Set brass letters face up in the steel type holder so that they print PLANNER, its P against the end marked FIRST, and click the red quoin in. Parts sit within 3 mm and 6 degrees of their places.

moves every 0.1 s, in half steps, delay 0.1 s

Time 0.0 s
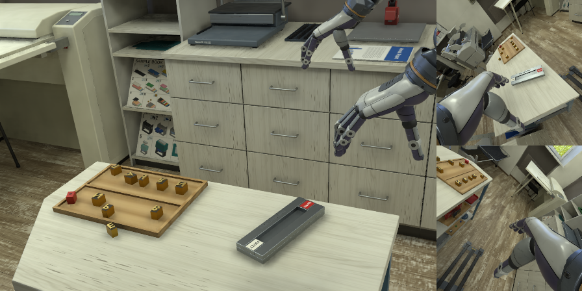C526 R560594547500600500410500543096t515488623i521606624m504606625r487607622l472604602e629555605 L558594428500600500590500457096t515512623i521394624m504394625r487393622l472396602e625599374

hold
Rm500498500
Ri498500500m500481499r500489501l500498501
Ri496500500m500456485r500458494l502476507
Ri495500500m502445462r502437467l506446496
Rm502460457r503451448l507440468
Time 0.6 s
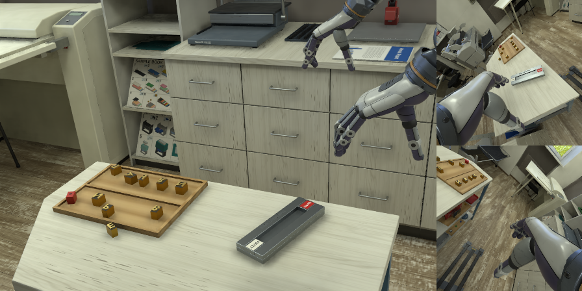C526 R560594547500600500410500543080t515488623i517606624m504560608r488561612l474575609e629555605 L558594428500600500590500457096t515512623i521394624m504394625r487393622l472396602e625599374

Ri498500500m502484470l505463455
Rl501490466
Rm500499494l500500486
Rm500500495r500500495l500501494
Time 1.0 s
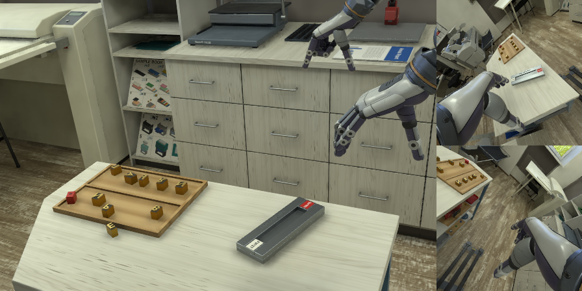C526 R560594547500600500410500543072t515488623i515605624m506544578r490540571l478538563e629555605 L558594428500600500590500457096t515512623i521394624m504394625r487393622l472396602e625599374

Rm500500497 B501500502
B505500508
B510500516
B515500525
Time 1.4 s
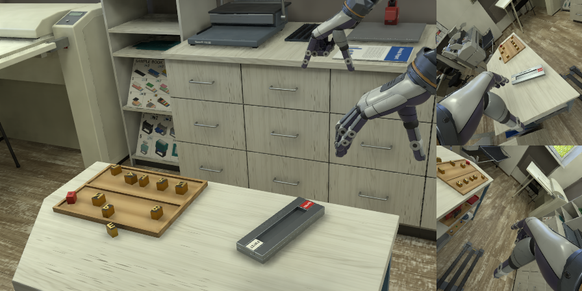C526 R558594545500600500409500542072t515488623i515606624m506544575r490540566l479539560e625555605 L559593426500600500591500459096t515512623i521394624m504394625r487393622l472396602e626599374

B520499533
B525499542
B531498549
B536496556
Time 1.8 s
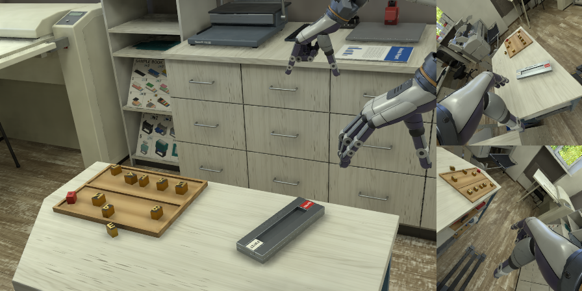C526 R545594535500600500405500531072t515488623i515606624m506544575r490540566l479539560e605555602 L559593416500600500595500469096t515512623i521394624m504394625r487393622l472396602e631599372

B540494562
B544492568
B549489574
B552485577
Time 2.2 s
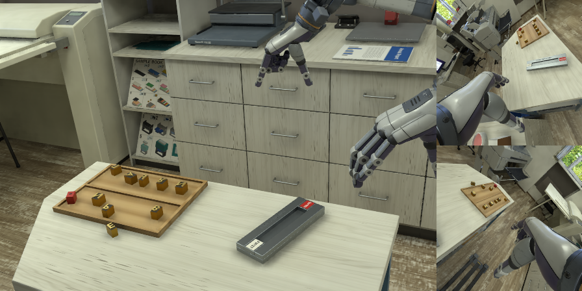C526 R524594517500600500401500513072t515488623i515606624m506544575r490540566l479539560e571555595 L560593404500600500599500488096t515512623i521394624m504394625r487393622l472396602e640599374

B555481581
B556478584
B557473587
B556469588
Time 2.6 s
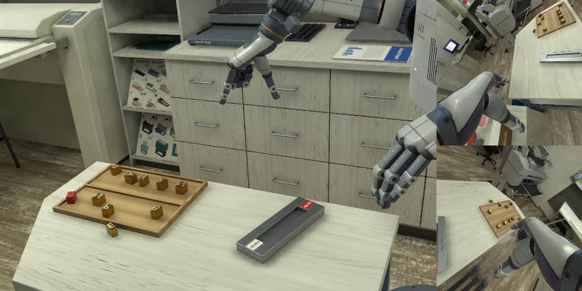C526 R504594496500600500401500489072t515488623i515606624m506544575r490540566l479539560e531555582 L566594394500600500599500512096t515512623i521394624m504394625r487393622l472396602e651599384

B554465588
B552462588
B549460587
B544458584
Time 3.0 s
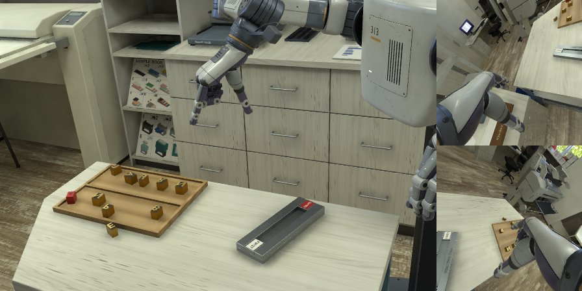C526 R490594475500600500407500464072t515488623i515606624m506544575r490540566l479539560e495555565 L576593392499600500593500536096t515512623i521394624m504394625r487393622l472396602e660599404

B539457581
B535458578
B530460574
B525462568
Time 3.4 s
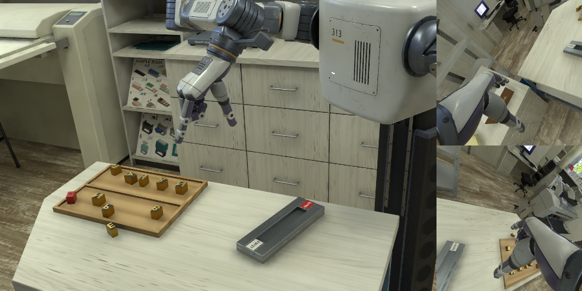C526 R485594459500600500417500444072t515488623i515606624m506544575r490540566l479539560e470555547 L587593397500600500583500556096t515512623i521394624m504394625r487393622l472396602e667599427

B520465562
B516468556
B513472549
B510476541
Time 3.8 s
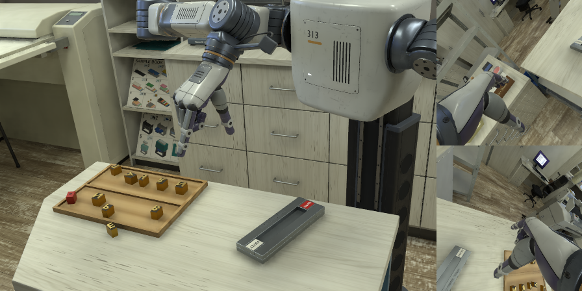C526 R487594449500600500427500431072t515488623i515606624m506544575r490540566l479539560e457555534 L597593405500600500573500569096t515512623i521394624m504394625r487393622l472396602e671599448

B507481533
B505485526
B503490517
B502495509
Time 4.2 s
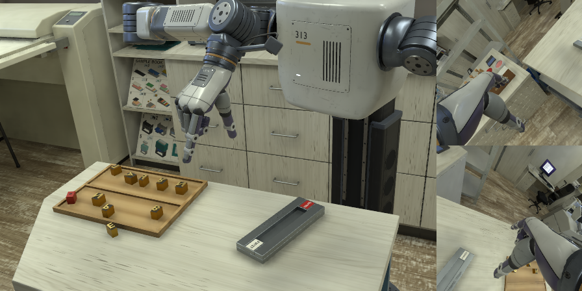C526 R489594445500600500433500426072t515488623i515606624m506544575r490540566l479539560e452555528 L602593410500600500567500574096t515512623i521394624m504394625r487393622l472396602e672599458

hold
hold
hold
hold
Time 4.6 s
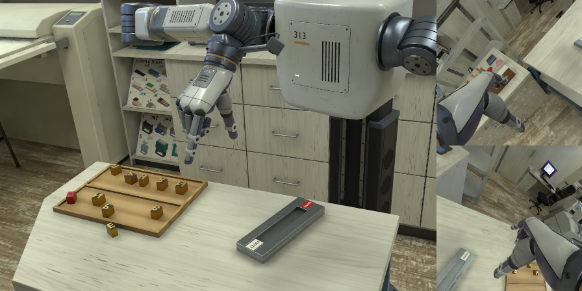C526 R489595445500600500433500426072t515488623i515606624m506544575r490540566l479539560e452555527 L603594410500600500567500575096t515512623i521394624m504394625r487393622l472396602e673599459

hold
hold
hold
hold
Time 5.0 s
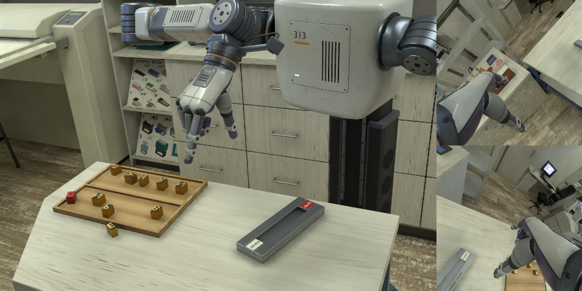C526 R489594445500600500433500426072t515488623i515606624m506544575r490540566l479539560e452555527 L603594410500600500567500575096t515512623i521394624m504394625r487393622l472396602e672599459

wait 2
R502502501499500497500
R507504500500502493500
R513508501499502486500e498500503
R522510502500504477500e496498507
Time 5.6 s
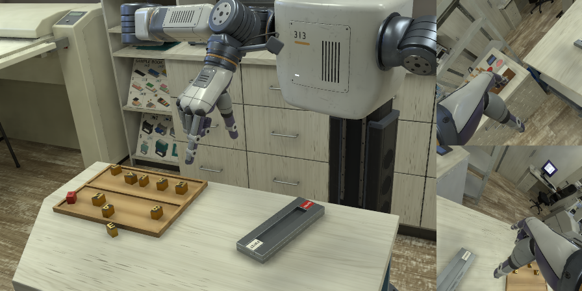C526 R490595445503600500433502426072t515488623i515606624m506544575r490540566l479539560e451556527 L603594410500600500567500575096t515512623i521394624m504394625r487393622l472396602e672599459

R527510505499506469500e490502513
R534512506499508462500e490504513
R541510506498512452500e488506516
R547506507500516444500e487506518
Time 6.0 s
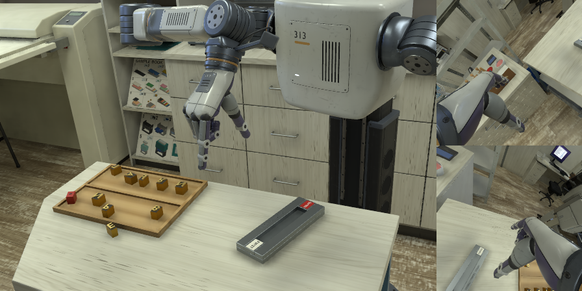C526 R497597446525597499432516429072t515488623i515606624m506544575r490540566l479539560e449556530 L603593410500600500567500575096t515512623i521394624m504394625r487393622l472396602e672599459

R554498506502520438500e483512520
R559490507501522431500e485508521
R560480508504528423500e482512527
R559466507509534415500e479514532
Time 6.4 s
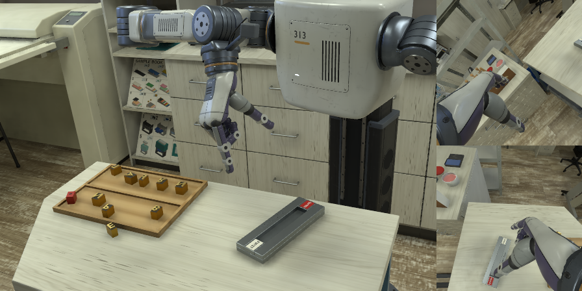C526 R509596447563578493436546439072t515488623i515606624m506544575r490540566l479539560e446558534 L603594410500600500567500575096t515512623i521394624m504394625r487393622l472396602e672599459

R552450503513538410500e480516530
R543436498516542405500e481514533
R530422492520546398500e481512535
R511412486525550394500e481516535
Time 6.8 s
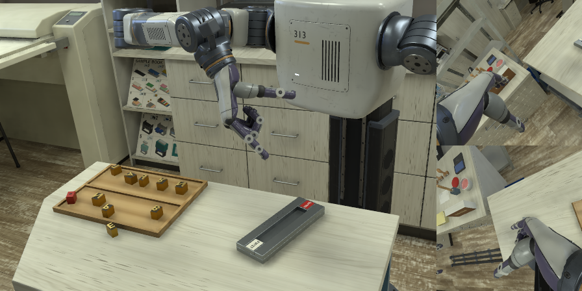C526 R520584446592530476463583459072t515488623i515606624m506544575r490540566l479539560e443560540 L603594410500600500567500575096t515512623i521394624m504394625r487393622l472396602e672599459

R487404478530554390500e480514542
R462402473535556386500e482518538
R437406470540556382500e483518541
R414416468543556379500e484516544
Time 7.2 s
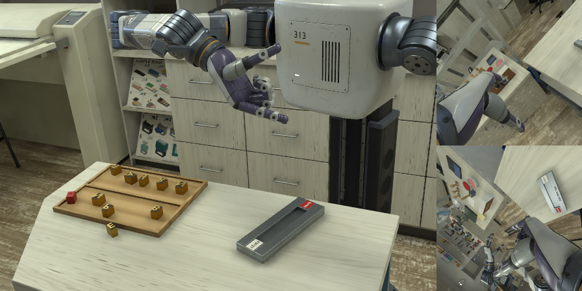C526 R516563440577472442522596483072t515488623i515606624m506544575r490540566l479539560e439563548 L603593410500600500567500575096t515512623i521394624m504394625r487393622l472396602e672599459

R391434468544556378500e484518546
R371450470545554376500e485518545
R355474475546554374500
R350498483547552377500
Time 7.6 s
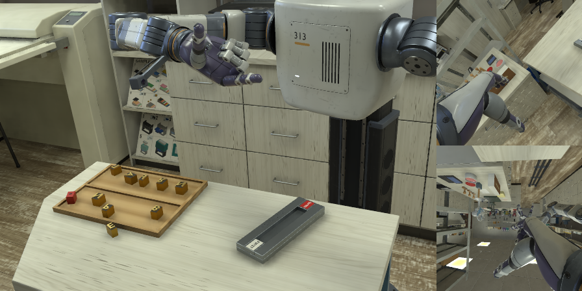C526 R492549433515456412583554487072t515488623i515606624m506544575r490540566l479539560e437565556 L603593410500600500567500575096t515512623i521394624m504394625r487393622l472396602e672599459

R346524493545552376500
R348544506544554378500
R350568518541556383500
R352586534540558393500e494514545
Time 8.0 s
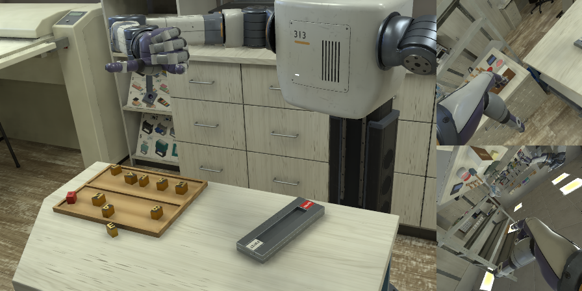C526 R460556432459498409590484460072t515488623i515606624m506544575r490540566l479539560e435567565 L603594410500600500567500575096t515512623i521394624m504394625r487393622l472396602e672599459

R358606548540562401500e495520544
R375614563540562408500
R396618574539560414500
R419616582538556420500
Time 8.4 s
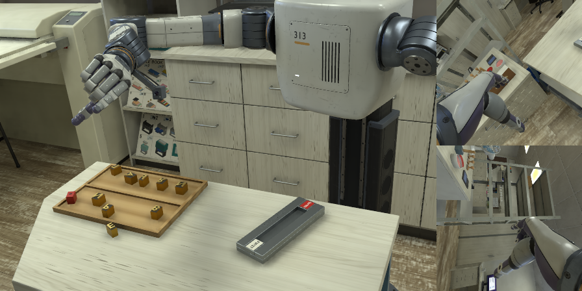C526 R433579443445555437542454422072t515488623i515606624m506544575r490540566l479539560e434571574 L603593410500600500567500575096t515512623i521394624m504394625r487393622l472396602e672599459

R440608586535552428500
R458600587534548434500
R475588583533542440500
R487576578529538447500
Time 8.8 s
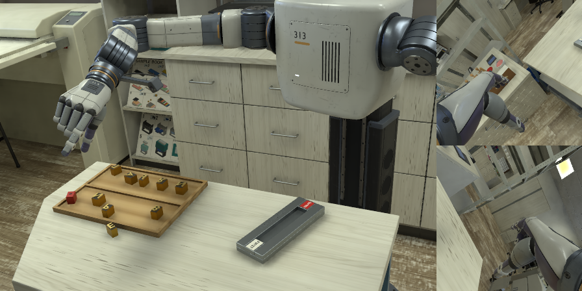C526 R422602461465589471491466406072t515488623i515606624m506544575r490540566l479539560e434572581 L603593410500600500567500575096t515512623i521394624m504394625r487393622l472396602e672599459

R496562570526534455500
R503552562522528462500
R505540551521522468500
R506530541517518475500
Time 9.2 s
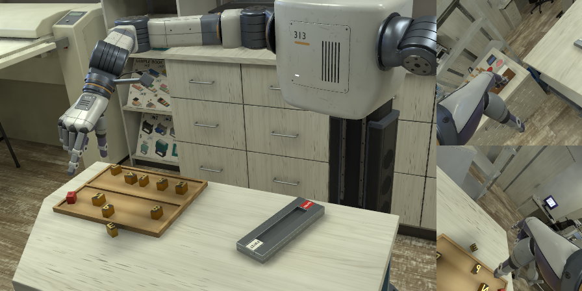C526 R423614476489599492464489408072t515488623i515606624m506544575r490540566l479539560e434574585 L603594410500600500567500575096t515512623i521394624m504394625r487393622l472396602e672599459

R506520529512514484500
R503512518506508490500
R502506508
hold
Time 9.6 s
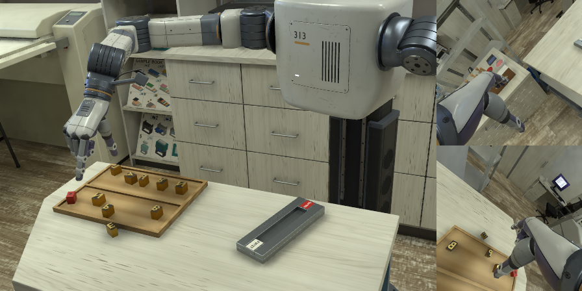C526 R424618481500600499456499410072t515488623i515606624m506544575r490540566l479539560e435574587 L603594410500600500567500575096t515512623i521394624m504394625r487393622l472396602e672599459

R500500500
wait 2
R500506500t500509502i500491502
R500514500t500512501i500489501
R500522500t500513501i500486501
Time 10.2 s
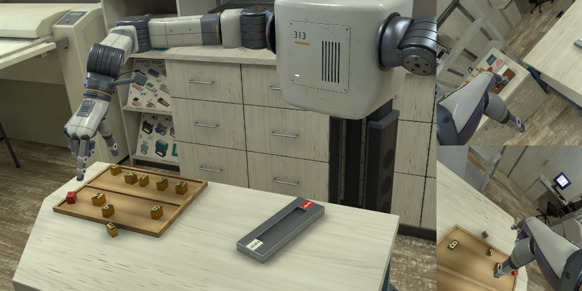C526 R424619481500600500456500410064t515493624i515600625m506544575r490540566l479539560e435574587 L603593410500600500567500575096t515512623i521394624m504394625r487393622l472396602e672599459

R500526500t500511500i500488500
R500532500t500511500i500488500
R500536500t500511500i500488500
R500538500t500510500i500488500
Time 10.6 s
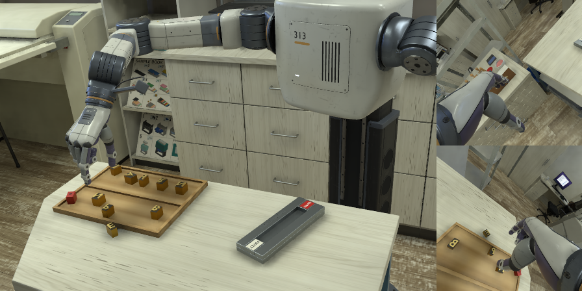C526 R424624481500600500456500410040t515508625i515583625m506544575r490540566l479539560e435576587 L603594410500600500567500575096t515512623i521394624m504394625r487393622l472396602e672599459

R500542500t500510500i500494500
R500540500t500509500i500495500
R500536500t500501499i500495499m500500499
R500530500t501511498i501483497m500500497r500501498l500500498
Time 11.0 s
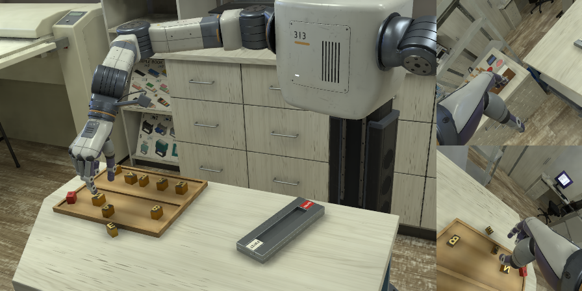C526 R424632481500600500456500410024t515520625i516574626m506544575r490540566l479539560e435579587 L603593410500600500567500575096t515512623i521394624m504394625r487393622l472396602e672599459

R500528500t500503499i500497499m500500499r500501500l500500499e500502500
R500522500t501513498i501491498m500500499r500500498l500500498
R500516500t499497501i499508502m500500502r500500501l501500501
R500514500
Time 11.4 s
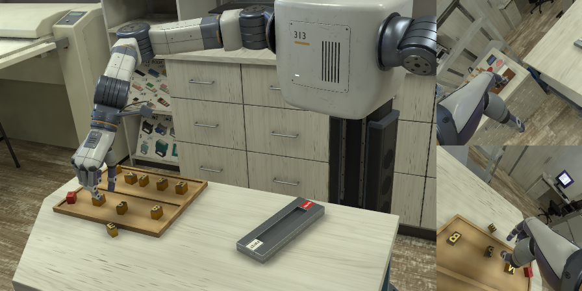C526 R424637481500600500456500410010t516528623i516564624m506544573r490540565l478539558e435580586 L603593410500600500567500575096t515512623i521394624m504394625r487393622l472396602e672599459

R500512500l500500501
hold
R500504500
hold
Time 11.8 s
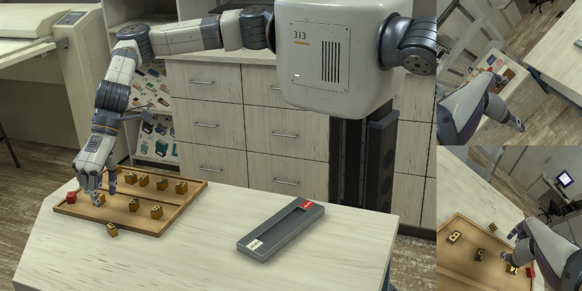C526 R424639481500600500456500410020t515522624i515572626m506544574r490540566l478539559e435581586 L603594410500600500567500575096t515512623i521394624m504394625r487393622l472396602e672599459

hold
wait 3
R513494505500494500500
R527488509500484500500
R547488514500474500500
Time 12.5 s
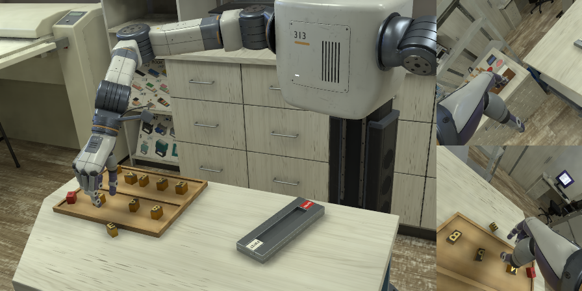C526 R426639482500600500458500409021t515522624i515572626m506544574r490540566l478539559e435580587 L603594410500600500567500575096t515512623i521394624m504394625r487393622l472396602e672599459

R558494516500468500500
R556502515500472500500
R544508512501482498500
R525510508501492498500
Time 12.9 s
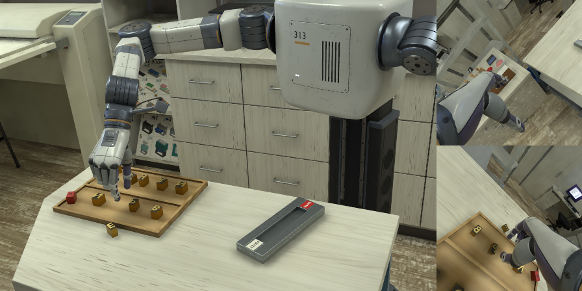C526 R436638485499600499476499403021t515522624i515572626m506544574r490540566l478539559e436580591 L603593410500600500567500575096t515512623i521394624m504394625r487393622l472396602e672599459

R513510505
hold
R502504501
hold
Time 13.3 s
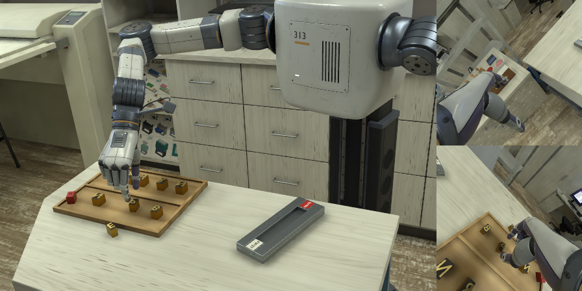C526 R438639486500600500477500403021t515522624i515572626m506544574r490540566l478539559e436581591 L603593410500600500567500575096t515512623i521394624m504394625r487393622l472396602e672599459

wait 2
R501510498500496500500
R501522498
R501530498500496500500
R500526500t500506500i500494500
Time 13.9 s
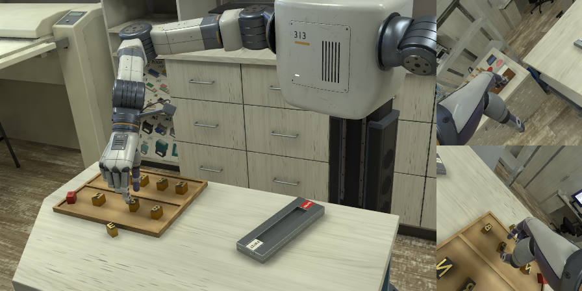C526 R439642485500600500479500402021t515522624i515572626m506544574r490540566l478539559e436582591 L603594410500600500567500575096t515512623i521394624m504394625r487393622l472396602e672599459

R500520500
R500514500t500505500i500493500
Rt500505500i500493500
Rt500502500i500495500
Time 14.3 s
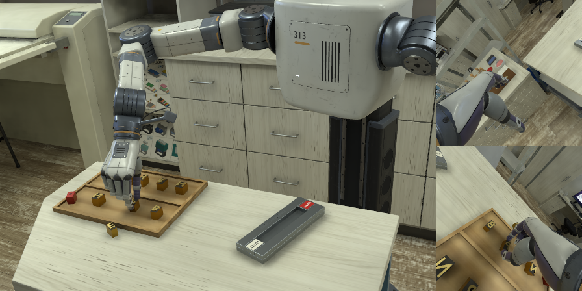C526 R438646485500600500480500402012t515527624i515566626m506544574r490540566l478539559e436583591 L603593410500600500567500575096t515512623i521394624m504394625r487393622l472396602e672599459

Rt501505499i501493498m500500499r500500499
Rt501510497i502489496m500500497r500500497l501501498
Rt501515496i502485495
Rt501515496m500500497r500500497l501500497
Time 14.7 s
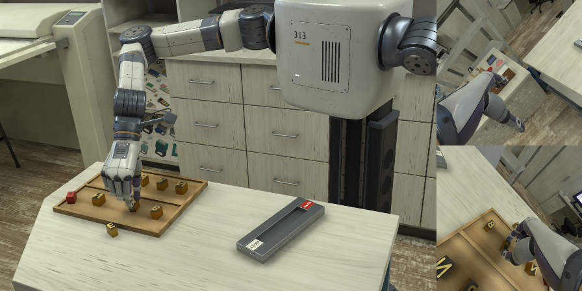C526 R438646485500600500480500402011t515528624i516563626m506544572r490541564l479540558e436583591 L603594410500600500567500575096t515512623i521394624m504394625r487393622l472396602e672599459

Rt501516496m500500497r500500497l500500498
Rm500500497l500500498
Rm500500497r500500497l500500498
R500488500
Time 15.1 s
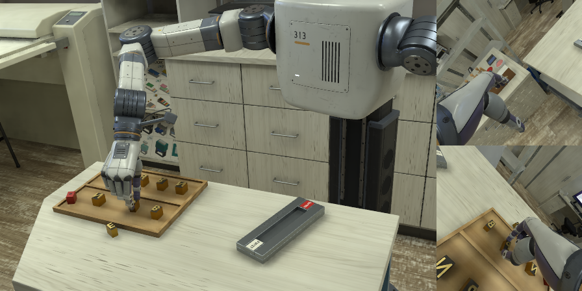C526 R439646485500600500480500402010t515528624i515564626m506544569r490540561l479540555e436583591 L603594410500600500567500575096t515512623i521394624m504394625r487393622l472396602e672599459

R500466500500498500500i502485495m500500497r500500497l500501498
R515444490500490500500e497476494
R543432474500480500500m500500497r500501498l500501498e494470475
R578442458500468500500
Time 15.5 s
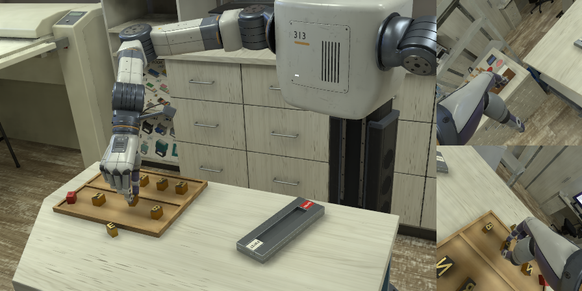C526 R440639484500600500484500401010t515528624i515563626m506544566r491540558l479541553e435580589 L603593410500600500567500575096t515512623i521394624m504394625r487393622l472396602e672599459

R603460443500460500500t501515496m500501498r499501499l500501498
R616480434500452500500
R620492431500450500500
R621498432500448500500m500500499r500501499e505500394
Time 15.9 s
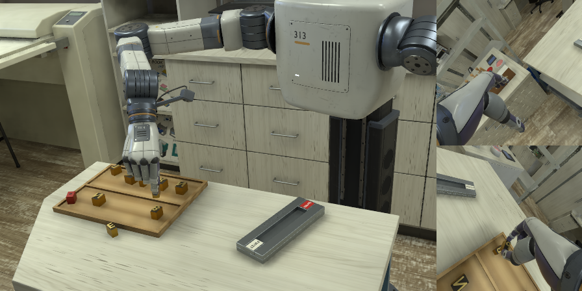C526 R460631473500600500512500401011t515528624i515563626m506545563r490541557l478542551e434579574 L603594410500600500567500575096t515512623i521394624m504394625r487393622l472396602e672599459

R621500432500448500500
R621500432500448500500
R623500433500448500500
R619504436500452500500
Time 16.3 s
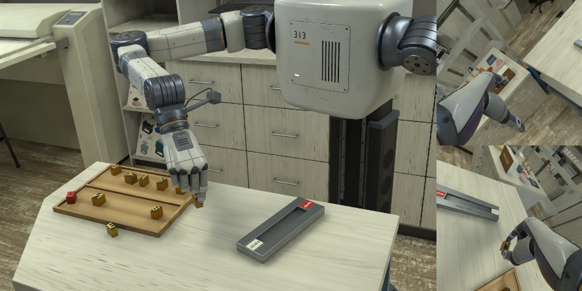C526 R484631460499600500546501411011t515528624i515563626m507545563r490542556l478542551e438580552 L603593410500600500567500575096t515512623i521394624m504394625r487393622l472396602e672599459

R614510437498456499500e544512389
R597518446498464499500
R575524459498474499500
R547526475498484499500
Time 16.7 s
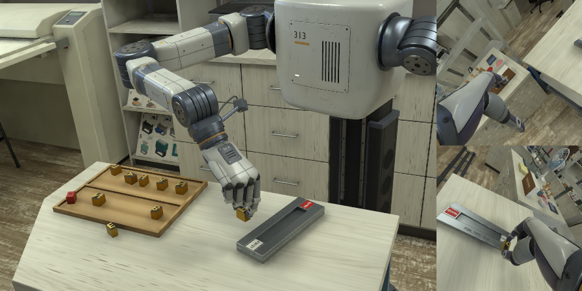C526 R505634448499600500569501428011t515528624i515563626m507545563r490542556l478542551e446583533 L603594410500600500567500575096t515512623i521394624m504394625r487393622l472396602e672599459

R523524488
R508516495
hold
R500502500
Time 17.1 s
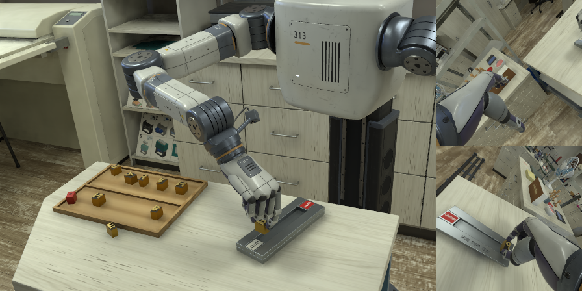C526 R510638446500600500572500431011t515528624i515563626m507545563r490542556l478542551e448586530 L603593410500600500567500575096t515512623i521394624m504394625r487393622l472396602e672599459

hold
hold
hold
R499506502
R499514502
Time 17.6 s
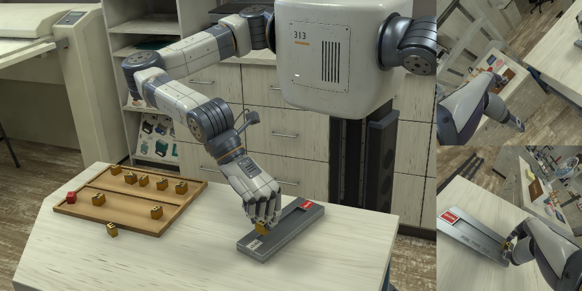C526 R510638446500600499572500431011t515528624i515563626m507545563r490542556l478542551e448586531 L603593410500600500567500575096t515512623i521394624m504394625r487393622l472396602e672599459

R500518500
R500518500
R500516500
R500514500
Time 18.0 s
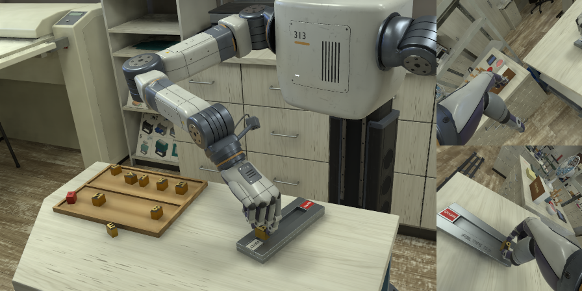C526 R510642446500600500572500431011t515528624i515563626m507545563r490542556l478542551e448588531 L603594410500600500567500575096t515512623i521394624m504394625r487393622l472396602e672599459

R500514500
R500512500
R498510499
R497506498
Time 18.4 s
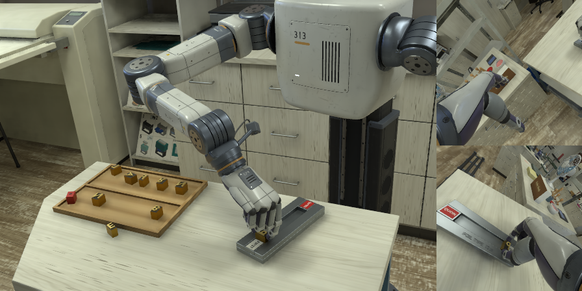C526 R510644446500600500572500431010t514528624i515563626m507545563r490542556l478542551e449590531 L603594410500600500567500575096t515512623i521394624m504394625r487393622l472396602e672599459

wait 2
R498500499t502511497i502489497r500501500
R500498500t501504499i501496499r500501500
Rt500499500i500501500r500499500
R500492500t500497500i500503500r500499500
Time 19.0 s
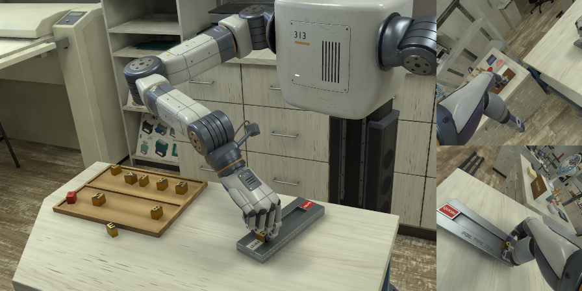C526 R510645446500600500572500431012t515528625i515565626m506545563r490543556l478542551e449590531 L603594410500600500567500575096t515512623i521394624m504394625r487393622l472396602e672599459

R499474502500498500500t500495500i500504500
R494452506500492500500t500493500i500507500m500499505r500499504l500498504
R473438526500482500500t500496500i500505500m500499506l500499503e482466519
R446434549502472501500m500500506r500499507l501498506
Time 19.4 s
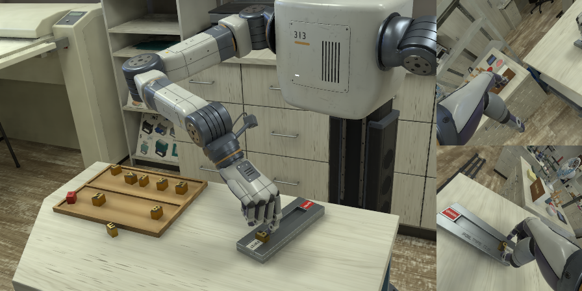C526 R508637447500600499576500435021t515521625i515572626m506544567r490541559l478540554e447586532 L603594410500600500567500575096t515512623i521394624m504394625r487393622l472396602e672599459

R419448575502464501500m500500506
R405470590501456498500m500500505r500500504l500500503
R398490598501450498500m500500502r500500502l500500502
R395498599501448498500m500500502r500500502l500500502e474508580
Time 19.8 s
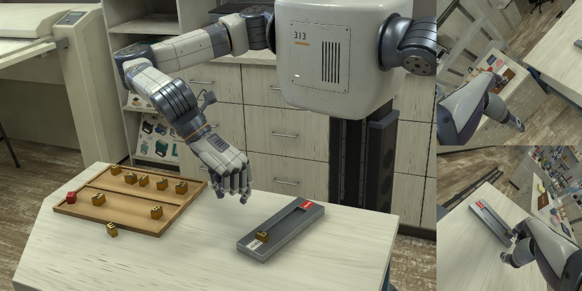C526 R491630463500600499591500458022t515521625i515572626m507544573r490541565l478539558e440585547 L603593410500600500567500575096t515512623i521394624m504394625r487393622l472396602e672599459

R396500597503446499500e479498571
R395500599502446501500e483494564
R396502597502444501500e487494557
R396502597502444501500
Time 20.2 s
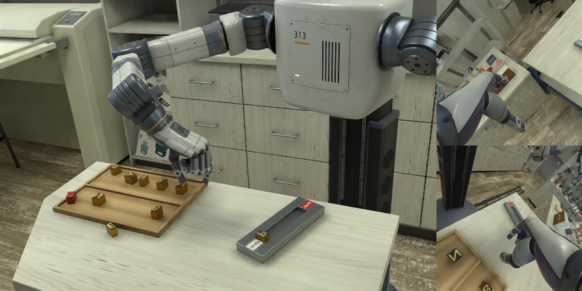C526 R470629482500600499600500493022t515521625i515572626m507544574r490540566l478539559e436585561 L603594410500600500567500575096t515512623i521394624m504394625r487393622l472396602e672599459

R396502597503442499500
R395502599503442499500
R395502599503444502500e494486541
R396502597503446502500e495474544
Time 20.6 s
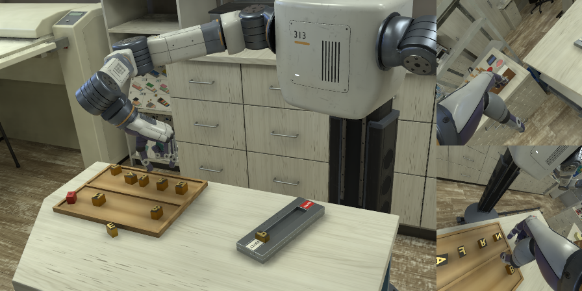C526 R450630501500600499595500531022t515521625i515572626m507544574r490540566l478539559e435584570 L603594410500600500567500575096t515512623i521394624m504394625r487393622l472396602e672599459

R396502597502448501500e494454541
R396504597502450501500e496440539
R398512595502454501500e499442537 Le502498501
R407524587502460501500e501466531
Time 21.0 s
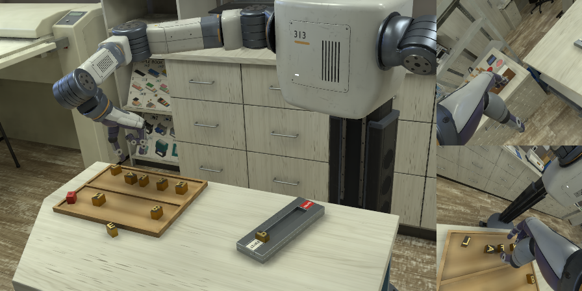C526 R430630520500600499580500560022t515521625i515572626m507544574r490540566l478539559e434574578 L603593410500600500567500575096t515512623i521394624m504394625r487393622l472396602e673599459

R427538568502468501500
R451544548502476501500
R473540526503486502500
R488528512
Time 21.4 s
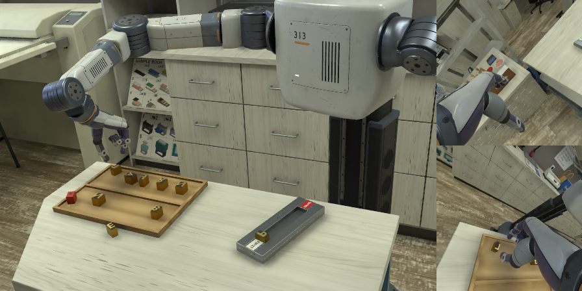C526 R419638530501600500568500573022t515521625i515572626m507544574r490540566l478539559e434574582 L603593410500600500567500575096t515512623i521394624m504394625r487393622l472396602e673599459

hold
hold
hold
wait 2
R501518498
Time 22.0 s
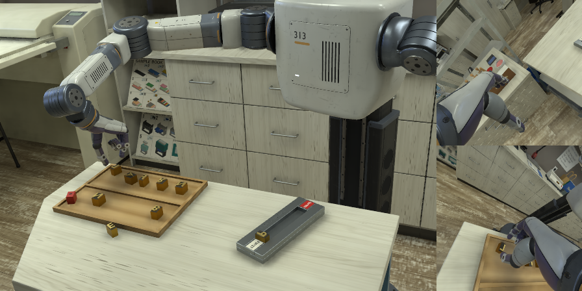C526 R419639531500600500568500573022t515521625i515572626m507544574r490540566l478539559e434575581 L603593410500600500567500575096t515512623i521394624m504394625r487393622l472396602e673599459

R500534500t501506500i500494500
R500536500
R498524499t500505500i500494500
R500512500t500505500i500494500
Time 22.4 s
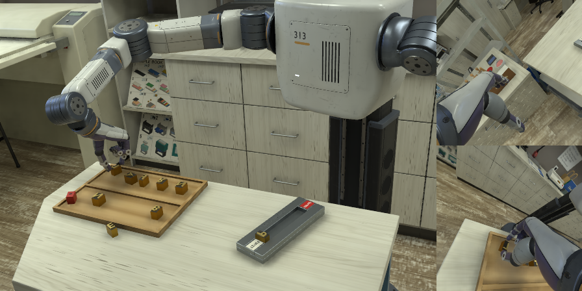C526 R419645530500600500568500573013t515527625i515567626m507544574r490540566l478539559e434577580 L603593410500600500567500575096t515512623i521394624m504394625r487393622l472396602e673599459

Rt500504500i500494500
Rt500501499i500497499
Rt500506498i501493497m500500499r500500499
Rt501512497i502488496m500500497r500500497l501500497
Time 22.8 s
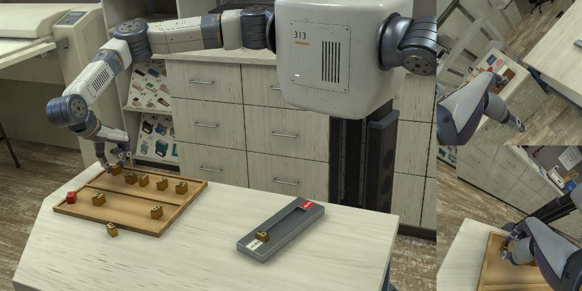C526 R419646531500600500568500573012t515527624i515564625m507544574r490540566l478539559e434577580 L603594410500600500567500575096t515512623i521394624m504394625r487393622l472396602e673599459

Rt501516496i502486496
Rm500500497r500500497
R500500500i502486496m500500497r500500497l501500498
Rm500500497l501500498
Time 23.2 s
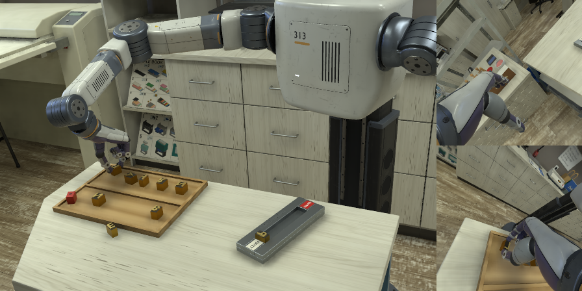C526 R419646531500600500568500573010t515528624i515563625m507544570r490540562l479539556e434577580 L603594410500600500567500575096t515512623i521394624m504394625r487393622l472396602e673599459

R500488500m500500497r500500497l500500498
R501464498500502500500m500500497l500500498
R514440488500510500500m500500497r500500497l500500498
R537426468500522500500e498474499
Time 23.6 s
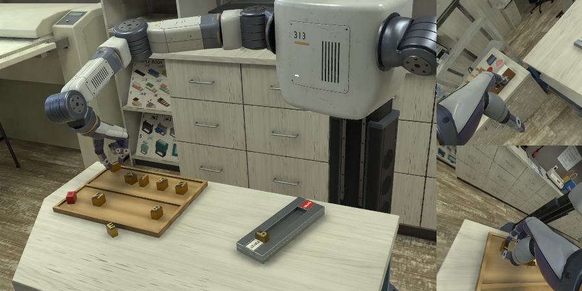C526 R420640530500600500570500572010t515528624i516563625m507544566r490540559l479539553e434576581 L603593410500600500567500575096t515512623i521394624m504394625r487393622l472396602e673599459

R564434443500532500500m500500497r500501498l500501498e499476486 Le502498501
R585454422500540500500e499484474
R601478411500546500500e499498467
R607490405499550497500m500501499r499501499l500501499e501500463 Le497504498
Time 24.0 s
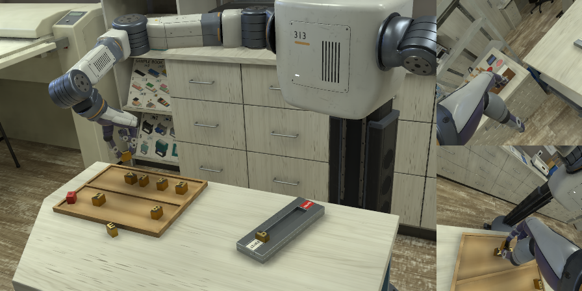C526 R435630516499600500585501552010t515528624i515563625m507544563r491541557l479540552e434572577 L603593410500600500567500575096t515512623i521394624m504394625r487393622l472396602e673598459

R609498406499552497500e501504463
R606500407498554499500e501504466
R609500406498556499500t502515496r500502499l500501500e502506462
R607500405498556499500e504502458
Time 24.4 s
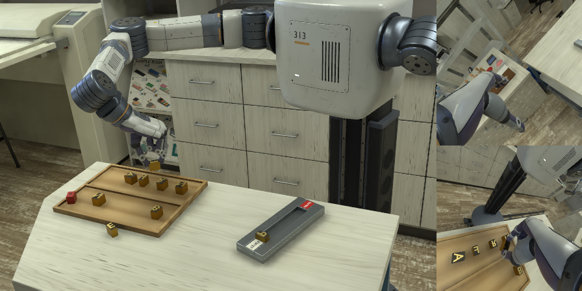C526 R456629498499600501598501518011t515528624i515563625m507545563r490542556l478541551e434573569 L603593410500600500567500575096t515512623i521394624m504394625r487393622l472396602e672599459

R607502405498556499500e505500456
R608502403498558499500e507494453
R607500405498558499500e509494450
R608500403498556499500e513490438
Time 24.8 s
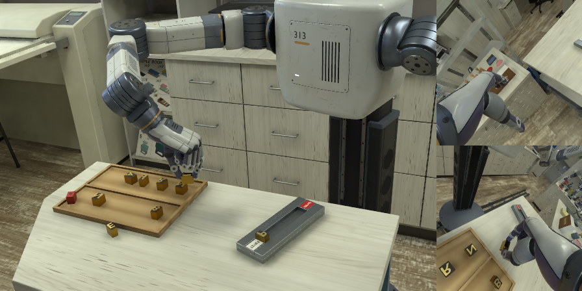C526 R477630480500600501598501480011t515528624i515563626m507545563r490543556l478542551e436572559 L603594410500600500567500575096t515512623i521394624m504394625r487393622l472396602e672599459

R608500403497554501500e518484430
R608500403496552500500e525472422
R606506407496548500500e534468415
R604514410498544499500e543470407
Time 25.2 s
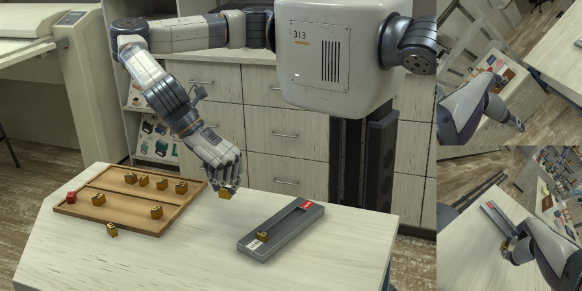C526 R498630461500600501585501448011t515528624i515563626m507545563r490543556l478542551e441567543 L603594410500600500567500575096t515512623i521394624m504394625r487393622l472396602e672599459

R588524422497538501500e547474412
R568534440497528501500e543482428
R540538463497518501500
R518530481
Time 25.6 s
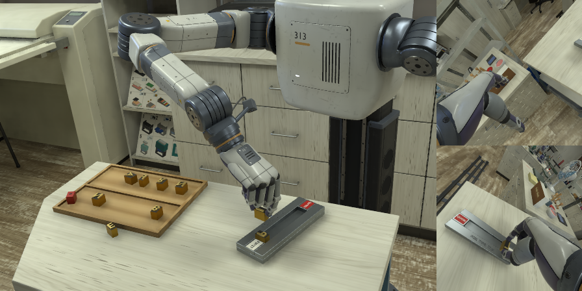C526 R512635449500600501573501432011t515528624i515564626m507545563r490543556l478542551e449563529 L603593410500600500567500575096t515512623i521394624m504394625r487393622l472396602e672599459

R504520493
R501510498
hold
hold
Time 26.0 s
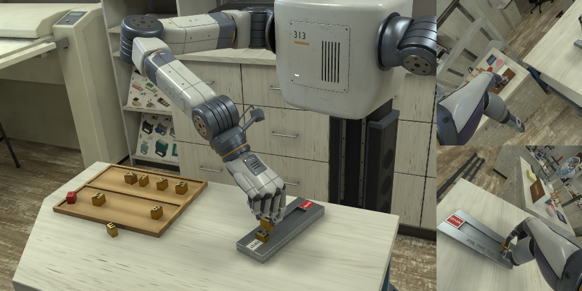C526 R512638448500600500572500431011t515528624i515564626m507545563r490543556l478542551e449565527 L603594410500600500567500575096t515512623i521394624m504394625r487393622l472396602e672599459

hold
hold
R497506501500502500500
R497514501
R499518502
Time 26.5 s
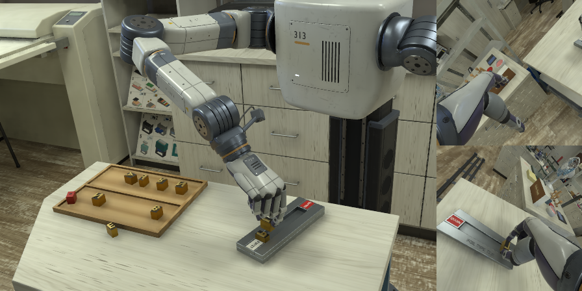C526 R512639448500600500572500430011t515528624i515564626m507545563r490543556l478542551e449565528 L603594410500600500567500575096t515512623i521394624m504394625r487393622l472396602e672599459

R500518500
R498514499
R498514499
R500512500
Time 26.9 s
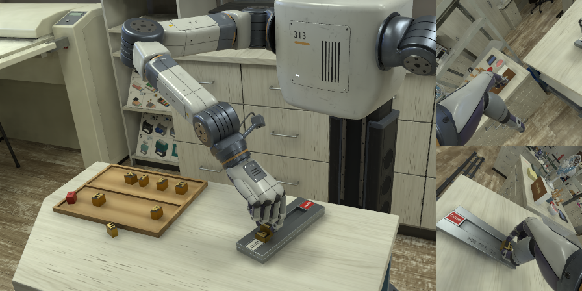C526 R512642448500600500572500430011t515528624i515564626m507545563r490543556l478542551e449567527 L603594410500600500567500575096t515512623i521394624m504394625r487393622l472396602e672599459

R500514500
R498510499
R498506496
hold
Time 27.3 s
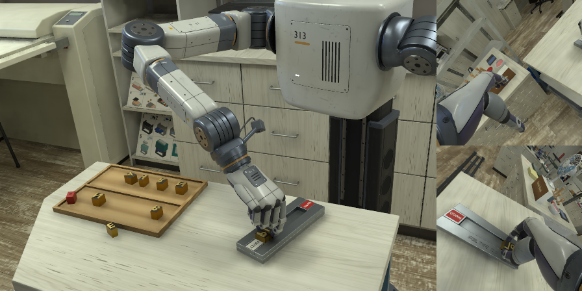C526 R512645448500600500572500430011t515529624i515564626m507545563r490543556l478542551e450569527 L603594410500600500567500575096t515512623i521394624m504394625r487393622l472396602e672599459

R498500499
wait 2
Rt501507498i501493498
R500498500t499500500i499500500
Rt500498500i500502500
R500492500t500496500i500504500
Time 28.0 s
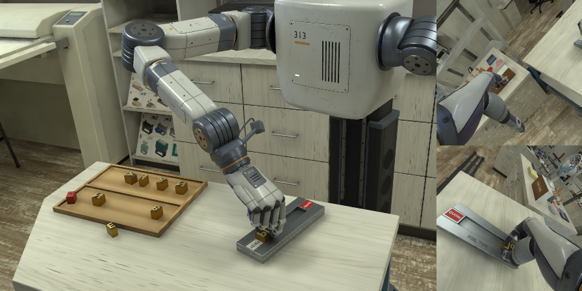C526 R512644448500600500572500430013t515527625i515565626m507545563r490543556l478542551e450569527 L603594410500600500567500575096t515512623i521394624m504394625r487393622l472396602e672599459

R499474502t500493500i500507500m500500502r500499502l500499501
R494454506t500495500m500499507r500496504l501497503e495470513
R472442523t500498500m500498507r500499505l500499504e480466537
R445440546500498500500m499499507r500499503l500499503e463474566
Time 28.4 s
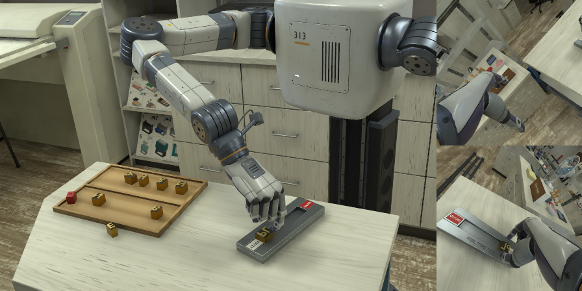C526 R510637450500600500572500430021t515522624i515572626m507544568r490541559l478540554e448564530 L603594410500600500567500575096t515512623i521394624m504394625r487393622l472396602e672599459

R419454571500496500500m499500505r500501504l500501504e450486596
R405472583m500500502l501499504e448502611
R398490591501496498500m500500502r500501503l501499504e454518617
R397496588501496498500r500500502e463522618
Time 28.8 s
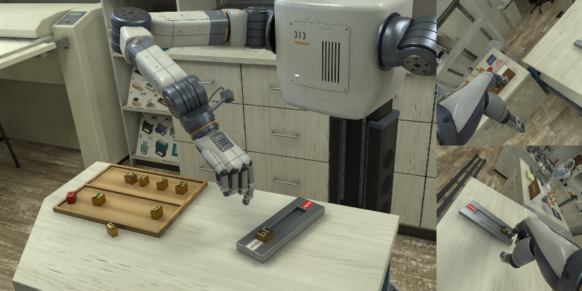C526 R493630465500600499573500432021t515522624i515573626m506543573r490542564l479539559e438563551 L603593410500600500567500575096t515512623i521394624m504394625r487393622l472396602e672599459

R396502590503494499500e473522616
R397502588502494501500r500499501e482516617
R397500588r500499501e491518611
R397500588500496500500e498516606
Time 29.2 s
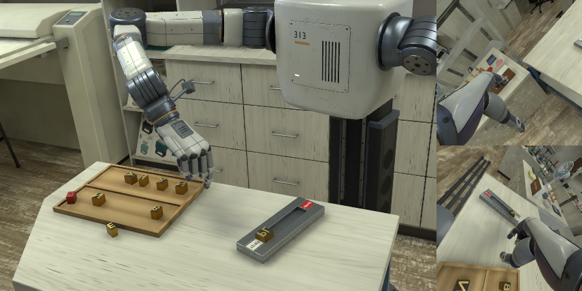C526 R472630482500600499575500434021t515522624i515573626m506543574r490541565l479539560e434567574 L603594410500600500567500575096t515512623i521394624m504394625r487393622l472396602e672599459

R396502590503496499500e504518600
R396502590502494501500e509514587
R396502590e513510584
R397504588500496500500e515506569
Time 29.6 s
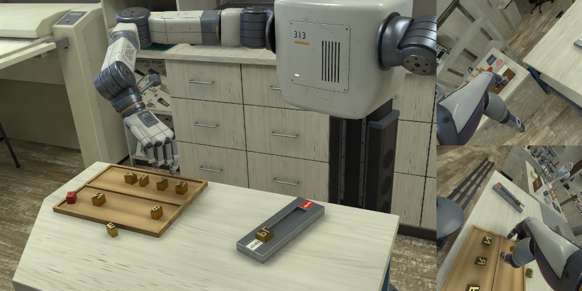C526 R452630500500600499577500437021t515522624i515573626m506543574r490540566l479539560e436570593 L603594410500600500567500575096t515512623i521394624m504394625r487393622l472396602e672599459

R402512584503496499500
R409522579503496499500
R428532560
R451540541502498501500
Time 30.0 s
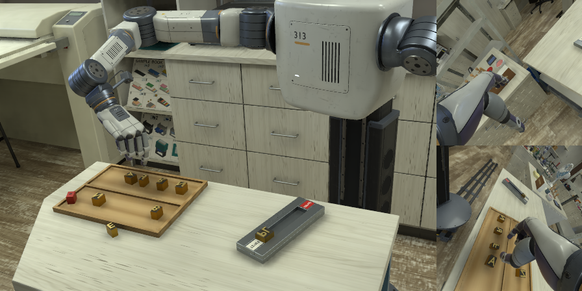C526 R434634515501600500579499438021t515522624i515573626m506543574r490540566l479539560e438573603 L603593410500600500567500575096t515512623i521394624m504394625r487393622l472396602e672599459

R476536521
R490524508
R497512501
hold
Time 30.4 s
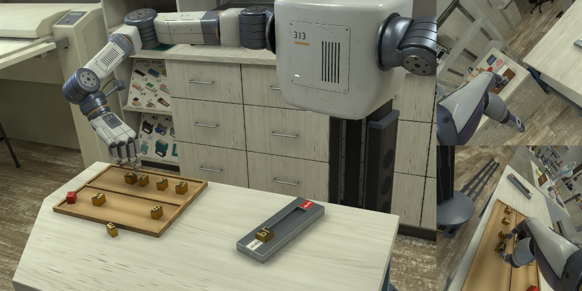C526 R431639518500600500579500439021t515522624i515573626m506543574r490540566l479539560e438574603 L603594410500600500567500575096t515512623i521394624m504394625r487393622l472396602e672599459

R501502498
hold
hold
hold
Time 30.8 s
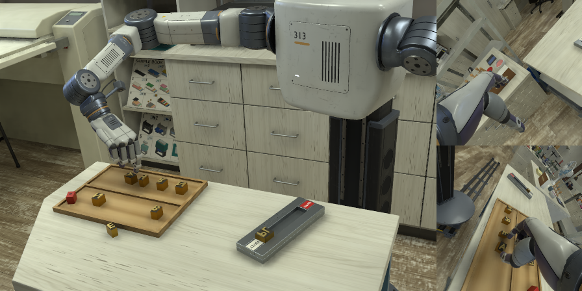C526 R431640518500600500579500439021t515522624i515573626m506543574r490540566l479539560e438574603 L603594410500600500567500575096t515512623i521394624m504394625r487393622l472396602e672599459

R500516500500502500500
R500532500t500505500i500493500
R502536501500502500500
R500526500t500505500i500493499
R500512500t499504500i500492499
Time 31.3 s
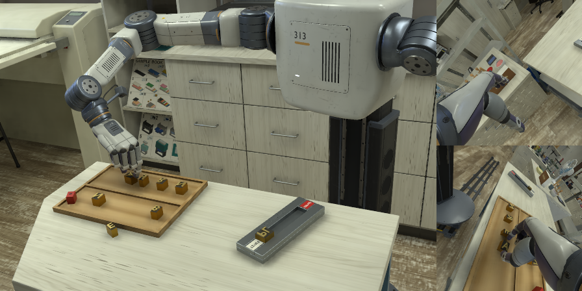C526 R431645518500600500578500438014t515526624i515567626m506543574r490540566l479539560e438576602 L603594410500600500567500575096t515512623i521394624m504394625r487393622l472396602e672599459

Rt499504500
Rt500502499i500498499
Rt501508498i501493498m500500499r500500499l500500499
Rt502513496i502488496m500500497r500500497l501500497
Rt501514496i502487496
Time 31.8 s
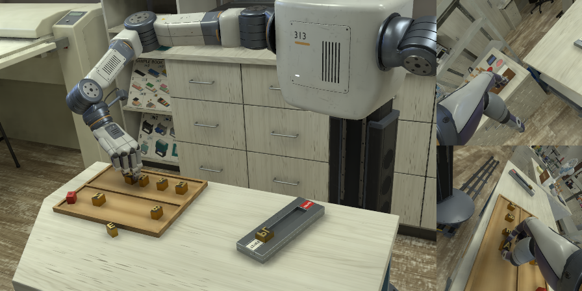C526 R431646518500600500578500438011t515528624i515564625m506543573r490540565l479539559e438576602 L603594410500600500567500575096t515512623i521394624m504394625r487393622l472396602e672599459

Rt501514496i502486496m500500497r500500497l501501497
Rm500500497r500500497l501500497
Rm500500497
R500488500m500500497r500500497l500500498
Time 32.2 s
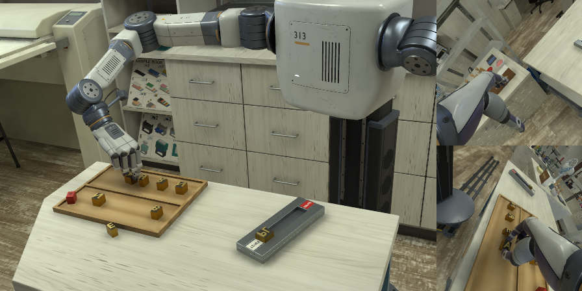C526 R431646518500600500578500438010t515528624i515564625m506543569r490540561l480539555e438576602 L603594410500600500567500575096t515512623i521394624m504394625r487393622l472396602e672599459

R500466500
R514444488m500500497r500501497l500501498e500480504
R538430471500502500500e500474496
R566434446m500500497l500501498e494478483
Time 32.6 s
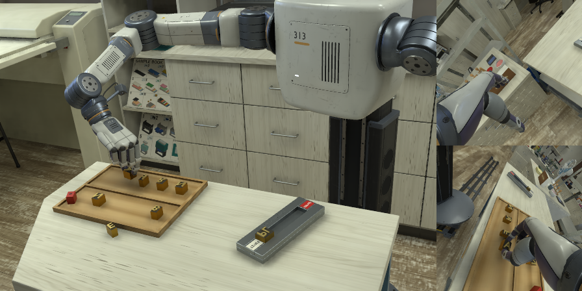C526 R433639516500600500578500438010t515529624i515564625m506544566r491541558l479540553e438573603 L603593410500600500567500575096t515512623i521394624m504394625r487393622l472396602e672599459

R590454430500502500500m500501498r499501499e490486466
R603476419500502500500e486486445
R607490417500504500500e485488435
R608498415498504499500m500501499r500501499l500501499e486488422
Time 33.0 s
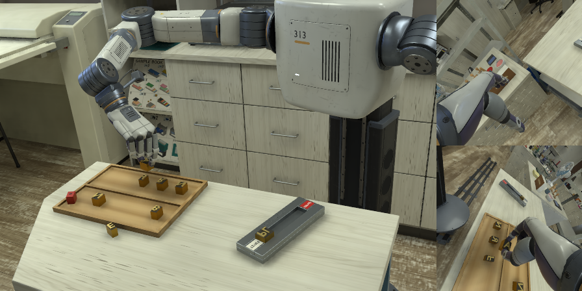C526 R450630503499600501577501437010t515529624i515564625m507544563r490542557l479541551e436570593 L603594410500600500567500575096t515512623i521394624m504394625r487393622l472396602e672599459

R608500415498504499500e488488418
R608500415498504499500e492484407
R608498415498504499500e498484397
R609498413498504499500e505480389
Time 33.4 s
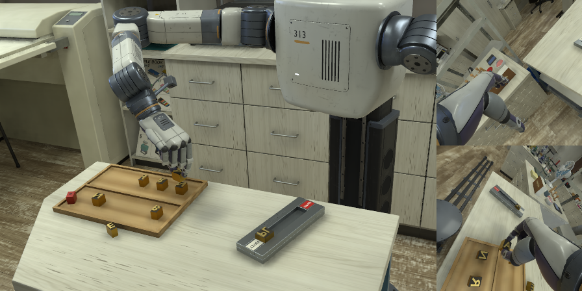C526 R471630486500600500575500434011t515529624i515564625m507545562r490542556l478542551e434567575 L603594410500600500567500575096t515512623i521394624m504394625r487393622l472396602e672599459

R611500414500504500500e512478384
R608500415500504500500e522480380
R608500415e532480379
R607504417498504499500e541484380
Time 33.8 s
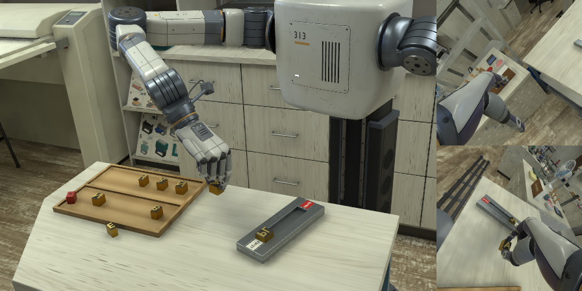C526 R493630469500600501574501433011t515529624i515564625m507545562r490542556l478542550e438563551 L603593410500600500567500575096t515512623i521394624m504394625r487393622l472396602e672599459

R602512421e549488385
R587520431e550494399
R566530446497502501500e539508426
R538532467e525514454
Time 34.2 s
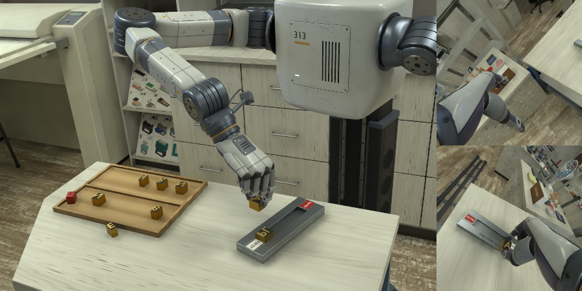C526 R512633455500600501573501432011t515529624i515564625m507545562r490542556l478542550e447562531 L603594410500600500567500575096t515512623i521394624m504394625r487393622l472396602e672599459

R518528485e515512474
R503518495
hold
hold
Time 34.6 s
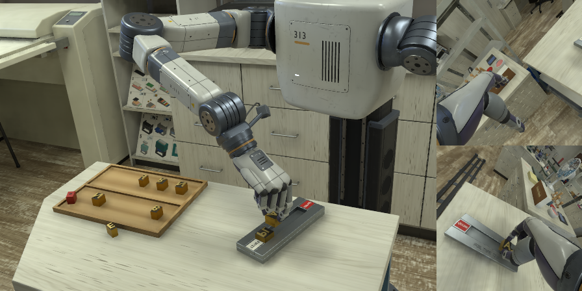C526 R516638452500600500572500431011t515529624i515564625m507545562r490542556l478542550e449564528 L603594410500600500567500575096t515512623i521394624m504394625r487393622l472396602e672599459

hold
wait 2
R499506502
R499514502500502500500
R497518501
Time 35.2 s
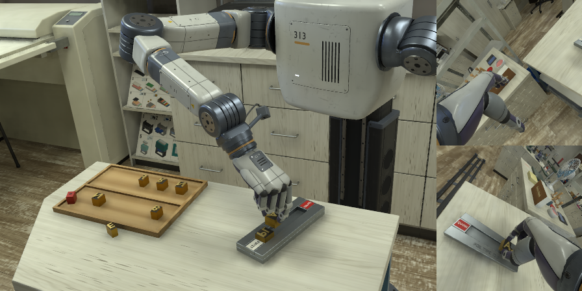C526 R516639452500600500572500431011t515529624i515564625m507545562r490542556l478542550e449564528 L603594410500600500567500575096t515512623i521394624m504394625r487393622l472396602e672599459

R498518499
R498516499
R500516500
R500512500
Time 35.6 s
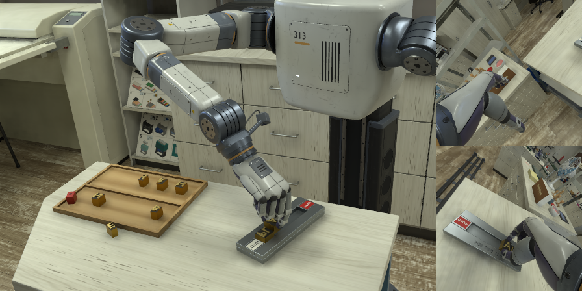C526 R515643452500600500572500430011t515529624i515564625m507545562r490542556l478542550e449566528 L603594410500600500567500575096t515512623i521394624m504394625r487393622l472396602e672599459

R500512500
R498510499
R497506498
hold
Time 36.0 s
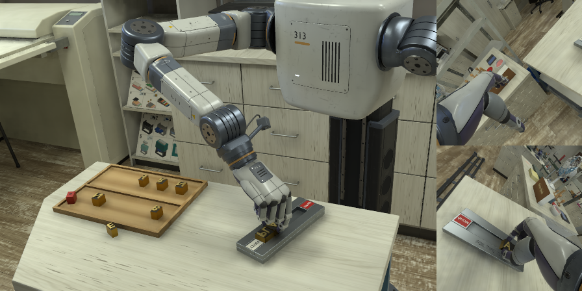C526 R515645451500600500572500430011t515529624i515564625m507545562r490542556l478542550e449567527 L603594410500600500567500575096t515512623i521394624m504394625r487393622l472396602e672599459

hold
Rt501510498i502489497
Rt500503499i500496499
R500498500t500499500i500501500
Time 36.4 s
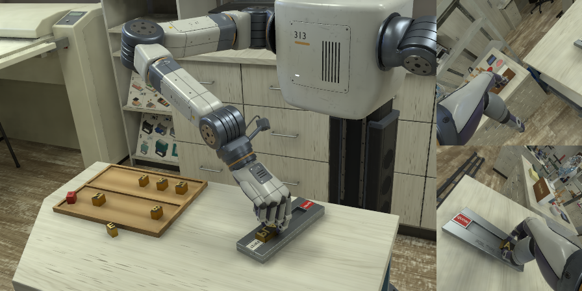C526 R515645451500600500572500430011t515528624i515564625m507545562r490542556l478542550e449568527 L603594410500600500567500575096t515512623i521394624m504394625r487393622l472396602e672599459

R500492500t500497500i500503500
R497474501500504500500t500495500i500505500
R491454507500510500500t500494500i500507500m500499505r500500503l500499503e497458512
R470442531500526500500t500497500i500505500m500498507r500499504
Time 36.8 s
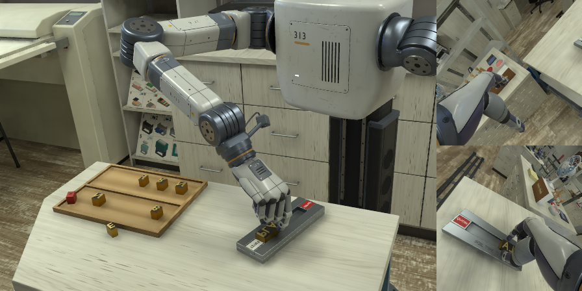C526 R514640452500600500570500428019t515523624i515570626m507545564r490542557l478541551e449564529 L603594410500600500567500575096t515512623i521394624m504394625r487393622l472396602e672599459

R445446558500540500500i500502500m500499508r500498507l501498506
R419460582500556500500m500500506r500500504l500499503
R406478593500566500500m500500504r500500504
R403492598501574498500r500500502l500500502
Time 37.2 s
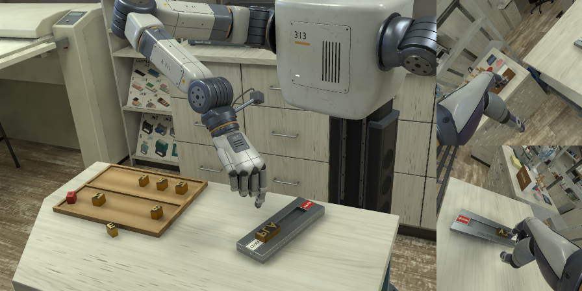C526 R500632466499600499542500409020t515522624i515572626m507544572r490541563l478540556e442551547 L603593410500600500567500575096t515512623i521394624m504394625r487393622l472396602e672599459

R402500600501578498500m500500502r500500502
R400502599503576499500r500500502
R400504599502574501500l500500502e483528627
R402508595502570501500r500499501e494526617
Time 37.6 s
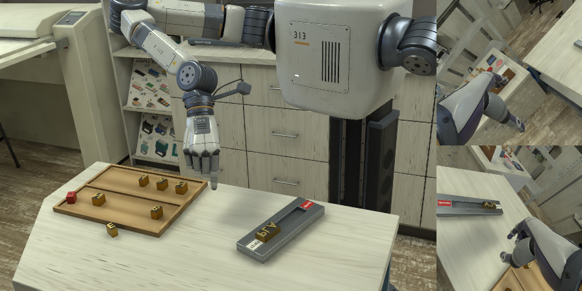C526 R481632485501600499492499400020t515522624i515572626m507543574r490541566l478539558e436556573 L603593410500600500567500575096t515512623i521394624m504394625r487393622l472396602e672599459

R409518591502564501500l501500501e500530611
R428528571503548499500
R448536553502534501500
R469532528503518502500
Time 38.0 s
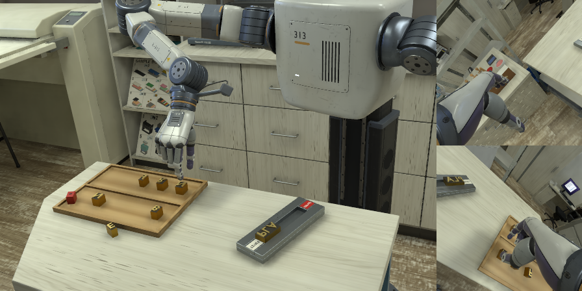C526 R466636499501600499458499409020t515522624i515572626m507543574r490540566l479539559e436563591 L603593410500600500567500575096t515512623i521394624m504394625r487393622l472396602e672599459

R487526513
R496514502
hold
R500500500500500500500
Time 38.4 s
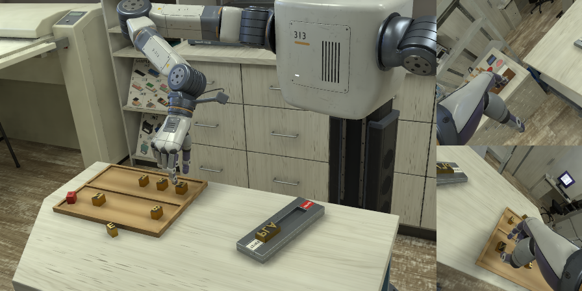C526 R465639501500600500456500410020t515522624i515572626m507543574r490540566l479539559e436564592 L603594410500600500567500575096t515512623i521394624m504394625r487393622l472396602e672599459

R500500500
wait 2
R498518499
R498532499t500504500i500494500
R500536500
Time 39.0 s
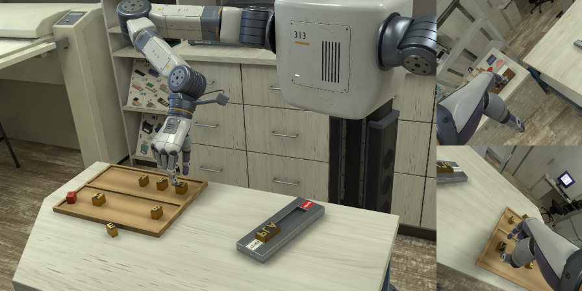C526 R465642501500600500456500410019t515523624i515571626m507543574r490540566l479539559e436566591 L603594410500600500567500575096t515512623i521394624m504394625r487393622l472396602e672599459

R500526500t500504500i500494500
Rt500503500i500494500
Rt500503500i500494500
Rt500504500i500499499
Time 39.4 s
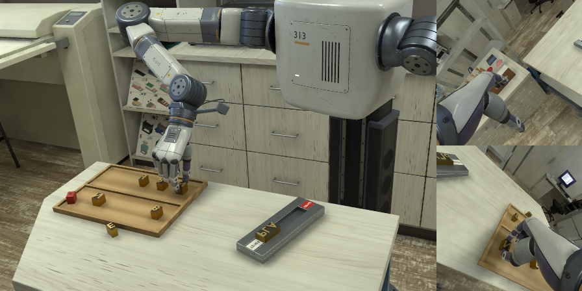C526 R465646501500600500456500410012t515527624i515565626m507543574r490540566l479539559e435568591 L603594410500600500567500575096t515512623i521394624m504394625r487393622l472396602e672599459

Rt500504499i501494498
Rt501509498i502489497m500500497r500500497l500500498
Rt501513496i502484495
Rt501514496m500500497r500500497l500500497
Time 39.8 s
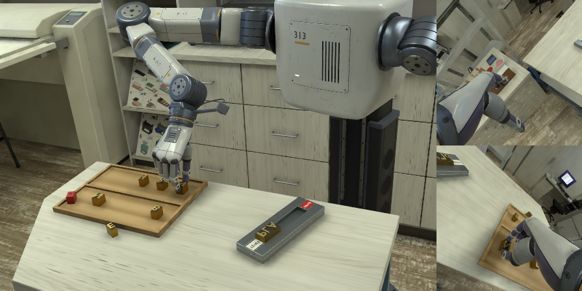C526 R465646501500600500456500410011t515527624i515563625m507544572r490540564l479540558e435568591 L603594410500600500567500575096t515512623i521394624m504394625r487393622l472396602e672599459

Rt501515496m500500497r500500497
Ri502486496m500500497r500500497l501501498
R501488498m500500497r500500497l501501498
R501466498500498500500e502476508
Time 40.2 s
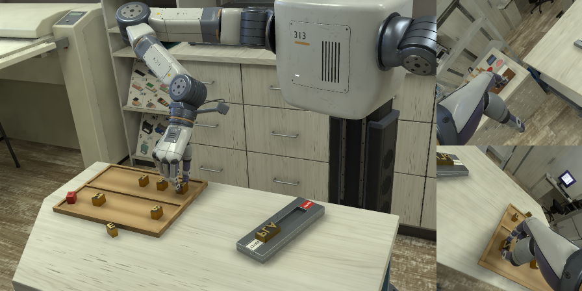C526 R465645501500600500456500410011t515528624i515563625m507544569r490540560l479540555e435568591 L603594410500600500567500575096t515512623i521394624m504394625r487393622l472396602e672599459

R515444486500486500500m500500497r500501497l500500498e503464499
R542434464500468500500e501454470
R573444439500450500500m500500497l500500498e497452433
R593462420500438500500m500500497r499501498l500501498e499454400
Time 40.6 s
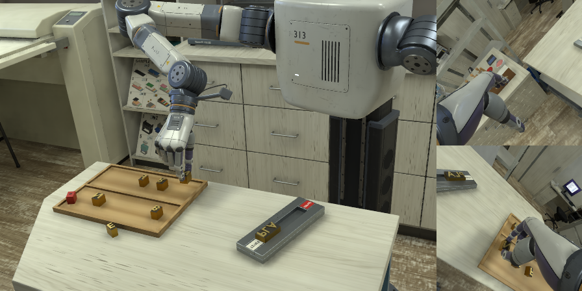C526 R472634495500600500473500404011t515528624i515563625m507544565r491541558l479540553e436560586 L603593410500600500567500575096t515512623i521394624m504394625r487393622l472396602e672599459

R604482410500428500500e506458380
R608492408500424500500e514464369
R609498409500422500500m500501499r500502499e528462361
R609500409499424497500
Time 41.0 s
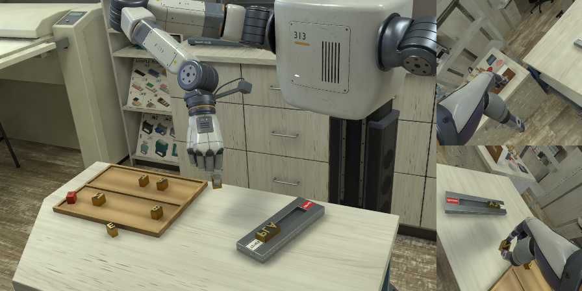C526 R493632478499600501523501403011t515528624i515563625m507544563r490542556l478541551e438552560 L603593410500600500567500575096t515512623i521394624m504394625r487393622l472396602e672599459

R607504410499426497500
R604508410498432499500
R591514424498444499500
R572524440498458499500
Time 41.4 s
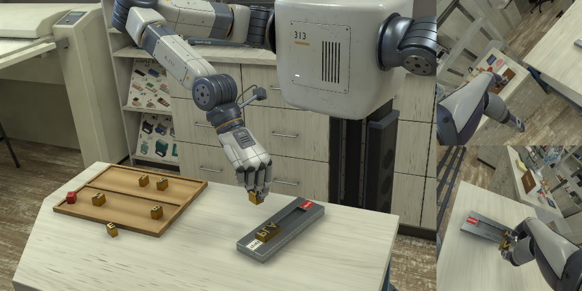C526 R513633461499600501564501423011t515528624i515563626m507545563r490543556l478541551e448552535 L603594410500600500567500575096t515512623i521394624m504394625r487393622l472396602e672599459

R546528462499474497500
R523526481498488499500e513526470
R509516493
hold
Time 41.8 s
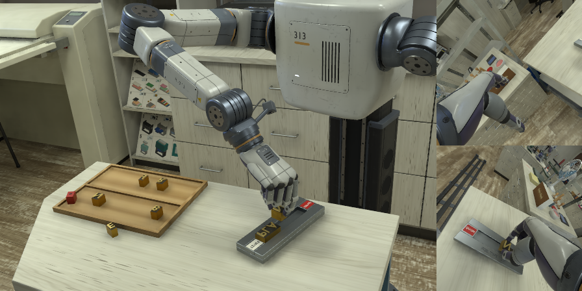C526 R519638455500600500572500431011t515528624i515563626m507545563r490543556l478541551e451558528 L603593410500600500567500575096t515512623i521394624m504394625r487393622l472396602e672599459

hold
hold
R498500499
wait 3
R500506500
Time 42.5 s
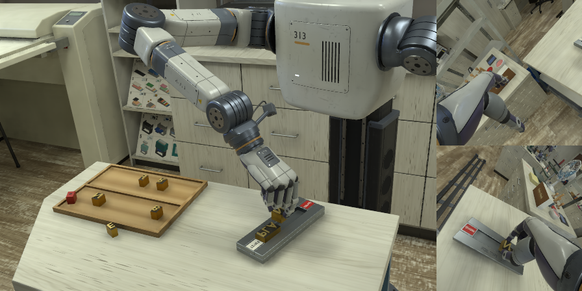C526 R519638455500600500572500431011t515528624i515563626m507545563r490543556l478541551e451558528 L603594410500600500567500575096t515512623i521394624m504394625r487393622l472396602e672599459

R500512500
R498518499
R499518497
R498516499
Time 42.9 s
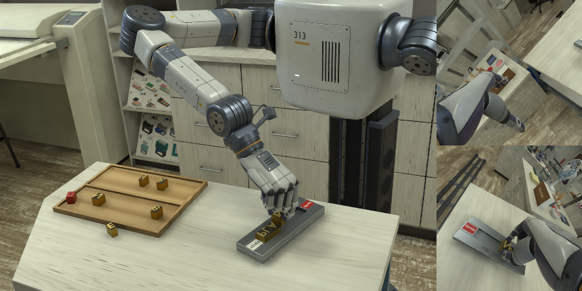C526 R519641455500600500572500431011t515528624i515563626m507545563r490543556l478541551e451560527 L603594410500600500567500575096t515512623i521394624m504394625r487393622l472396602e672599459

R500514500
R500514500500502500500
R500512500
R498508499
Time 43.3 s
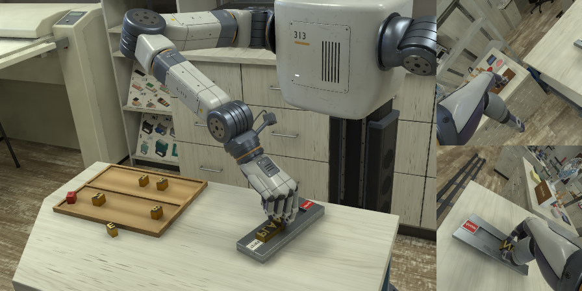C526 R519644455500600500572500430011t515528624i515563626m507545563r490543556l478541551e451562526 L603594410500600500567500575096t515512623i521394624m504394625r487393622l472396602e672599459

R498504496
hold
R498502499
hold
hold
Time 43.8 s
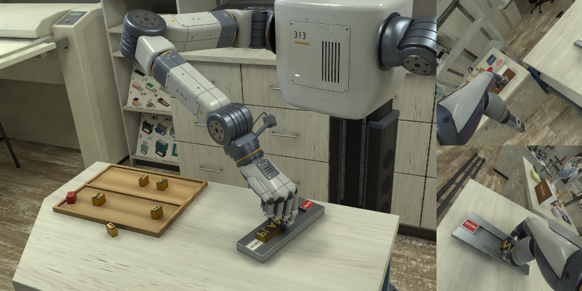C526 R519645455500600500572500430012t516527624i515563626m507545563r490543556l478541551e451562526 L603593410500600500567500575096t515512623i521394624m504394625r487393622l472396602e672599459

R498500499t501508498i501493498
Rt500499500i500499500
R500498500t500498500i500502500
R500492500t500496500i500504500
R497474501500502500500t500494500i500509500m500500502r500499502l500499502e499480506
R492454502500506500500m500497504r500496503l501497503e495466516
R464438514500514500500t500499500i500504500m499500506r500499505l500498505e483452541
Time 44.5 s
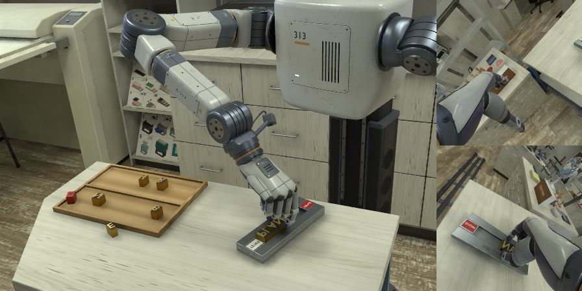C526 R518642455500600500571500430020t515522624i515570626m507545564r490542557l478541552e450559528 L603593410500600500567500575096t515512623i521394624m504394625r487393622l472396602e672599459

R432438529500524500500m499500506r500499503l500499503e471448569
R397452541500534500500m500500506r500500502l500500502e461454593
R378474549500540500500m500500502r500501504l501500502e459470606
R370490551503544499500m500500502r500501504e463482606
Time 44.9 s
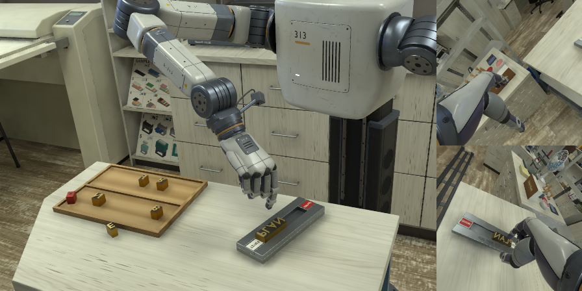C526 R504631461500600499557500418021t516522624i515572626m506543571r490541561l478539556e444550544 L603594410500600500567500575096t515512623i521394624m504394625r487393622l472396602e672599459

R371496549503546499500m500500502e471484604
R370500551502546501500m500500502r500499501l500500502
R371500549500548500500m500500502r500499501e475520606
R368500550500548500500e479532603
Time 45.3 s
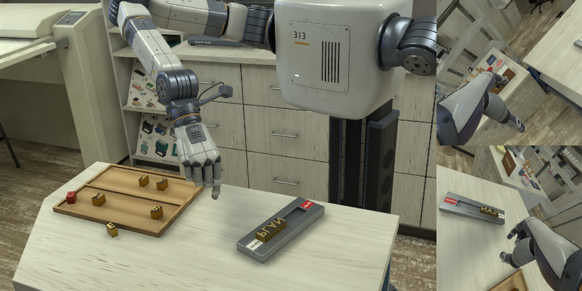C526 R478630470500600500530500405021t516522624i515572626m506543573r490541565l479539559e438550565 L603594410500600500567500575096t515512623i521394624m504394625r487393622l472396602e672599459

R367502552500550500500r500499501e486530599
R370500551501548503500e493534591
R370500551502548501500
R368500550502546501500
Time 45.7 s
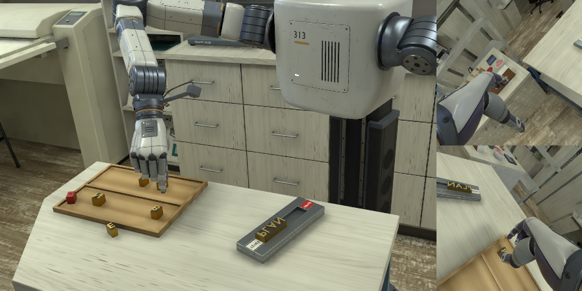C526 R452630480500600500497500400021t516522624i515572626m506543574r490540566l479539559e436557584 L603594410500600500567500575096t515512623i521394624m504394625r487393622l472396602e672599459

R368504550500544500500
R374512549500540500500e505514542
R383522545502536501500e503520534
R410532535501528503500e501528526
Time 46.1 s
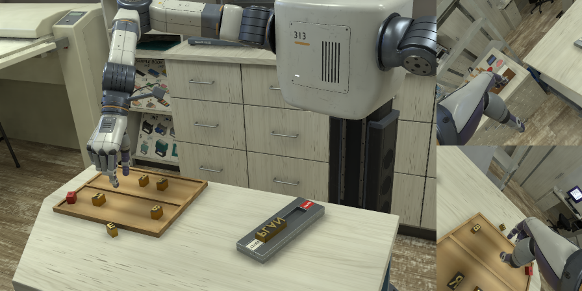C526 R427632490501600500468500405021t516522624i515572626m506543574r490540566l479539559e437561593 L603593410500600500567500575096t515512623i521394624m504394625r487393622l472396602e672599459

R438540526501520503500
R467536513499512502500
R486524504
R498514499500500500500
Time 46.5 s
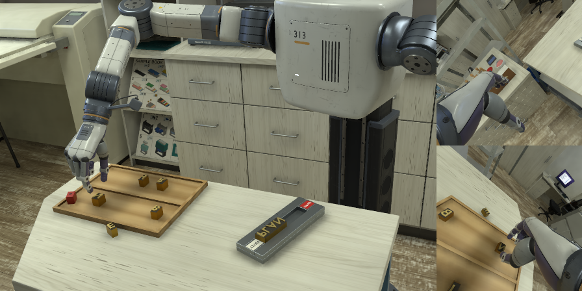C526 R416639495500600500456500410021t516522624i515572626m506543574r490540566l479539559e437565595 L603593410500600500567500575096t515512623i521394624m504394625r487393622l472396602e672599459

hold
hold
hold
hold
R500516500
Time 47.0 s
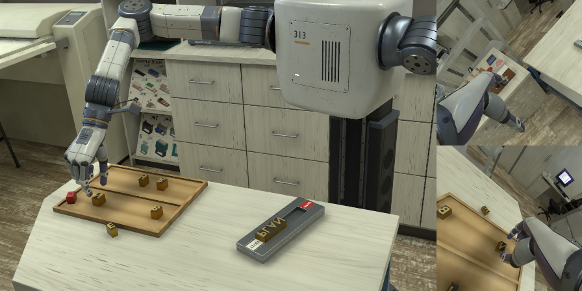C526 R416640495500600500457500410021t516522624i515572626m506543574r490540566l479539559e436565595 L603594410500600500567500575096t515512623i521394624m504394625r487393622l472396602e672599459

R500532500t500505500i500494500
R500536500
R501524498i500494500
R500512500t499504500i500493500
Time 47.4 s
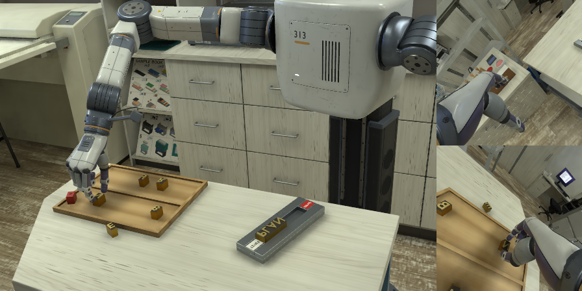C526 R416645495500600500457500410014t516526624i515567626m506543574r490540566l479539559e436567593 L603594410500600500567500575096t515512623i521394624m504394625r487393622l472396602e672599459

Rt499504500i500493500
Rt500501500i500499499
Rt500505499i501493498m500500499r500500499
R500502500t501511497i502488496m500500497r500500497l500501498
Rt501515496i502484495l501500497
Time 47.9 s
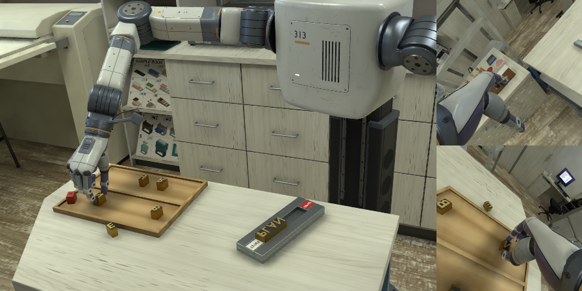C526 R416646495500600500457500410011t515528624i515564626m506544573r490540565l478539559e436567593 L603594410500600500567500575096t515512623i521394624m504394625r487393622l472396602e672599459

Rm500500497r500500497l501501497
Rm500500497r500500497l501501498
Ri503484495m500500497r500500497l500500498
R500488500m500500497r500500497l500500498
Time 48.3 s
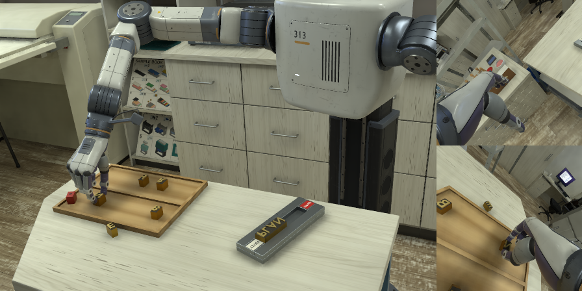C526 R416646495500600500457500410010t515528624i515563625m507544569r490540561l479540555e436568593 L603594410500600500567500575096t515512623i521394624m504394625r487393622l472396602e672599459

R500468500
R513446494500494500500t502515496m500500497r500501497l500501498
R538430487500484500500
R570434476500474500500m500500497l500501498e503472502
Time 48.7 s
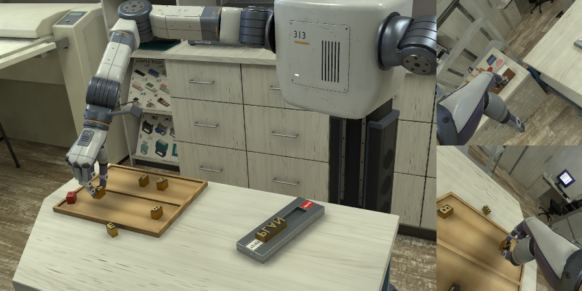C526 R419637494500600500461500408010t515528624i516563626m507544566r491541558l479541553e436565595 L603593410500600500567500575096t515512623i521394624m504394625r487393622l472396602e672599459

R598450467500468500500i502485496m500500497r499501499l500501498e500474484
R616474461502462501500e497480470
R622488458500460500500m500501499r500501499e495484458
R625496458500458500500
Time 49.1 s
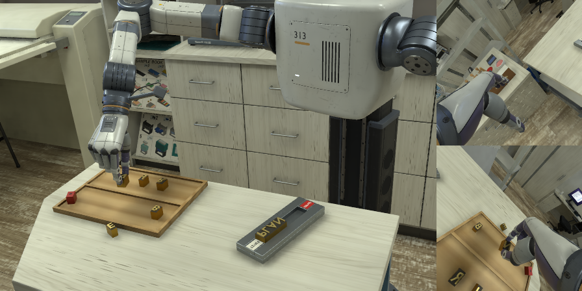C526 R439630487499600500484500401010t515528624i516563626m507544563r490541557l478542551e436561590 L603594410500600500567500575096t515512623i521394624m504394625r487393622l472396602e672599459

R627498459501456498500
R627500459501456498500i501485495r499502499
R624500459498456499500e498490429
R625500458498454499500e501488419
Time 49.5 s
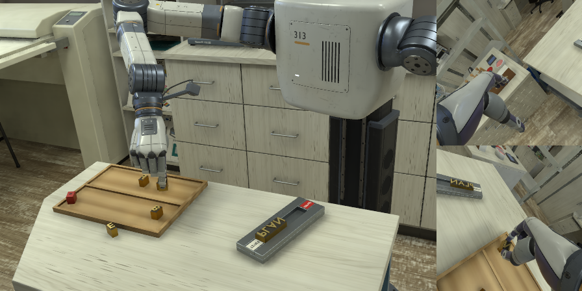C526 R464630479500600500513500401011t515528624i515563626m507545563r490543556l478542551e435559578 L603593410500600500567500575096t515512623i521394624m504394625r487393622l472396602e672599459

R625500458500454500500e505488412
R625500458501454498500e510496404
R624500459501456498500e516498402
R624500459498458499500e522500399
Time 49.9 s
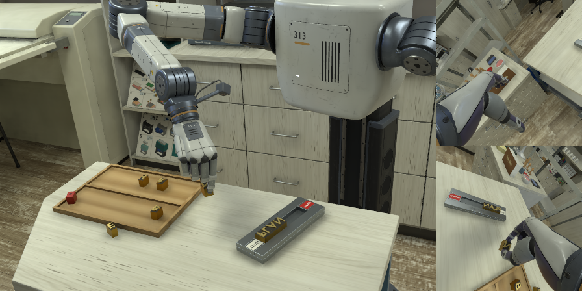C526 R489630470500600501543501410011t516528624i515563626m507545563r490543556l478542551e437557559 L603593410500600500567500575096t515512623i521394624m504394625r487393622l472396602e672599459

R624502459498460499500e528504398
R621506460498464499500e534510399
R614514460500466500500e540514401
R597524469500472500500e538520416
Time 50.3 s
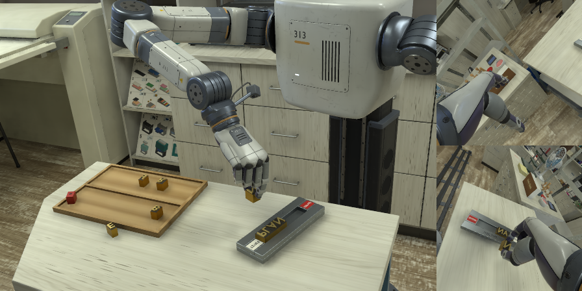C526 R512632462500600500565500424011t516528624i515563626m507545563r490543556l478542551e444559539 L603594410500600500567500575096t515512623i521394624m504394625r487393622l472396602e672599459

R570530476500480500500e529522438
R542532488498488499500e521520461
R517524494
R505516499
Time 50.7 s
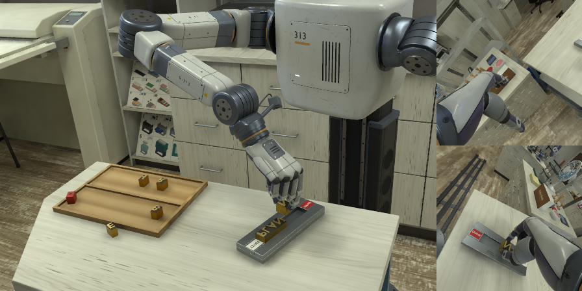C526 R523637459500600500572500431011t516528624i515563626m507545563r490543556l478542551e449562529 L603594410500600500567500575096t515512623i521394624m504394625r487393622l472396602e672599459

hold
R500502500
hold
hold
hold
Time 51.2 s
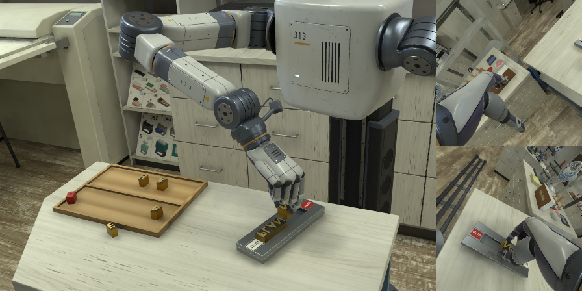C526 R523638459500600500572500431011t516528624i515563626m507545563r490543556l478542551e449563529 L603593410500600500567500575096t515512623i521394624m504394625r487393622l472396602e672599459

R500506500500498500500
R500514500500496500500
R500518500
R498516499500498500500
R500514500
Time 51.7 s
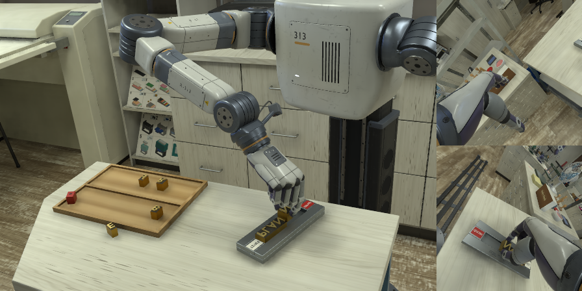C526 R523641459500600500573500432011t516528624i515563626m507545563r490543556l478542551e449565528 L603594410500600500567500575096t515512623i521394624m504394625r487393622l472396602e672599459

R500514500
R500514500
R498514499
R498510499
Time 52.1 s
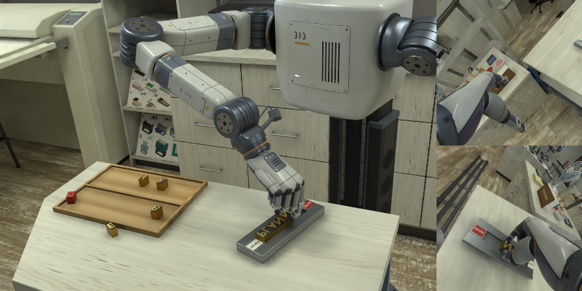C526 R523644459500600500574500432011t516528624i515563626m507545563r490543556l478542551e449567528 L603594410500600500567500575096t515512623i521394624m504394625r487393622l472396602e672599459

R497506498
hold
hold
R498502499
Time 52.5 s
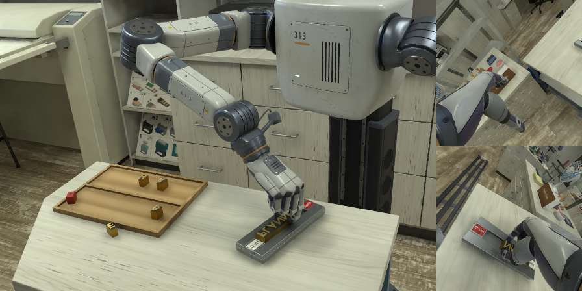C526 R522645459500600500574500432011t516528625i515563626m507545563r490543556l478542551e449568528 L603593410500600500567500575096t515512623i521394624m504394625r487393622l472396602e672599459

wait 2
Rt500508498i501493498
R500500500t499500500i500499500
R500498500t500498500i500502500
R498494499t500496500i500504500
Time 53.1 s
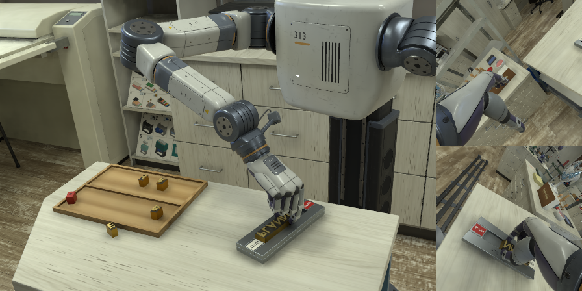C526 R522645459500600500573500432013t516527625i515564626m507545563r490543556l478542551e449567528 L603593410500600500567500575096t515512623i521394624m504394625r487393622l472396602e672599459

R498474499t500492499i500510499m500500502r500499502l500499501
R491454499t500495500i500508499m500499505r501496504l501497503
R463440504500502500500t500498500i500504500m500500506r500499505l501498505e482470534
R427442506t500501500m500500506r500499503e469478556
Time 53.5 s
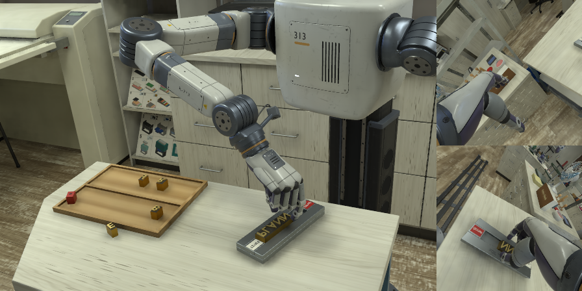C526 R521639459500600500573500432023t516520624i515573625m507544567r490541559l478539553e447564531 L603594410500600500567500575096t515512623i521394624m504394625r487393622l472396602e672599459

R393456509501504498500i500499500m499500506r500501504l500500502e461494574
R373476511501504498500t499501500r500501503l500500502
R364492510500506500500m500500502r500501503
R364498510502506501500m500500501r500500502l500500502
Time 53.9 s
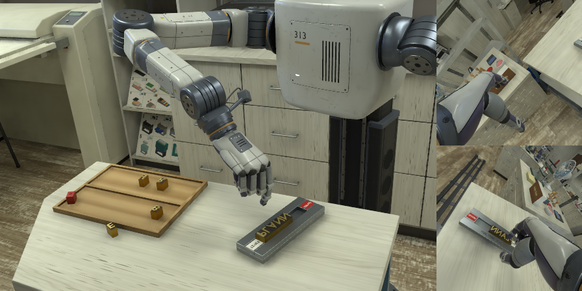C526 R500631460500600500572500430021t515521624i515572625m506544573r490542563l478539557e440565546 L603594410500600500567500575096t515512623i521394624m504394625r487393622l472396602e672599459

R362500509502506501500m500500501e479526560
R364500510500506500500r500499501l501500502e484518555
R362500509500506500500r500499501e488518544
R362500509500506500500e491520534
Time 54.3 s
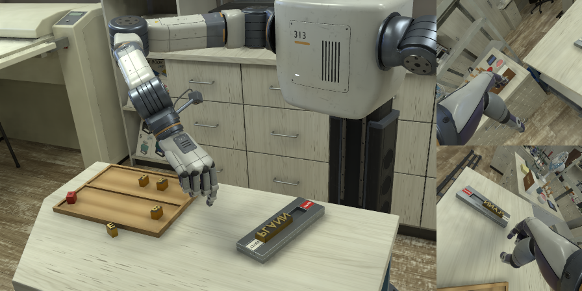C526 R473631462500600500569500427021t515522624i515572625m506544574r490541565l479539559e436570557 L603594410500600500567500575096t515512623i521394624m504394625r487393622l472396602e672599459

R364502510502506501500e495520525
R367506510502506501500e496518514
R368516511499506502500e498518499
R381526509499504502500
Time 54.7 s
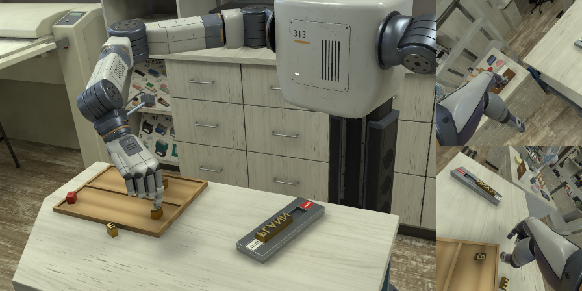C526 R446632464501600500566500424021t515522624i515572625m506544574r490540566l479539559e435574560 L603594410500600500567500575096t515512623i521394624m504394625r487393622l472396602e672599459

R410540507
R442546503502502501500
R474540501
R491526499
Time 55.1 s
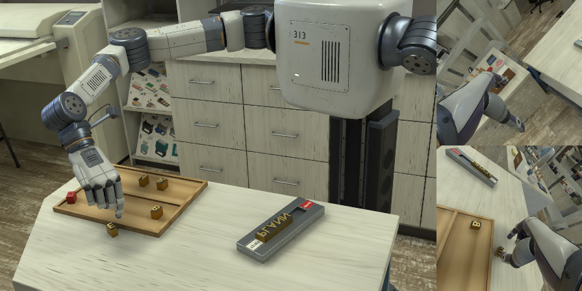C526 R430639466500600500564500423021t515522624i515572625m506544574r490540566l479539559e436579558 L603593410500600500567500575096t515512623i521394624m504394625r487393622l472396602e672599459

R498512499
hold
hold
hold
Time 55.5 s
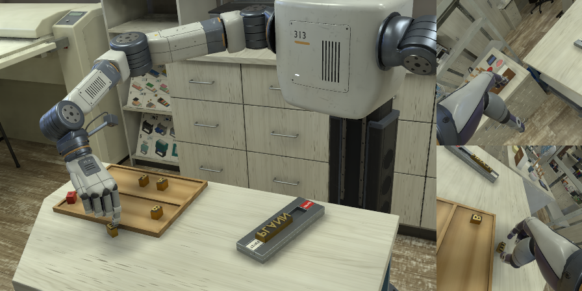C526 R429642465500600500564500423021t515522624i515572625m506544574r490540566l479539559e436580557 L603594410500600500567500575096t515512623i521394624m504394625r487393622l472396602e672599459

hold
R500516500
R500532500500502500500t500505500i500495500
R500536500
R498524499t500505500i500495500
R500512500t500504500i500495500
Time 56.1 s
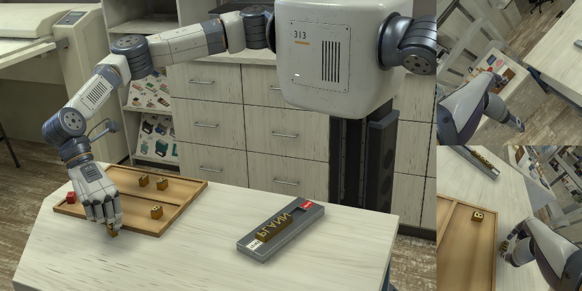C526 R429647465500600500563500423015t515526624i515568625m506544574r490540566l479539559e437583557 L603594410500600500567500575096t515512623i521394624m504394625r487393622l472396602e672599459

Rt500504500i500495500
Rt500501500i500495500
Rt500503499i500496499
Rt501509497i501491497m500500498r500500498l500500498
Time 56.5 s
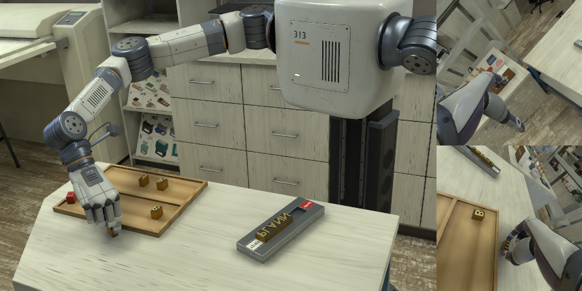C526 R429648465500600500563500423012t515527625i515565626m506544574r490540566l479539559e437583557 L603593410500600500567500575096t515512623i521394624m504394625r487393622l472396602e672599459

Rt502515496i502487496m500500497r500500497
Ri502487496m500500497r500500497l501500497
Rt501515496i502487496m500500497r500500497
R500500500m500500497r500500497l501501498
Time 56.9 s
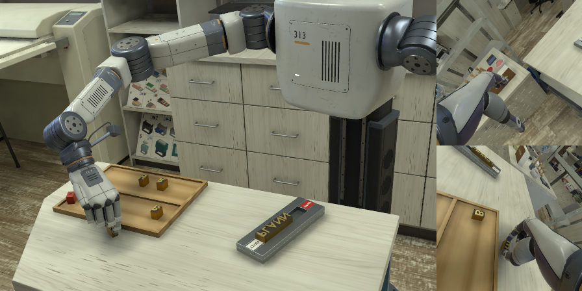C526 R429648465500600500563500423010t515529624i515564625m506544571r490540563l479539557e437583557 L603594410500600500567500575096t515512623i521394624m504394625r487393622l472396602e672599459

R500488500m500500497r500500497l500500498e499488502
R500464500e497476505
R516438500m500500497r500501497l500500498e493464508
R547424500500498500500e493460519
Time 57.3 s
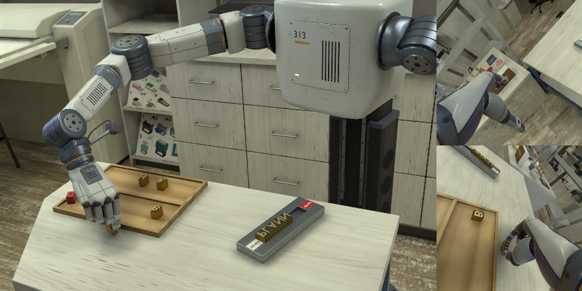C526 R429644465500600500563500423010t515529624i515564625m506544568r490540560l479539554e436579558 L603594410500600500567500575096t515512623i521394624m504394625r487393622l472396602e672599459

R584428496500496500500m500500497r500501498l500501498e494456522
R614448495500494500500e496466514
R633472495m500501498r499501498l500501499e499476506
R642490495501496498500e501478498
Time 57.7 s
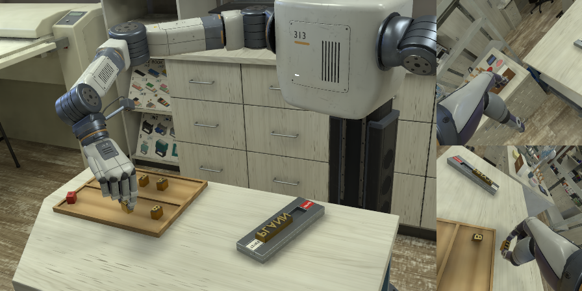C526 R446632465499600500565501424010t515529624i515564625m506544564r490541557l479540552e435572561 L603594410500600500567500575096t515512623i521394624m504394625r487393622l472396602e672599459

R642498495499494497500e504478481
R643500494m500500499r500501499l500501499
R643498494500494500500
R643498494500494500500
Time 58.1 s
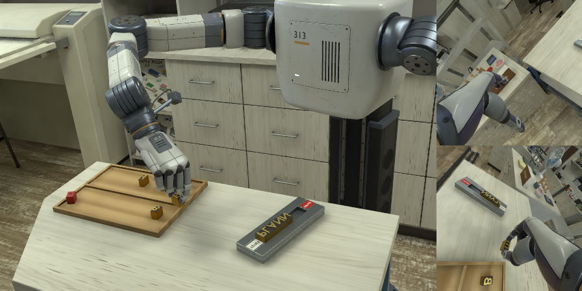C526 R474631464500600500568500426010t515529624i515564625m506545563r490542556l478542551e436568556 L603593410500600500567500575096t515512623i521394624m504394625r487393622l472396602e672599459

R642500495500494500500e519472439
R640500494498496499500e526468432
R640504494498496499500e534468423
R636510497501496498500e539476418
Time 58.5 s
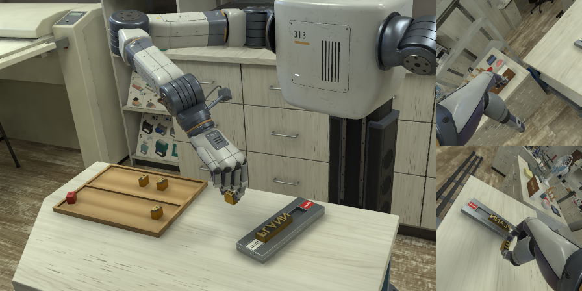C526 R502631463499600500570500429010t515529624i515564625m506545563r490543556l478542551e441562543 L603594410500600500567500575096t515512623i521394624m504394625r487393622l472396602e672599459

R619520496501496498500e542484420
R588528496
R555532498498498499500
R530526501
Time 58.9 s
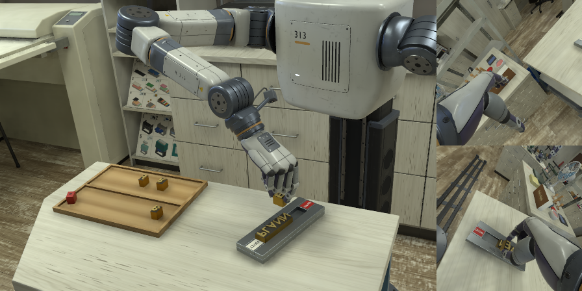C526 R523635462500600500572500431010t515529624i515564625m506545563r490543556l478542551e448561530 L603594410500600500567500575096t515512623i521394624m504394625r487393622l472396602e672599459

R509518501
hold
hold
hold
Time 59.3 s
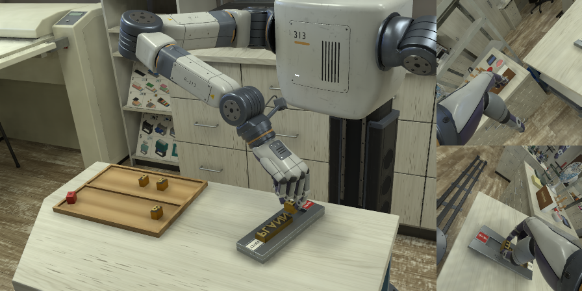C526 R526638462500600500572500431010t515529624i515564625m506545563r490543556l478542551e449562529 L603593410500600500567500575096t515512623i521394624m504394625r487393622l472396602e672599459

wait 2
R499506502500502500500
R499514502
R499518502
R498518499
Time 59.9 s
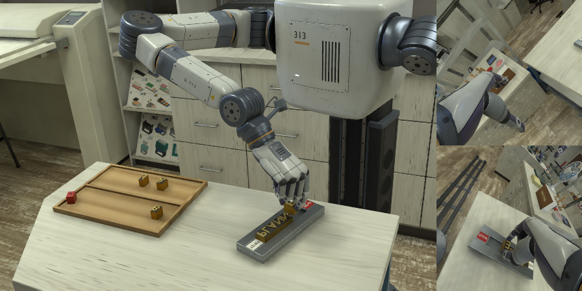C526 R526640462500600500572500430010t515529624i515564625m506545563r490543556l478542551e449563529 L603593410500600500567500575096t515512623i521394624m504394625r487393622l472396602e672599459

R498516499
R500514500
R500514500
R500512500
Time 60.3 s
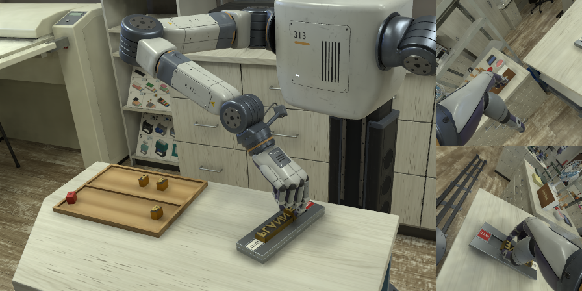C526 R525643462500600500572500430010t515529624i515564625m506545563r490543556l478542551e449565528 L603594410500600500567500575096t515512623i521394624m504394625r487393622l472396602e672599459

R498510499
R497504498
R497502498
hold
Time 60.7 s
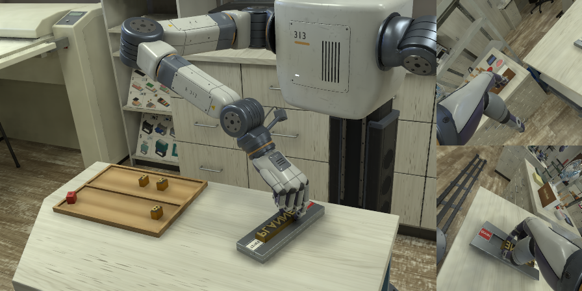C526 R525645462500600500572500430010t515529624i515564625m506545563r490543556l478542551e449566528 L603593410500600500567500575096t515512623i521394624m504394625r487393622l472396602e672599459

hold
Rt501507498i501493498
R500500500t499500500i500499500
R500498500t500498500i500502500
R500494500500502500500t500496500i500504500
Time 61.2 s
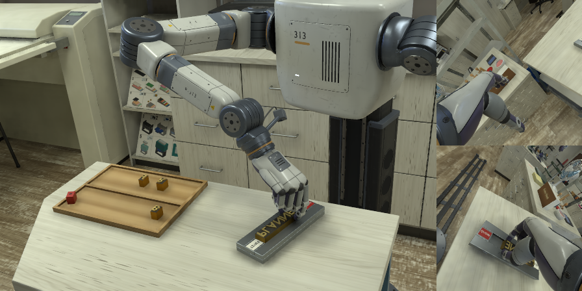C526 R525645462500600500572500430013t515527624i515566625m506545563r490543556l478542551e449566528 L603594410500600500567500575096t515512623i521394624m504394625r487393622l472396602e672599459

R497474501500504500500t500494500i500506500m500500502r500499502l500499501e499474506
R491452507500508500500i500505500m500499507r500498506l501497503
R463440523500520500500m500498508r500499504l500499504
R432444544500534500500m500499507r500499503l500499503
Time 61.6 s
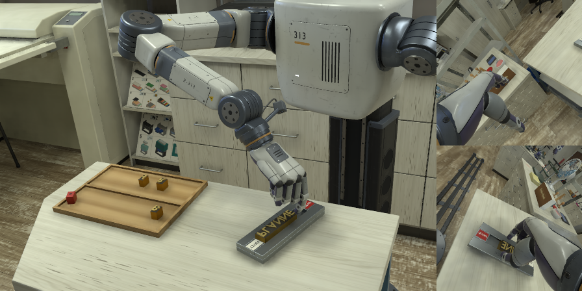C526 R523637463500600500567500426020t515522624i515571625m506543569r490541560l478540554e447560532 L603594410500600500567500575096t515512623i521394624m504394625r487393622l472396602e672599459

R402460560500546500500m500500505r500499505l500501504
R386476572502554501500m500500502
R381492576503560499500m500500502r500500504e455502639
R381498576500562500500l500500501e469510640
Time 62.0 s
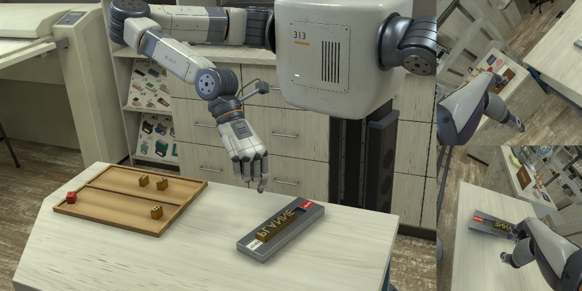C526 R502631476500600500538500407021t514521624i515572625m506543573r490540565l478541558e438558556 L603593410500600500567500575096t515512623i521394624m504394625r487393622l472396602e672599459

R381502576500564500500e481516639
R379502575502564501500
R377500574502562501500l501499501
R379502575502560501500
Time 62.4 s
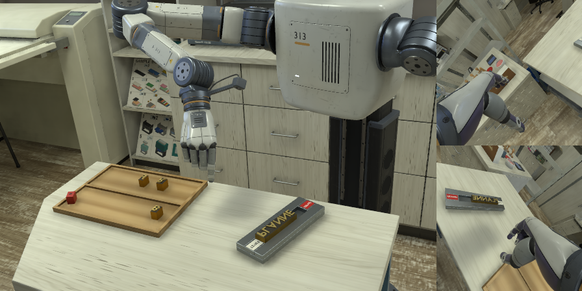C526 R478631491501600499495499400021t515521624i515572625m506543574r490540566l478540558e435562584 L603593410500600500567500575096t515512623i521394624m504394625r487393622l472396602e672599459

R382510574502556501500e519524618
R389520569502550501500e523520599
R412530555502538501500l500500501e520522568
R438536538502528501500
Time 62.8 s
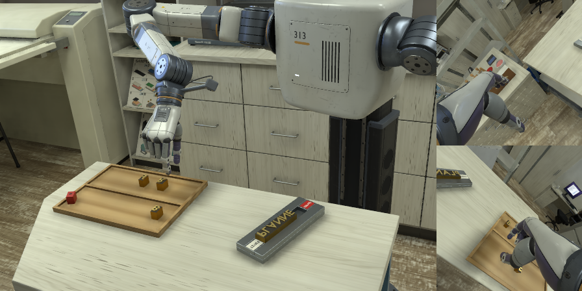C526 R457634504501600499462499407021t515521624i515572625m506543574r490540566l479539559e439567604 L603593410500600500567500575096t515512623i521394624m504394625r487393622l472396602e672599459

R464534521502516501500
R484526507
R497514501
hold
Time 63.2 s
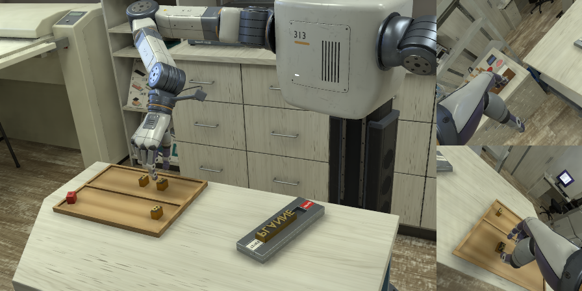C526 R452640507500600500456500410021t515521624i515572625m506543574r490540566l479539560e440569607 L603594410500600500567500575096t515512623i521394624m504394625r487393622l472396602e672599459

hold
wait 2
R500518500
R500532500t501505500i500495500
R500536500
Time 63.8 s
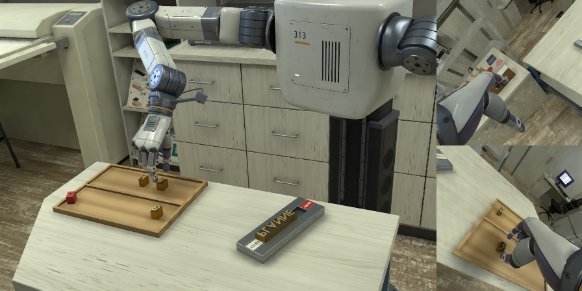C526 R452643507500600500456500410019t515522624i515571625m506543574r490540566l479539560e439570606 L603594410500600500567500575096t515512623i521394624m504394625r487393622l472396602e672599459

R500524500i499495500
R500512500t500504500i500495500
Ri500495500
Rt499504500i500497500
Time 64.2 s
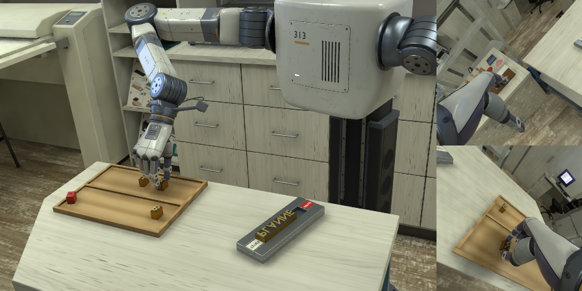C526 R452646507500600500456500410012t515527624i515565626m507543574r490540566l479539560e439571605 L603593410500600500567500575096t515512623i521394624m504394625r487393622l472396602e672599459

Rt500502500i500496499
Rt501508498i502491497m500501498r500500498l500500498
Rt501513496i502486495m500500497r500500497l501500497
Rt501514496i502486496m500500497r500500497
Rt502515496i502486496m500500497r500500497l501501497
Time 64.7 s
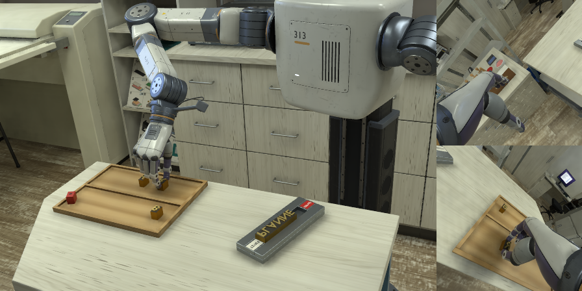C526 R452646507500600500456500410010t515528624i515563625m507543572r490540564l479540558e439571605 L603594410500600500567500575096t515512623i521394624m504394625r487393622l472396602e672599459

R500500500m500500497r500500497
R500490500500498500500t501514496m500500497r500500497l500500498
R500470500m500500497r500500497l500500498
R514448492500492500500
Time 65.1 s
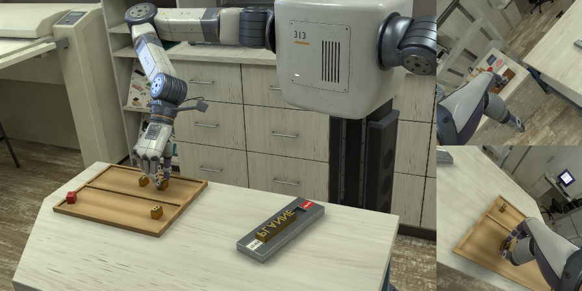C526 R452645507500600500456500410010t515528624i515564625m507544568r490540560l479540555e439571606 L603594410500600500567500575096t515512623i521394624m504394625r487393622l472396602e672599459

R537434480500480500500m500500497r500501497l500501498
R566438462500466500500e489466463
R590456449500456500500m500500497l500501498e483462430
R606476439500450500500e480464404
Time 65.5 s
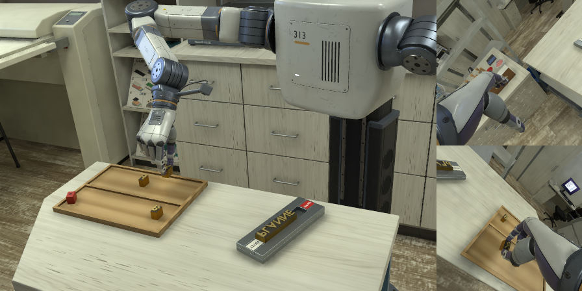C526 R461633502500600500471500404010t515529624i515564625m507544565r490541557l478541552e438565600 L603593410500600500567500575096t515512623i521394624m504394625r487393622l472396602e672599459

R614490437500446500500t502514496m500501498r499501499e481472394
R614496437500444500500e487476383
R615500438501442498500e494480376
R614500437501442498500r500502499e501480375
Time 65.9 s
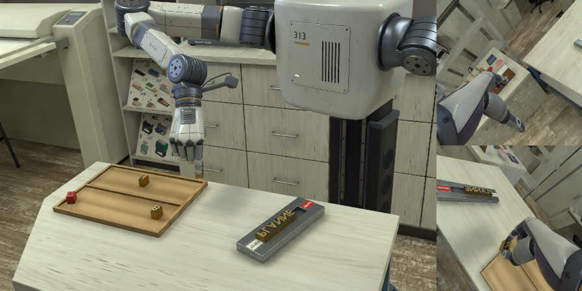C526 R483631490499600500508500400010t516529624i515564625m507545563r490542556l478542551e435560577 L603593410500600500567500575096t515512623i521394624m504394625r487393622l472396602e672599459

R612500436498442499500e515478372
R612500436498444499500
R613500434498446499500
R611506438499450497500
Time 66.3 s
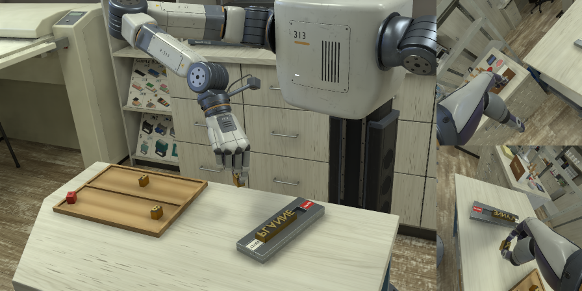C526 R505631478499600500545501411010t516529624i515564625m507545563r490543556l478542551e439556551 L603594410500600500567500575096t515512623i521394624m504394625r487393622l472396602e672599459

R604512441498454499500
R589518451498462499500e546510402
R565526464500474500500
R538528478500486500500
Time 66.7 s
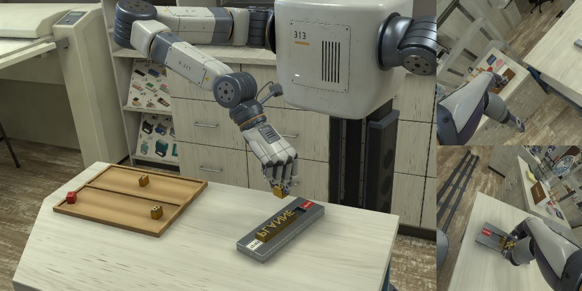C526 R525634467500600500569500428010t516529624i515564625m507545563r490543556l478542551e448557531 L603594410500600500567500575096t515512623i521394624m504394625r487393622l472396602e672599459

R518524490498494499500
R505514496498498499500
hold
hold
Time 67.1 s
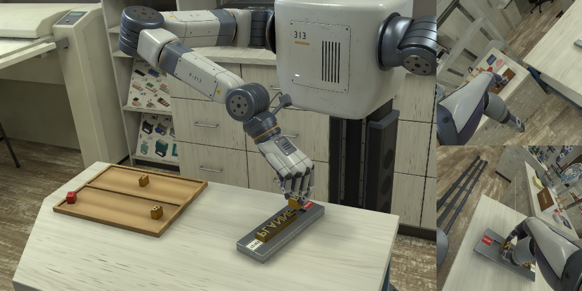C526 R528638465500600500572500431010t516529624i515564625m507545563r490543556l478542551e450560528 L603593410500600500567500575096t515512623i521394624m504394625r487393622l472396602e672599459

R500500500
hold
hold
hold
R499506502
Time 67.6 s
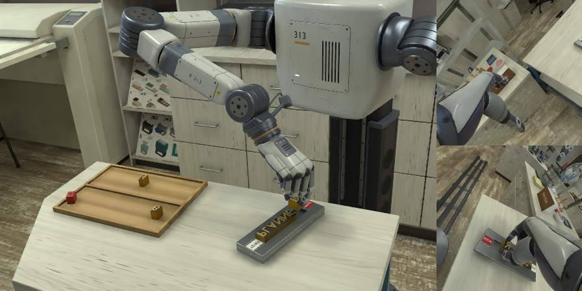C526 R528638465500600500572500431010t516529624i515564625m507545563r490543556l478542551e450560528 L603593410500600500567500575096t515512623i521394624m504394625r487393622l472396602e672599459

R499514502
R499518502
R498516499
R498516499
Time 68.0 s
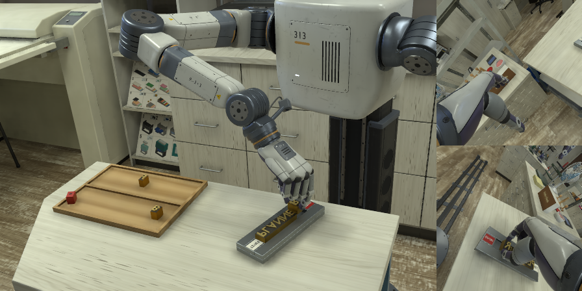C526 R528641465500600500572500431010t516529624i515564625m507545563r490543556l478542551e450562528 L603594410500600500567500575096t515512623i521394624m504394625r487393622l472396602e672599459

R500516500
R500514500
R500512500
R498510499
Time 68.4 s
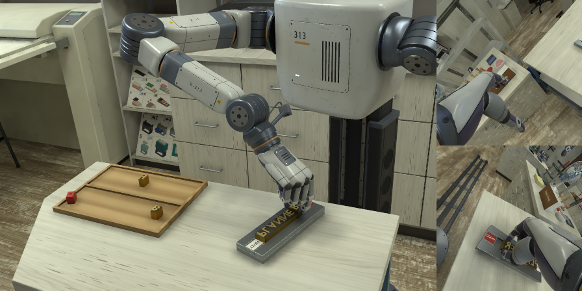C526 R528644465500600500572500431010t516529624i515564625m507545563r490543556l478542551e450564527 L603594410500600500567500575096t515512623i521394624m504394625r487393622l472396602e672599459

R497506498
hold
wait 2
Rt500507498i501493498
R500500500t500501500i500500501
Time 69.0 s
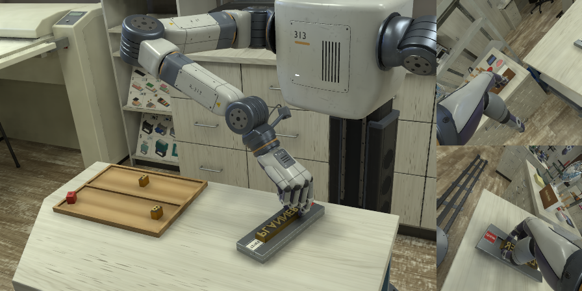C526 R528645465500600500572500431010t516529624i515564625m507545563r490543556l478542551e450565527 L603594410500600500567500575096t515512623i521394624m504394625r487393622l472396602e672599459

R500498500t500498500i500502500
R500494500t500496500i500504500
R500474500500502500500t500494500i500507499m500499503r500499502l500499501
R492452502m500499506r500496503l500499503e496464514
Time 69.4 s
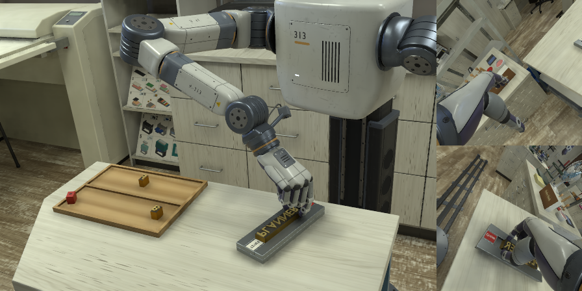C526 R528644465500600500572500431015t516525624i515567626m507545563r490543556l478542551e449564528 L603594410500600500567500575096t515512623i521394624m504394625r487393622l472396602e672599459

R464436509500508500500i500503500m500500507r500499505l500499503e484452539
R432434518500512500500m499500506r500499504l501498504e468454570
R400448527500518500500m499500505r500501505l501499505e455472596
R378468533500518500500m500500504r500499505e455488608
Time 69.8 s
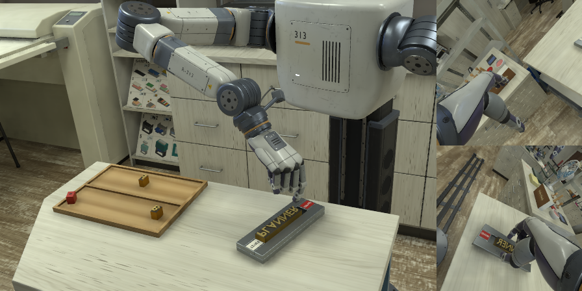C526 R519632467500600500568500426021t516522624i515572625m506544571r490541561l478539556e444556540 L603594410500600500567500575096t515512623i521394624m504394625r487393622l472396602e672599459

R368486536501520498500t499500500
R368496536501522498500r500500502l500500502
R368500536502524501500r500500501
R365502536502524501500e482512605
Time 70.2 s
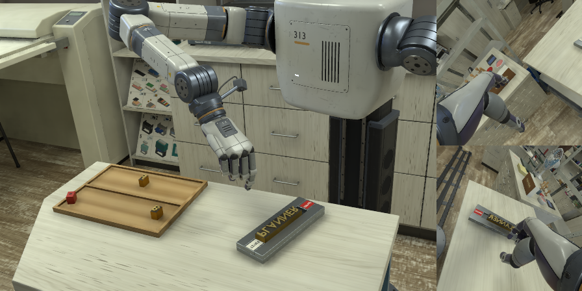C526 R494629474501600499556499417021t515521624i515572625m507544574r490540566l478539559e436558563 L603594410500600500567500575096t515512623i521394624m504394625r487393622l472396602e672599459

R366502535502524501500
R366500535500524500500
R366500535500524500500
R365500536500526500500e502516571
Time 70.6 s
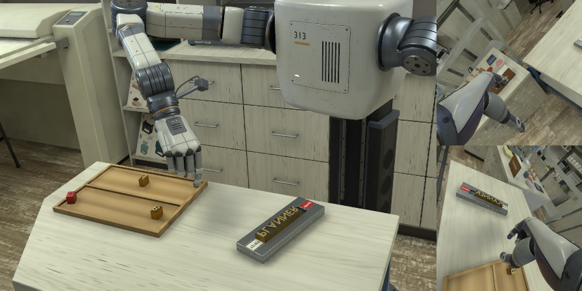C526 R467629481501600500542499409021t515521624i515572625m507544574r490540566l478539560e435562581 L603594410500600500567500575096t515512623i521394624m504394625r487393622l472396602e672599459

R368500536502526501500e505508559
R366500535501524503500e506510550
R368500536502524501500e505514542
R366500535500524500500e505510531
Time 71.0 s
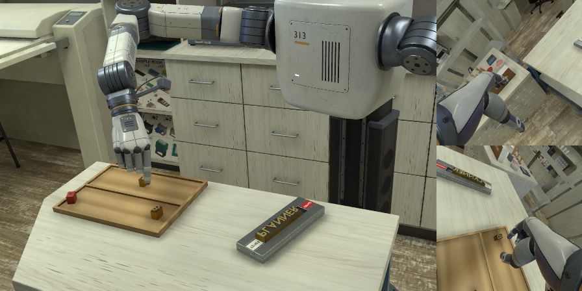C526 R441629488500600500526500404021t515521624i515572625m507544574r490540566l478539560e436565591 L603594410500600500567500575096t515512623i521394624m504394625r487393622l472396602e672599459

R365502536500522500500
R368504536501520503500
R371514533501520503500
R382524530502518501500
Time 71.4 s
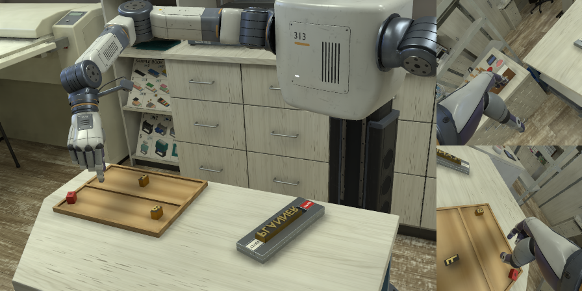C526 R415630495500600500512500401021t515521624i515572625m507544574r490540566l478539560e436568594 L603593410500600500567500575096t515512623i521394624m504394625r487393622l472396602e672599458

R410538523500514500500
R442544515499510502500e496512486
R473538507e495510488
R489524503
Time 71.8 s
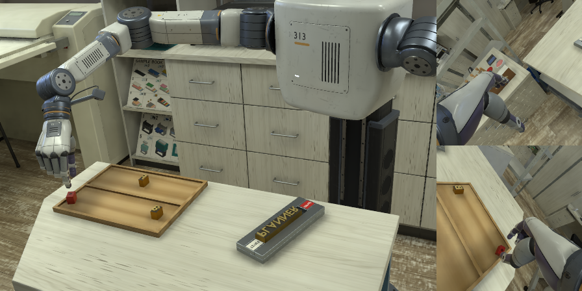C526 R398637499500600500503500400021t515521624i515572625m507544574r490540566l478539560e435571591 L603593410500600500567500575096t515512623i521394624m504394625r487393622l472396602e672599459

R497514501
hold
hold
hold
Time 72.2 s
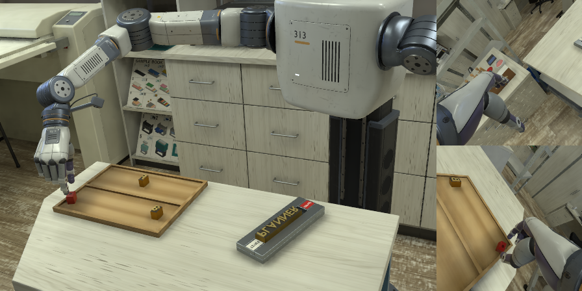C526 R398640499500600500502500400021t515521624i515572625m507544574r490540566l478539560e435572591 L603594410500600500567500575096t515512623i521394624m504394625r487393622l472396602e672599459

hold
R500516500
R501530498t500505500i499495500
R501536498
R499524497t500505500i500495500
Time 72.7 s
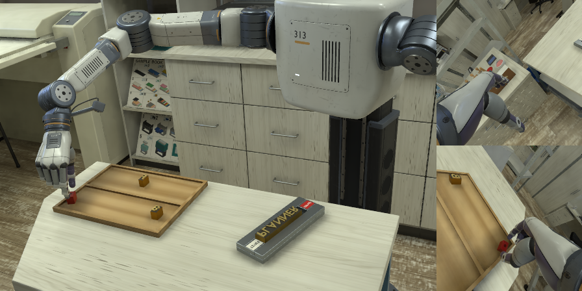C526 R398644499500600500502500400016t515525624i515568626m507544574r490540566l478539560e435573590 L603594410500600500567500575096t515512623i521394624m504394625r487393622l472396602e672599459

R500512500t500504500i500494500
R500504500t500504500i500494500
Rt500499500i500498500
Rt501508498i502491497m500500499r500500499l501500499
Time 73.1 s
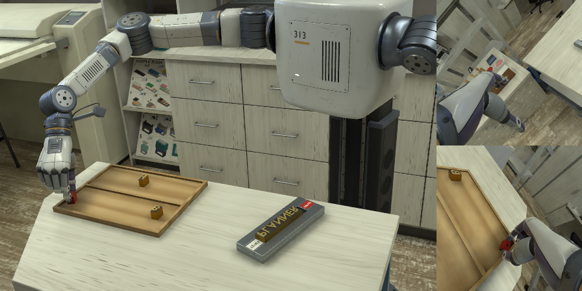C526 R398646499500600500502500400012t515527625i515565626m507544574r490540566l478539560e435574590 L603593410500600500567500575096t515512623i521394624m504394625r487393622l472396602e672599459

Rt502517495i503483494m500500497r500500497l501500497
Rt502524492i503479492
Rm500500497r500500497l501500497
Ri504479492m500500497r500500497l501500498
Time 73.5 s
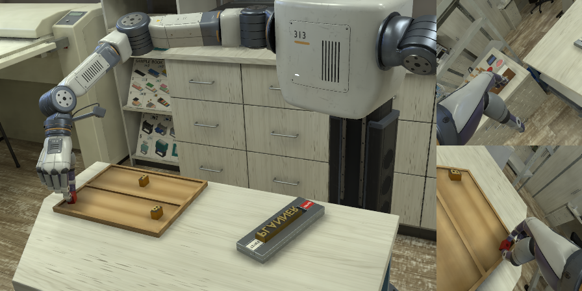C526 R398646499500600500502500400010t515529624i515563625m507544571r490540563l479539557e435574590 L603594410500600500567500575096t515512623i521394624m504394625r487393622l472396602e672599459

Rm500500497l500500498
R500486500m500500497r500500497l500500498
R502464501
R516440496500496500500t503522493m500500497r500501497l500501498
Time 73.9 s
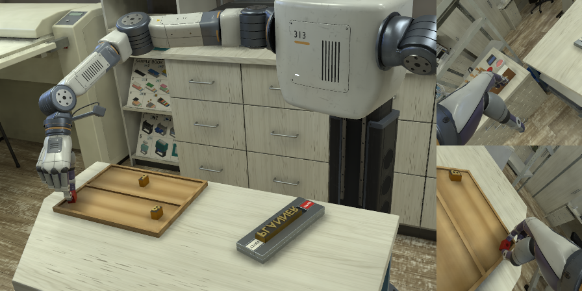C526 R398643499500600500502500400010t515529624i516563625m507544567r490540560l479539554e435573590 L603594410500600500567500575096t515512623i521394624m504394625r487393622l472396602e672599459

R546426490500490500500e504466516
R582430479500486500500m500500497r500501498l500501498e504466516
R613452474501482498500e505468515
R631476470501480498500
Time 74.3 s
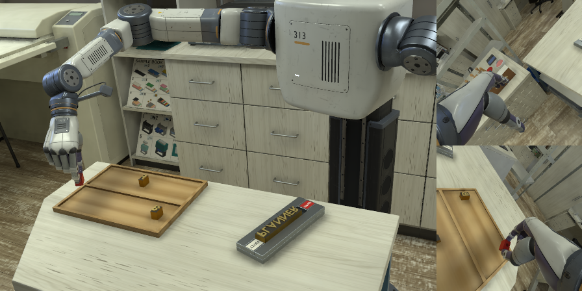C526 R412631496500600500511500401010t515529624i516563625m507544564r490541557l479541552e436567594 L603594410500600500567500575096t515512623i521394624m504394625r487393622l472396602e672599459

R637490469501478498500m500501499r499501499l500501499
R637498469500478500500
R638498467500476500500e496488475
R639500468500476500500r500502499e495484465
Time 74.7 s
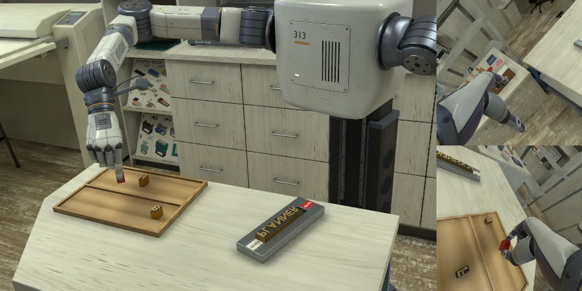C526 R439629490499600500526500403010t515529624i516563625m507545563r490542556l478542551e436565592 L603593410500600500567500575096t515512623i521394624m504394625r487393622l472396602e672599459

R638500467501476498500e494482455
R639502468501474498500e494486443
R638500467498474499500e496480435
R638498467498474499500
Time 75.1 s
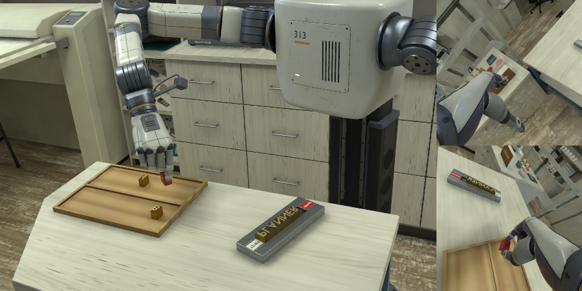C526 R466630483499600500542500409010t515529624i516563625m507545563r490543556l478542551e435561581 L603594410500600500567500575096t515512623i521394624m504394625r487393622l472396602e672599459

R637498469498476499500t504523492
R639500468501476498500e507480405
R639500468501476498500e516476394
R638500467500476500500
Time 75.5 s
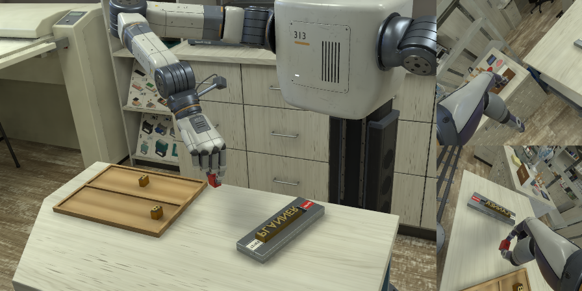C526 R493629477500600501556501417010t516529624i516563625m507545563r490543556l478542551e437557563 L603594410500600500567500575096t515512623i521394624m504394625r487393622l472396602e672599459

R638500467498478499500
R636508471498478499500
R631514470498480499500e547498384
R612526475500484500500e550504395
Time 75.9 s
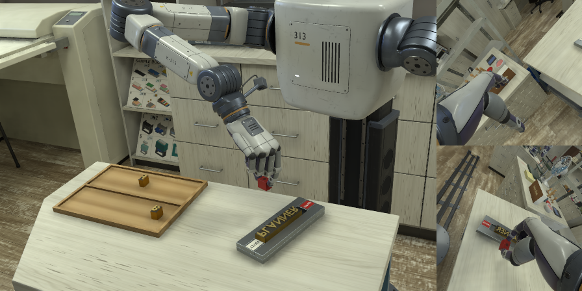C526 R519631471500600500568500427010t516529624i516563625m507545563r490543556l478542551e444555540 L603593410500600500567500575096t515512623i521394624m504394625r487393622l472396602e672599459

R583534482500488500500
R548538489
R522530494
R505520499
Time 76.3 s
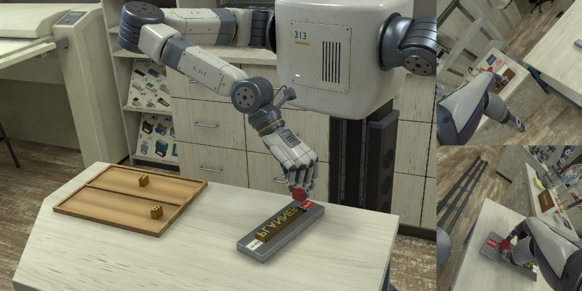C526 R532637469499600500572501431010t516529624i516563625m507545563r490543556l478542551e450559528 L603594410500600500567500575096t515512623i521394624m504394625r487393622l472396602e672599459

hold
R500502500
hold
hold
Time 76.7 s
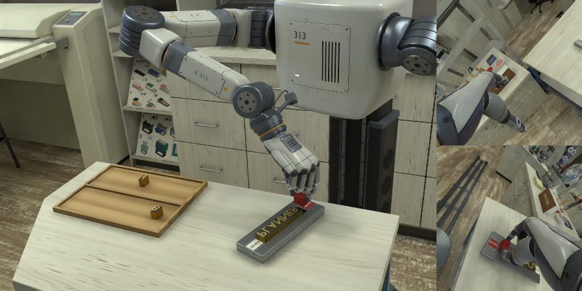C526 R532638468500600500572500430010t516529624i516563625m507545563r490543556l478542551e450560528 L603594410500600500567500575096t515512623i521394624m504394625r487393622l472396602e672599459

hold
R497508498500506500500
R496514495500514500500
R495520497
R497516498500506500500
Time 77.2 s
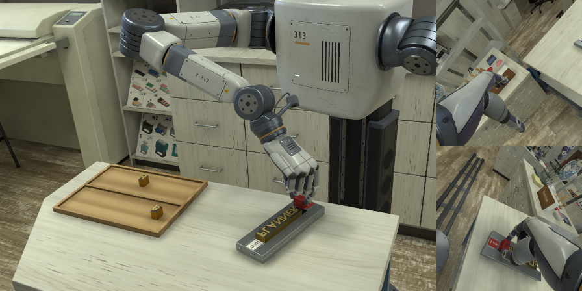C526 R531641468500600500568500426010t516529624i516563625m507545563r490543556l478542551e450562527 L603594410500600500567500575096t515512623i521394624m504394625r487393622l472396602e672599459

R498516499
R500514500
R500512500
R500512500
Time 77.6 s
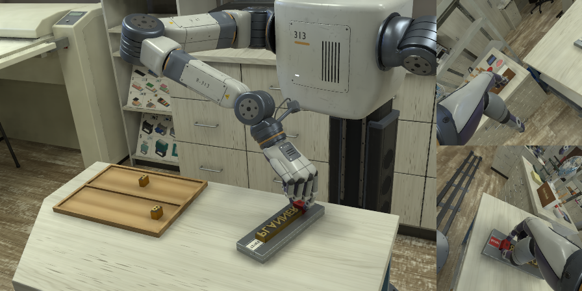C526 R531643468500600500567500426010t516529624i516563625m507545563r490543556l478542551e450565527 L603594410500600500567500575096t515512623i521394624m504394625r487393622l472396602e672599459

R500512500
R500512500
R500510500
R500510500
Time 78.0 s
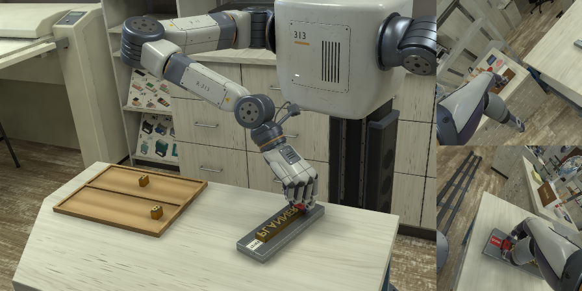C526 R531645468500600500567500426010t516529624i516563625m507545563r490543556l478542551e450566527 L603593410500600500567500575096t515512623i521394624m504394625r487393622l472396602e672599459

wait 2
R499502502
R499496502
R500494500
hold
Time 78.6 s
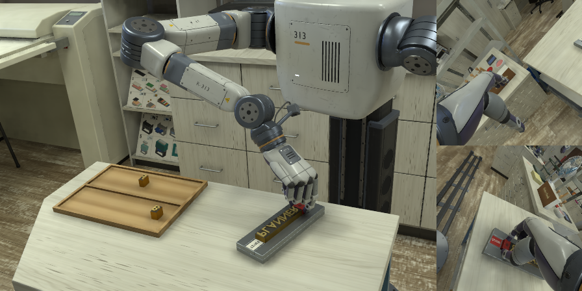C526 R531645468500600500567500426010t516529624i516563625m507545563r490543556l478542551e450566527 L603594410500600500567500575096t515512623i521394624m504394625r487393622l472396602e672599459

hold
R500498500t502517495i501484495
R500500500t500506499i500494499
Rt500499500i500501500
R500494500i501500500
R500478500t501498500i501502500e501476503
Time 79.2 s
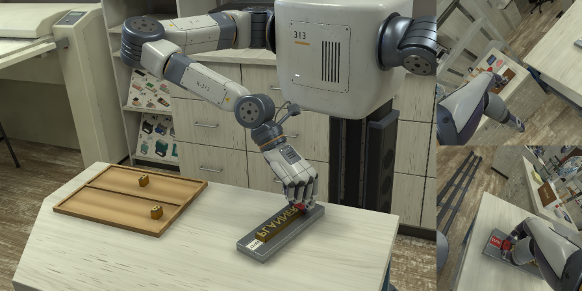C526 R531645468500600500567500426013t516527624i516565626m507545563r490543556l478542551e450566527 L603593410500600500567500575096t515512623i521394624m504394625r487393622l472396602e672599459

R498456499t501496500i501503500e500458507
R492430498t500486500i500515500m500499505r500499502l500499501e500442516
R482412492t499486500i499515500m500498507r500498506l501498505e495436527
R462402482m500498508r500498504l500499504e491440539
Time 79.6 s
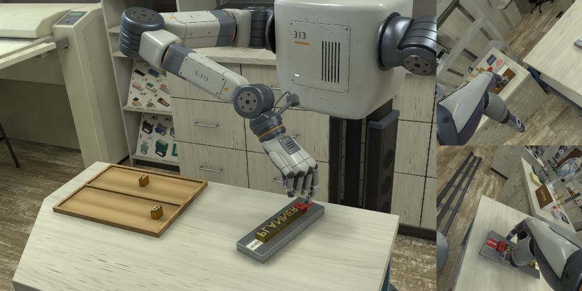C526 R530635467500600500567500426026t516518624i516575626m507544566r490543557l478541552e450556530 L603594410500600500567500575096t515512623i521394624m504394625r487393622l472396602e672599459

R445404475m499500506r500497504l500499503e485456545
R444420474r500498504l501498503e484478539
R450438478m500501502l501499503e487490530
R464458483
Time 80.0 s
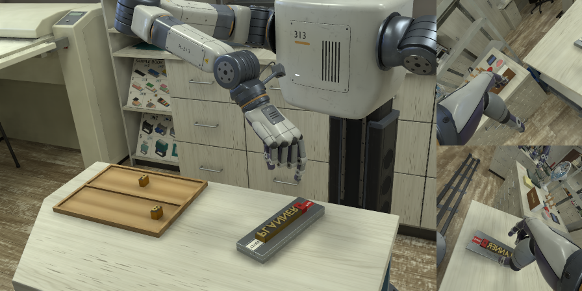C526 R520617463500600500567500426036t515512624i516581626m506544573r490539563l479539557e447550537 L603593410500600500567500575096t515512623i521394624m504394625r487393622l472396602e672599459

R477472489m500500501r500500502l500500501
R490488494r500501502l500500501
Rl500500501
hold
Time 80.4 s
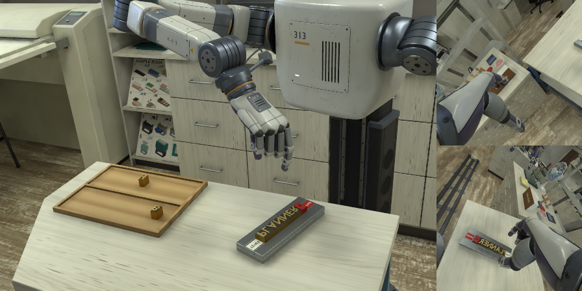C526 R516612461500600500567500426036t515511624i516581626m506544574r490540566l479539559e446550539 L603594410500600500567500575096t515512623i521394624m504394625r487393622l472396602e672599459

hold
hold
hold
hold
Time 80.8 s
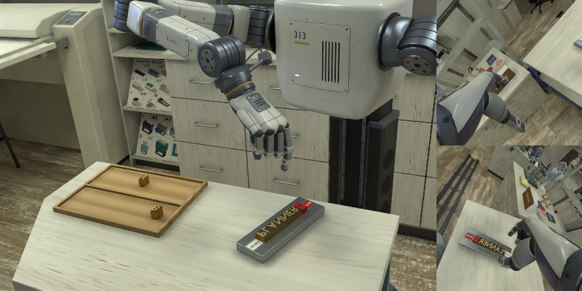C526 R516612461500600500567500426036t515511624i516581626m506544574r490540566l478539559e446550539 L603593410500600500567500575096t515512623i521394624m504394625r487393622l472396602e672599459

hold
hold
hold
hold
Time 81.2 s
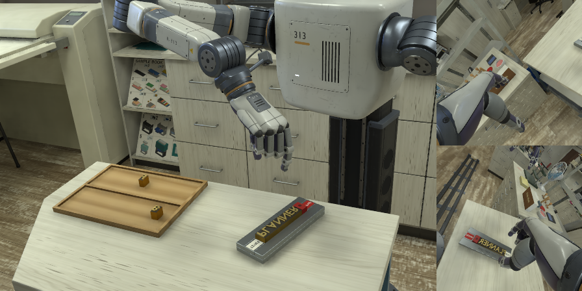C526 R516612461500600500567500426036t515511624i516581626m506544574r490540566l478539559e446550539 L603593410500600500567500575096t515512623i521394624m504394625r487393622l472396602e672599459

done
